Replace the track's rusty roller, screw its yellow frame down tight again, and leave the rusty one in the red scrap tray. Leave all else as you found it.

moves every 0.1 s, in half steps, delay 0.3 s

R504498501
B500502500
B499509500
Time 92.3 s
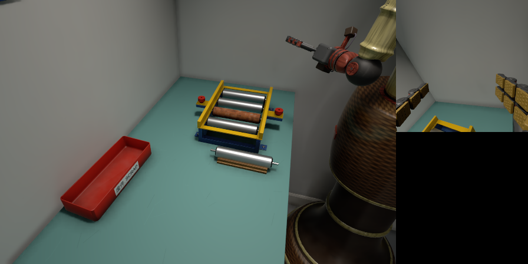C537 R594575477475507597590537521132e645472418

R502496500 B497518500
R501496496 B495528500
B494536500
B493543501
B493549501
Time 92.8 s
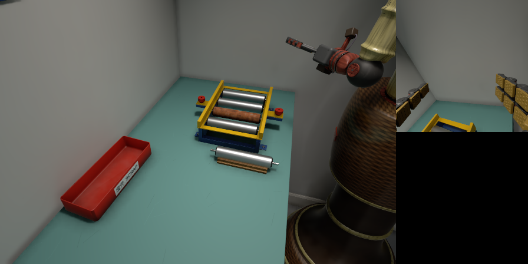C537 R593575473475507597590537521132e644472415

B492553501
B492556500
B491556500
B491555500
B492553501
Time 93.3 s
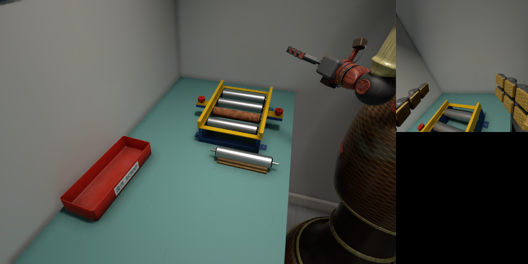C537 R587575449475507597590537521132e639472393

B493549501
B494542501
B494535500
B496527500
B497517500
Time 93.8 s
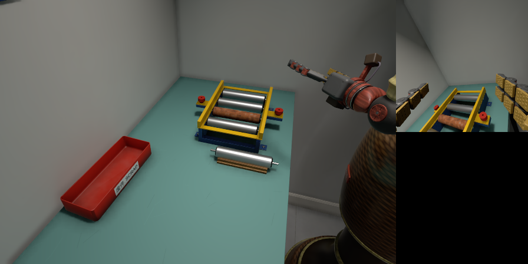C537 R580574422475507597590537521132e632472366

B499508500
hold
hold
hold
hold
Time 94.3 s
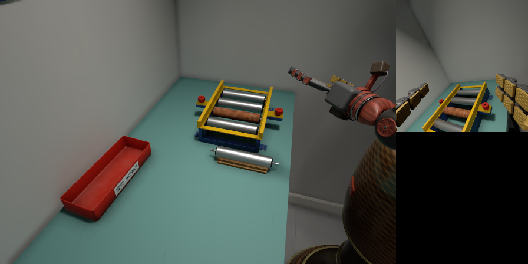C537 R578575412475507597590537521132e629472354

R495500505492502511460
R486504516481504524460
R472512529464508542460
R461516537452514558500
R450520544442522569500
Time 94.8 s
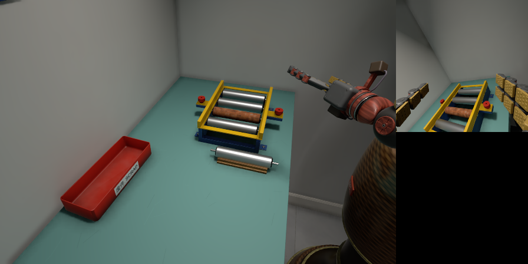C537 R577575413475509596589542519132e630472354

R443522547438530574460
R441522547437538576460
R441522549438544574460
R441520549440550571460
R439520548442556569460
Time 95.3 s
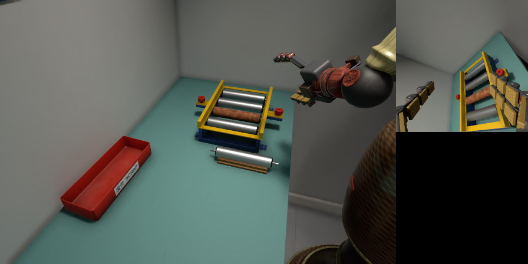C537 R565580423480539590551583476110e639469359

R439522548445562567460
R441522551445568563464
R441522551448572560500
R439520550452578554500
R439522550455582548500
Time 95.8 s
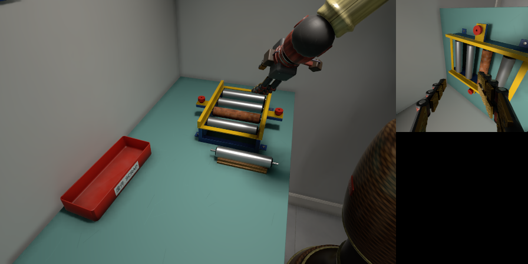C537 R549587436486570570476566429064e635469364

R439522550456586545500
R441522551458588541500
R441522551461592537500
R439522550464594531500
R439522550466596528500
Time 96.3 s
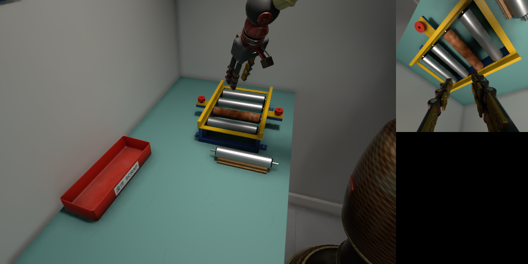C537 R532593449492589544411513457042e617471377

R439522550469598522500
R441520551470600516500
R439520548470600510500
R443522547475594507500
R455534536481578504500
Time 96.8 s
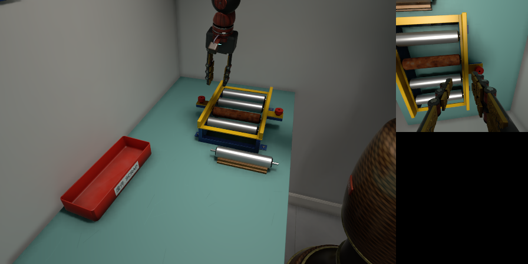C537 R516599462497598518409489541042e599482396

R468544526488556500500
R484546512494530499500
R496538503498512502500
R503520496
hold
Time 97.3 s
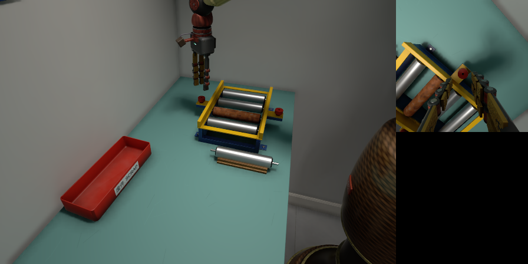C537 R504609472501600500456500590042e583500412

hold
hold
hold
hold
R502494498
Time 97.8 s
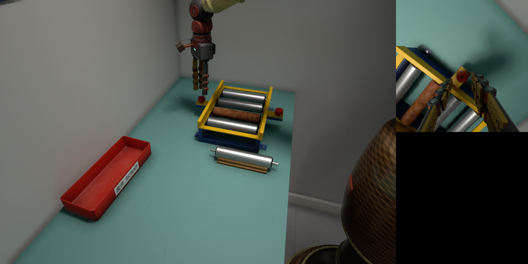C537 R504613472500600500459500591042e582504414

R503492496
hold
hold
hold
R501508496502500500496
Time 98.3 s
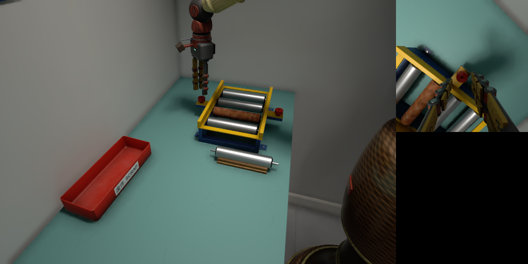C537 R504612472500600500458500591042e582503414

R501520496
R501532494500500498500
R501532496
R502530498
R502524498500500502475
R502512498
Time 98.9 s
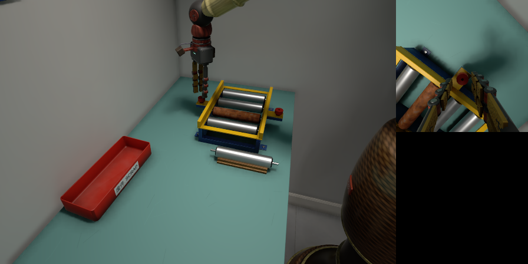C537 R503617472500600500458500591042e581506414

hold
hold
hold
hold
hold
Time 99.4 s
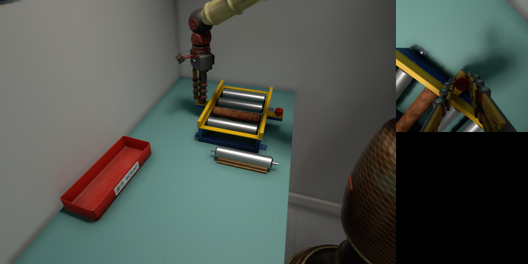C537 R503622472500600500458500591029e580508415

hold
R503496494500492498500
R505496495500450500500
R504496497500404500500
R504496497500380500500
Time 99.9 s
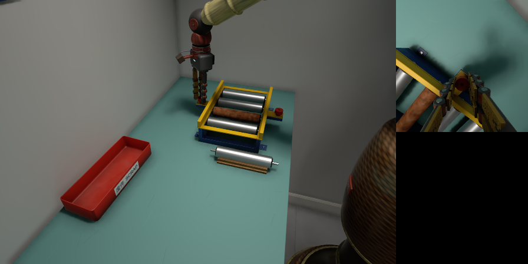C537 R503622472500600500458500591028e580508415

R504496497500374500500
R503496496500374500500
R502496498500374500500
R502496498500374500500
R502496498498374500500
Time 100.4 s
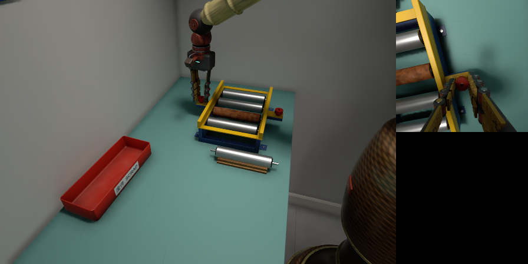C537 R503622472500600500407500537028e580508415

R500496498498374500500
R500496498500374500500
R498496498500374500500
R498496498500374500500
R498496498500376500500
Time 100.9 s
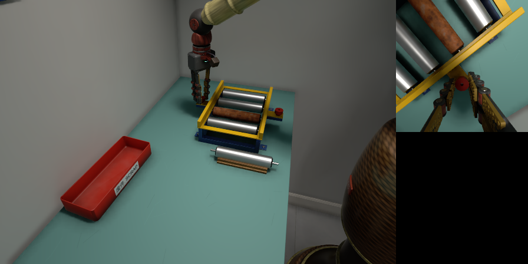C537 R504622472500600500426500432028e580507415

R498496498498376500500
R496496497498374500500
R497496496498374500500
R497496496498374502500
R497496494498374500500
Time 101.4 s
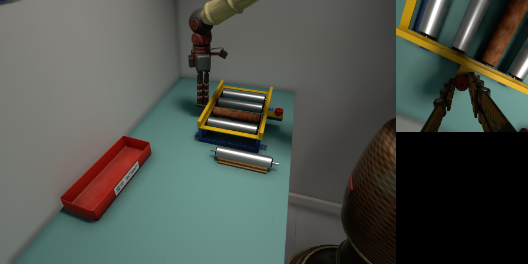C537 R504622473500600501527501404028e579507415

R499496494498374500500
R499496494498374500500
R499496494498374500500
R499496492498382500500
R499496492498424500500
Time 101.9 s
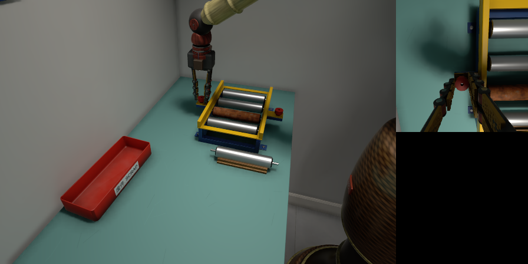C537 R503622473500600501598500482028e579506415

R501496492498470498500
hold
hold
R501496492498500500510
R501496492498500500509
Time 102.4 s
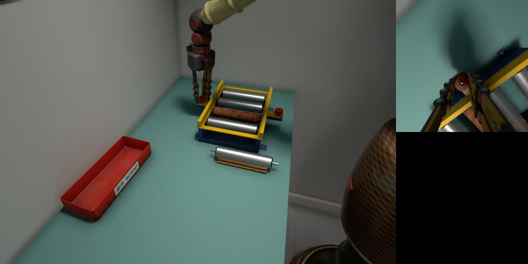C537 R503622473500600501582500557028e579506415

hold
hold
hold
hold
R502494500500506500500
R502482500500528500500
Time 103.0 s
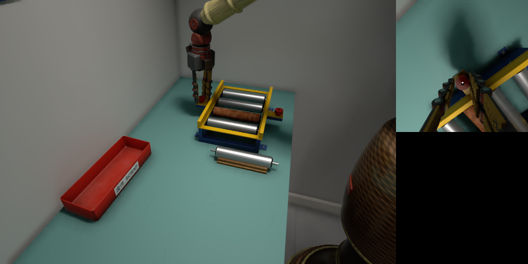C537 R503622472500600500582500557035e579506415

R502472498502556500500
R500472498502588500500
R503482496500610500500
R502490498500620500500
R502494498500624500500
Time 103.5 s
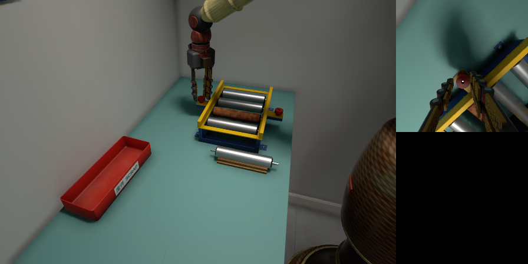C537 R503620472500600500591500540037e580504415

R500496498500624500500
R502496498500624498500
R502496498502624498500
R502496498502626500500
R503496496502626500500
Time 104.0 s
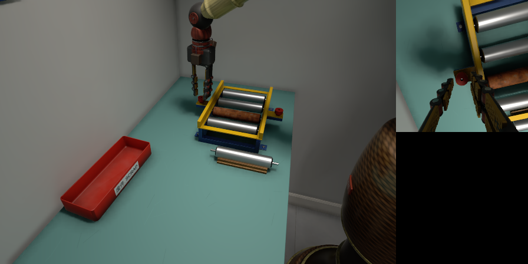C537 R503618472500600500581500442037e580503415

R502496498500624500500
R502498498500624500500
R502498498500624500500
R502496498502624500500
R502494498502624500500
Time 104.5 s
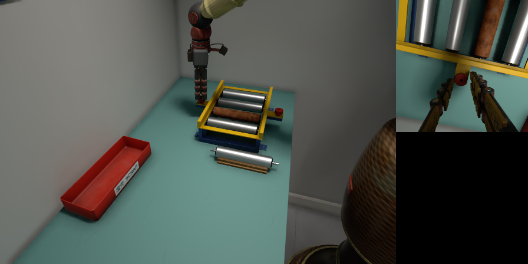C537 R503617472500600500484500401037e579502415

R503494496502624500500
R502496498500624500500
R502498498500624500500
R500496498502624500500
R501496496502624500500
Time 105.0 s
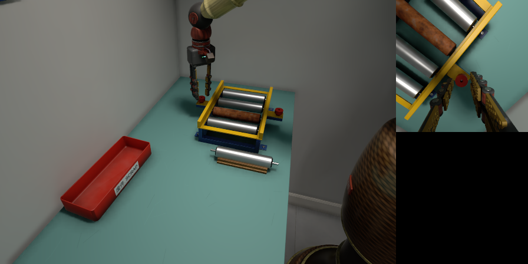C537 R503617472500600501405500469037e579502415

R503496496502624500500
R504506499500624500500
R502514498500622500500
R502518498502604500500
R500514498502578500479
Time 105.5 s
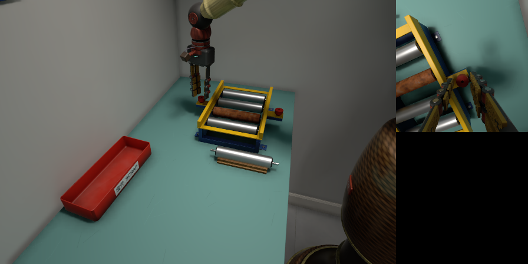C537 R503618472501600500430500571037e579502415

R503508496500542500500
R502500498500516500500
Re510552489
Re510552489
Re512552489
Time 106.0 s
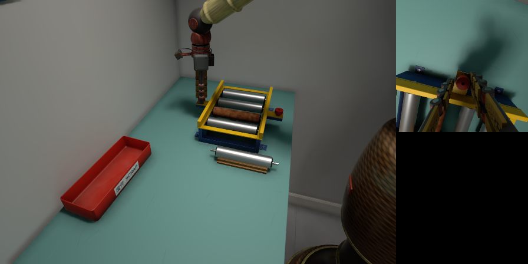C537 R503622472501600500501500600037e578504416

Re510552489
Re510552489
R503494494500492502500
R503494494500450502500
R503494494500404500500
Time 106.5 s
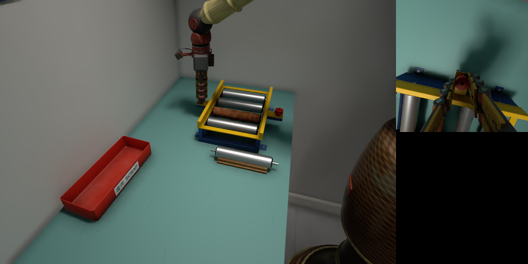C537 R503622472501600500503500600028e578504416

R503494496500378500500
R503494496500374500500
R503494496498372500500
R503494496498372500500
R503494496498374500500
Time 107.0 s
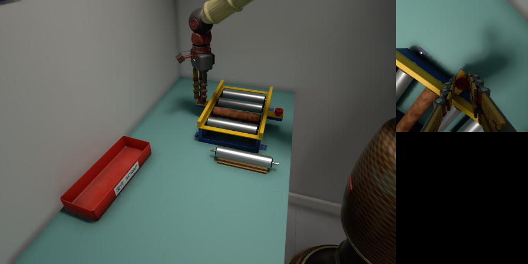C537 R503622472500600501450500587027e579503416

R503494496498374500500
R503494496498374500500
R503494496498374500500
R501494496498374498500
R501494496498374498500
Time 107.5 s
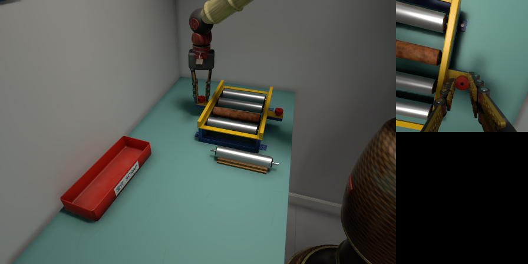C537 R503622472500600501400500493027e579503416

R501494496498374498500
R501494496498374500500
R501494496498374500500
R501494496498374500500
R501494496498374500500
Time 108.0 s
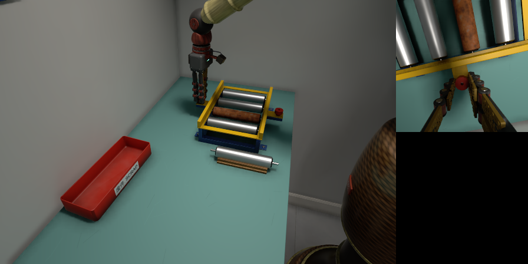C537 R503622473500600501462501408027e578503416

R501494496498374500500
R501494496498374500500
R501494496498376498500
R501494496498376498500
R501494496498374498500
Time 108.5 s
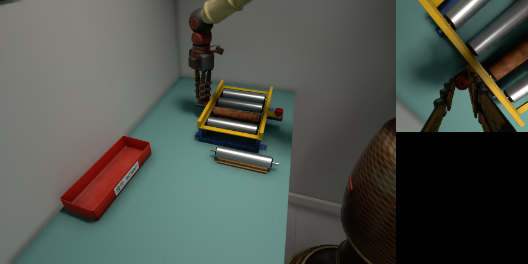C537 R503622472500600501566501425027e578503416

R501494496498374498500
R501494494498382498500
R501494494500424498500
R501494496500470500500
hold
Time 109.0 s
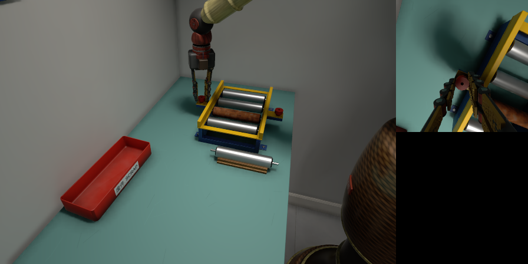C537 R503622472500600501596500526027e578502416

Re505558493
hold
hold
R501494496500500500510
hold
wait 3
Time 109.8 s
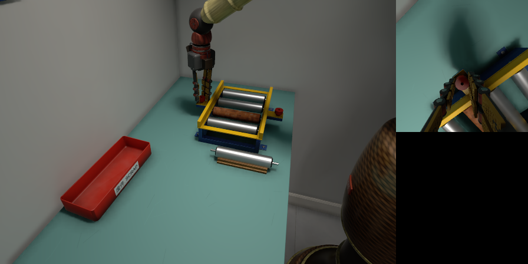C537 R503622472500600500582500557027e578502416

hold
R502496498500504500500
R502484498500528500500
R502474498500556500500
R502472498500588500500
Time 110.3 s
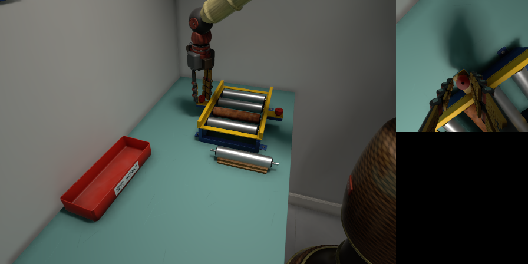C537 R503621472500600500582500557037e578502416

R503482496500610498500
R500490498502622498500
R500496498502624500500
R500496498502624500500
R502494498500624500500
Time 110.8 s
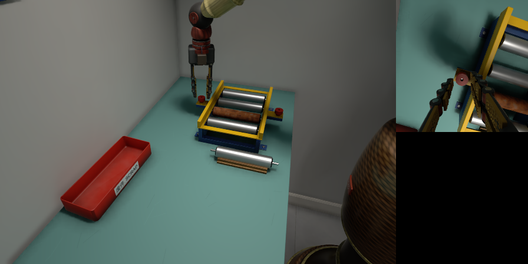C537 R503617472500600500600500493037e579500416

R502496498500624500500
R502496498502624500500
R502496498502624500500
R502496498500624500500
R502496498500624500500
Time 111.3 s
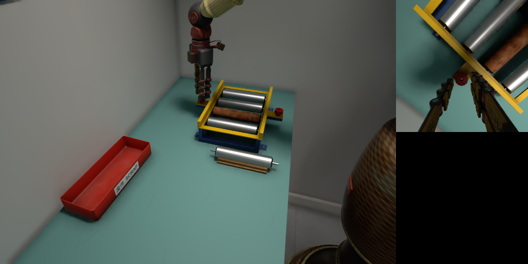C537 R503617472500600500539500408037e579500416

R502498498500624500500
R503496496502624500500
R503496496502626500500
R500496498500626500500
R502496498500624500500
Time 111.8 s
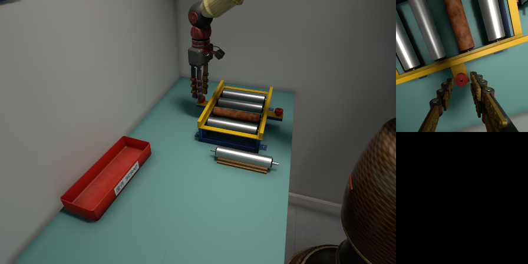C537 R503617472500600500435500424037e578500416

R502498498500624500500
R502496498502624500500
R502496498502624500500
R502496498502624500500
R500504498500624500500
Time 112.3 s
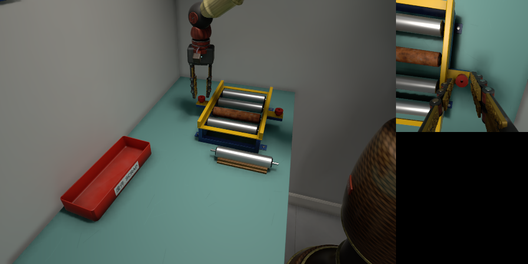C537 R503617472500600500403500524037e578500416

R500514498500620500500
R502518498502602500500
R503516496502578500478
R503506496500544500500
R503500496500516500500
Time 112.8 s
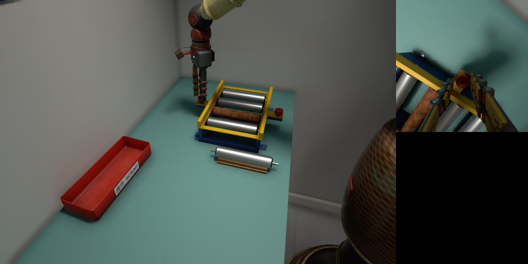C537 R503620472500600500475500597037e578501416

hold
hold
hold
hold
hold
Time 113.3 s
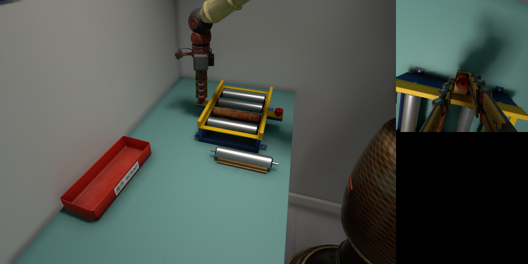C537 R503622472500600501502499600029e577502417

hold
hold
R503496496500492500500
R503496496500452500500
R503496496500406500500
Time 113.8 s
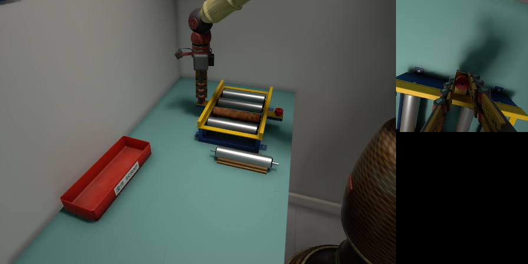C537 R503622472500600500502500600027e578502417

R503496496498380500500
R503496496498374500500
R503496496498374500500
R503496496498374500500
R502496498498374500500
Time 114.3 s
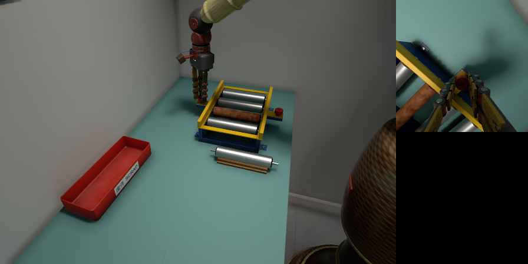C537 R503622472500600501441499581027e578501416

R500496498498374500500
R500494498498374498500
R500494498498374498500
R500494498498374498500
R500494498500374498500
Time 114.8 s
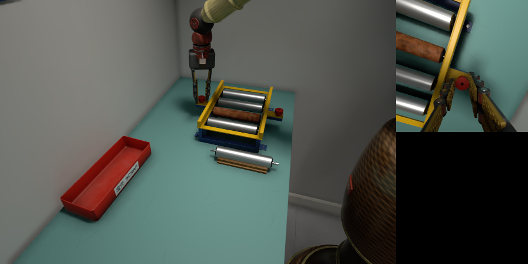C537 R504622472500600501402500482027e578501417

R500494498500374500500
R498494498500374500500
R499494496500374500500
R499494496500376500500
R499494496498376500500
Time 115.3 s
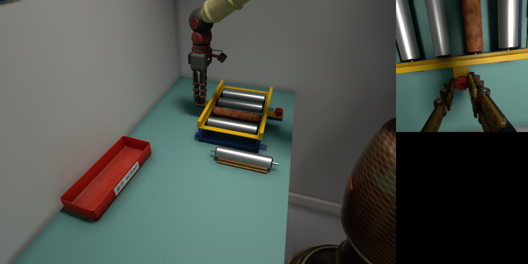C537 R503622473500600500473500404027e578501417

R499494496498374500500
R499494496498374500500
R499494496498374500500
R499494494498374500500
R501494494498374500500
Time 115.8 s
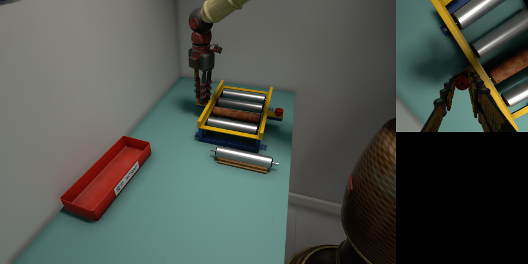C537 R503621473500600501574500433027e577501417

R501494494498374500500
R501494494498382498500
R501494494498424498500
hold
R501494494500494500500
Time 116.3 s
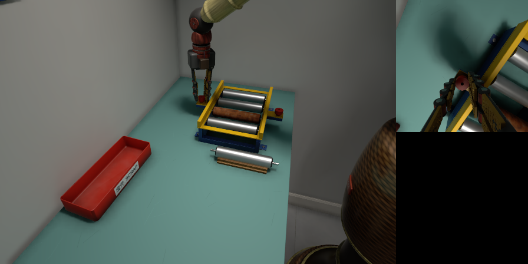C537 R503621472500600501593500537027e577501417

Re494528499
hold
hold
R501494494500502500510
hold
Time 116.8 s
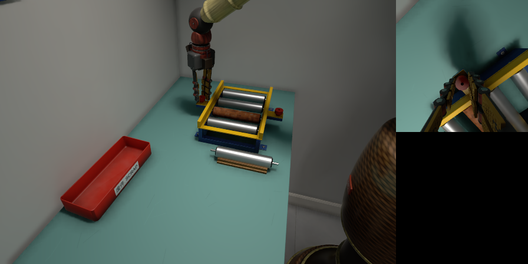C537 R503621472500600501582500558027e578501417

hold
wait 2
R501496496
R502496500500506500500
R502486500500528500500
R502474498500556500500
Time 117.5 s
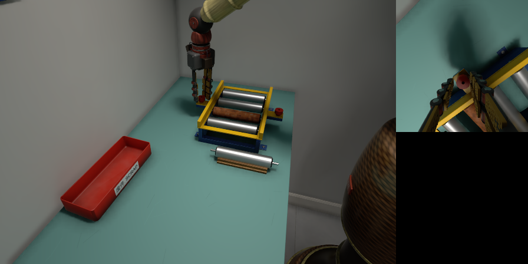C537 R503621472500600501582500557038e578501416

R503474496500588500500
R503482496500610500500
R500490498500622500500
R500492500500624500500
R502496500500624498500
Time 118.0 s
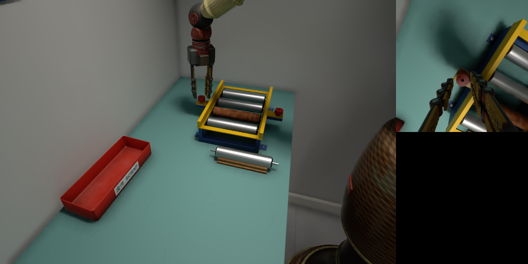C537 R503618472500600500599500514037e578499416

R502496498502624498500
R502496498502624500500
R503496496502624500500
R502496498500624500500
R500496498500624500500
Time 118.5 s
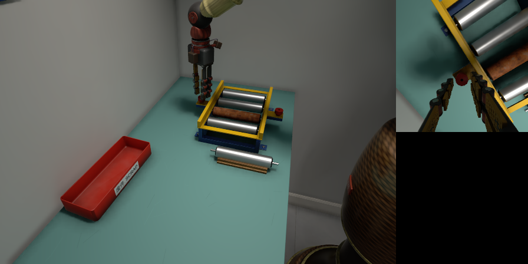C537 R503617472501600500558500418037e578499416

R502496498502624500500
R502496498502624500500
R503496496500626500500
R502496498500626500500
R502498498500624500500
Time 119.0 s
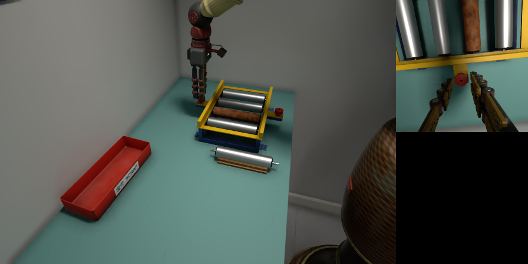C537 R503617472500600501453501412037e578499416

R502498498502624500500
R503496496502624500500
R503496496502624500500
R502496498500624500500
R502498498500624500500
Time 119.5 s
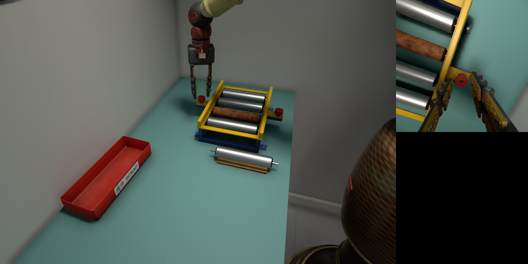C537 R503617472500600500400500502037e578499416

R502506498500624500500
R503514496502620500500
R502518498502602500500
R500514498502578500478
R502508498500544500500
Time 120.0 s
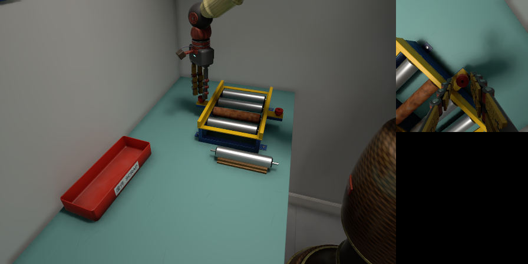C537 R503618472500600500457500590037e578499416

hold
hold
hold
Re498522498
hold
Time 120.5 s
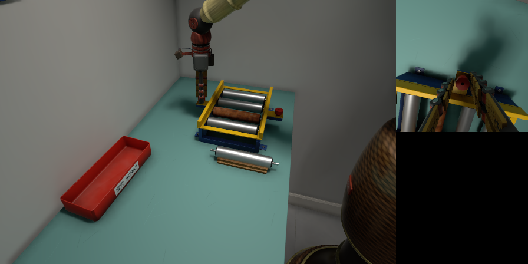C537 R503621472500600500502500600035e577501417

hold
hold
hold
R501496496500494500500
R501496496500452500500
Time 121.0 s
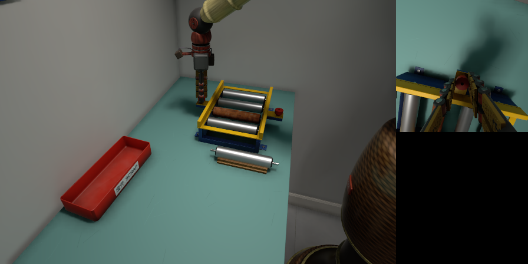C537 R503621472500600500502500600028e578502417

R503496496500406500500
R503494496500380500500
R503494496498374500500
R503494496498374500500
R503494496498374500500
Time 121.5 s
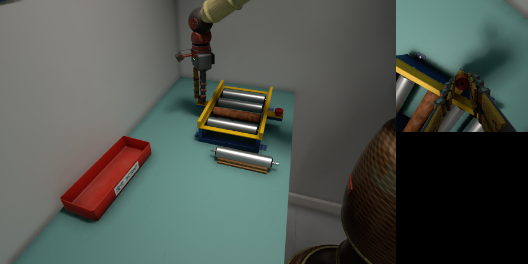C537 R503621472500600501460500592027e578502417

R501494496498374500500
R500494498498374500500
R500494498498374500500
R500494498498374500500
R500494498498376498500
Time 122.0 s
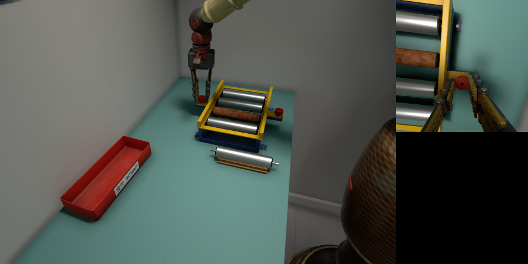C537 R503621472500600501400500504027e578501416

R500494498498376498500
R500494498498374500500
R499494496500374500500
R499494496500374500500
R499494496498374500500
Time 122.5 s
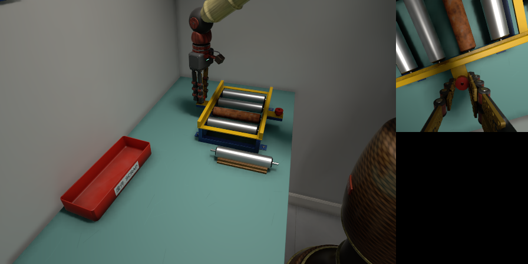C537 R503621473500600500452500412027e578501417

R499494496498374500500
R499494496498374500500
R499494496498374500500
R499494496498374500500
R499494496498376500500
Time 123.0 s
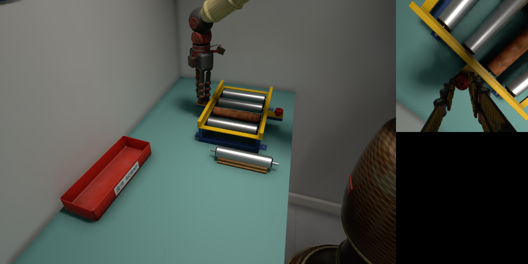C537 R503621473500600501558501418027e577501417

R499494494498376498500
R501494494498374498500
R501494494498382498500
R501494494498424498500
R501494494500470500500
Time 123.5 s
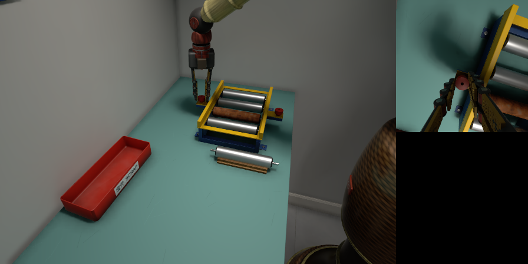C537 R503621472500600501599500515027e578501417

R501494496500494500500
hold
hold
R501494494500502500510
Re494524501
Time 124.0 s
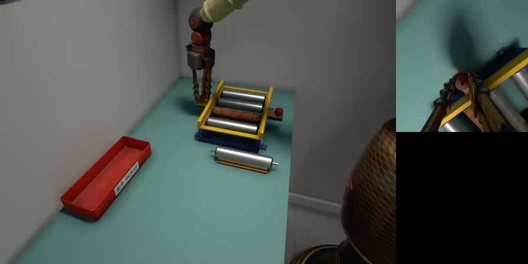C537 R503621472500600501582500557027e577501417

hold
hold
hold
hold
R502496500500504500500
R502486500500528500500
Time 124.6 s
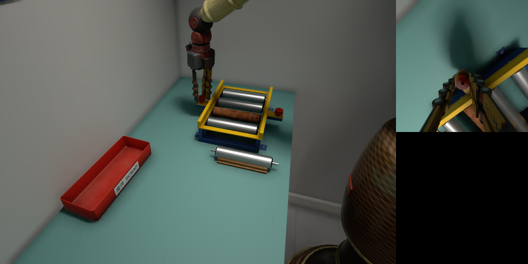C537 R503621472500600501582500557034e578501416

R502474498500556500500
R502472498500588500500
R502480498500610500500
R500490498500622500500
R500494498502624500500
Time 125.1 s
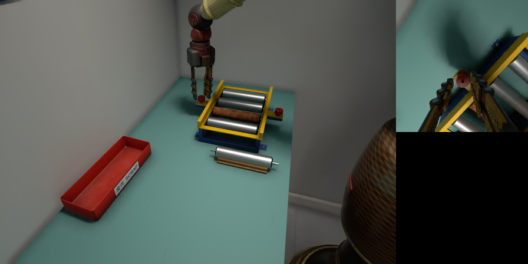C537 R503618472500600500594500534037e578500416

R500498498502624498500
R502496498500624500500
R502496498500624500500
R502496498502624500500
R502496498502624500500
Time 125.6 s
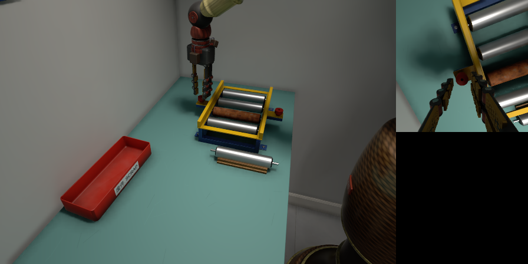C537 R503617472500600500574500433037e578499416

R503496496500624500500
R502496498500624500500
R502498498500626500500
R502498498502626500500
R503496496502624500500
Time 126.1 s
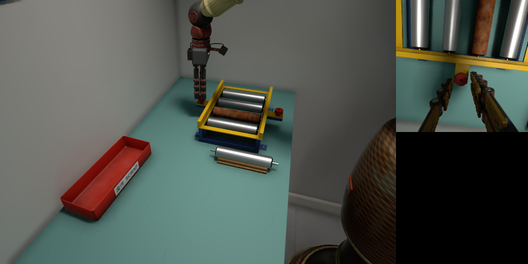C537 R503617472500600500474500403037e578499416

R501496496500624500500
R502496498500624500500
R502496498500624500500
R502496498502624500500
R502496498502624500500
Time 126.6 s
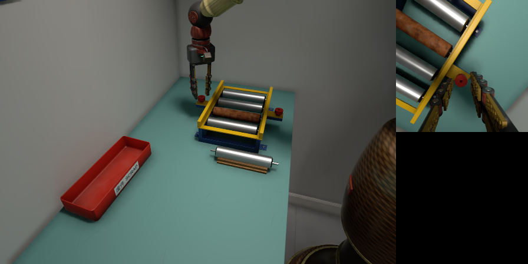C537 R503617472500600500402500480037e578499416

R502498498500624500500
R500506498500624500500
R500514498502622500500
R503518496502602500500
R503514496502578500478
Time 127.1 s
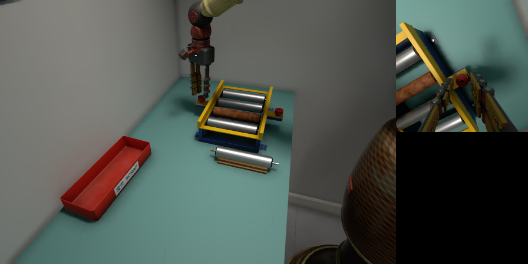C537 R503617472500600500438500579037e578499416

R502506498500544500500
Re498526500
hold
hold
hold
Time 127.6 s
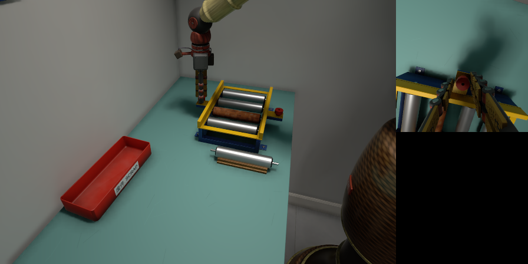C537 R503621472501600500502500600037e577501417

R503498496500500500500
hold
hold
hold
R503498496500492500500
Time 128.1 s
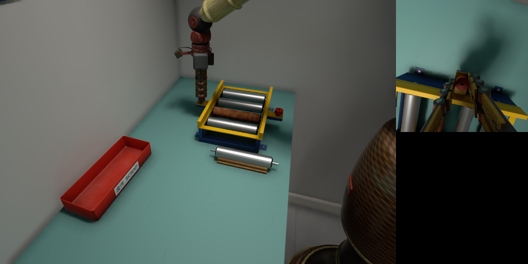C537 R503621472500600500502500600028e578502417

R503496496500450500500
R503496496500406500500
R503496496500380500500
R503496496498376500500
R502496498498374500500
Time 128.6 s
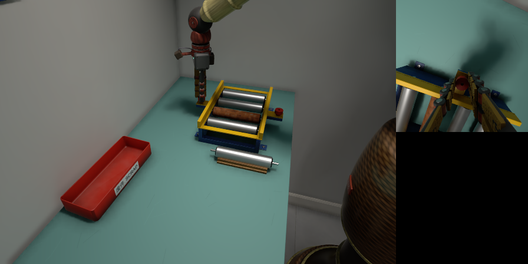C537 R503621472500600500480500598027e578502416

R502494498498374500500
R502494500498374500500
R502494500498374500500
R500494500498374500500
R500492500500376500500
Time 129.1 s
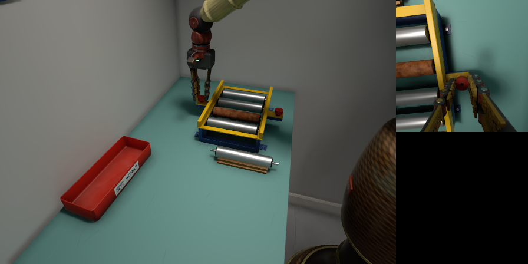C537 R503621472500600501403500526027e578501416

R498492500500376500500
R498492500500374500500
R496492499500374500500
R496492499500374500500
R496490499500374500500
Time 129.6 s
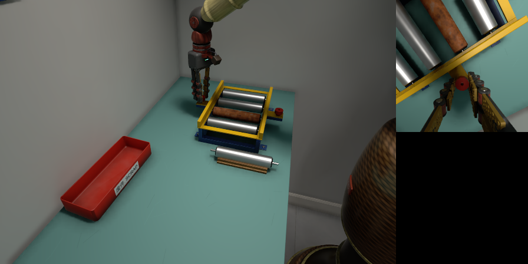C537 R504621472500600500434500425027e578501417

R496490497498374502500
R496490497498374502500
R495490495498374502500
R497490496498374500500
R497488494498374500500
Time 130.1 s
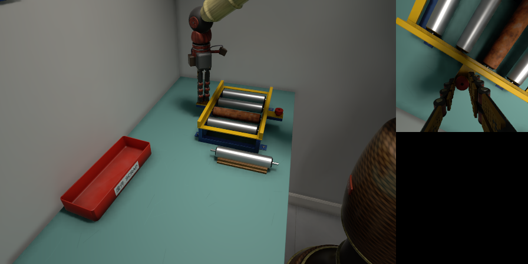C537 R504621473501600501538500407027e578501417

R497488494498374500500
R497488494498374500500
R499494494498374500500
R499494494498384500500
R501494494498424500500
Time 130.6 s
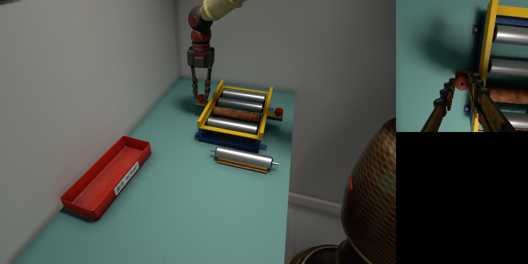C537 R503620473501600501600500493027e578500416

hold
R501496494500494502500
hold
hold
R499480494498504500500
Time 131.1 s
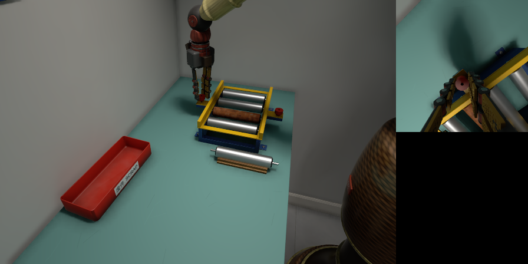C537 R503620473501600501582499557027e577500416

R497468490498510500500
R493466479500528500500
R488478468500550500500
R482492455500576500500
R477496448500594500500
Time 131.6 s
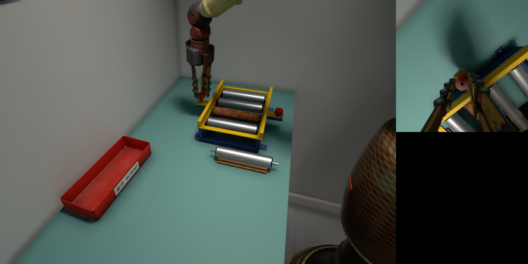C537 R502616472500600500584500554027e578499416

R475502446502598500500
R477510448502594500500
R485536462500576500500
R493562477500558500500
R501582492500540502500
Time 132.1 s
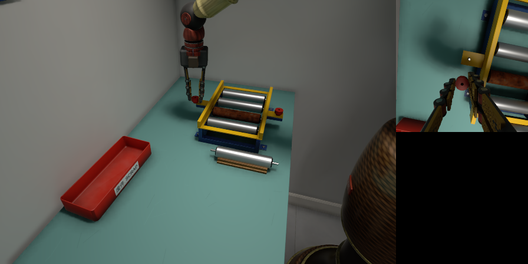C537 R497616460500600501599500484027e576496410

R502580498500528502500
R504558501500518502500
R502536500500510500500
R502520498
R504516499500502500514
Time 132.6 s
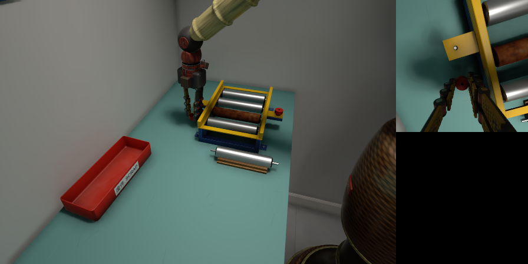C537 R495633456501600500584499445027e571505410

R502506498
hold
Re501526496
hold
hold
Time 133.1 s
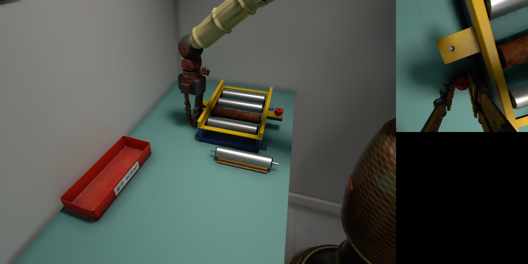C537 R495638456500600500581500442027e569509411

hold
hold
hold
hold
R502480500
R502458500
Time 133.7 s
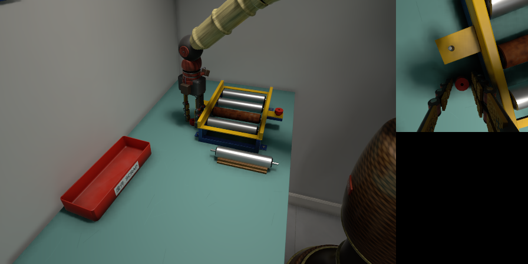C537 R495638456500600500582500442042e570510411

R500424500
R502402498502502500500
R506384499502510502500
R519386496502524502500
R537408497503556506500
R555438495505584511500
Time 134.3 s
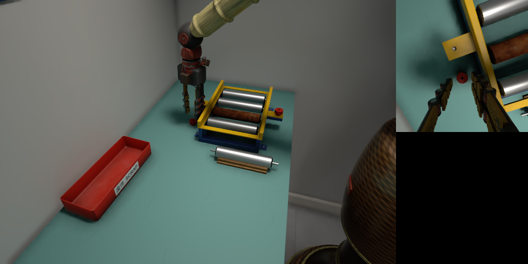C537 R495626456500600501581500442041e573502409

R568466493504600515500
R570480493504604519500
R570488493499606520500
R570490493497606522500
R569490495493606521500
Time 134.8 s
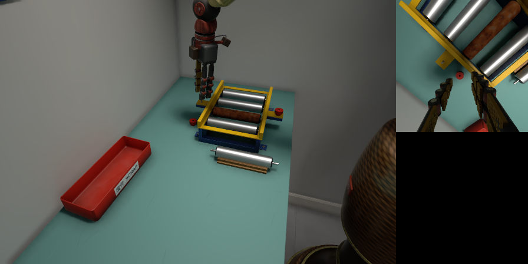C537 R505606455493600506539508408041e586483403

R572492493491606521500
R570494493487606520500
R570494491485606518500
R570496493482604516500
R572496491480604515500
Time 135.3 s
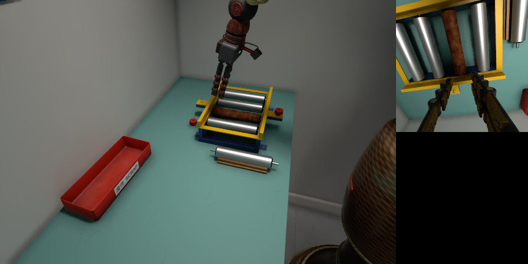C537 R523604454483597514448503415041e602471396

R572498493478606513500
R572498491476606511500
R572502491477606507500
R572502491475604503500
R570502491476606499500
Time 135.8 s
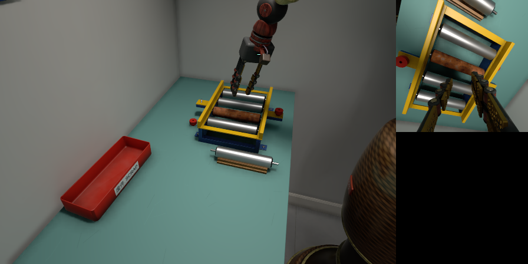C537 R540604452481597515402482493041e613465393

R572502491478606497500
R572504491481606493500
R570504491483604492500
R564508492487598492500
R555516493489584492500
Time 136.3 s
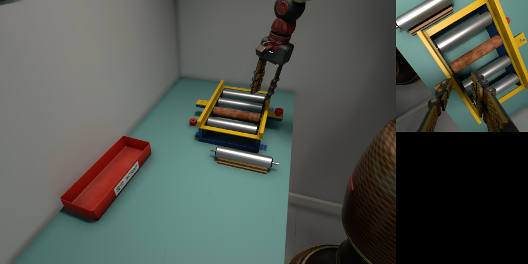C537 R559605450490599509438487578041e619463393

R539524495493558493500
R521528497497532496500
R508520497
R504506497500502498500
hold
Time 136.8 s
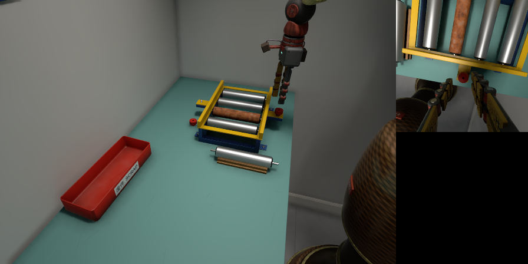C537 R573609449499600500511500599041e621463396

R500496498
R500500498500500500496
R500510500
R502522500
R502532500
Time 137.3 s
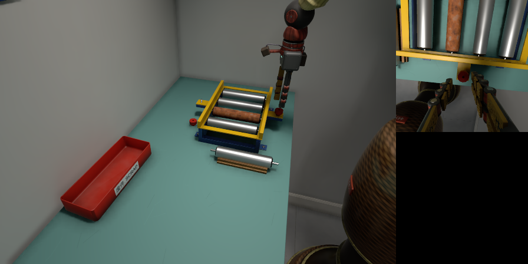C537 R574612449500600500516500599041e620464397

R502536500
R502532498502500502500
R502526498502500502478
R503514496
hold
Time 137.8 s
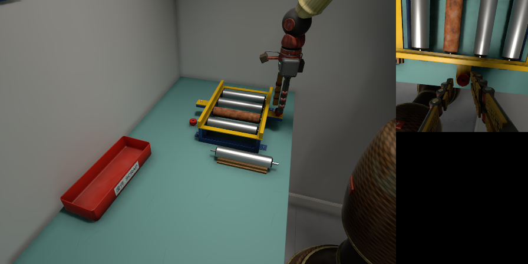C537 R574619449501600500516500599037e617468400

hold
hold
hold
hold
hold
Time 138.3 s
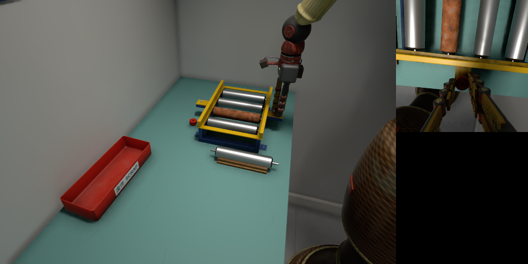C537 R575623449500600501516499599028e616469402

R501498496500492500500
R501498496500452500500
R501498496500406500500
R501498496500380500500
R501498496498374500500
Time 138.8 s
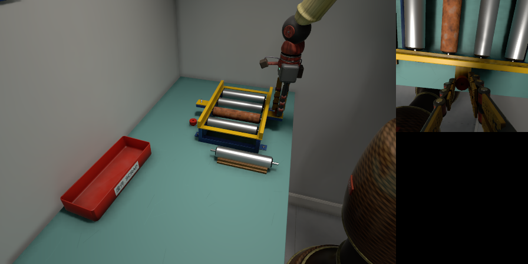C537 R575623449500600501515499599027e616470402

R501498496498374500500
R501498496498376500500
R500498498498376500500
R500498498498374500500
R500498498498374500500
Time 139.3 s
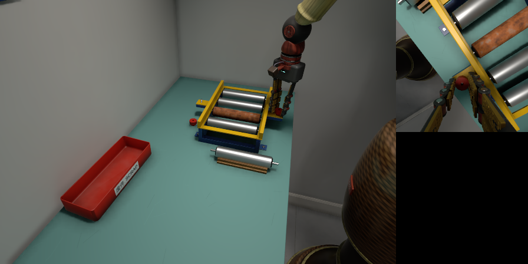C537 R575622449500600501427499568027e616469402

R500498498500374500500
R500498498500376500500
R498498498500376500500
R498498498500374500500
R498498498500374500500
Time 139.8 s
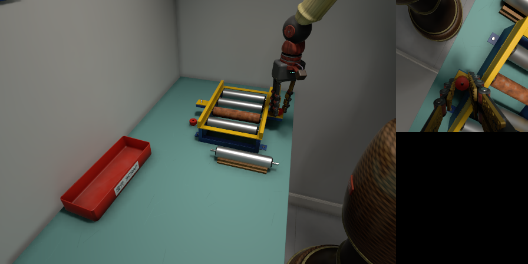C537 R575622449500600500406500466027e616469402

R498498498500374500500
R498498498500374500500
R496498497500374500500
R496498497500376500500
R497498496500376500500
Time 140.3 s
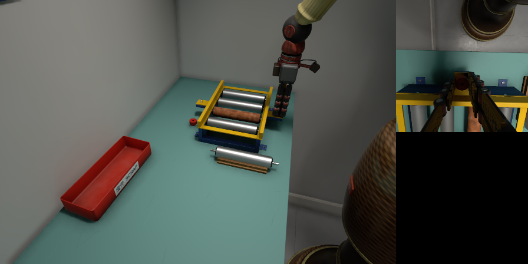C537 R575622449500600500487500401027e616469402

R497498496500374500500
R497498496498374500500
R499498496498374500500
R499498496498376500500
R499498496498384500500
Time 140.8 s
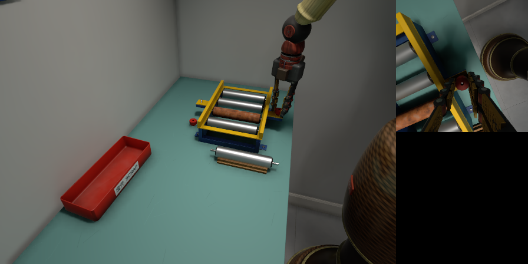C537 R575622450500600501582500443027e615469403

R499498494500424500500
R499498496500468500500
hold
hold
R499498496500498500510
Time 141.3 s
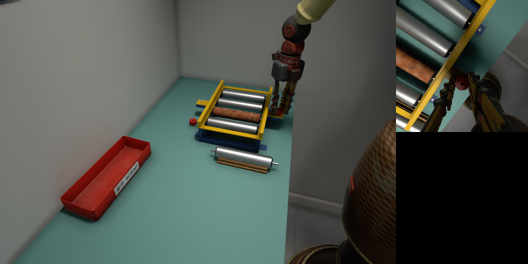C537 R575622449500600501594500535027e615469403

R499498496500498500509
hold
hold
hold
hold
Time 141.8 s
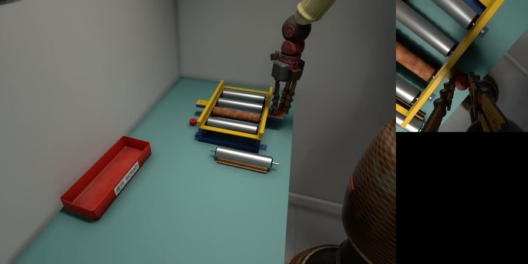C537 R574622449500600501592500539029e615469403

R502492498500506500500
R502482498500528500500
R502472498500554500500
R503474496500586500500
R500482498500608500500
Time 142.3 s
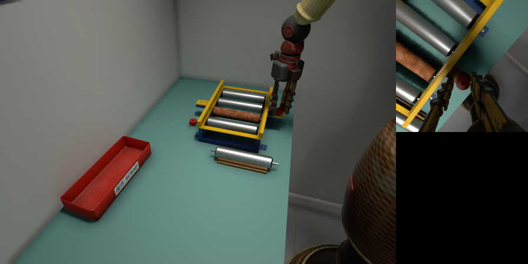C537 R574622449500600500593500536037e615469402

R500492498500620500500
R500496500500622500500
R502498498500624500500
R502496498500624500500
R502496498500622500500
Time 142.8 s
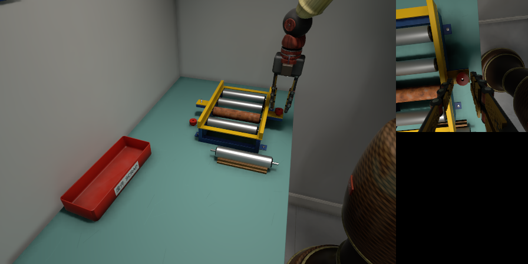C537 R574618449500600500588500453037e617467401

R500496498500622498500
R500496498500622498500
R500496498502622500500
R502496498502624500500
R502496498500624500500
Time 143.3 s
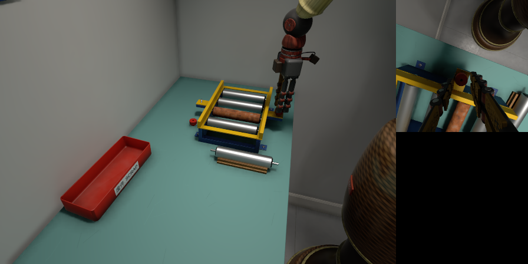C537 R574618449500600500499500400037e617467401

R502498498500622500500
R500498498500622500500
R500498498500622500500
R500496498500624500500
R502496498500624500500
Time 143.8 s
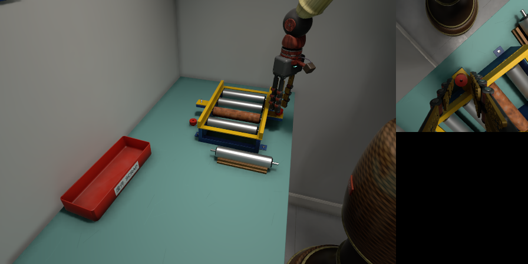C537 R574618449500600500411500455037e617466401

R502496498500622500500
R502496498502622500500
R502498498502622500500
R501500496500622500500
R501506496500620500500
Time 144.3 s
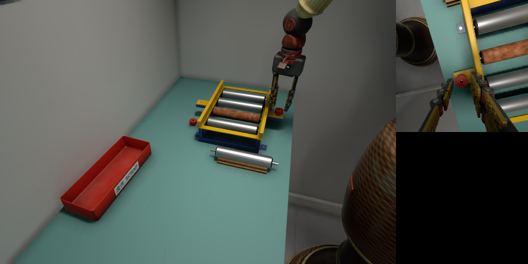C537 R574618449500600500419500558037e617466401

R500514498500602500500
R502522498500576500479
R502516498500542500500
R502506498500516500500
hold
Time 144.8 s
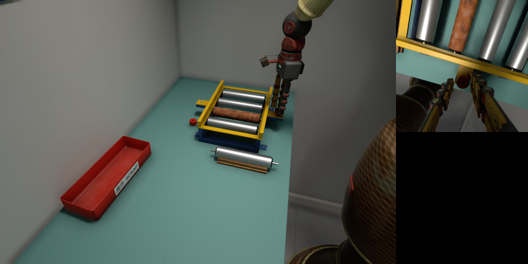C537 R574620449500600500504500600037e616467402

hold
hold
hold
hold
hold
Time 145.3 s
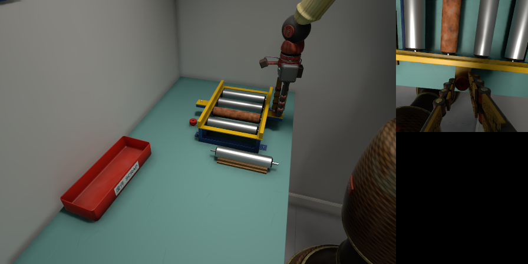C537 R574622449500600500517500599028e615469403

hold
R501496496500492500500
R501496496500452500500
R503496496500406500500
R503494496500380500500
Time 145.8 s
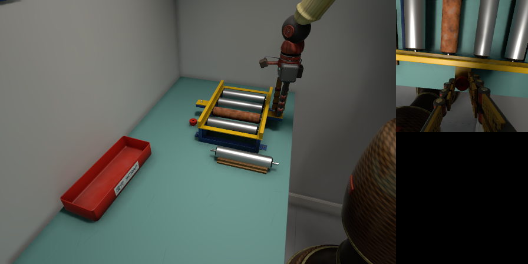C537 R574622449500600500516500599028e615469403

R503494496500376500500
R503494496500376500500
R502494498500376500500
R500494498500376500500
R500494500500376500500
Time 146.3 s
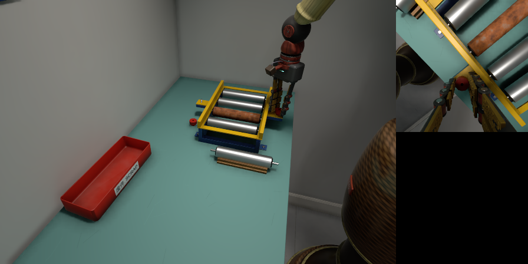C537 R574622449500600500435500576028e615469403

R500494500500376500500
R500494500498376500500
R498494500498376500500
R498494500500376500500
R498494500500376502500
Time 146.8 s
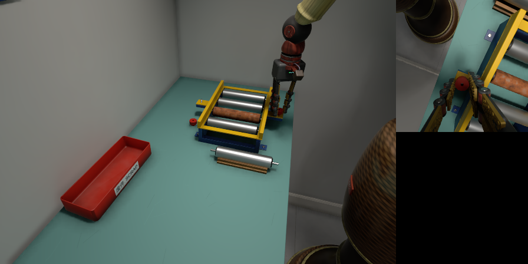C537 R575622449500600501403500477028e615468403

R496494499500376502500
R496494499500376502500
R496494499500376502500
R496494497498376502500
R496494497498376502500
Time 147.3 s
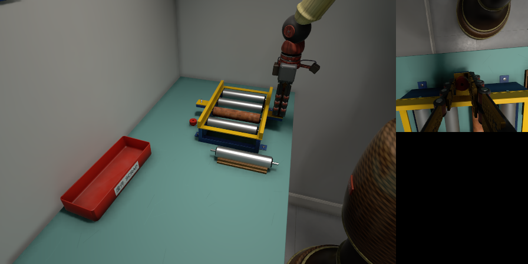C537 R575622449501600501476501403028e615468403

R494494497498376502500
R497494496498376502500
R497494496498376500500
R497494496498376500500
R497494494498376500500
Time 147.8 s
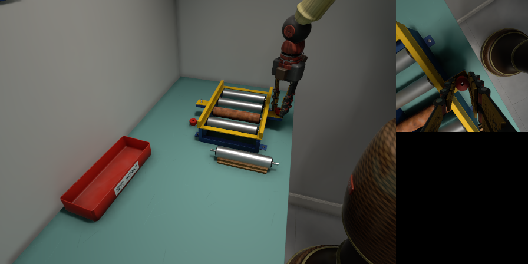C537 R575622450500600501576500435028e615468403

R497494494498384500500
R499494494498424500500
hold
R499494494498494500500
hold
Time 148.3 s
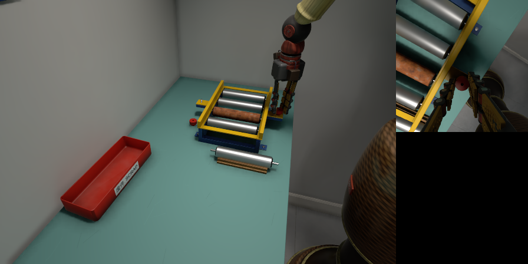C537 R574622450500600501594500533028e615468403

hold
R499494494500502500510
R499494494500502500509
hold
hold
hold
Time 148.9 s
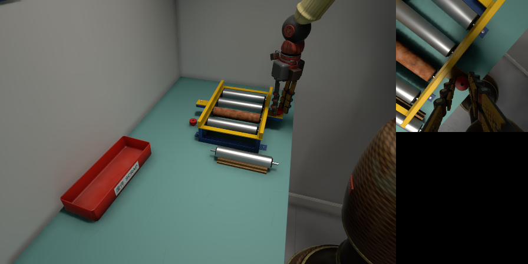C537 R574622450500600501592500539028e615468403

hold
R502496498498506500500
R502486500498528500500
R502474500500554500500
R502474498502586500500
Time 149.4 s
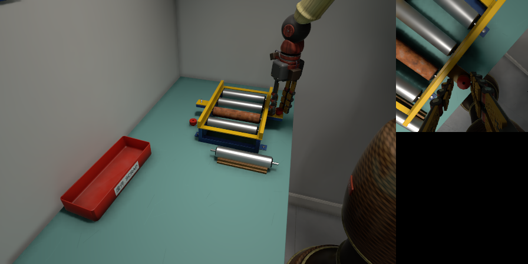C537 R574622449500600501592500539037e615468403

R503482496500608500500
R501490496500620500500
R500494500500622500500
R500498498500622500500
R502498498500624500500
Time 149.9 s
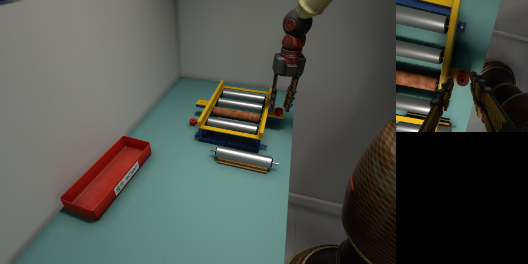C537 R574618449500600500599500483037e617466401

R502498498500624500500
R502496498500622498500
R500496498500622498500
R500496498502622500500
R502498498502624500500
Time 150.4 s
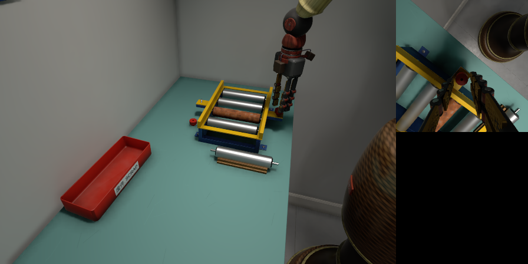C537 R574618449500600500531500405037e617466401

R502498498500624500500
R502496498500622500500
R500496498500622500500
R500496498500622500500
R500496498500622500500
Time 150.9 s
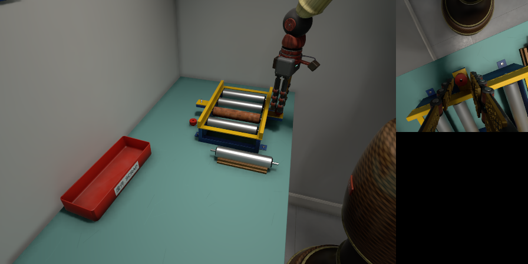C537 R574618449500600500430500429037e617466401

R502498498500624500500
R502498498500624500500
R502498498502622500500
R502496498502622500500
R503500496500622500500
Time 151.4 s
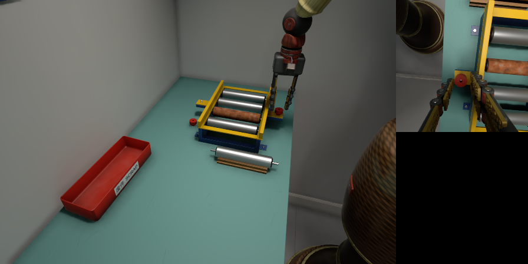C537 R574617449500600500404500529037e617466401

R500504498500620500500
R500516498500602500500
R500522498500576500479
R502516498500542500500
hold
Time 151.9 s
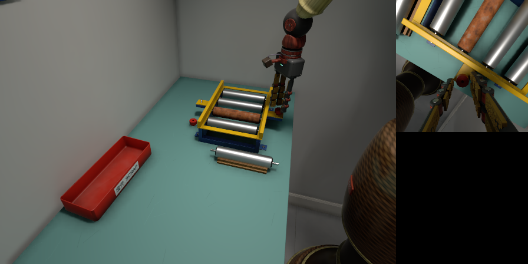C537 R574618449500600500480500598037e616466402

R502496498502502500500
R503496496
hold
hold
hold
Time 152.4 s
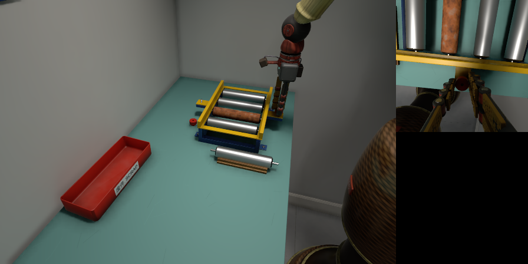C537 R574622449500600500516500599029e615468403

R503496496500492500500
R503496496500452500500
R503496496500406500500
R503496496500380500500
R503496496500376500500
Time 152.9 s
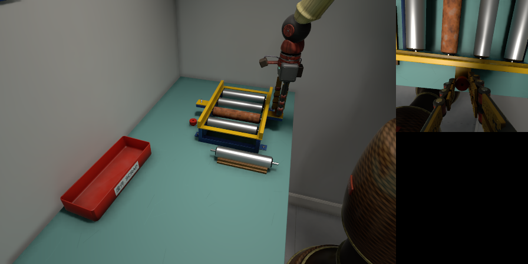C537 R574622449500600500515500599028e615468403

R502496498500376500500
R502496500500376500500
R502496500500376500500
R500496502500376500500
R500496502500376500500
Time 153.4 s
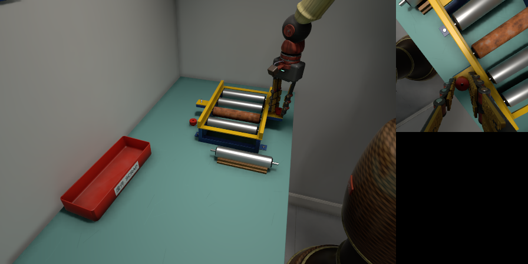C537 R574622449500600500427499568028e615468403

R500496502500376500500
R498496502500376500500
R496496501500376500500
R496496501500376500500
R496496501500376500500
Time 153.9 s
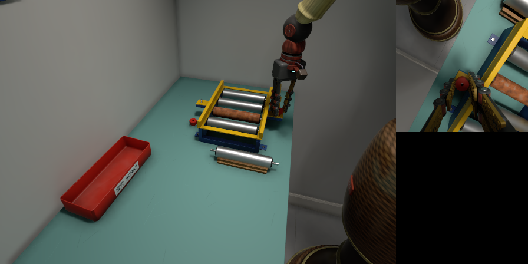C537 R575622449500600500406500466028e615468403

R494496501500376502500
R494496499500376502500
R494496499500376502500
R492496497500376502500
R492496497498376502500
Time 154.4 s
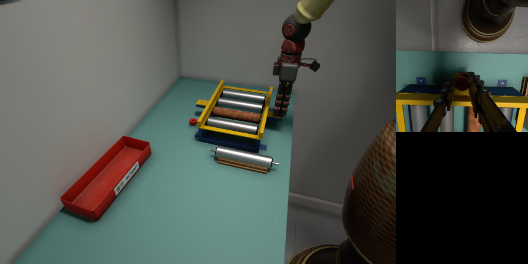C537 R575622449501600500487500401028e615468404

R493496495498376502500
R495496495498376502500
R495496493498376502500
R495496493498376502500
R497496494498384502500
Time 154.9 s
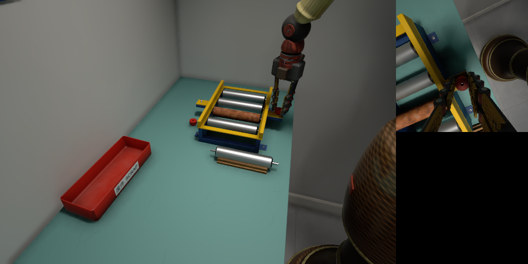C537 R575622450501600501582500443028e614468403

R497496494498424502500
hold
hold
hold
R499496494498500500510
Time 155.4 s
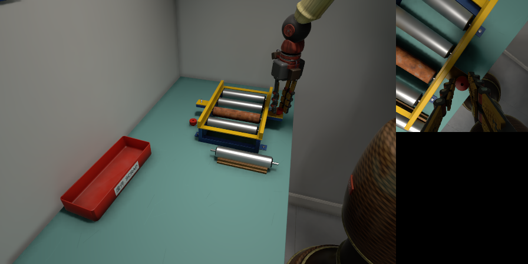C537 R574622450500600501593499536028e615467403

R499496494498500500509
hold
hold
hold
hold
R502490498500516502500
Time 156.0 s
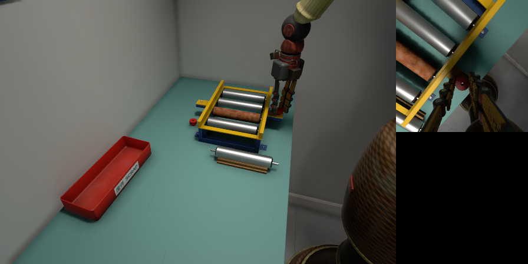C537 R574622449500600501592499539031e614467403

R502478498500540502500
R500474498500572500500
R500480498500600500500
R500488498500616500500
R502492498500622500500
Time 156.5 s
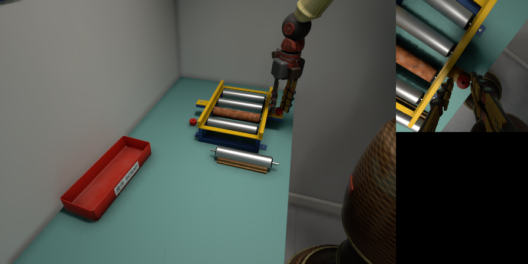C537 R574620449500600500596500527037e616466402

R502496498500622498500
R502496498500622498500
R500496498500622500500
R500496498502622500500
R502498498500624500500
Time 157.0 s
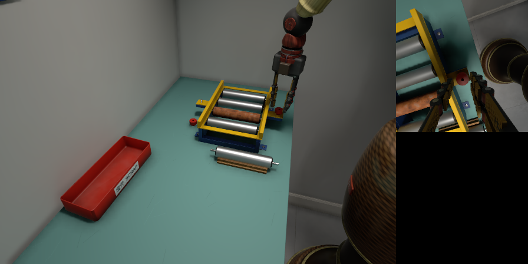C537 R574617449500600500576500435037e616465401

R502498498500624500500
R502496498500622500500
R500496498500622500500
R500496498500622500500
R502498498500622500500
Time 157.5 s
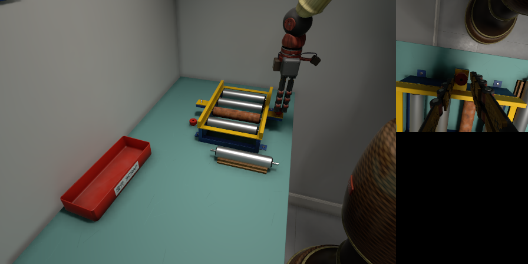C537 R574617449500600500477500403037e616465402

R502496498500622498500
R503496496500624498500
R500496498502624500500
R502498498502622500500
R502498498500622500500
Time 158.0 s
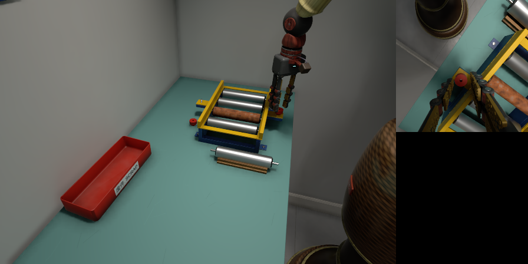C537 R574617449500600500403500475037e616465402

R502496498500622500500
R500498498500624500500
R501502496502624500500
R501510496502612500500
R502520498500590500500
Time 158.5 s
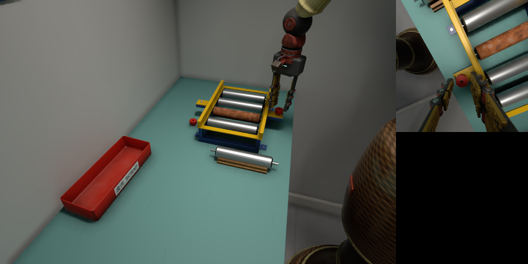C537 R574617449500600500433500574037e616465402

R502520498500558500479
R502512498500528500500
hold
hold
hold
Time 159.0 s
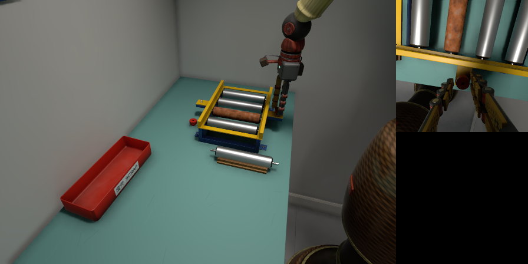C537 R574621449500600500513500599037e615467403

hold
hold
R501496496
hold
hold
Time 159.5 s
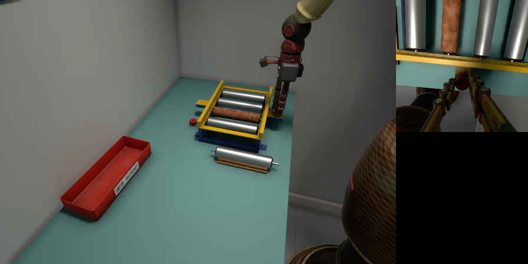C537 R574622449500600500517500599029e615467404

R501496496500474500500
R501496496500428500500
R501496496500390500500
R501496496500376500500
R500496498500374500500
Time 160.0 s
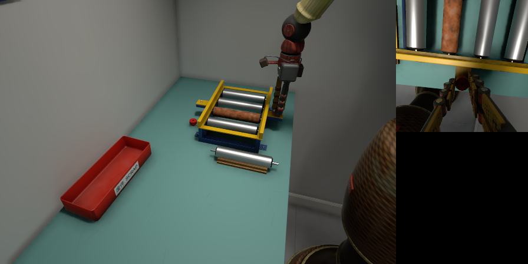C537 R574622449500600500511500599028e615467403

R500496498500374500500
R500496500498374500500
R500496500498376500500
R500496500500376500500
R498496500500374500500
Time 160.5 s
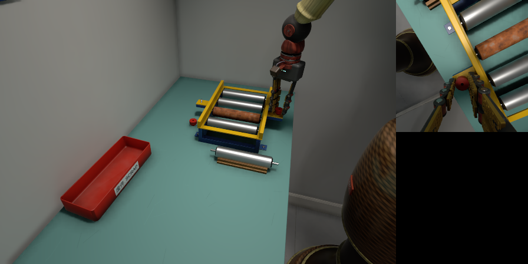C537 R575622449500600501420500560027e615467403

R498496500500374500500
R498496500500374500500
R496496499498374500500
R496496499498376500500
R496496499500376502500
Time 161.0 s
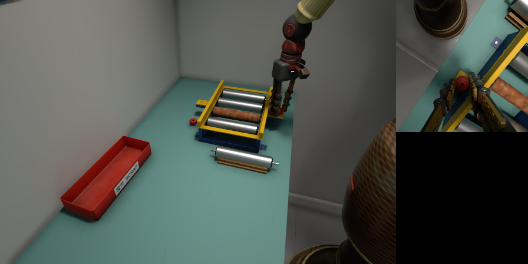C537 R575622449500600501410500457027e615467403

R496496499500374502500
R494496497500374502500
R494496497498374502500
R494496497498374502500
R495496495498374502500
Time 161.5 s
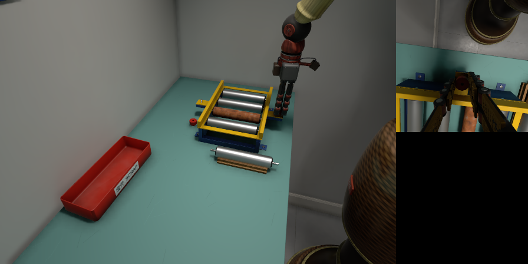C537 R575622450501600500497501400027e614467404

R495496495498376502500
R497496496498376502500
R497496496498374502500
R497496494498374500500
R497496494498402500500
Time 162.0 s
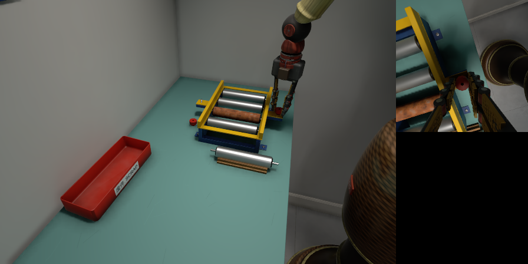C537 R575622450500600501588500452027e614467403

R497496494498448500500
hold
hold
hold
R499496494498500500510
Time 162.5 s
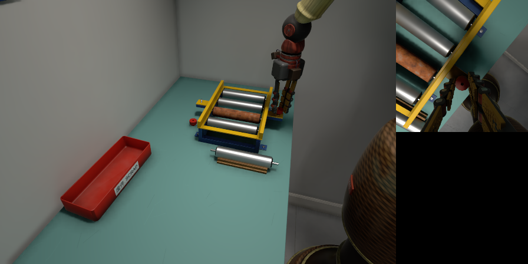C537 R574621450500600501593500537027e614467403

R499496494498500500509
hold
hold
R500496498
hold
R502490500500514500500
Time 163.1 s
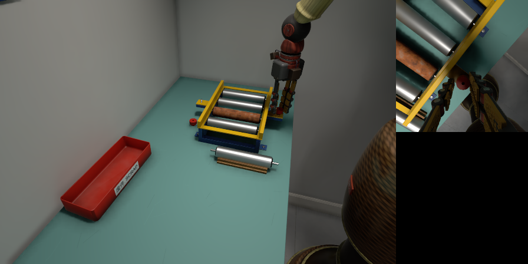C537 R574621449500600500592500538036e614467403

R502478498500540500500
R500472498502570500500
R502478498502598500500
R503488496500616500500
R500494498500622500500
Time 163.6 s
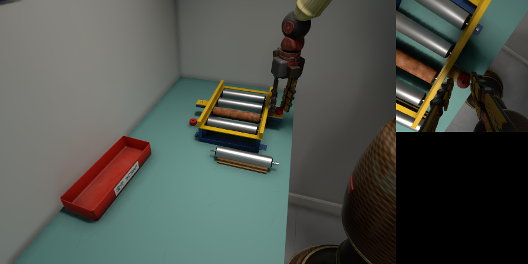C537 R574619449500600500598500521037e615466403

R500496500500622500500
R500498498500622500500
R502498498500624500500
R503496496500624500500
R502496498500622500500
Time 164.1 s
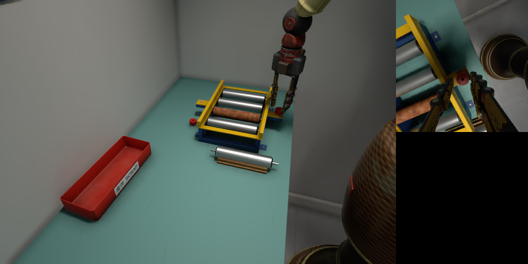C537 R574617449500600500569500427037e616465401

R502496498500622500500
R502498498500622500500
R500498498500624498500
R500496498500624498500
R500496498502622500500
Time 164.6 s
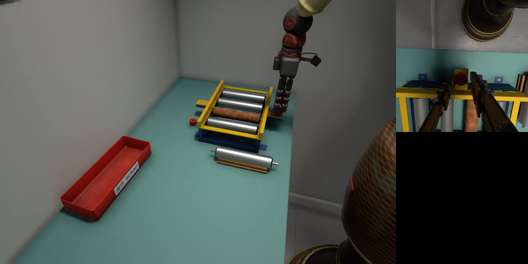C537 R574617449500600500467500406037e616465402

R502496498502622500500
R502498498500622500500
R502496498500622500500
R502498498500624500500
R500496498500624500500
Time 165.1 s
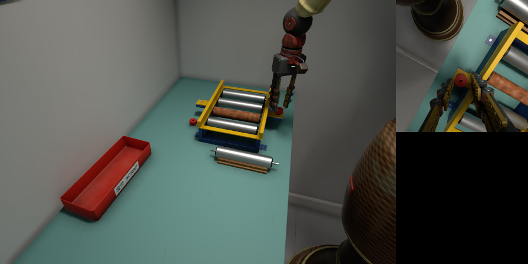C537 R574617449500600501401500486037e616465401

R500496498500622500500
R500498498502622500500
R503502496502622500500
R503510496500612500500
R502520498500590500500
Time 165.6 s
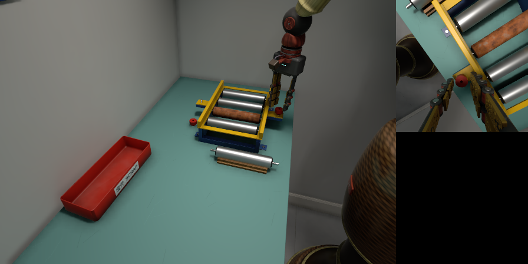C537 R574617449500600500441500581037e616465402

R502522498500560500479
R500512498500528500500
hold
Re501506492
hold
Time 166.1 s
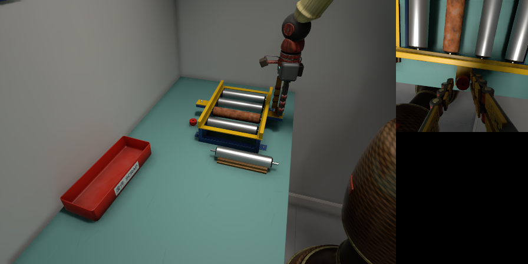C537 R574622449500600500516500599037e615467404

hold
hold
hold
hold
hold
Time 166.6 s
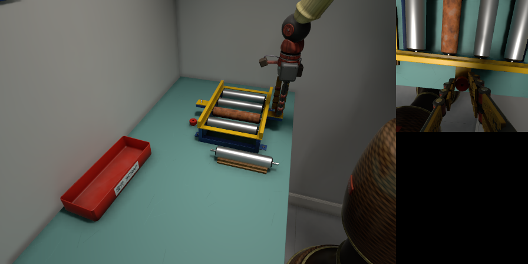C537 R574622449500600500516500599028e615468403

R503494496500474500500
R503494496500428500500
R503494496500390500500
R503494496500376500500
R502492498500376500500
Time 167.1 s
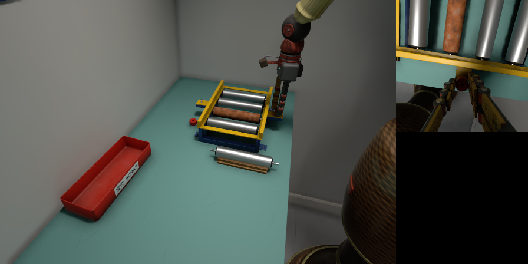C537 R574622449500600500504500600028e615468403

R502492498500376500500
R502492500500376500500
R502492500500376500500
R500492502500376500500
R500490502500376500500
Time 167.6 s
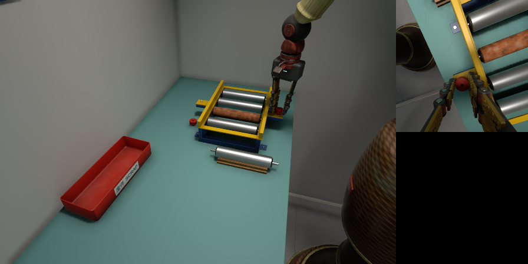C537 R574622449500600500414500551028e615467403

R498490502500376500500
R496490503500376500500
R496490503500376502500
R494490501500376502500
R494488501500376502500
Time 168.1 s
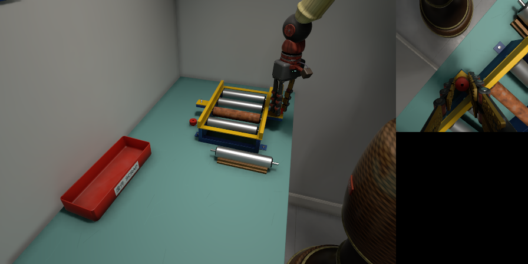C537 R575622449500600500416501446028e615467403

R494488501500376502500
R492488499500376502500
R492488499500376502500
R492488497498376502500
R493486495497376504500
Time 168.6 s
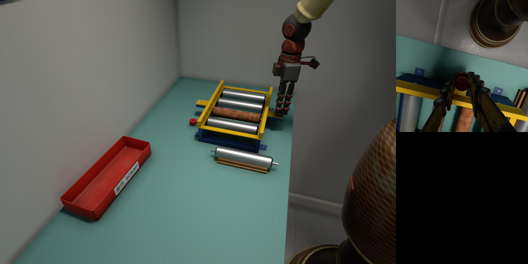C537 R575621450501600501509500400028e615467403

R493486495497376504500
R495490495498376502500
R497494496498376502500
R497494494498376502500
R497494494498404502500
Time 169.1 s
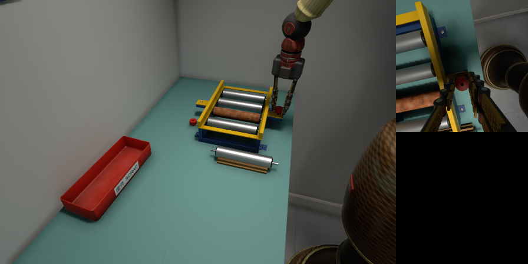C537 R575620450501600501593500463028e615467403

R499494494500450502500
hold
hold
R499496494498500502500
hold
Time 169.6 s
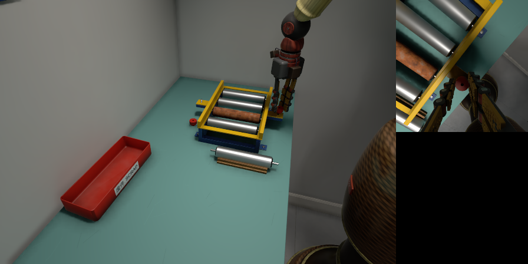C537 R574620450501600501592499539028e615467403

hold
hold
R499480494
R498468488498504500500
R494468467500512502500
R495482447500520500500
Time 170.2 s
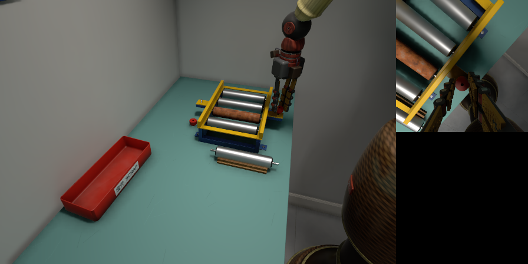C537 R574620450500600501592499539028e615466403

R491496428500528500500
R488508422500532500500
R492534438498532500500
R497558465498530500500
R500580486498528502500
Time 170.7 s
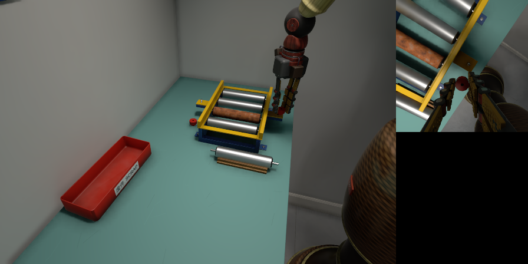C537 R572616438500600501597500524028e617462396

R500582498500526502500
R504564501500520502500
R504540499502512500500
R502522498
R502514498502502500514
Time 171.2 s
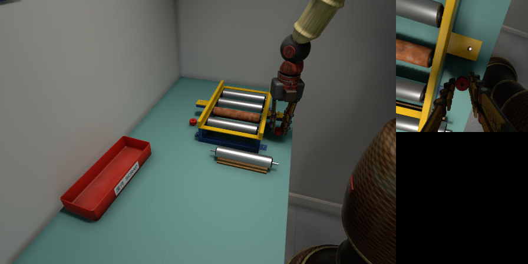C537 R571633432500600500600500499028e608470399

R502508500
hold
hold
hold
hold
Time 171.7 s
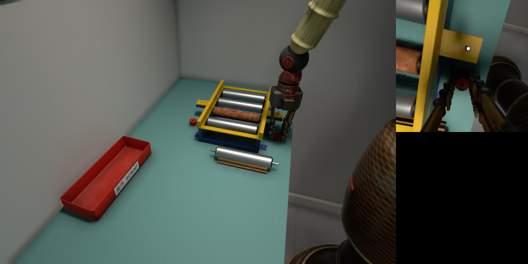C537 R571639432500600501600500495031e605475402

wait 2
R500480498e509494491
R500460498e519482482
R502430498e532460470
R502408500500500500488e541450465
R496396512500504500500
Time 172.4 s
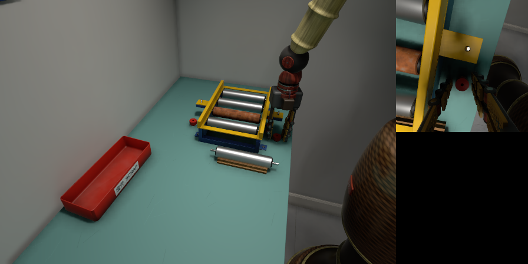C537 R571638432500600500600500496042e606475401

R491402525498510500500
R481426554498520500500
R471454579498528500500
R470480587500530500500
R474496573500528500500
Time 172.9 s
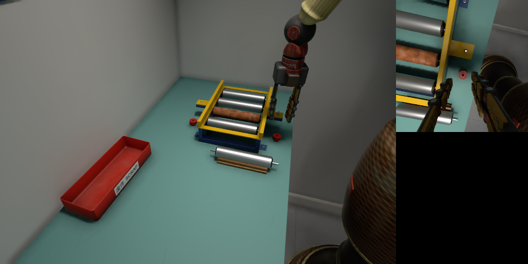C537 R570616434500600501600500492042e616463392

R486508547502518500500
R495514522502510500500
R501510506
hold
hold
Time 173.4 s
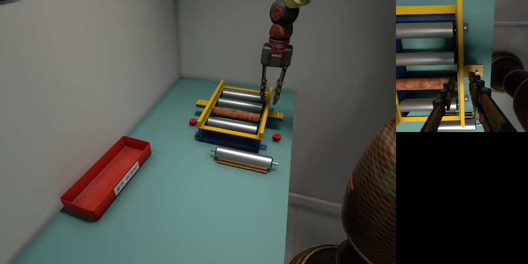C537 R564611452500600499596500470030e613465401

hold
R500510498
R501522496
R503534496
R502534498
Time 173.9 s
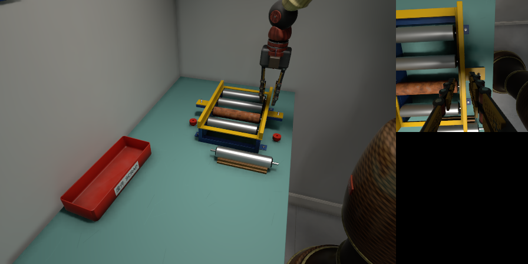C537 R564613453500600500595500469030e613466402

R502532498
R502526498
R503516496
hold
hold
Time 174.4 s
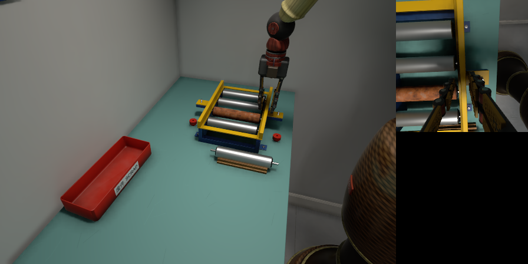C537 R563622453500600500595500469030e609471405

R502494498500500500470
hold
hold
R500498498
hold
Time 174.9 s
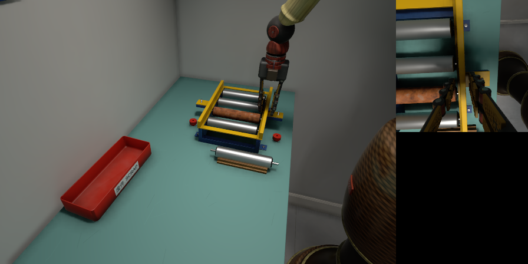C537 R564623453500600500595500469030e609472406

hold
hold
hold
hold
hold
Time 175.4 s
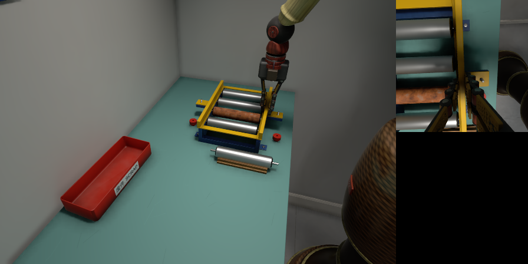C537 R564624452500600500595500469012e609472406

hold
hold
R500494500502500502500
R500494500503500506500
R500492500505500509500
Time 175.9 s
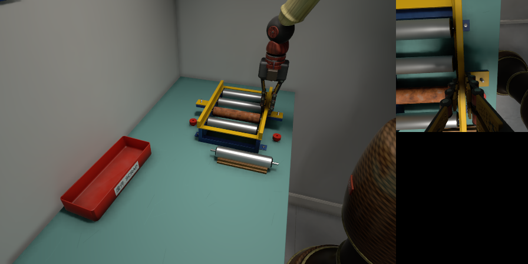C537 R564624452500600500595500469011e609472406

R500490500505500511500
R500482500
R500474500503500508500
R498466498
R498460498
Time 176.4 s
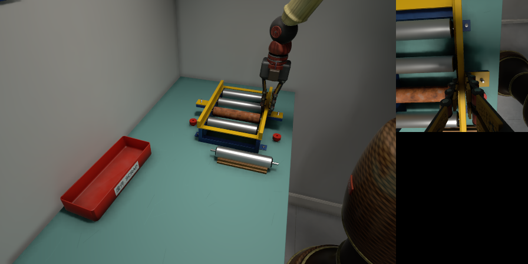C537 R564623453497600501595504469011e610471406

R498456500
R498456500
R500466498
hold
hold
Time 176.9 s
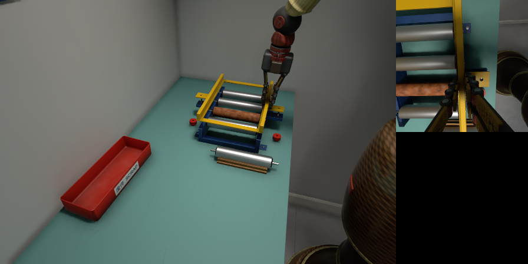C537 R564616453495600502595505469011e613467403

hold
R499484494
R498474486503500506500
R492474469
R487482446
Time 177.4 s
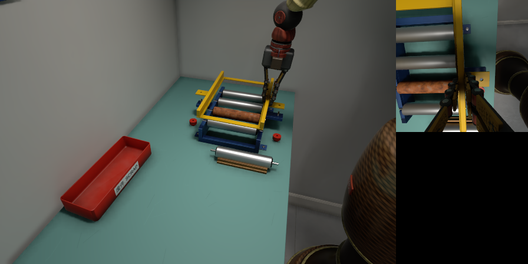C537 R564613453495600501595505469011e614466401

R480492421
R470494405
R470494395
R470494391
R470494389
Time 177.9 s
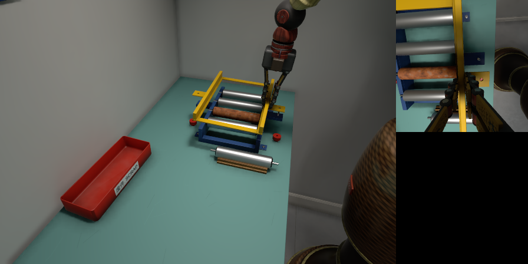C537 R560610440494600503595506469011e616462394

R470494391
R468494391
R468494391
R470494391
R470494393
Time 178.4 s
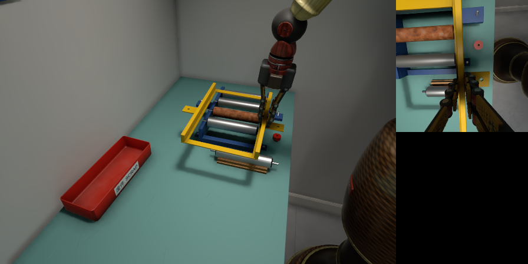C537 R552610412494600503595506469011e614460381

R468494393499500504500
R468494393
R468492393
R470492393497498504500
R470494393
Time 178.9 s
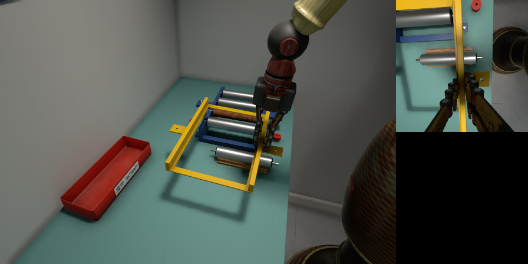C537 R544611384495600504595506468011e611459370

R468496393
R469496399
R474502408
R479512429
R485528450
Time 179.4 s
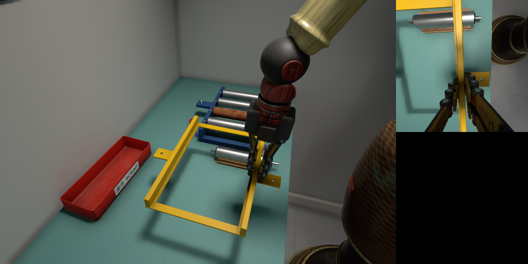C537 R535611356496600503595505469011e606460359

R490550470
R496570483
R499578496
R500574500
R501558504
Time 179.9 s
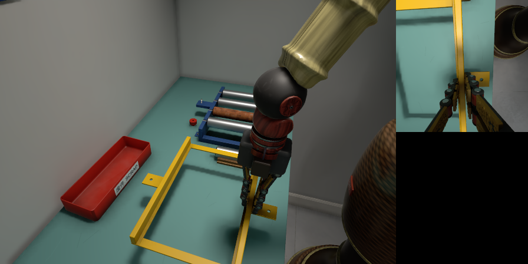C537 R531620341496600502595505469011e598466351

R501540504
R501522504
R502516502
R502508502502500502500
R500506502499500496518
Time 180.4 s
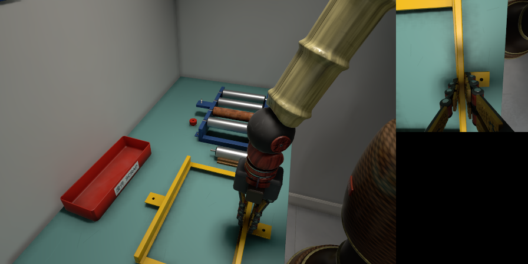C537 R530636341495600502595505469011e587476349

R500502502501502496500
R502502502
hold
hold
hold
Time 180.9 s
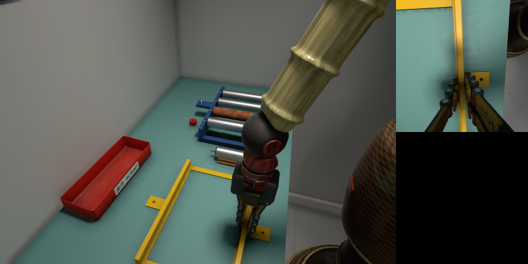C537 R530639341498600501595502469012e584479349

hold
hold
hold
hold
hold
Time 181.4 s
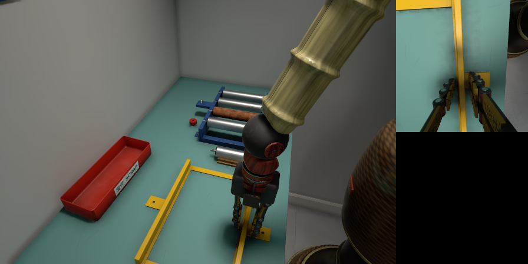C537 R530639341498600501595503469030e583479349

hold
R503496504
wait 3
R504480501
R504458501
R502424500
R505402507500502500522
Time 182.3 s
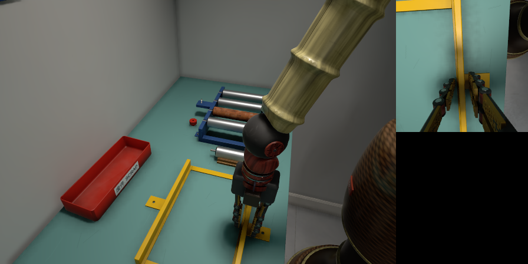C537 R530639341498600501595503468030e584479349

R504398527501510504500
R507412555501522506500
R510440590500536512500
R511464616502548516500
R513480629501554520500
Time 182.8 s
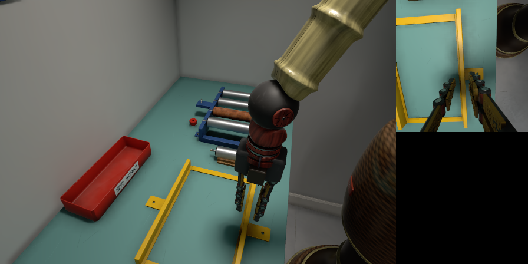C537 R531621343496600502594504466030e595468351

R511480633499554520500
R512484633497554520500
R514488633495554520500
R514492633494554517500
R512494635492554515500
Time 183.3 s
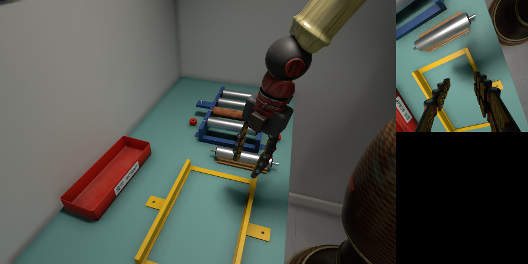C537 R533612372483598505572516432052e608460363

R512498637490554513500
R514502637490554513500
R514506635488554511500
R514508635489554509500
R514510633487552508500
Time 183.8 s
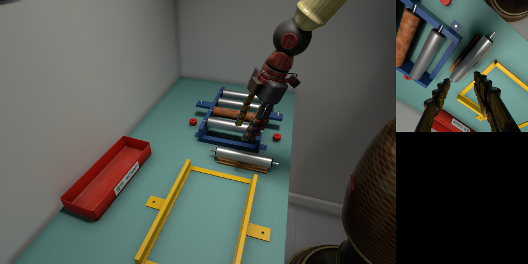C537 R535610405472596508531517406052e613460376

R513512627487550508500
R512512605489542507500
R510512578493532505500
R506520545496520503500
R503524523500510502500
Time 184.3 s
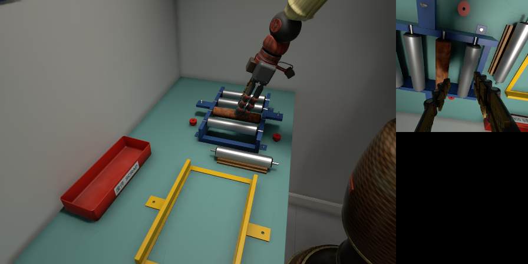C537 R538612439468594509485505401052e613466391

R503518508
R502504502
R502498498
hold
hold
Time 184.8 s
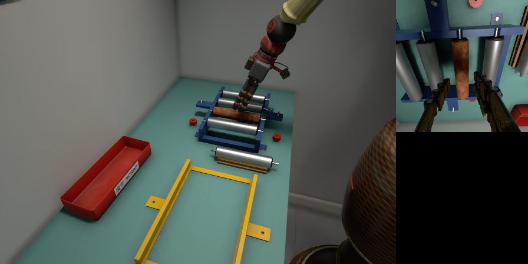C537 R539617451467594511469500405052e611471399

hold
R500498498
R501498496
hold
hold
hold
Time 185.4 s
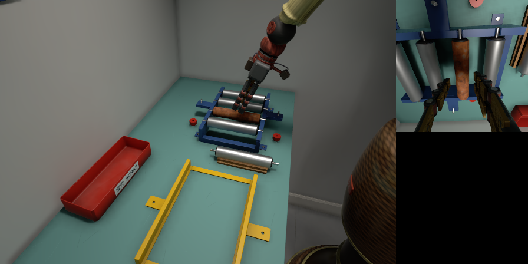C537 R539617451467594511469500405052e611471399

R498510498498500498500
R496524499
R494536499
R492536501
R496534499500500500500
R496526501
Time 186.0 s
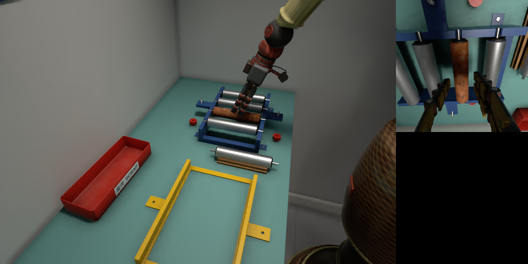C537 R538621451469594510469500405052e608473400

R500514500
R500504498
hold
R502496498500500500473
hold
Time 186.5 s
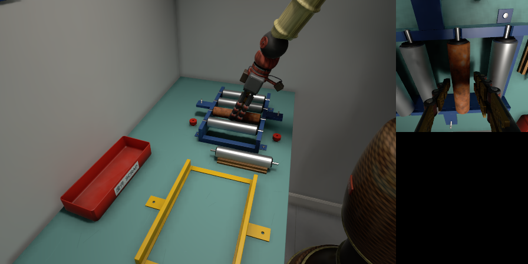C537 R537629451469594510469500405052e605479403

hold
hold
hold
hold
hold
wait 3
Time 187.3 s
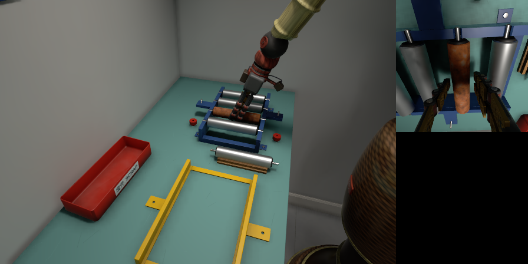C537 R537628451469594510469500405052e605479403

hold
hold
hold
hold
hold
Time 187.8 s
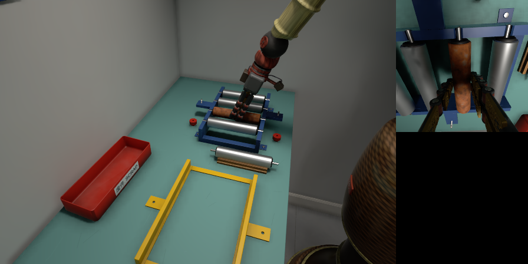C537 R537628451469594510469500405037e605479403

hold
R501480496
R501460496
R499434496
R495424493500498500500
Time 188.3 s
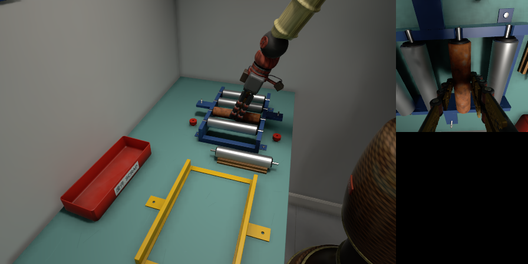C537 R537628451469594510469500405037e605479403

R478426485500490498500
R455440472502480498500
R425462454503468496500
R401480438503458496500
R388488429503452496500
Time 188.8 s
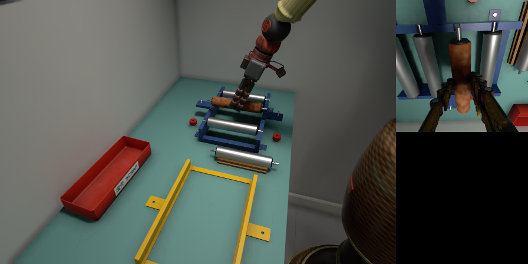C537 R535614450469595509472500404037e608470398

R387490426502450498500
R389490427502450500500
R391490427502452502500
R390494429502452502500
R388496429502450502500
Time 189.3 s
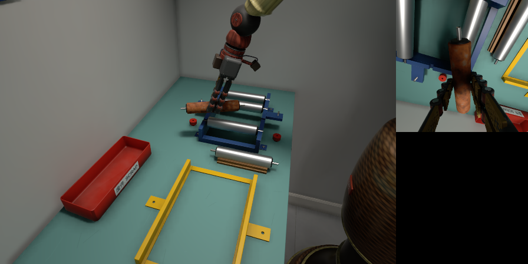C537 R511610435472596501507503400037e597472394

R388498429501450504500
R387498428499450506500
R388500429499452508500
R388502431499452508500
R390502431501452510500
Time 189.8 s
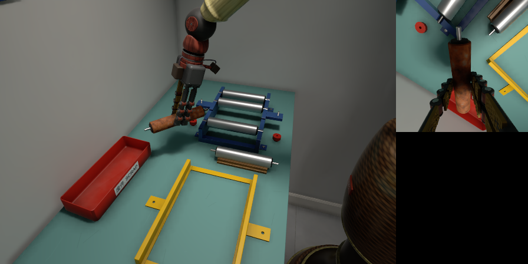C537 R482609416474596491549505413037e580482390

R390502431501452510500
R396504434499454510500
R405506441499458510500
R429516456499468510500
R455524472499480510500
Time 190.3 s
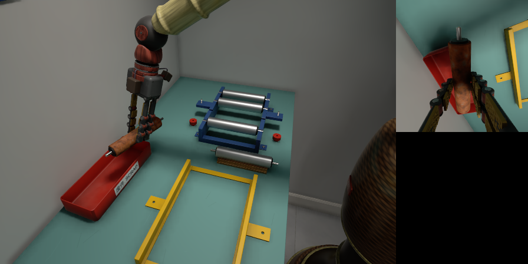C537 R453611397476595480581508442037e562500385

R480532485497490506500
R492530497499496504500
R500518502
R502504502
R504494501
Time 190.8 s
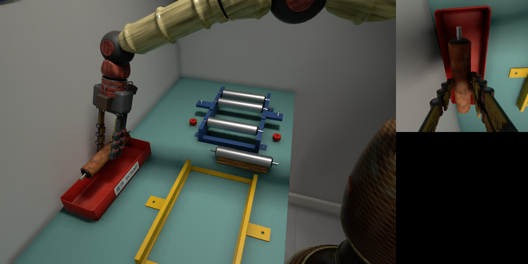C537 R436617386477594474592512463037e551519383

hold
hold
hold
R504492503
R505492505
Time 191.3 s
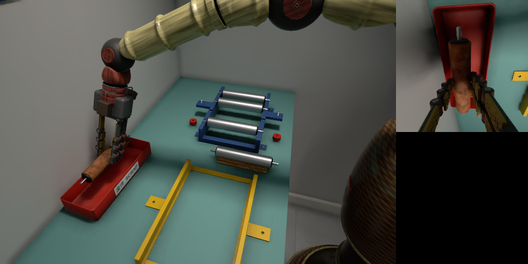C537 R436621386477594474592513464037e550521383

hold
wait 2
R504508499
R504524497498498500500
R506548497
R504558501
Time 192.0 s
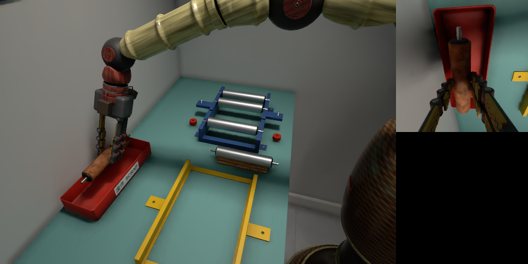C537 R436620387477594474592513464037e550521383

R506550501500500502500
R504532501
R504516501
R506514501500500500510
R504506501
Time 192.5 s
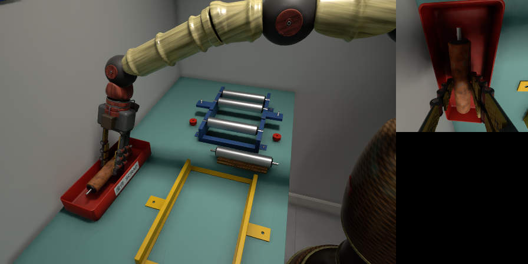C537 R436633386477594473593512465037e548529384

hold
hold
hold
hold
hold
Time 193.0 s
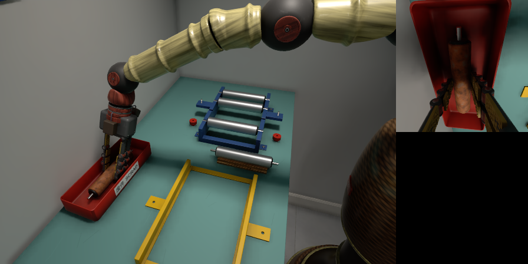C537 R436636386477594473593513465037e548532384

hold
R504496501
R504494501
R504480501
R504460501
R504430501
R510408501500502500505
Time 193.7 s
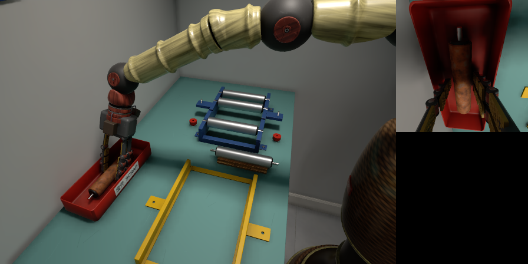C537 R436636386477594473593513465047e548532384

R529404506502512498500
R553418509504522497500
R579446511506532497500
R593468512506540497500
R607482516508546497500
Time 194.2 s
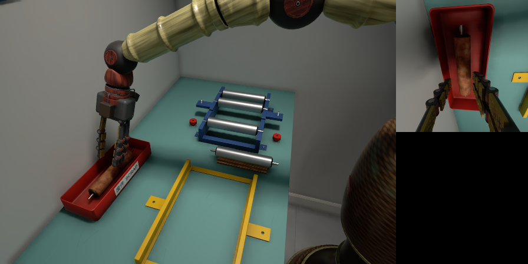C537 R438620387476594475591513462047e552518383

R614484519508552499500
R623488518506554499500
R627490519503556496500
R626494521499556494500
R626498521497556492500
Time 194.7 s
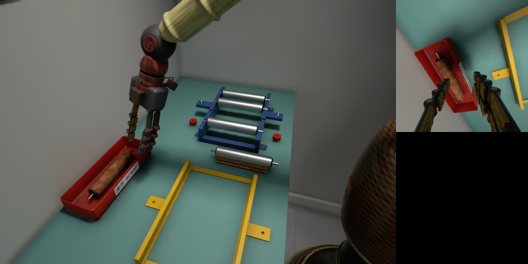C537 R461612390470595490572516432052e570490378

R627502519493554489500
R627504519490554485500
R627508519489554480500
R629514519487554478500
R625516519487554476500
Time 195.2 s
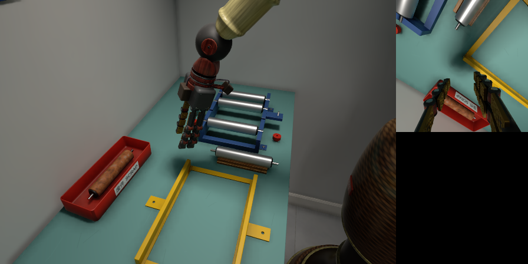C537 R493611395472596503532512406052e588474375

R621518518489552474500
R603522516491546477500
R579534511494534483500
R550542507498522488500
R526542503
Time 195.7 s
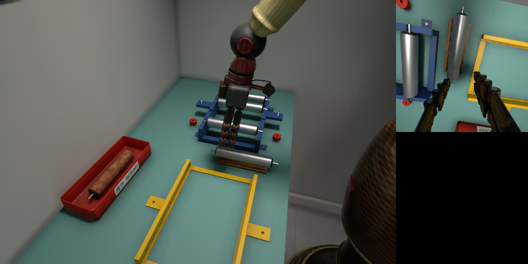C537 R525615400491600502486500401052e598468378

R510530503500504498500
R504512503
hold
hold
R502508498
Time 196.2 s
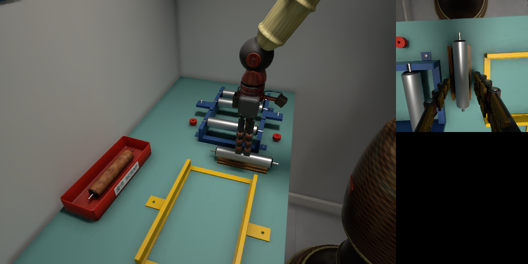C537 R536625401500600500469500405052e595471381

R500522498500498498500
R500532498
R500532500
R504530501
R504524501
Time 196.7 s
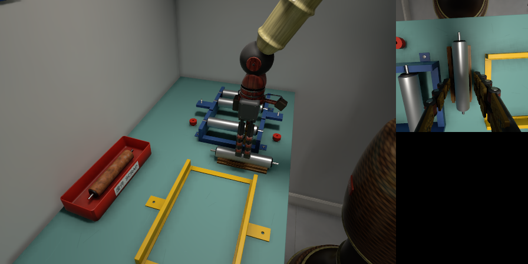C537 R537628401500600500469500405052e593473381

R504512501
hold
R502496502
R502496502500500500473
hold
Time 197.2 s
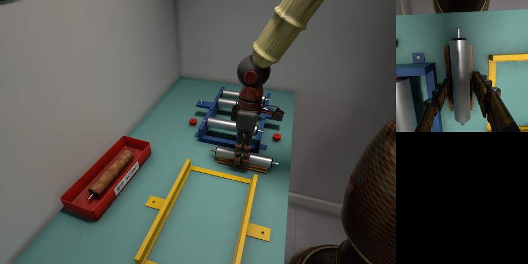C537 R536635401501600500469500405052e589478382

hold
hold
hold
hold
hold
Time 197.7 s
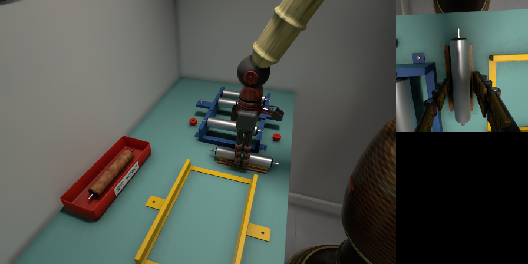C537 R536635401501600500469500405050e589478382

hold
hold
hold
hold
hold
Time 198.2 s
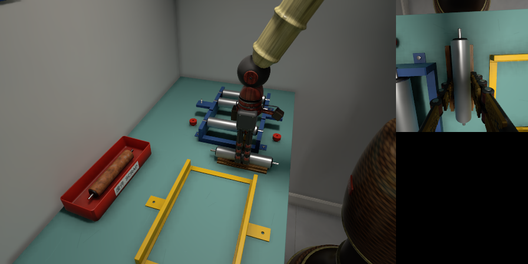C537 R536635401501600500469500405037e589478382

R500480498
R500460498
R500434500
R504416503
R503412510
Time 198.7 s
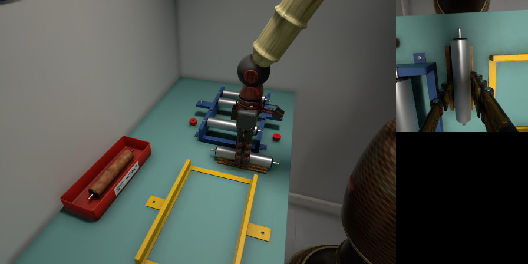C537 R536633401501600500469500405036e590477382

R501424522
R501452553
R499476583
R499492611
R502498623
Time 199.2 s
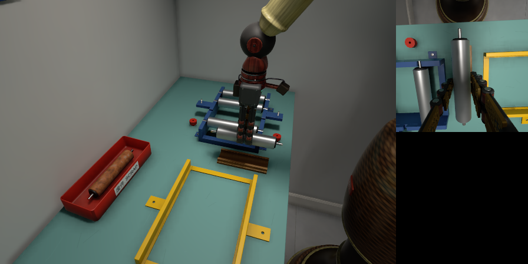C537 R537615404500600500469500405036e600467380

R501496629
R503496626
R503496613
R501498595502500502500
R501506565
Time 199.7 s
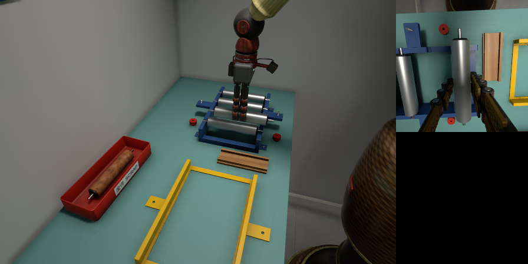C537 R536614433501600499469499405036e599470393

R501516536
R502526514
R500528502
R500518498
hold
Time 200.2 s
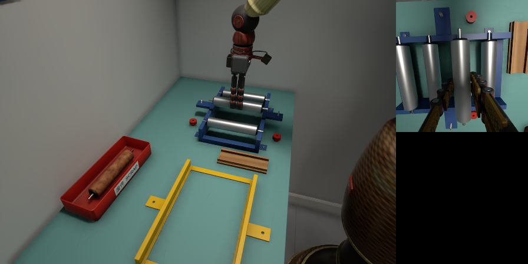C537 R536617452500600499469499405036e597476404

hold
hold
hold
hold
R501496496
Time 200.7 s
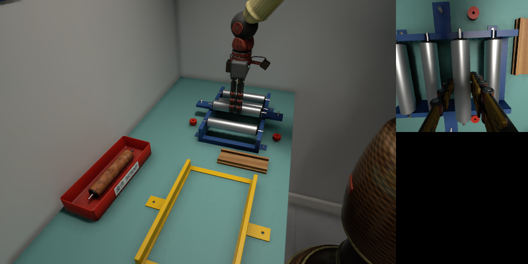C537 R536620452500600500469500405036e595478406

R501498496
R501496496
hold
hold
hold
R502508498
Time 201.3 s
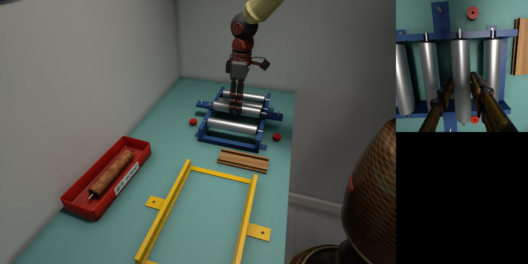C537 R536621452500600500469500405036e595478406

R504518499
R504522499
R502518500
R502516498
R502514498
R502506498
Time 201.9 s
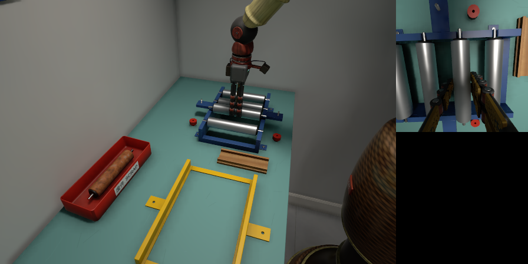C537 R536624452500600500469500405036e594480406

Re482502512
hold
hold
R500498498500502500513
hold
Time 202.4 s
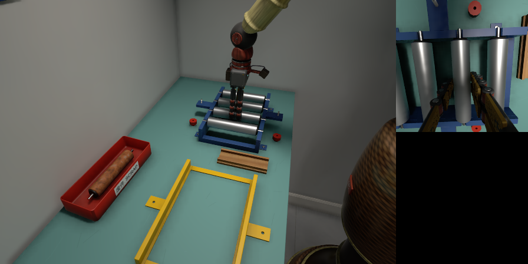C537 R536628452500600500469500405036e593482408

hold
hold
hold
hold
R502494498
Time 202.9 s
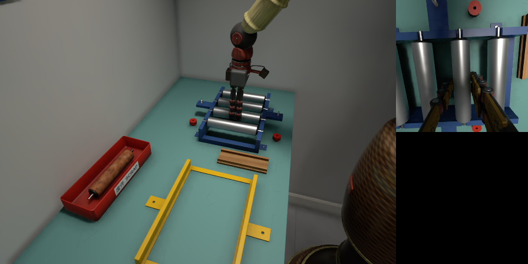C537 R536628452500600500469500405038e592482408

R502480500
R502462498500498500480
R501438490502496502500
R501428474501490504500
R498436443503478508500
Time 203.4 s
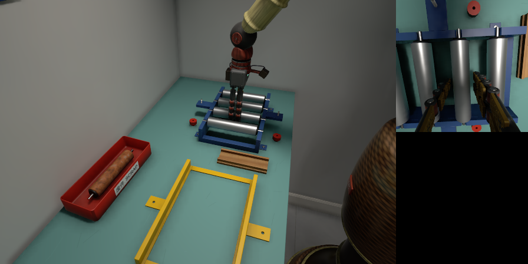C537 R536627452500600500468500405049e593481408

R496460413505466511500
R493478388508456513500
R492486378510450515500
R493490374510448515500
R495492372511448512500
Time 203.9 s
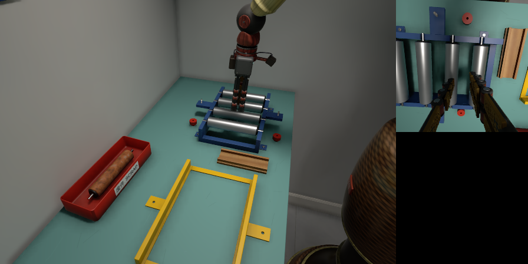C537 R536613441494600502483501402029e600470397

R495496372511448508500
R493500374509448505500
R493508374508448501500
R494512376507450495500
R496520376505450491500
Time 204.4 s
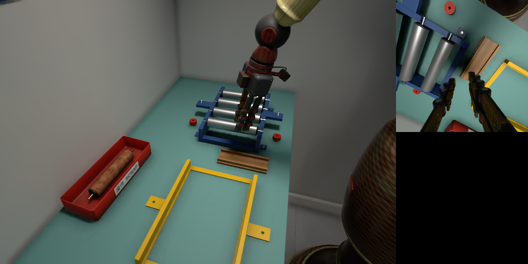C537 R533611409482598507527512404029e607462379

R496524376504448488500
R496528376502448484500
R496528376498450482500
R494530380496452481500
R495530386496454481500
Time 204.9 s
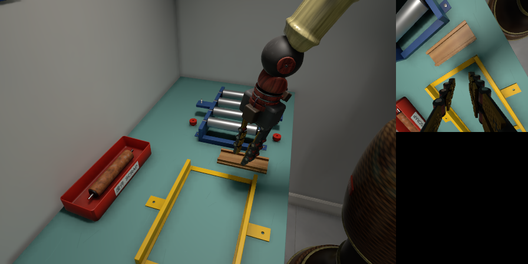C537 R531616377483598506566516427029e604463366

R496526407496460485500
R499522431493470489500
R501522460495482493500
R503522480496492497500
R503514494
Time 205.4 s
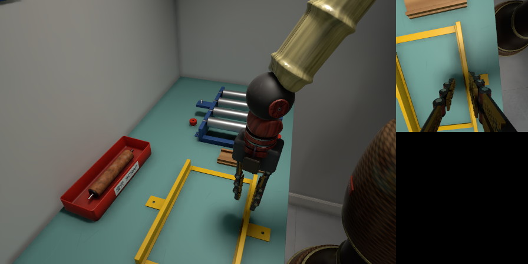C537 R530624347497600503592504460029e593469353

R500504500498500500500
R500496500
hold
hold
hold
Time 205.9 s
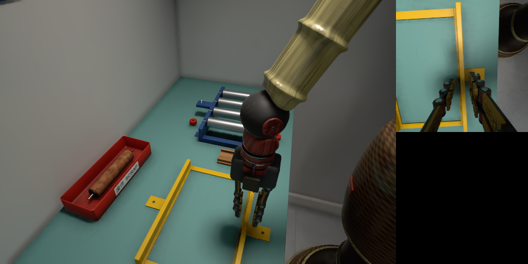C537 R530628341500600500595500468029e588473350

R503498504
hold
hold
hold
R502508498
R500520498500498502500
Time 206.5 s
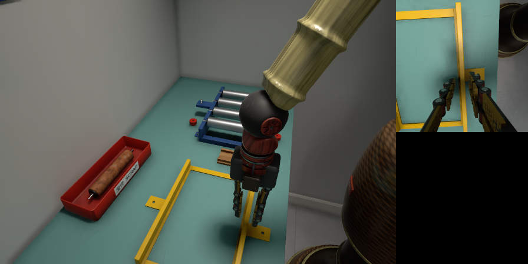C537 R530628342501600500595500468029e588473351

R500532498
R500534500
R502532500
R504526501
R504512501
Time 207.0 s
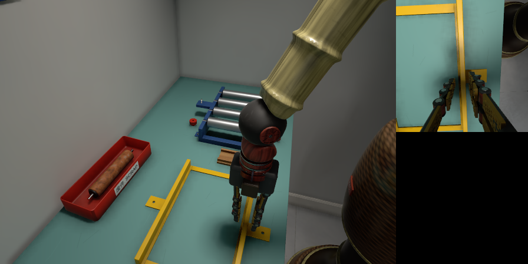C537 R529633341500600500595500469029e586475350

hold
hold
R502496500500500500470
hold
hold
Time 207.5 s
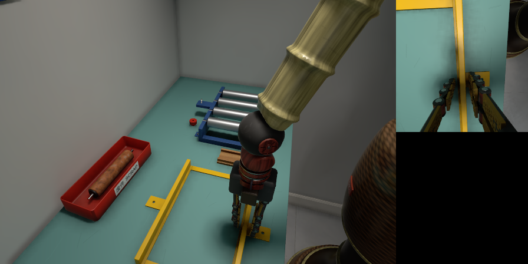C537 R530638341500600500595500469029e583479349

hold
hold
hold
hold
hold
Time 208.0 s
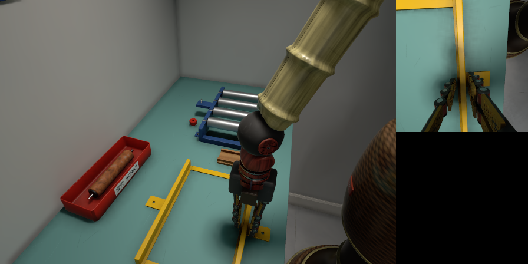C537 R530638341500600500595500469022e582479349

hold
hold
hold
hold
R502494502501500504500
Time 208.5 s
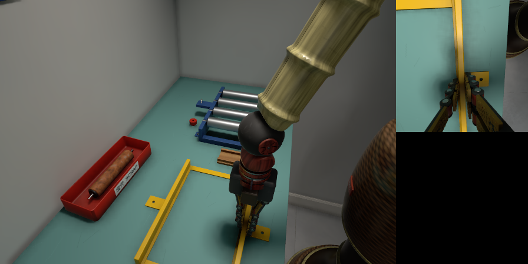C537 R530638341500600500595500469012e582479349

R502492502503500508500
R502488500502500512500
R502482500503500510500
R500464500503500510500
R502446502503500506500
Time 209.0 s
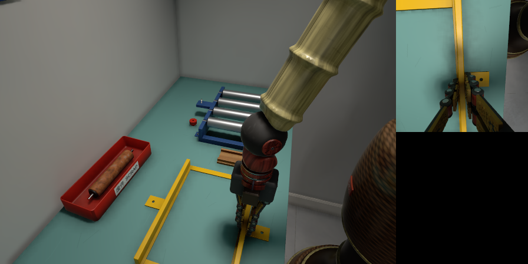C537 R530638341498600501595502469011e583479349

R500418502
R502400502
R503398510
R509412523
R516438549501500504500
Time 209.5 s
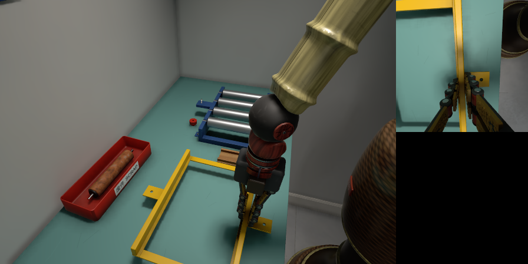C537 R530626341495600502595506469011e590472350

R522462574
R531484597
R534492607
R536494612
R537494612
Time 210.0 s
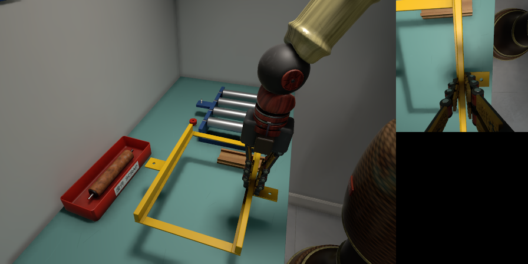C537 R533611352494600501595506469011e603461355

R537492612
R537494612
R535492614
R537494614
R535494614
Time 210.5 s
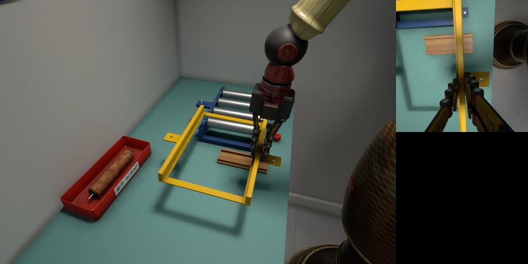C537 R542611381494600501595506469011e608459367

R535494614
R535492614
R535492614503500504500
R535494614
R536494612
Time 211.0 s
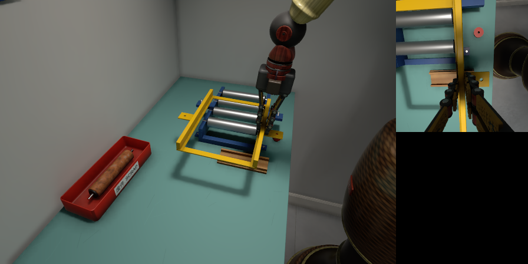C537 R551611410494600501595506469011e612459379

R534494611
R532494605
R528494591
R523496572
R514502546
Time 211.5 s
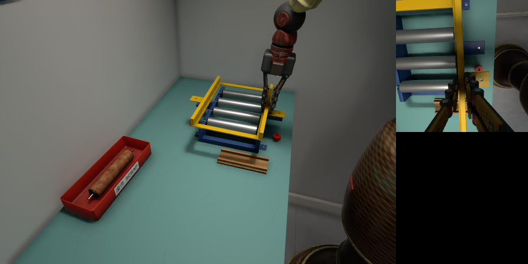C537 R560611438494600501595506470011e614461392

R507510525
R501518508
R500520500
R500512498
hold
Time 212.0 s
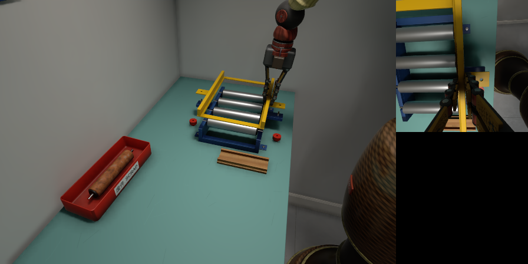C537 R564613453494600502595506469011e615464401

hold
hold
R500494498501500506500
hold
R500496498503500504500
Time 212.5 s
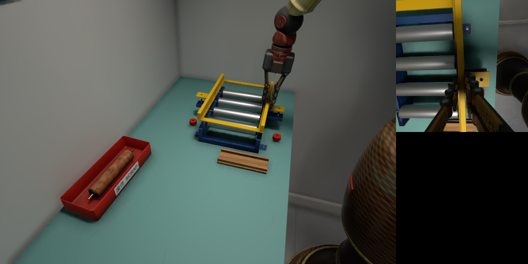C537 R564617453494600502595506469011e613466403

R501500496
R499504494503500504500
R499506496
R500508498
R502510498
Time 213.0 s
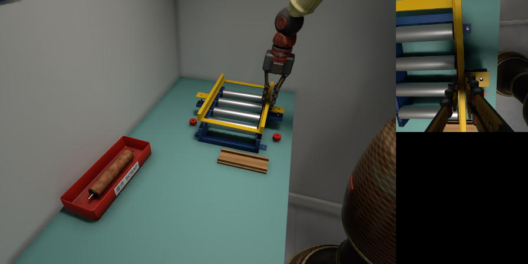C537 R564618453494600503595507469011e613467403

R500512498501500504500
R498508498502500502500
R498504498502500500500
R498502498500500500500
R498500498500500500500
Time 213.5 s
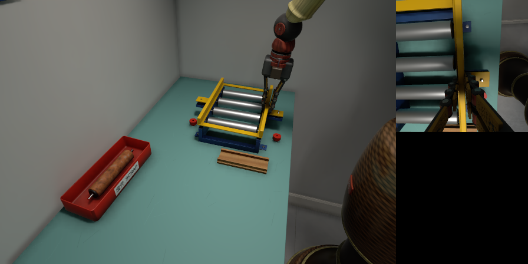C537 R564622452494600503595506469011e612469404

hold
R500496500
hold
hold
R500498500500500498518
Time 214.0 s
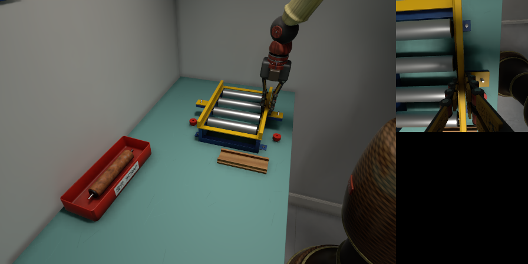C537 R564623452497600502595504469011e610470406

hold
hold
R500498498
R500498498
hold
hold
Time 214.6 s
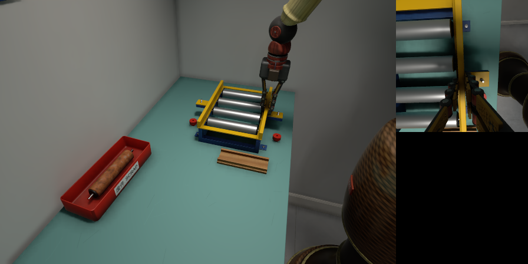C537 R564623453498600502595502469012e609471406

hold
R502494498
R502484498
R503470496500500500512
R506456487500494500500
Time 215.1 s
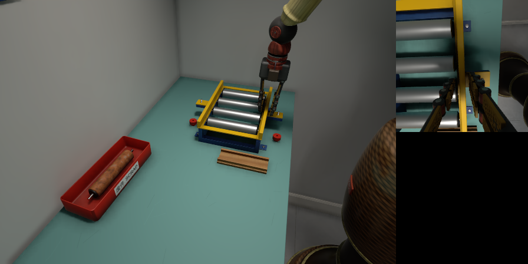C537 R564623453498600502595503469030e609471406

R510450473500484498500
R517464448498468498500
R524484427498456498500
R527510417498450498500
R526528427498454500500
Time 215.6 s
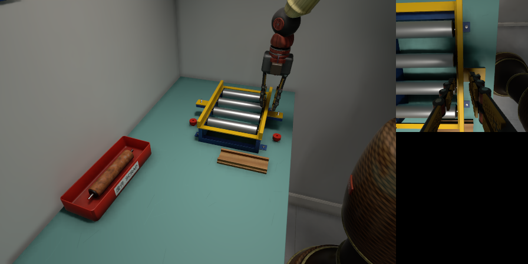C537 R565616450498600502596503474030e613466401

R519552448498468500500
R510564471498482500500
R504558486
R503538496
R502516500
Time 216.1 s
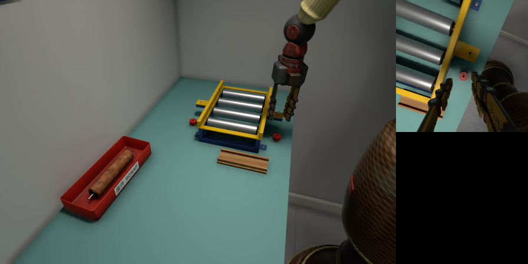C537 R570620433499600501599501511042e614464395

hold
hold
hold
R502498498500498500500
R502504498
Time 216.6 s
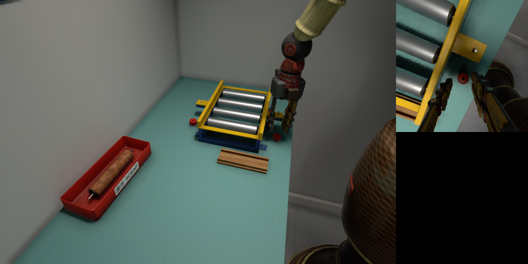C537 R570630432499600500599501514042e609469398

R503512494
R503522494500500498500
R503528494
R500530498
R500526500
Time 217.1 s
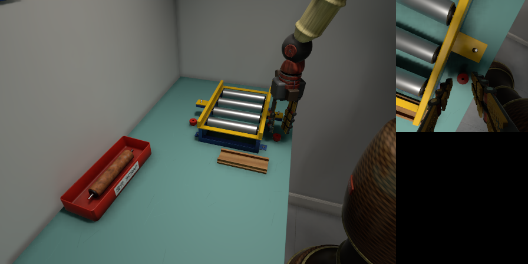C537 R571631431499600500599501515042e609470399

R502518500
hold
R502498498
R502496498500500500474
hold
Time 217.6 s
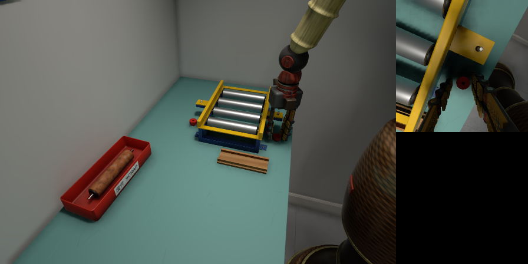C537 R571638431500600500599500515042e605475402

hold
hold
hold
hold
hold
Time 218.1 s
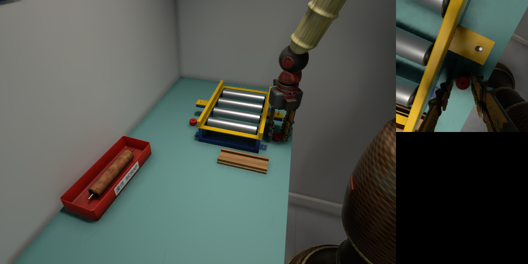C537 R571639431500600500599500515038e605475402

hold
hold
hold
hold
hold
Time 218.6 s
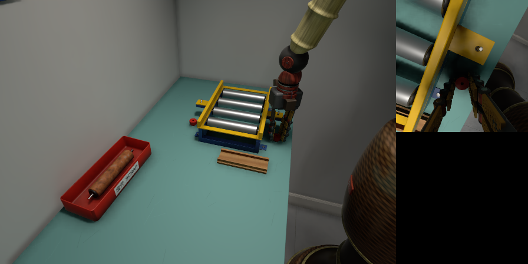C537 R571639431500600500599500515028e605475402

hold
hold
R500498498
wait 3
R502480498
R502456498500496502500
R500422498502492502500
R502400500500488500500
R503398506500486498500
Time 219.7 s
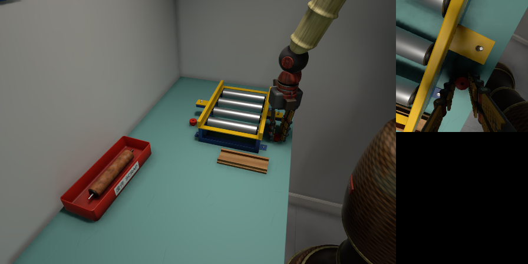C537 R571638431500600500599500515027e605474401

R505416521498486498500
R509450550498482500500
R512476576498480500500
R516496579500480500500
R514504564502484500500
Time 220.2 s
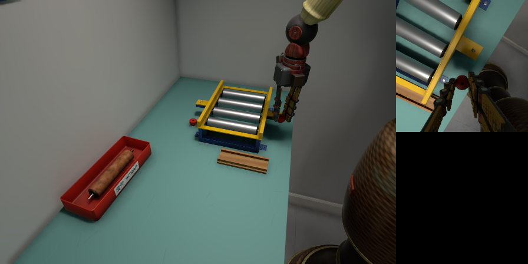C537 R571616432499600501597500525027e616461392

R511516536
R506522513502496498500
R502516500
R500504498
hold
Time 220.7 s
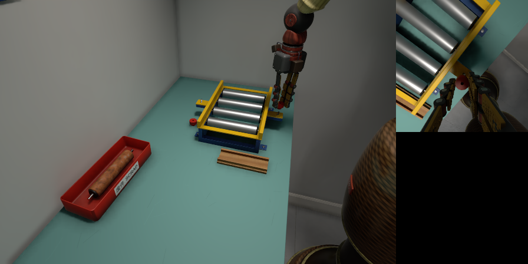C537 R574615449499600499592501538027e617464400

hold
hold
R502500500
R504504501
R504508501
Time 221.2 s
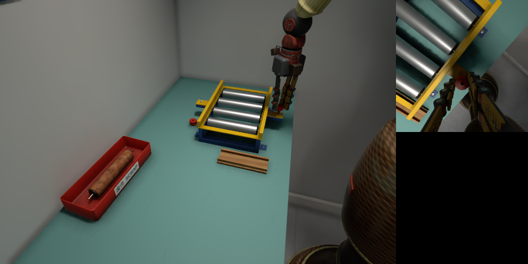C537 R574618449500600500592500539027e616465402

R502508498
R502504498
hold
hold
hold
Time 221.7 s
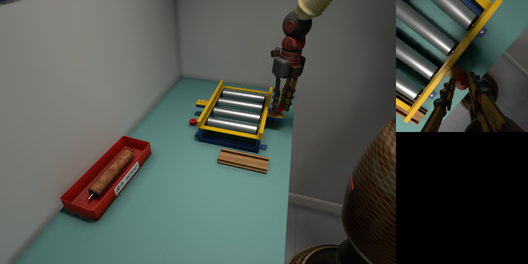C537 R575620449500600500592500539027e615466403

R500504498
R498510498500508500500
R500510498500548500500
R500500498502594500500
R500500498502620500500
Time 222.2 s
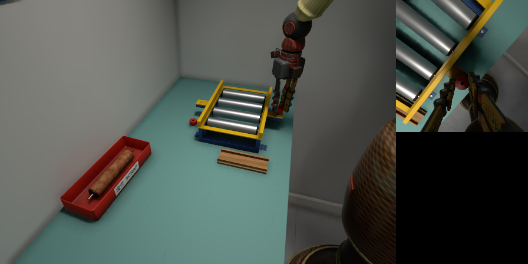C537 R575621449500600500592500539027e615466403

R500500498500624500500
R500500500500624500500
R500500498500626500500
R500500498500626500500
R502500498500626500500
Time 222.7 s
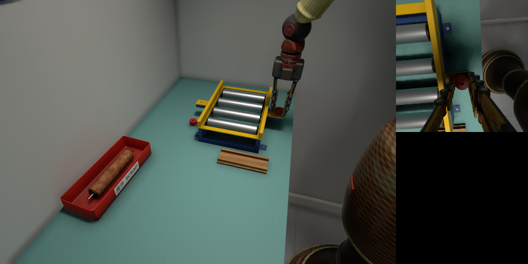C537 R575622449500600500589500455027e614467404

R502500498500624500500
R502500498500624500500
R502500498500626500500
R502500498500626500500
R503500496500624500500
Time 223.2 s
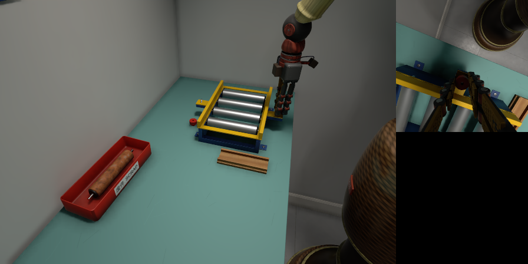C537 R575622450500600500501500400027e615467404

R503500496500624500500
R503500496500626500500
R503500496500626500500
R501500496500626500500
R501500496498624500500
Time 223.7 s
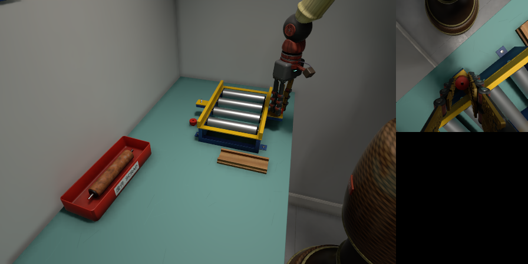C537 R575622450499600500411499454027e615467404

R501500496498624500500
R501500496500626500500
R501500496500626500500
R501500496498626500500
R499500496498624500500
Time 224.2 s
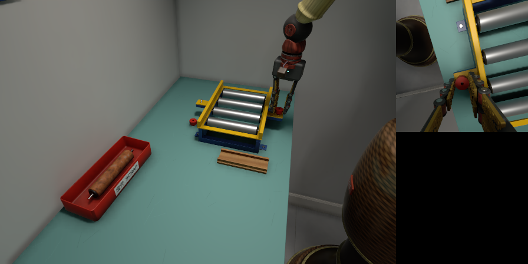C537 R575622449499600501419499558027e615467404

R499500496500616500500
R499500496498576500500
R498500498498532500500
hold
hold
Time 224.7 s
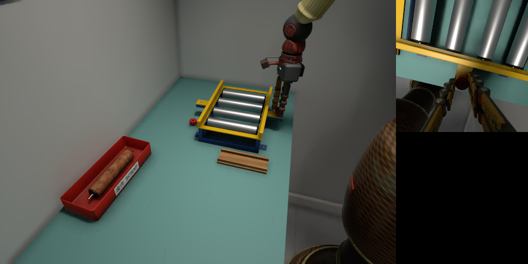C537 R575622449500600501510499600027e615467404

R500500498500500500510
hold
hold
hold
hold
hold
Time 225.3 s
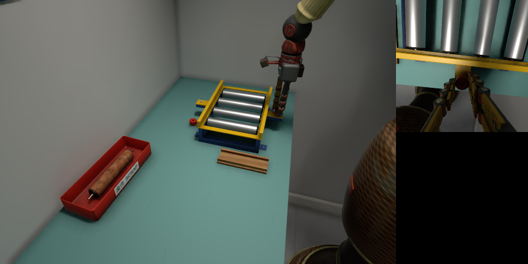C537 R575622449500600501516499599027e614467404

R503494496500496502500
R503482496500474502500
R502470498500446500500
R500470500500414500500
R500482498500392500500
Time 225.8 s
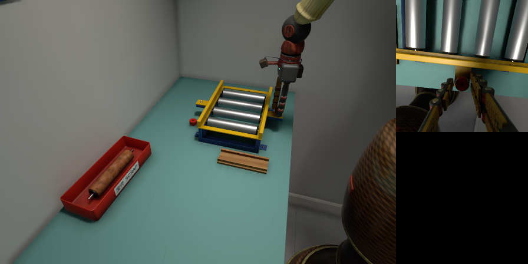C537 R574622449500600501515500599037e614467404

R500492498500380500500
R500496498500378500500
R500496498500378500500
R502496498500378500500
R502496498500376500500
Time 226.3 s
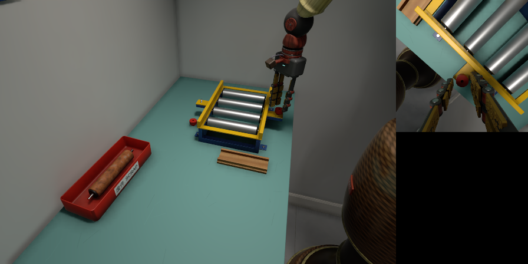C537 R574617449499600500442499582037e616465402

R502498498500376500500
R500498498500378500500
R500498498500378500500
R500496498500378500500
R502496498500378500500
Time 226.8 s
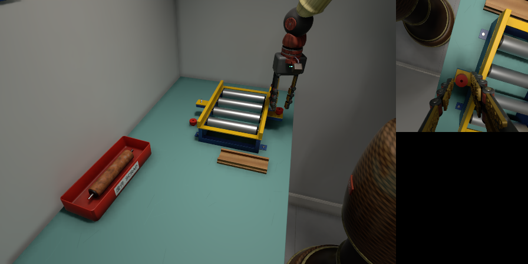C537 R574617449500600500401500486037e616465402

R502496498500378502500
R502498498500376502500
R500498498500376500500
R500498498502378500500
R500496498500378500500
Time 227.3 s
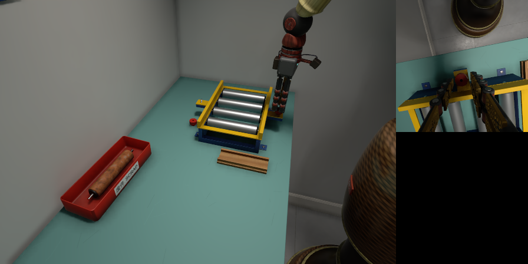C537 R574617449500600500465500406037e616465402

R502496498500378500500
R500496498500378502500
R500500498500378502500
R502506498500376500500
R502514498502380500500
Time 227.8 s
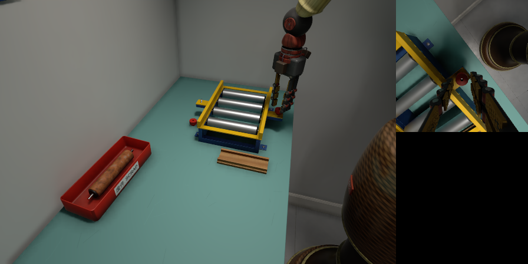C537 R574617449500600500567500426037e616465402

R500518498500400500500
R501516496500424500478
R500508498500456502500
R502500498
hold
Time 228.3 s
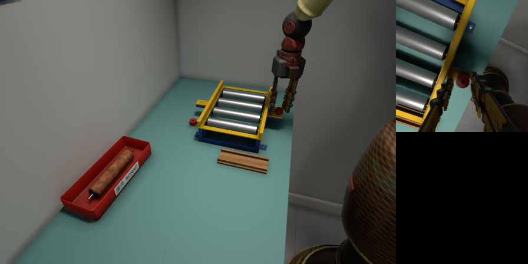C537 R574620449500600500598500520037e615466403

hold
hold
hold
hold
R499494496500508500500
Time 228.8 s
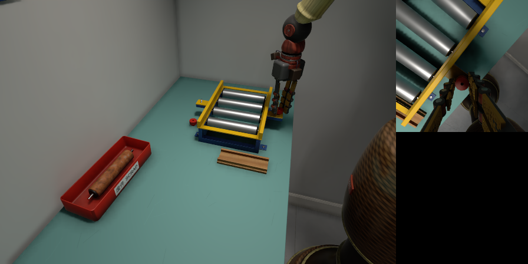C537 R575622449499600500592501538028e614467404

R499494496500550500500
R498494498500594500500
R498494498500620500500
R498494498500626498500
R498494498500626498500
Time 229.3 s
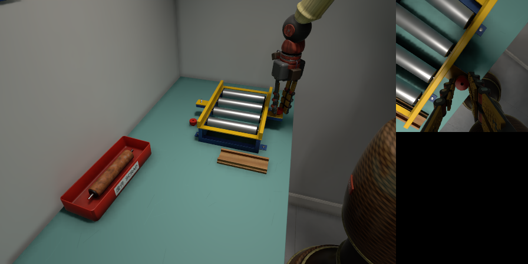C537 R575622449499600500596501527027e614467404

R498494498500626498500
R498494498500626500500
R498494498500626500500
R498494498498626500500
R498494498498626500500
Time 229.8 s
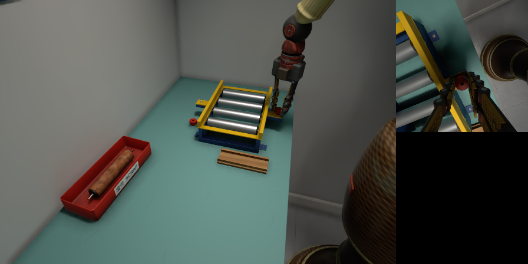C537 R575622449500600501570501428027e614467404

R500494498500626500500
R500494498500626500500
R500496498500626500500
R501496496500626500500
R501496496500626500500
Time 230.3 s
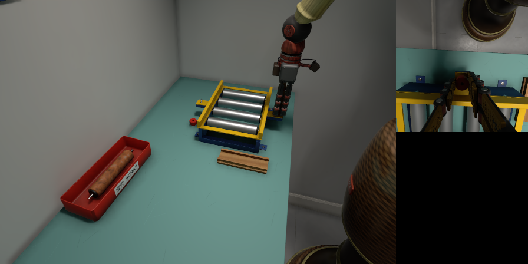C537 R575622449500600501468501405027e614467404

R501496496500624500500
R501496496500624500500
R499496496500624500500
R499496496500624500500
R499496496500624500500
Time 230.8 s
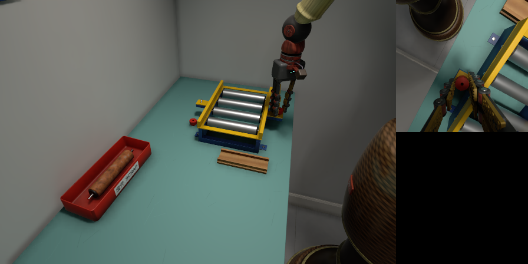C537 R575622449500600500401500487027e614467404

R499496496500624500500
R499496496500624500500
R499496496500624500500
R499496496500616500500
R499496496500574500500
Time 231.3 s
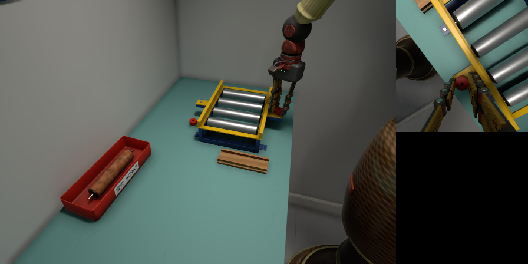C537 R575622449500600500443500582027e614467404

R499496496500530500500
hold
hold
R499496496500498500510
R499496496500498500509
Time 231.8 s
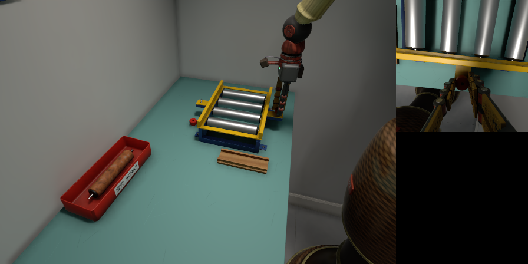C537 R575622449500600500517500599027e614467404

hold
hold
hold
hold
R502494498500496500500
R502482498500474500500
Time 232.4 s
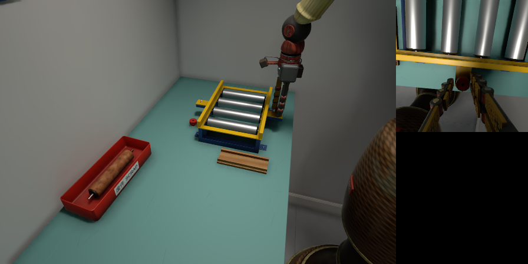C537 R574622449500600501517500599037e614467404

R502472498500446500500
R502472498500414500500
R500482498500390500500
R500492498500380500500
R500496498500378500500
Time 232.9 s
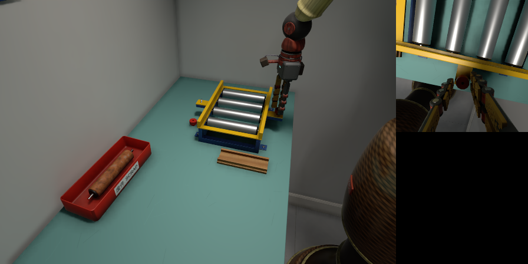C537 R574619449500600500498500600037e615466403

R502496498498378500500
R502496498498376500500
R502496500500376502500
R500498498500378502500
R500498498500378500500
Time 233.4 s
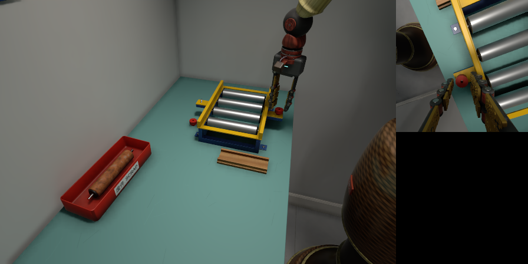C537 R574617449500600500414500550037e616465402

R500498498500376500500
R502496498500376500500
R502496498500378502500
R502496498500378502500
R500498498502378500500
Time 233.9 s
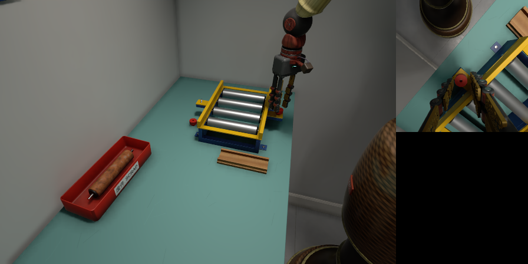C537 R574618449500600500416500446037e616465402

R500498498502376500500
R500496498500376500500
R502496498500378500500
R502496498500378502500
R502498498500378502500
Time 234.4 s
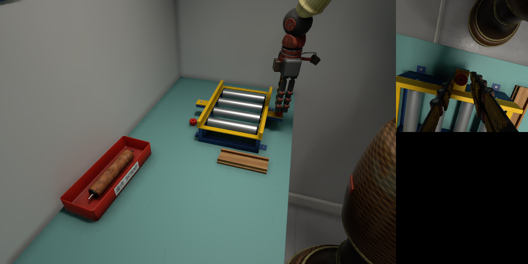C537 R574618449500600500509500400037e616465402

R500498498500378500500
R500506498500378500500
R500514498500380500500
R502518498500398500500
R502516498500424502479
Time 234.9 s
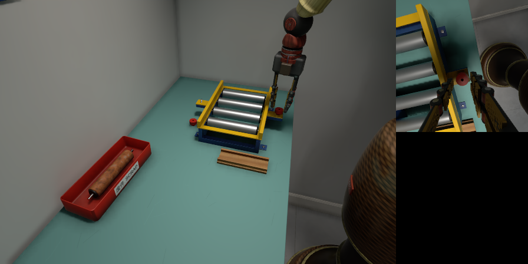C537 R574618449500600500592500461037e616465402

R502508498500458502500
hold
R500496498502498500500
hold
hold
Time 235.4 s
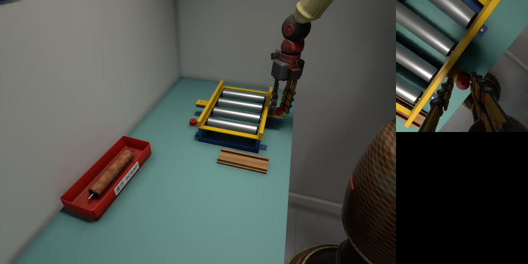C537 R574622449500600499593501537037e614467404

R499496496
hold
hold
hold
R499496496500508500500
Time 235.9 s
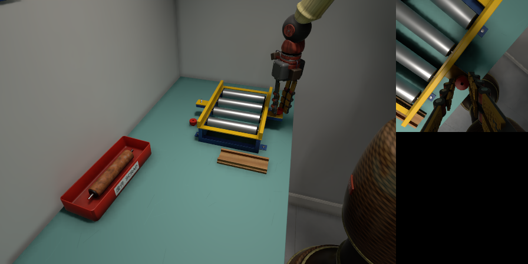C537 R575622449500600500593500538028e614467404

R499496496500548500500
R499496496500594500500
R498496498500620500500
R498496498500624500500
R498496498500626500500
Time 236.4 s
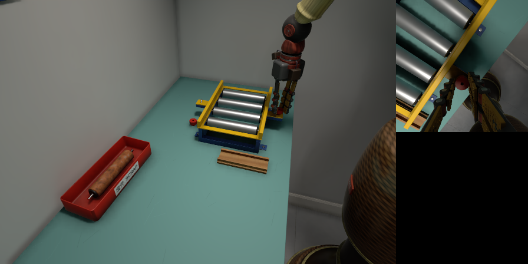C537 R575622449500600500596500526027e614467404

R498496498500626500500
R498496498500626500500
R498496498500626500500
R498496498500626500500
R498496498500626500500
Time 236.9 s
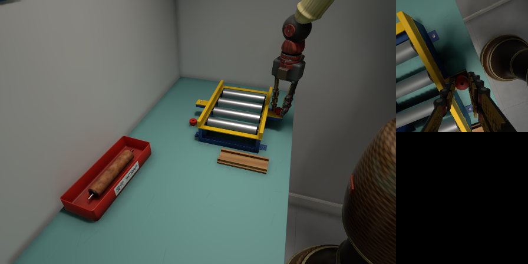C537 R575622449500600500570500428027e614467404

R498496498500626500500
R500496498500626500500
R501496496500626500500
R501496496500626500500
R501496496500626500500
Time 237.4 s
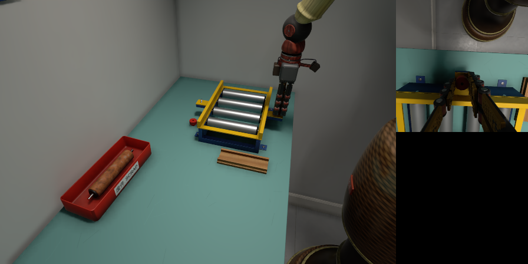C537 R575622449500600500468500405027e614467404

R501496496500626500500
R501496496500624500500
R499496496500624500500
R499496496500624500500
R499496496500624500500
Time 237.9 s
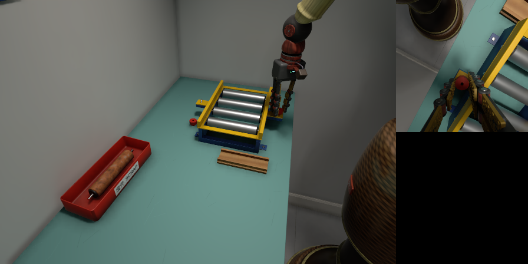C537 R575622449500600500401500487027e614467404

R499496496500624500500
R499496496500624500500
R499496496500624500500
R499496496500616500500
R499496496498576500500
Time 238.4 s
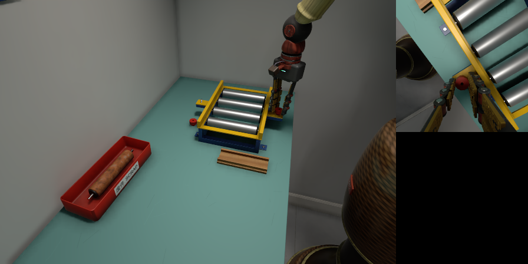C537 R575622449500600501443499582027e614467404

R499496496498532500500
hold
hold
R499496496500500500510
hold
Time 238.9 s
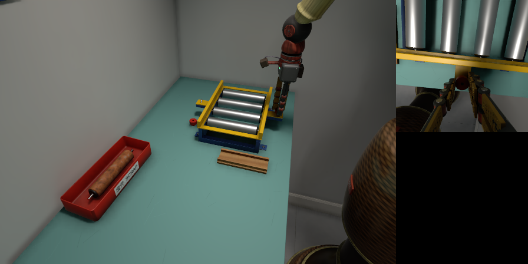C537 R575622449500600501517500599027e614467404

hold
hold
hold
hold
R504496499500494500500
R502484498500472500500
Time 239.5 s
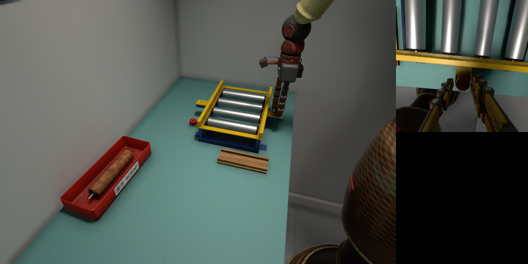C537 R574622449500600501517499599038e614467404

R502474498500446500500
R500474498500414502500
R500482498500390500500
R500490498500380500500
R500496498500378500500
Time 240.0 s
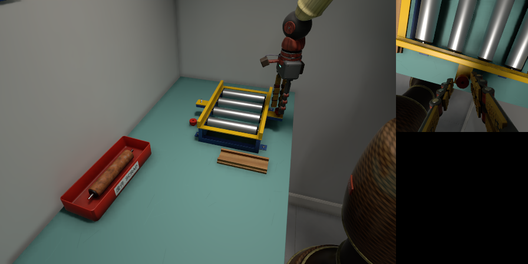C537 R574619449500600500491499600037e615466403

R502498498498378500500
R502498498500376500500
R502496500500376500500
R502496498500378500500
R500496498500378500500
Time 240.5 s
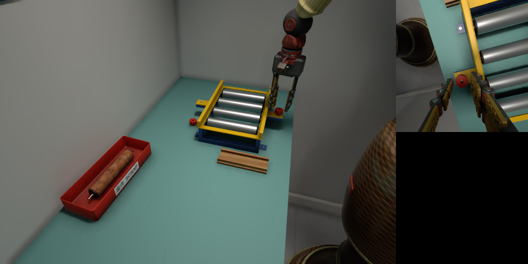C537 R574618449500600500409500540037e616465402

R500498498500378502500
R500498498500378502500
R502496498500378500500
R502496498500376500500
R500496498500376500500
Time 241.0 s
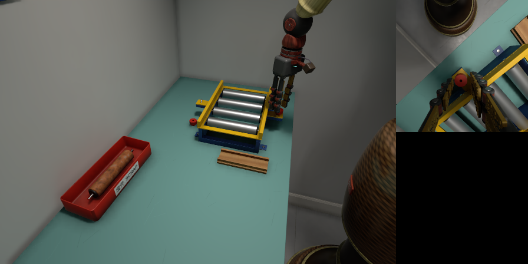C537 R574618449499600500422499438037e616465402

R500498498500378500500
R502498498502378500500
R502496498500378502500
R502496498500376502500
R500496498500376500500
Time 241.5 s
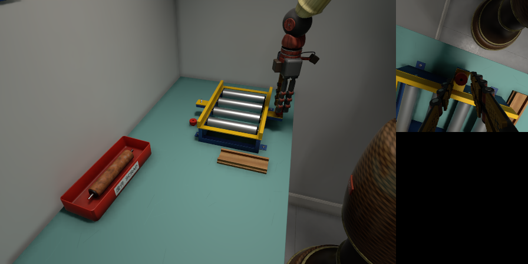C537 R574618449500600500519500402037e616465402

R500500498500378500500
R500506498500378500500
R502514498500382502500
R502518498500398502500
R502516498500424500478
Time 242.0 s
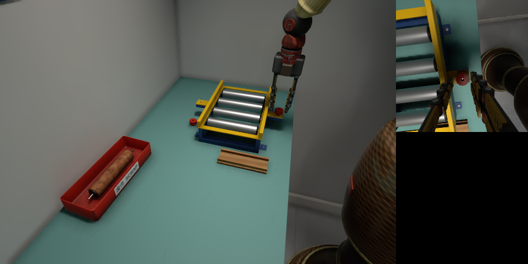C537 R574618449500600500596500471037e616465402

R500508498502456500500
hold
hold
hold
R502496498
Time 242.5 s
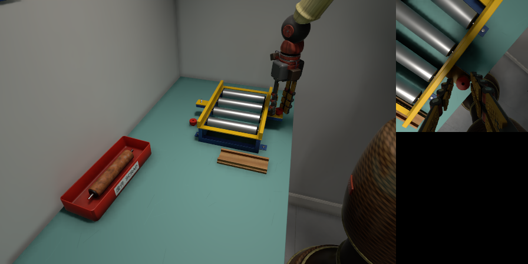C537 R574622449500600500592500538037e614467404

hold
hold
hold
hold
R498496498500508500500
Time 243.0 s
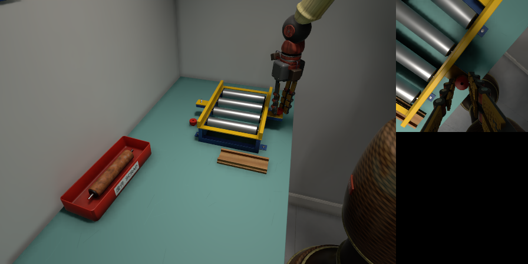C537 R575622449500600500592500538028e614467404

R498496498500548500500
R498496498500594500500
R498496498500620500500
R498496498500626500500
R498496498500626500500
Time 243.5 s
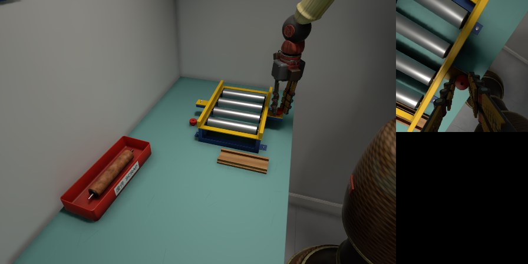C537 R575622449500600500598500518027e614467404

R498496498500626500500
R498496498500626500500
R500496498500626500500
R500496498500626500500
R500496498500626500500
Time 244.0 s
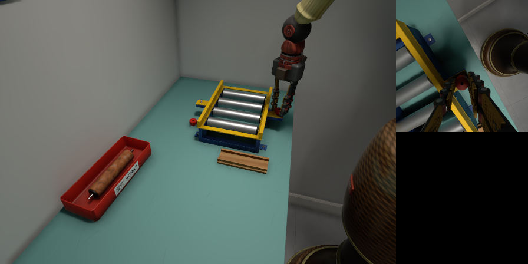C537 R575622449500600500561500421027e614467404

R501496496500624500500
R501496496500624500500
R501496496500624500500
R501496496500626500500
R501496496500626500500
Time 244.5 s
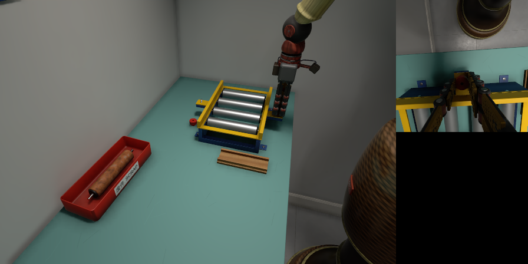C537 R575622449499600500457500410027e614467404

R501496496500624500500
R501496496500624500500
R501496494498624500500
R499496494498626500500
R499496494498626500500
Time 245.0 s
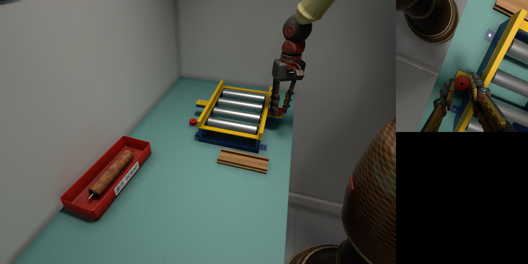C537 R575622449499600501400499497027e614467404

R499496494498624500500
R499496494498624500500
R499496496498624500500
R499496496498616500500
R499496496498576500500
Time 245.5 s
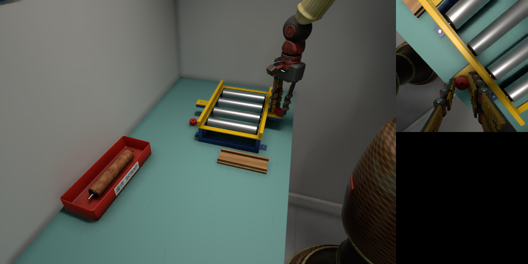C537 R575622449499600501452499588027e614467404

R499496496498532500500
hold
hold
R499496496498500500510
hold
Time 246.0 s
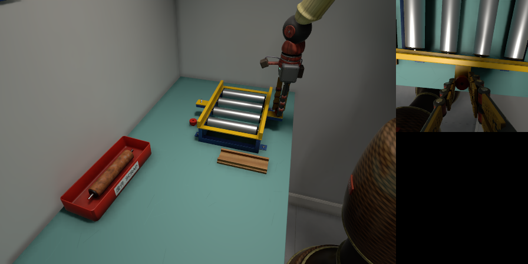C537 R575622449500600501517499599027e614467404

hold
hold
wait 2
R502496498500496500500
R502486498500474500500
R503476496500444500500
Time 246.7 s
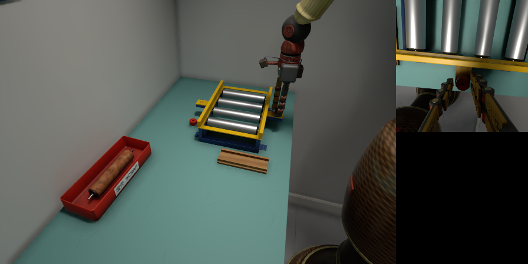C537 R574622449500600500517500599038e614467404

R500476498500412502500
R500482498500392502500
R500490500500380500500
R500494500500378500500
R500498498500378500500
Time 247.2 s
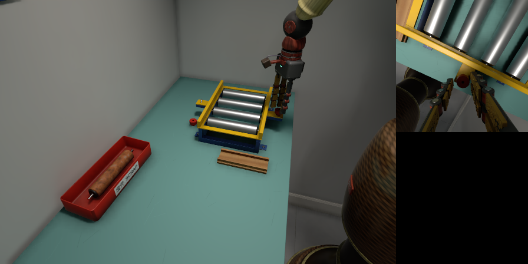C537 R574619449499600500471500596037e615465403

R502498498500378500500
R502496498500376500500
R502496498500376500500
R502496498500378502500
R502498498500378502500
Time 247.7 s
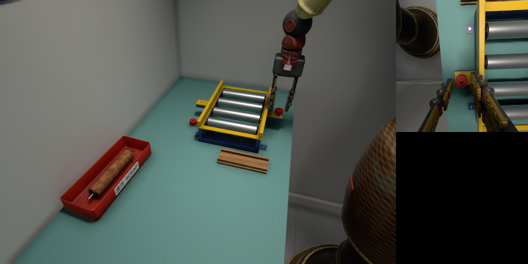C537 R574618449500600500402500520037e615465402

R500496498500378500500
R500498498500376500500
R500498498500376500500
R502498498500378500500
R502496498500378500500
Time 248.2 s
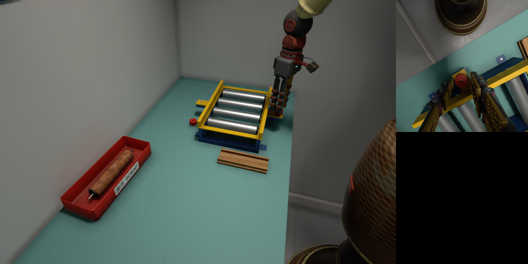C537 R574618449500600500437500422038e616465402

R500496498500378502500
R500496498500376502500
R502496498502376502500
R502496498502378500500
R502498498500378500500
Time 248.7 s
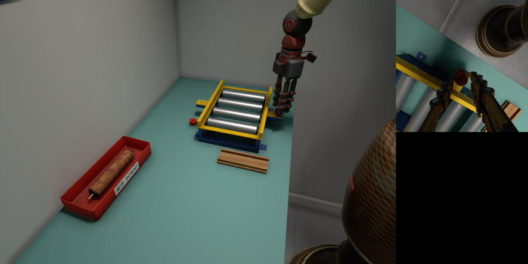C537 R574618449500600500540500408037e615465403

R500506498500378500500
R500516498500380500500
R500518498500398500500
R500514498500424502478
R502508498500458502500
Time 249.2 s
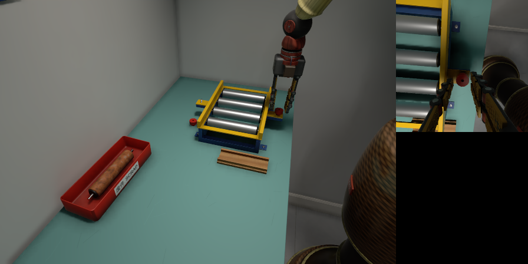C537 R574620449500600500600500492037e615465403

hold
hold
hold
hold
hold
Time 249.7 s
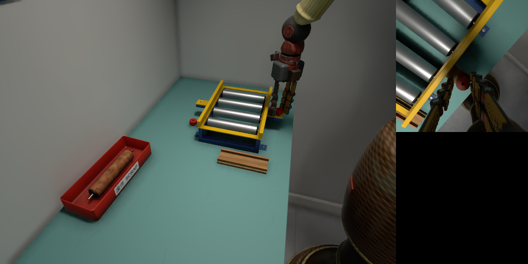C537 R574623449499600500593501538034e614468405

hold
hold
hold
R499496496500506500500
R499496496500548500500
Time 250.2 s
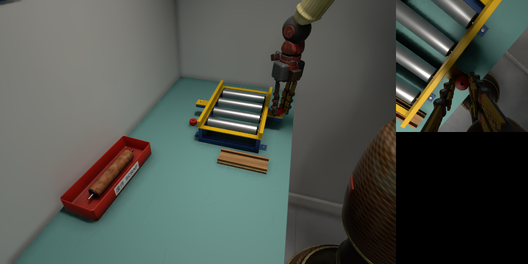C537 R575623449500600500593500538028e614468405

R498496498500594500500
R498496498500620500500
R498496498500624500500
R498496498500626498500
R498496498500626498500
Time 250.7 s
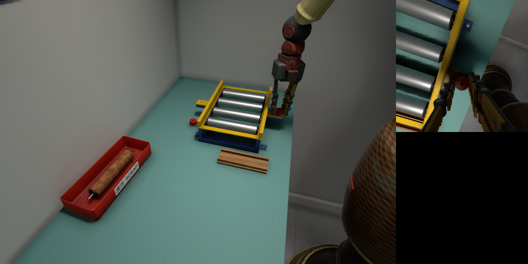C537 R575623449499600500600501496027e614468405

R498496498500626498500
R500496498500626500500
R500496498500626500500
R500496498498626500500
R501496496498624500500
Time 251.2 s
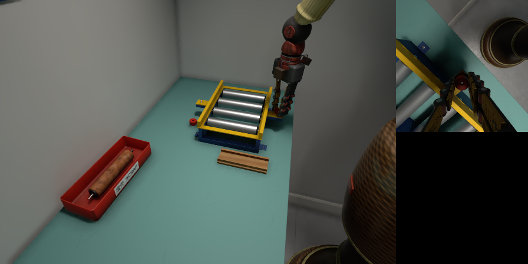C537 R575623449500600501542501409027e614467405

R501496496500624500500
R501496496498624500500
R501496496498624500500
R501496496500624500500
R501496494500624500500
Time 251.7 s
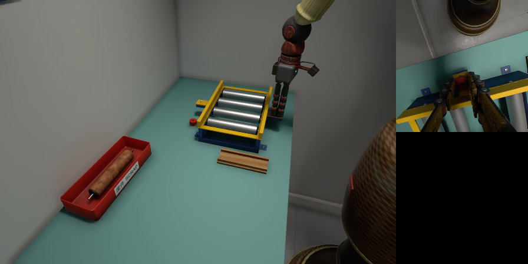C537 R575623449500600501438500421027e614467405

R501496494500626500500
R501496494500626500500
R501496494500624500500
R499496494500624500500
R499496494500624500500
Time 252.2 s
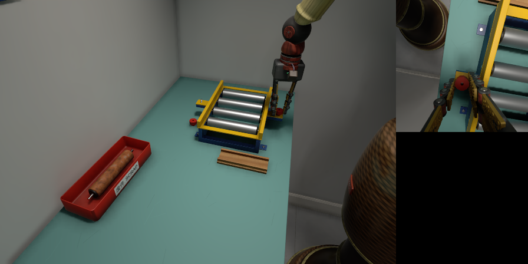C537 R575623450500600500402500520027e614467405

R499496494500626500500
R499496496500628502500
R501496496500622502500
R501496496500580502500
R501496494498534500500
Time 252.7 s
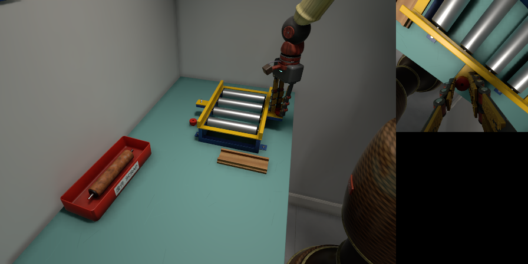C537 R574623449500600501470499595028e614467404

R501498494
hold
R503498494500504500510
hold
hold
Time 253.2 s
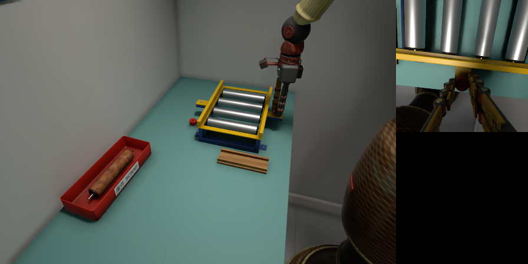C537 R574623449500600500515500599028e614467405

hold
hold
hold
R500494498
R500478498
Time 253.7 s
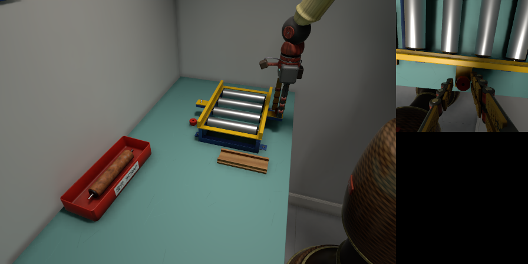C537 R574623449500600500516500599038e614468405

R498460498500496502504
R484450500503474504500
R465450503507448507500
R443464504511422508500
R428476507515404508500
R423486506519392507500
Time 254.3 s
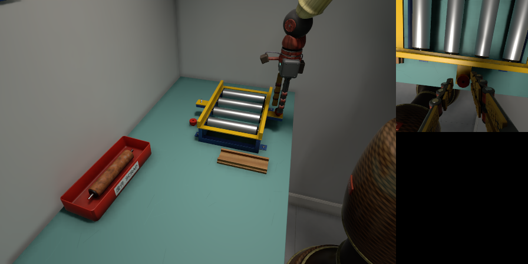C537 R573617449498600501510499599038e616464401

R424486508522390505500
R425486506524390503500
R425486506524392501500
R425488506525392495500
R422492508523390491500
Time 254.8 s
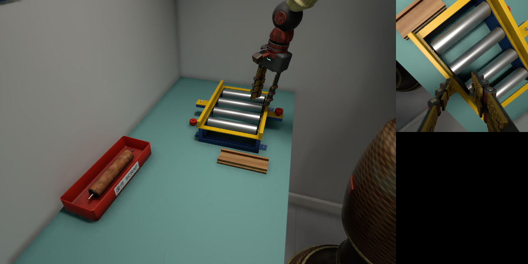C537 R556611451489599510433485573042e613463397

R423496506522390489500
R425498506520392487500
R425498506518392484500
R425500506515390480500
R425504506511390477500
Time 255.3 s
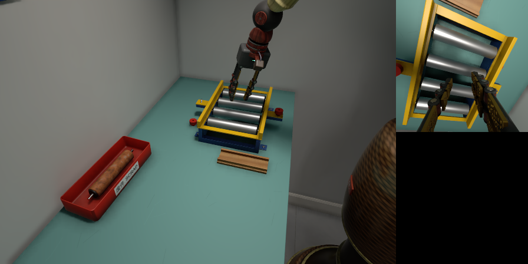C537 R535609453482597515403484483042e605467397

R425506506507390479500
R425508506503390478500
R427510506501392480500
R428518507498394482500
R435530503496400485500
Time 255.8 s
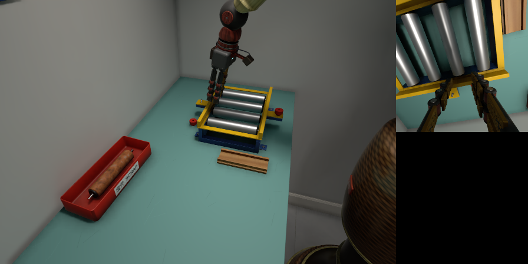C537 R515611454487599510459504409042e592476402

R447552501495420489500
R466570501495444493500
R484566500498470498500
R496548499
R502520498
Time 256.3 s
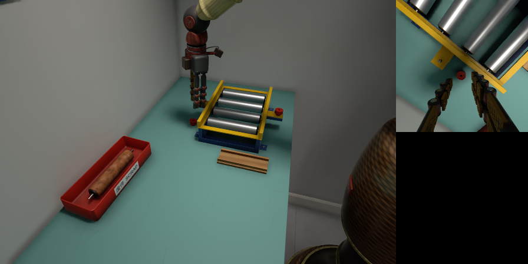C537 R497618456499600501545502411042e575493408

R504506499
hold
hold
R502508498
R501518496498500500500
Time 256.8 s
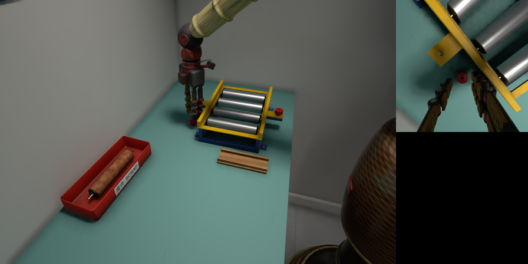C537 R495629456500600500557500418042e571502410

R503528496
R500528498
R502526498
R502522498
R502510500
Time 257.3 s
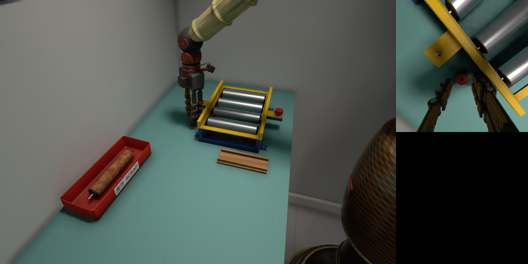C537 R495633456500600500557499418042e570505411

R502502500
hold
R502496498500500500474
R502496498
hold
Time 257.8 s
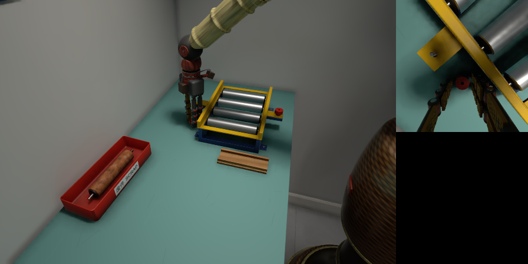C537 R495638456500600500557500418042e568508412

hold
hold
hold
hold
hold
hold
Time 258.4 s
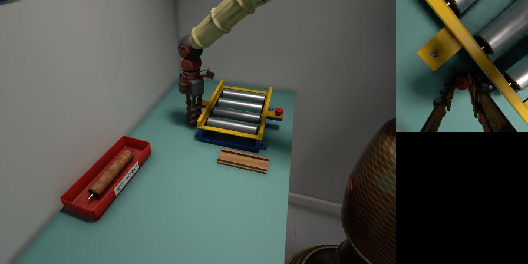C537 R495638456500600500557500418028e568508412

hold
hold
hold
R502480498500488500500
R502460498500474502500
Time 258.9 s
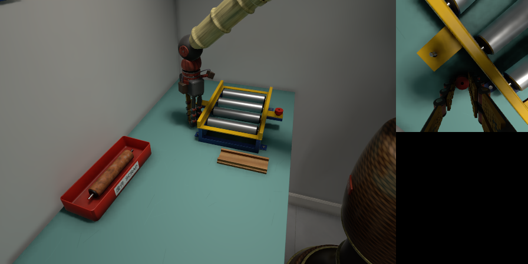C537 R495638456500600500557500418027e568508412

R500428500500454502500
R502408500500436500500
R503400506500424500500
R509414511500418500500
R516442528500410500500
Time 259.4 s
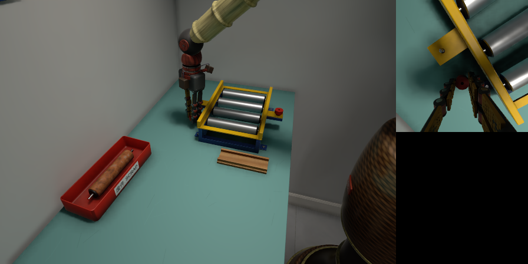C537 R495631455499600499570500429027e570503410

R526468546500402500500
R533490557498400500500
R531496557500406500500
R526500546500422500500
R520502533502442500500
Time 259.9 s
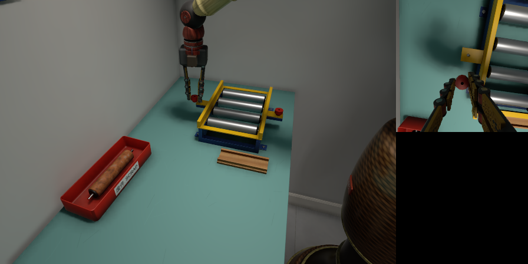C537 R498614461500600500600500497027e576494411

R512514518502466500500
R505522507500484500500
R502518500500494500500
R502504498
hold
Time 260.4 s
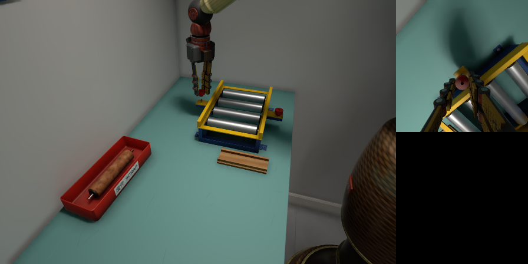C537 R503615472500600500584500555027e578496416

hold
hold
hold
R500502498
R503504496
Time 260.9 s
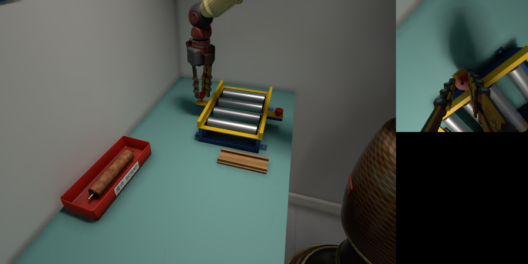C537 R503618472500600500582500557027e577497417

R503506496
R502506498
hold
hold
hold
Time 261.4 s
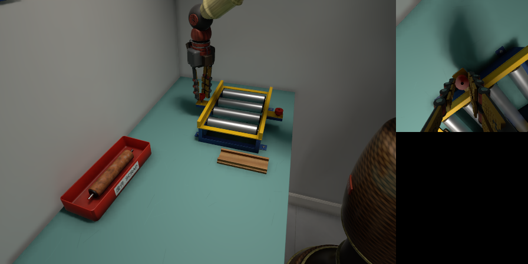C537 R503619472500600500582500557027e577498417

hold
hold
R503496496
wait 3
R500502498
R500510498500508500500
R500508498500548500500
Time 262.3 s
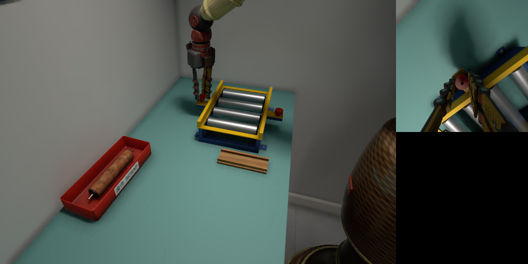C537 R503620472500600500582500557027e577499417

R500502498500594500500
R500500498500620500500
R500502498502624500500
R502502498502624500500
R502502498500624500500
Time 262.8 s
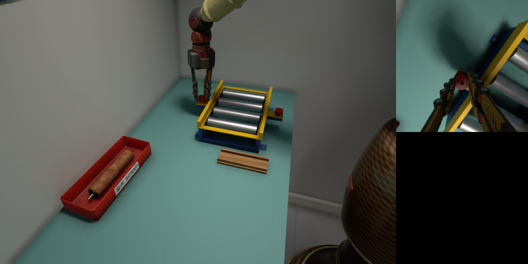C537 R503621472500600499599500517027e577500418

R502502498500626500500
R503502496500626498500
R503502496500624498500
R504502497500624498500
R504502497500626500500
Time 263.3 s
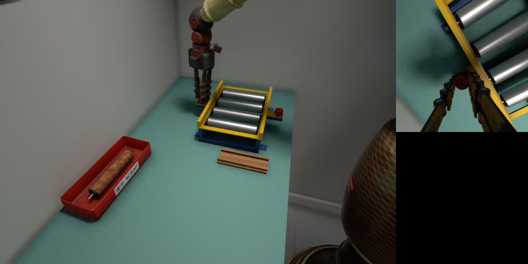C537 R503621472499600500560500420027e577499418

R504502497500626500500
R505502495498624500500
R505502495498624498500
R503502494498626498500
R503502492500626500500
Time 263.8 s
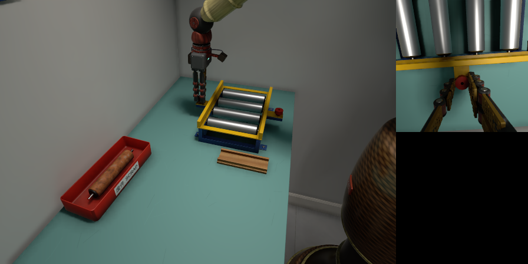C537 R503621473499600500456500410027e577499418

R503502492500626500500
R503502492500624498500
R503502492498624498500
R501502492498624500500
R501502492498626500500
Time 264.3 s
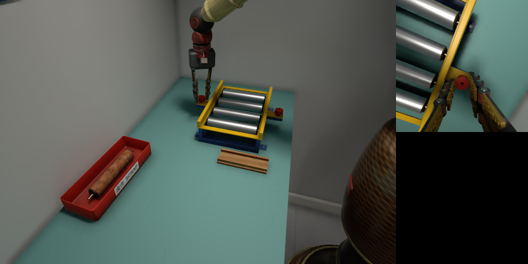C537 R503621473499600500400499498027e577499418

R501502492498626498500
R501502494498626498500
R499502494498616500500
R499502494498576500500
hold
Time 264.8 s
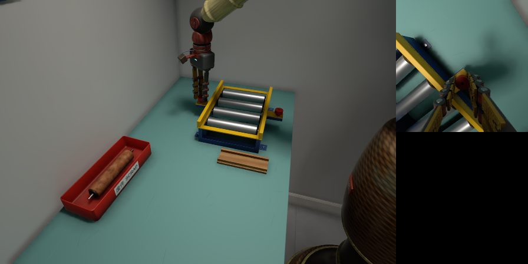C537 R504621472500600500453500588027e577499418

R499502494498506500500
hold
hold
R499502494498500500510
hold
hold
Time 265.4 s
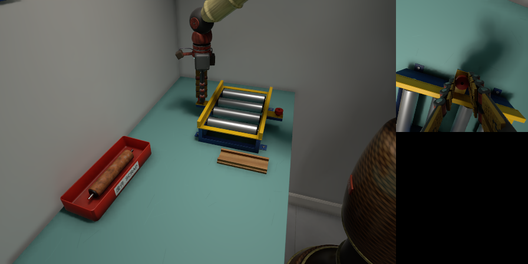C537 R504621472500600500496500600027e577499418

hold
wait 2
R506490499500496500500
R504480499500474500500
R502468498500446502500
R500470498500414502500
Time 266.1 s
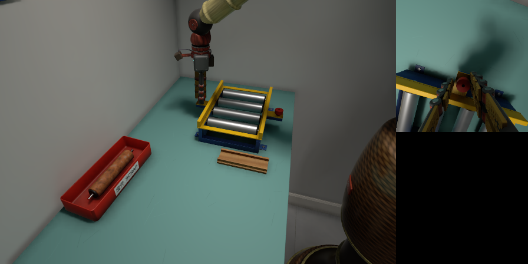C537 R503622472500600500495500600038e576500418

R502480498500390500500
R502490498500380500500
R500494498500378502500
R500496498500378502500
R502498498500376500500
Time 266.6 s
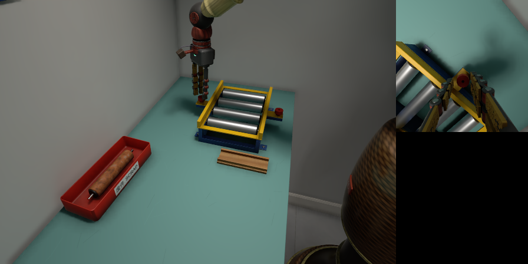C537 R503617472500600500443500582037e578497417

R502496498500376500500
R502496498500378500500
R500496498500378502500
R500496498500378502500
R502496498500378502500
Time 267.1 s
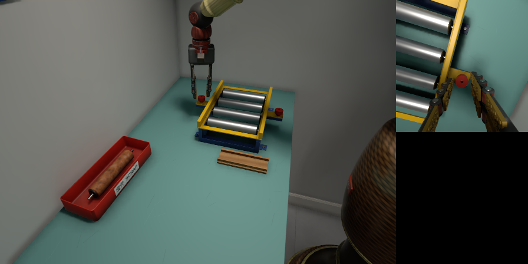C537 R503617472500600500401500487037e578497417

R502496498500376500500
R502498498500376500500
R500496498500378500500
R500496498500378502500
R500496498500378502500
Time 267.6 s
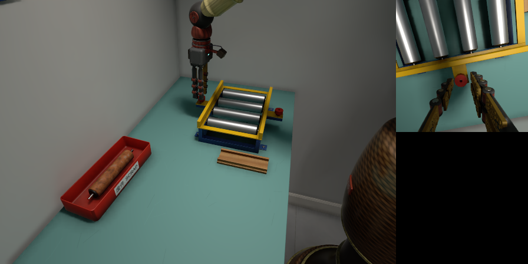C537 R503617472500600499465499406037e578497417

R502496498500378502500
R502496498500376502500
R502496498502376502500
R502498498502378500500
R502506498500378500500
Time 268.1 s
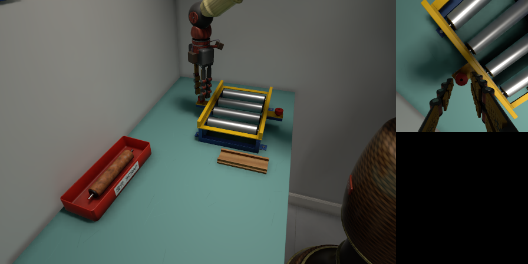C537 R503617472500600499566500425037e577497417

R501514496500380500500
R500518498500398502500
R502518498500424502478
R502510498500458502500
R502498498502484500500
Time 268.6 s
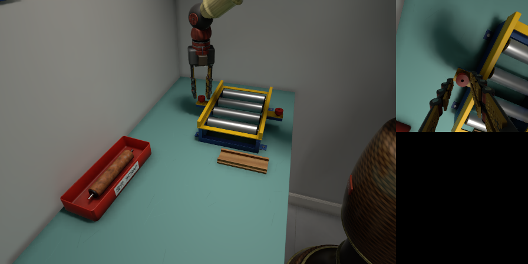C537 R503618472500600500597500524037e577498417

hold
R503494496500500500500
hold
hold
hold
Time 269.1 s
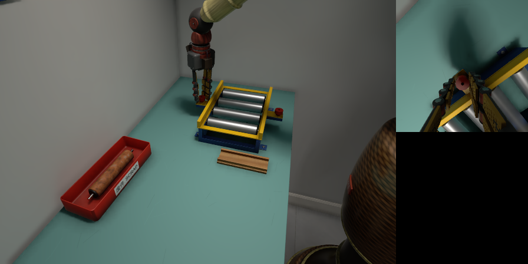C537 R503622472500600500582500557029e577499417

R501496496500508500500
R501496496500550500500
R501496496500594500500
R501496496500620500500
R501496496500626500500
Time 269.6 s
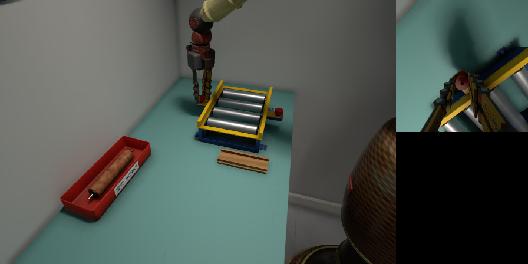C537 R503622472500600500583500556027e577499417

R501496496500626500500
R501496496500626500500
R501496496500626498500
R501496496500626498500
R501496496500626500500
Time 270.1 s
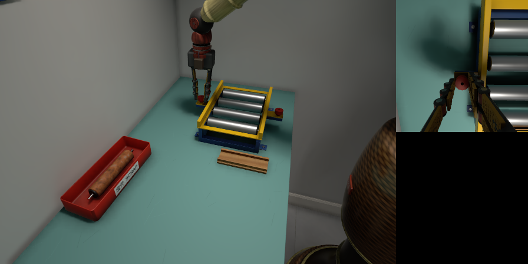C537 R503622472499600500593501464027e577499418

R501496496498626500500
R503496496498626500500
R503496494500626500500
R503496494498626500500
R501496494498626500500
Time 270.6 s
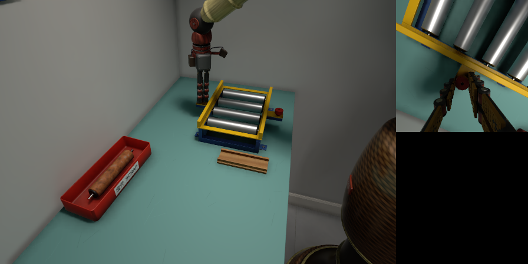C537 R503622473500600500510500401027e577499418

R501496494500626500500
R501496494500624500500
R501496494498624500500
R501496494500624500500
R501496494500626500500
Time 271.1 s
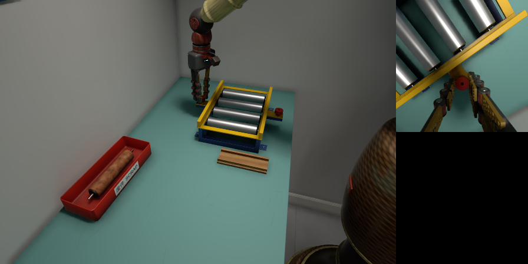C537 R503622473500600500416500446027e577499417

R501496494500626500500
R501496494500626500500
R499496494500624500500
R499496494498624500500
R499496494500616500500
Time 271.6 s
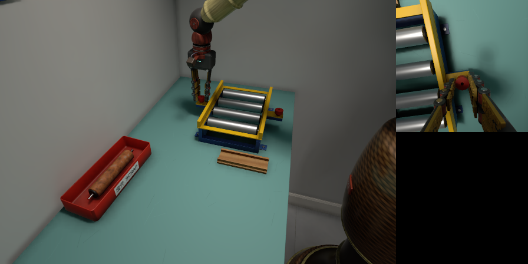C537 R503622472500600500414500551027e577499417

R499496494500576500500
R499496494498532500500
hold
hold
R501496494500500500510
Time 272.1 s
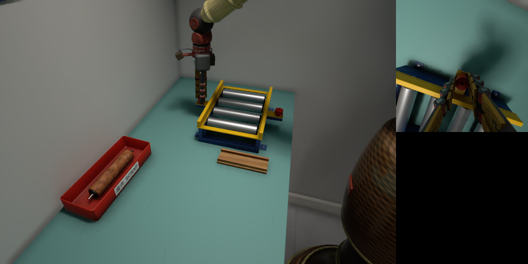C537 R503622472500600500493500600027e577499417

hold
hold
hold
hold
hold
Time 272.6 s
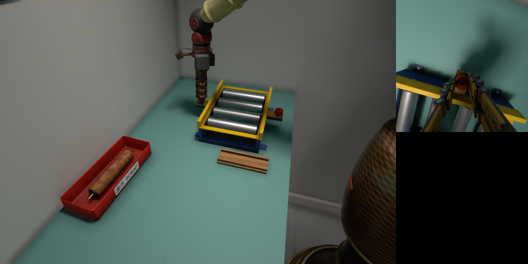C537 R503622472500600501496499600027e577499417

R500494498500496500500
R500484500500474500500
R502472500500444500500
R502472498500412502500
R503480496498392502500
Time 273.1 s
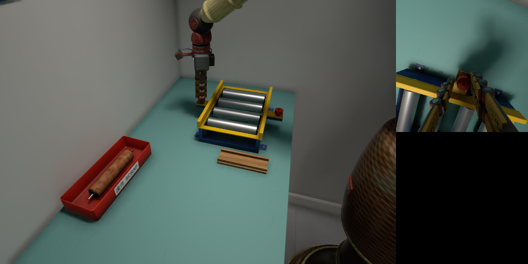C537 R503621472500600500493500600037e577499417

R502492498498380500500
R500496500500378500500
R500498498500378500500
R502494498500378502500
R502494498500376502500
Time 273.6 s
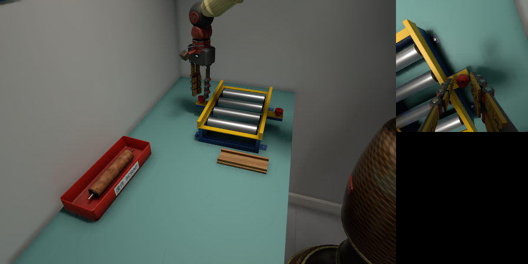C537 R503617472500600500420500559037e578497417

R502496498500376502500
R502498498502378500500
R502498498502378500500
R500496498500378500500
R502496498500378500500
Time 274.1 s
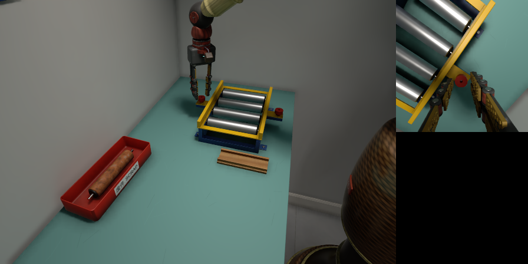C537 R503617472499600499410499456037e578497417

R502496498500376500500
R502496498500376502500
R500496498500378502500
R502496498500378500500
R502496498500378500500
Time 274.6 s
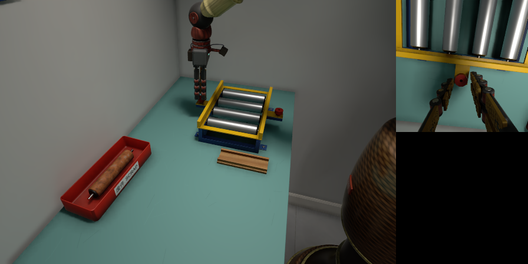C537 R503617472500600500497500400037e578497417

R500496498500378500500
R500496498500378502500
R501496496500376502500
R503506496500376502500
R502514498500380500500
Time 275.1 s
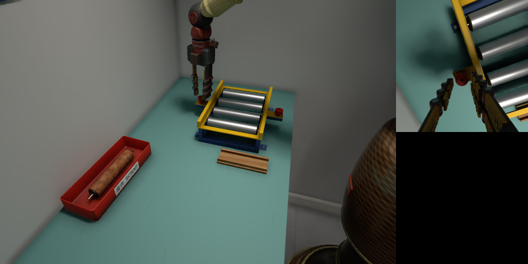C537 R503617472500600500587500451037e577497417

R502518498500400500500
R500516500502424502478
R502510498502456502500
hold
R503496496500498500500
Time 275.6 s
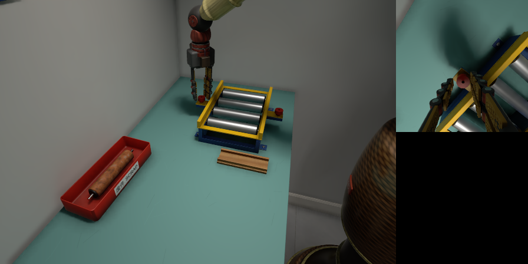C537 R503621472500600499589500546037e577499417

hold
hold
hold
hold
hold
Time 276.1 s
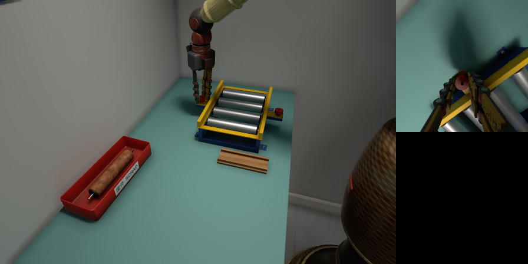C537 R503622472500600500582500557028e577499418

hold
R501494496500508500500
R501496496500550500500
R499496496500594500500
R501496496500620500500
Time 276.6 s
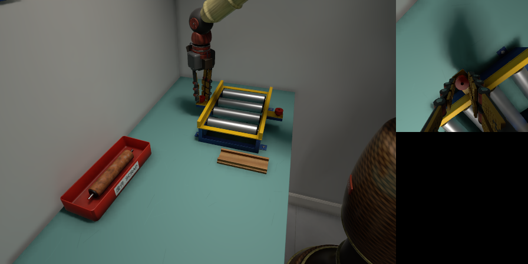C537 R503622472500600500582500557027e577499418

R501496496500626500500
R501496496500626500500
R501496496500624500500
R501496496500624498500
R501496496500626498500
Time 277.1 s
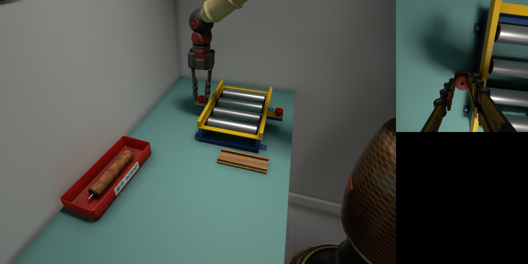C537 R503622472499600500596501474027e577499418

R503496496500626498500
R503496496498626500500
R503496496498626500500
R503496494498624500500
R503496494498624500500
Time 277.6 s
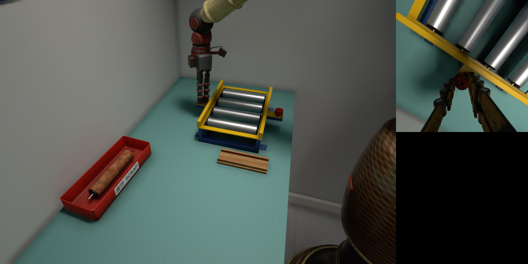C537 R503622473500600500521501402027e577499418

R503496494498624500500
R503496494498624500500
R503496494500624500500
R501496492500624500500
R501496492498624500500
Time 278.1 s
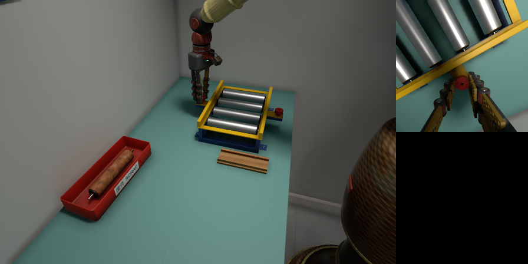C537 R503622473500600500422500437027e577499418

R501496492498624500500
R501496494500624500500
R501496494500624500500
R499496494500624500500
R499496494500624500500
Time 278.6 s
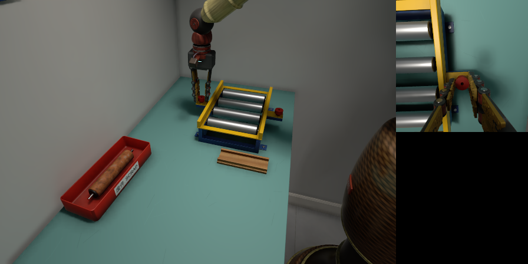C537 R504622473500600500409499541027e577499418

R499496494498616500500
R499496494498576500500
hold
R499496494498506500500
hold
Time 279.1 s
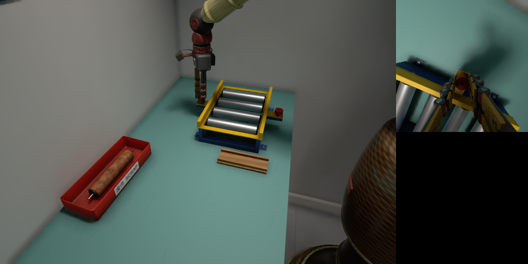C537 R504622472500600500490500599027e577499417

hold
R499496494498498500510
hold
hold
hold
hold
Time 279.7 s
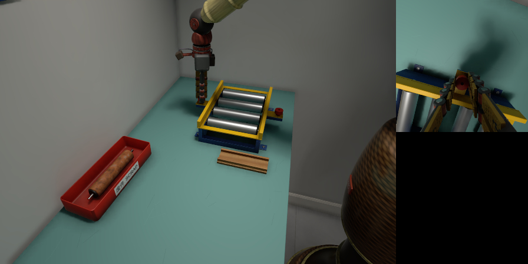C537 R503622472500600500496500600027e577499417

R502496498500500500500
R504494499500496500500
R502482498500474500500
R502472498500444500500
R500472498500412502500
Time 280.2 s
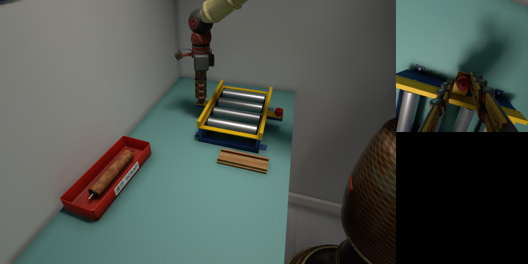C537 R503622472500600500496500600037e576499417

R502482498500392502500
R502490498500380500500
R502494498500378500500
R500496498500378500500
R500496498500378502500
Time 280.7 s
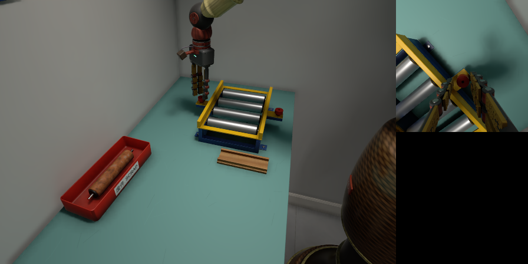C537 R503618472499600500435500576037e578497417

R502496498500376502500
R502496498500376500500
R502496498500378500500
R500498498500378500500
R502496498500378502500
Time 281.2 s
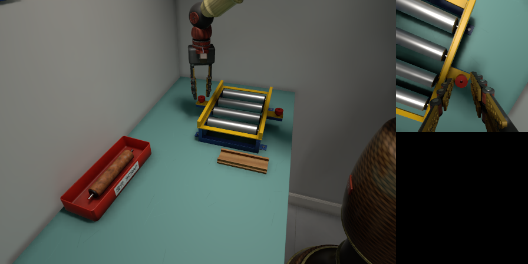C537 R503617472499600500403499477037e578497417

R502496498500376502500
R502496498500376500500
R502498498500378500500
R500496498500378500500
R500494498500378502500
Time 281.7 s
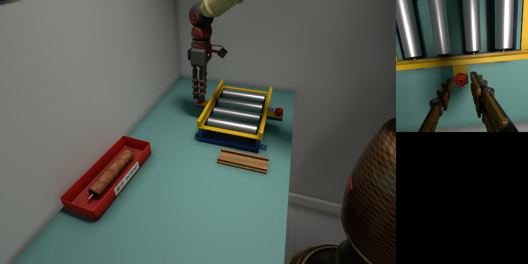C537 R503617472499600499476499403037e578497417

R502494498500376502500
R502496498500378502500
R502496498502378502500
R500498498502378502500
R502506498500376500500
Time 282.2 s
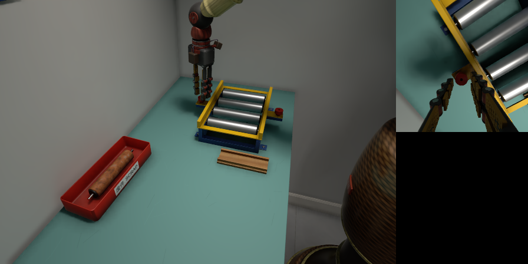C537 R503617472500600499575500433037e577497417

R502516498500380500500
R502520498500400500500
R502520498500424502478
R502510498500456502500
hold
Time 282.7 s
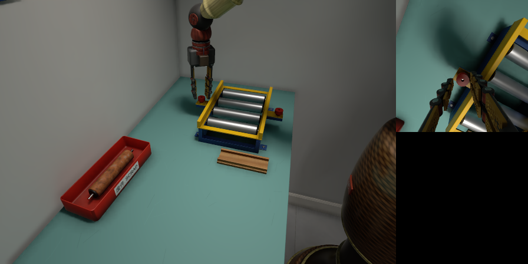C537 R503619472500600500594500533037e577498417

hold
hold
hold
hold
hold
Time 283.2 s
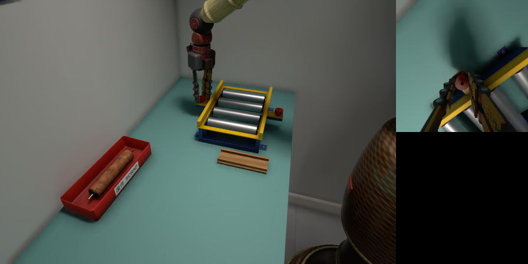C537 R503622472499600500582501557028e577499418

R499494496500508500500
R499494496500548500500
R499494496500594498500
R499494496500620498500
R501494496500626498500
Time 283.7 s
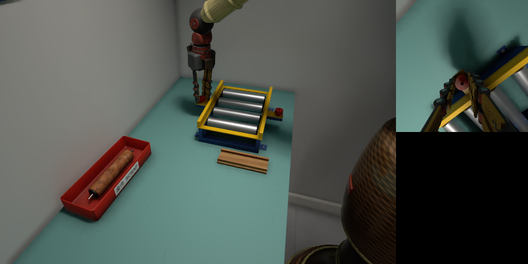C537 R503622472499600500585501553027e577499418

R501494496500626498500
R501494496500626498500
R501494496500626498500
R501494496498626498500
R503494496498626498500
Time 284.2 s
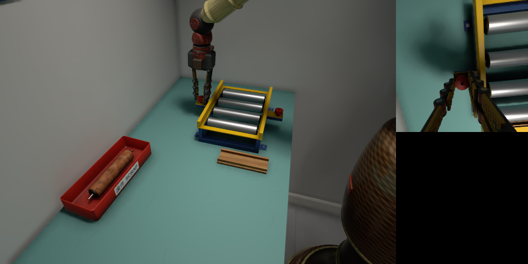C537 R503622472499600500589501454027e577499418

R503494496498626498500
R503494496498624498500
R503494494498624500500
R503494494498626500500
R503494494498626500500
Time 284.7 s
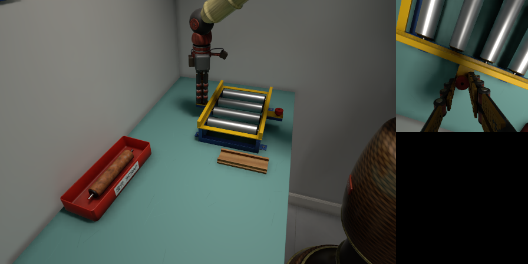C537 R503622473499600501499501400027e577499417

R503494494498626500500
R503494492498626500500
R503494492498626500500
R501494492498624500500
R501494492498624500500
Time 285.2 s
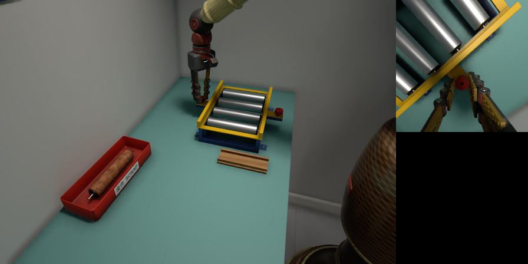C537 R503622473500600501410500456027e577499417

R501494492500626500500
R501494492500626500500
R499494492500626500500
R499494492500626500500
R499494494500618500500
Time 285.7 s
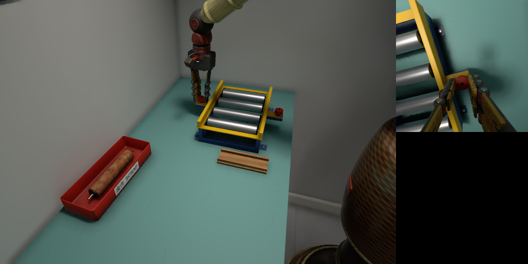C537 R504622473500600500420500560027e577499417

R499494494500576500500
R499494494500532500500
hold
hold
R499494494500500500510
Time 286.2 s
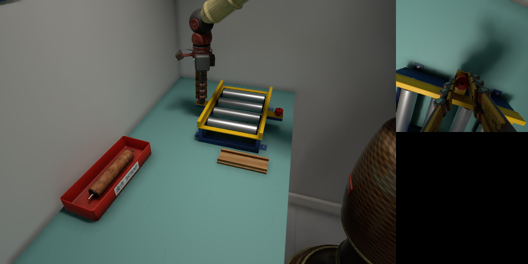C537 R504622472500600500495500600027e577499417

hold
hold
hold
hold
hold
R502496498500496500500
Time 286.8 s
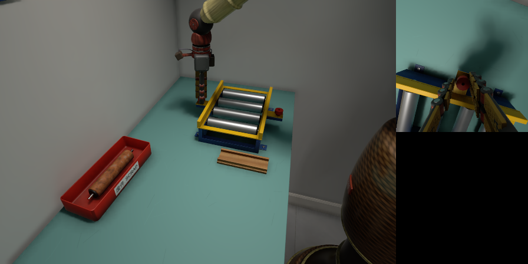C537 R503622472500600500496500600037e576499417

R502486498500472502500
R502474498500444502500
R502472498500414500500
R502480498500392500500
R502492498500380500500
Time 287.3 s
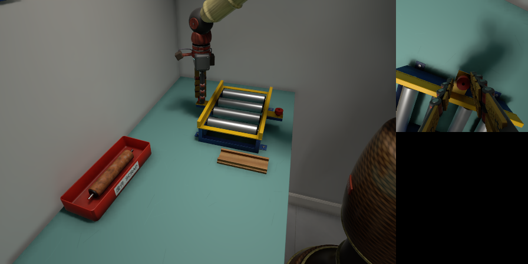C537 R503621472499600500483500599037e577499417

R500496498500378500500
R502498498500378500500
R502496498500378500500
R502496498500376500500
R500496498500376500500
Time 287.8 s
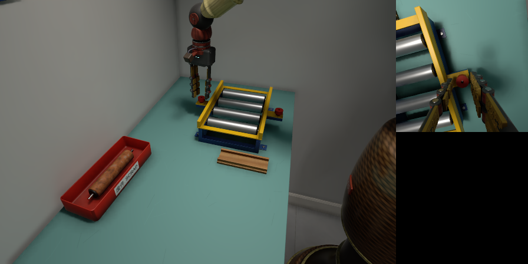C537 R503618472500600500409500541037e577497417

R500496498500378502500
R502496498500378502500
R502496498500378500500
R502496498500376500500
R500496498500376500500
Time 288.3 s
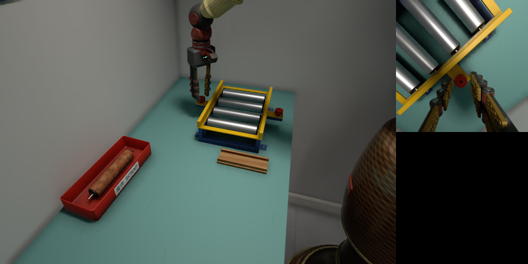C537 R503618472499600500421499438037e577497417

R502496498500378500500
R502496498500378500500
R502496498500378502500
R500496498500378502500
R502496498500378502500
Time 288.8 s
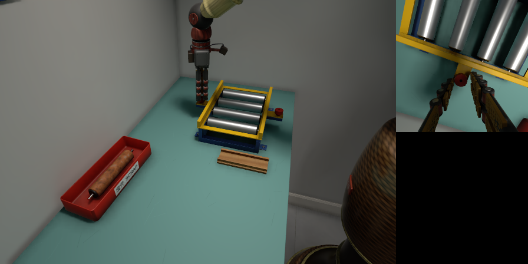C537 R503618472500600500518500402037e577497417

R502496498500376500500
R502498498500376500500
R500506498500378502500
R500514498500382502500
R502516498500398502500
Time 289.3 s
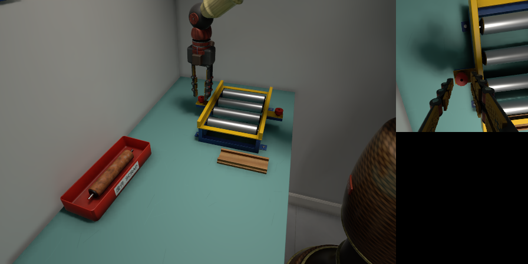C537 R503618472500600500596500471037e577497417

R503514496500422500478
R503508496500458500500
R503500496502484500500
R502496498
hold
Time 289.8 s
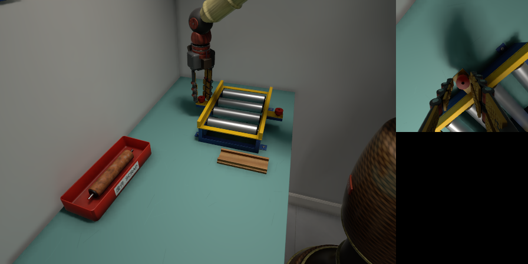C537 R503622472500600499584500555037e577500418

hold
hold
hold
R499496496500508502500
R499496496500550500500
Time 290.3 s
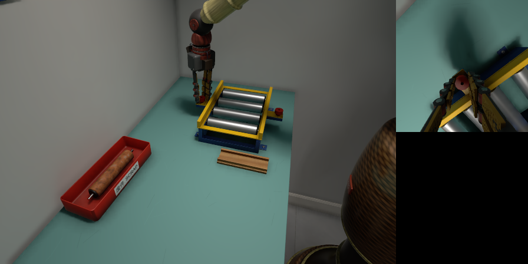C537 R503622472500600500582500557028e576500417

R499496496500594500500
R498496498500620500500
R500496498500626500500
R500496498500626500500
R500496498500626500500
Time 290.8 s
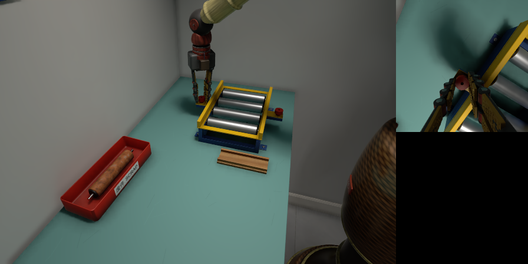C537 R503622472500600500598500518027e576500418

R503496496500624500500
R503496496500624500500
R503496496500624498500
R503496496500624498500
R503496494500624500500
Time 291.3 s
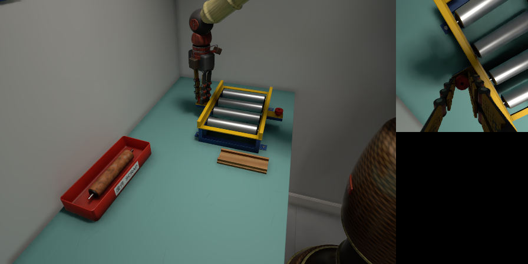C537 R503622472499600500560500420027e577500418

R505496495500624500500
R505496495500624500500
R505496495500624500500
R503496492498624500500
R503496492498624500500
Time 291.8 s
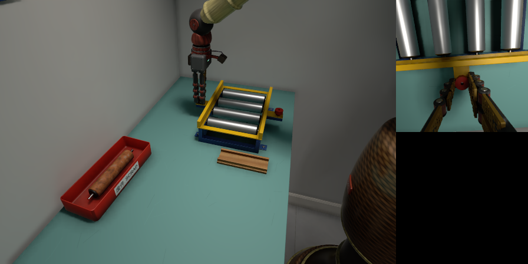C537 R503623473499600500456500410027e577499418

R503496492498624500500
R503496492498624500500
R501496492498624500500
R501496492498624500500
R501496492498626500500
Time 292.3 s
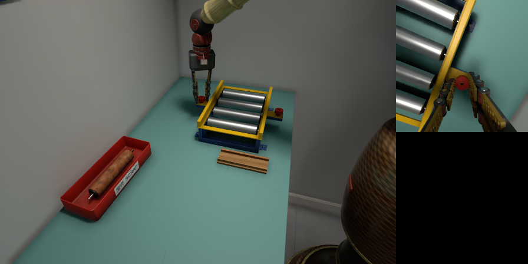C537 R503623473499600500400499498027e577499418

R499496492498626500500
R499496494498626500500
R501496494500620500500
R505496495500580500500
R505496493500536500500
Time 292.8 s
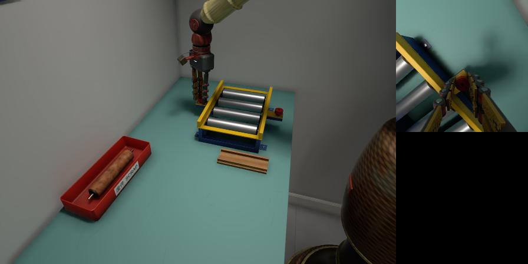C537 R503623472499600500452500588028e577499418

R505496493
hold
R505496493498506498500
R505496493498530498500
R505496493498550498500
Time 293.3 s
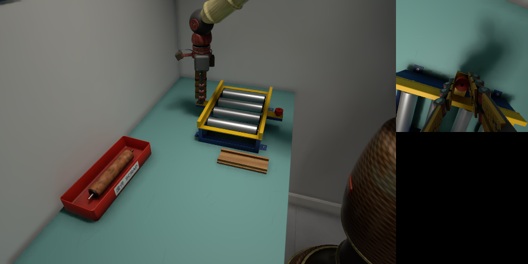C537 R503623472499600500495499600028e577499417

R503496494498542500500
hold
hold
R503496492500504500500
hold
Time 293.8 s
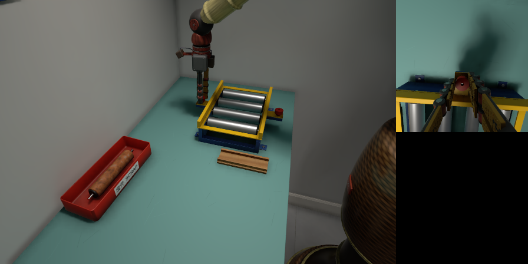C537 R503622472499600500520500598028e577499418

hold
R503496492500502498510
hold
hold
hold
hold
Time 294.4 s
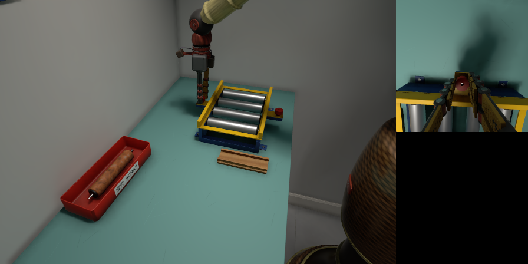C537 R503623472499600500521500598027e577499417

hold
R500494500
R500480500
R502458498500498502540
R514430488501488504540
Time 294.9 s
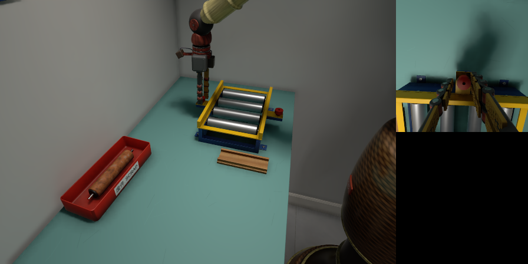C537 R503622471500600500522500598037e576499417

R531412476505476507540
R552414461509458509540
R567426448515442510540
R579434438519430511536
R583432434521426511500
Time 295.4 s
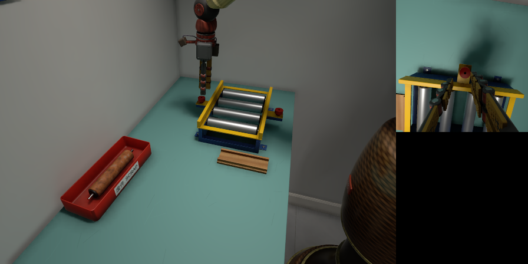C537 R507609469496600503510498599041e582489414

R583434434523426509500
R583436436526428505500
R570446445522438503500
R550460460516456502500
R527478479510474499500
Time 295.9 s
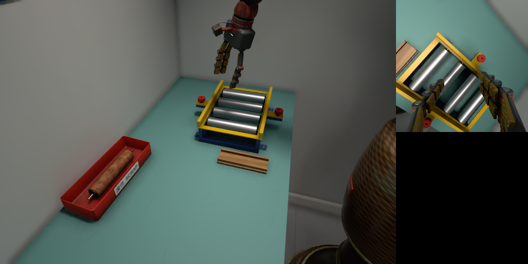C537 R527592453481597515452477585080e605463395

R511490493
hold
hold
hold
hold
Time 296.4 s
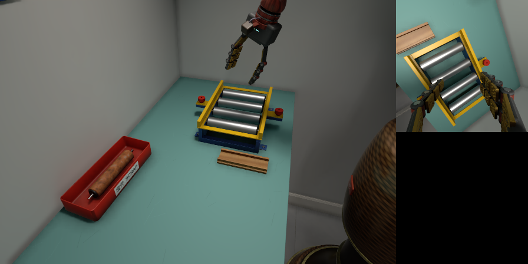C537 R536585446474595520430468564080e620454384

hold
hold
R502496500
hold
hold
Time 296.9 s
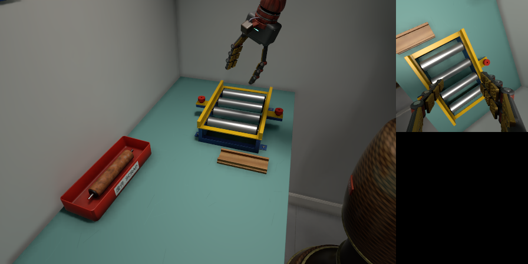C537 R537585446475595519431468565080e620454384

hold
hold
R502498500
hold
hold
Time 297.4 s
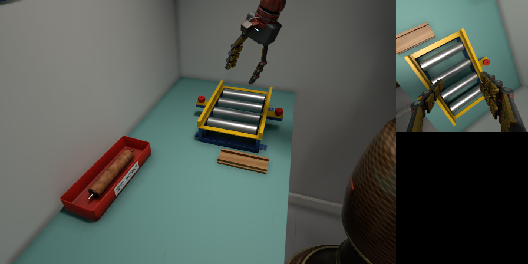C537 R537585446475595519431468565080e620454384

hold
hold
hold
hold
hold
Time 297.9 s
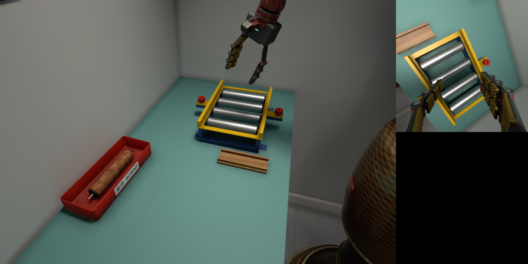C537 R537585446475595519431468565080e620454384

done
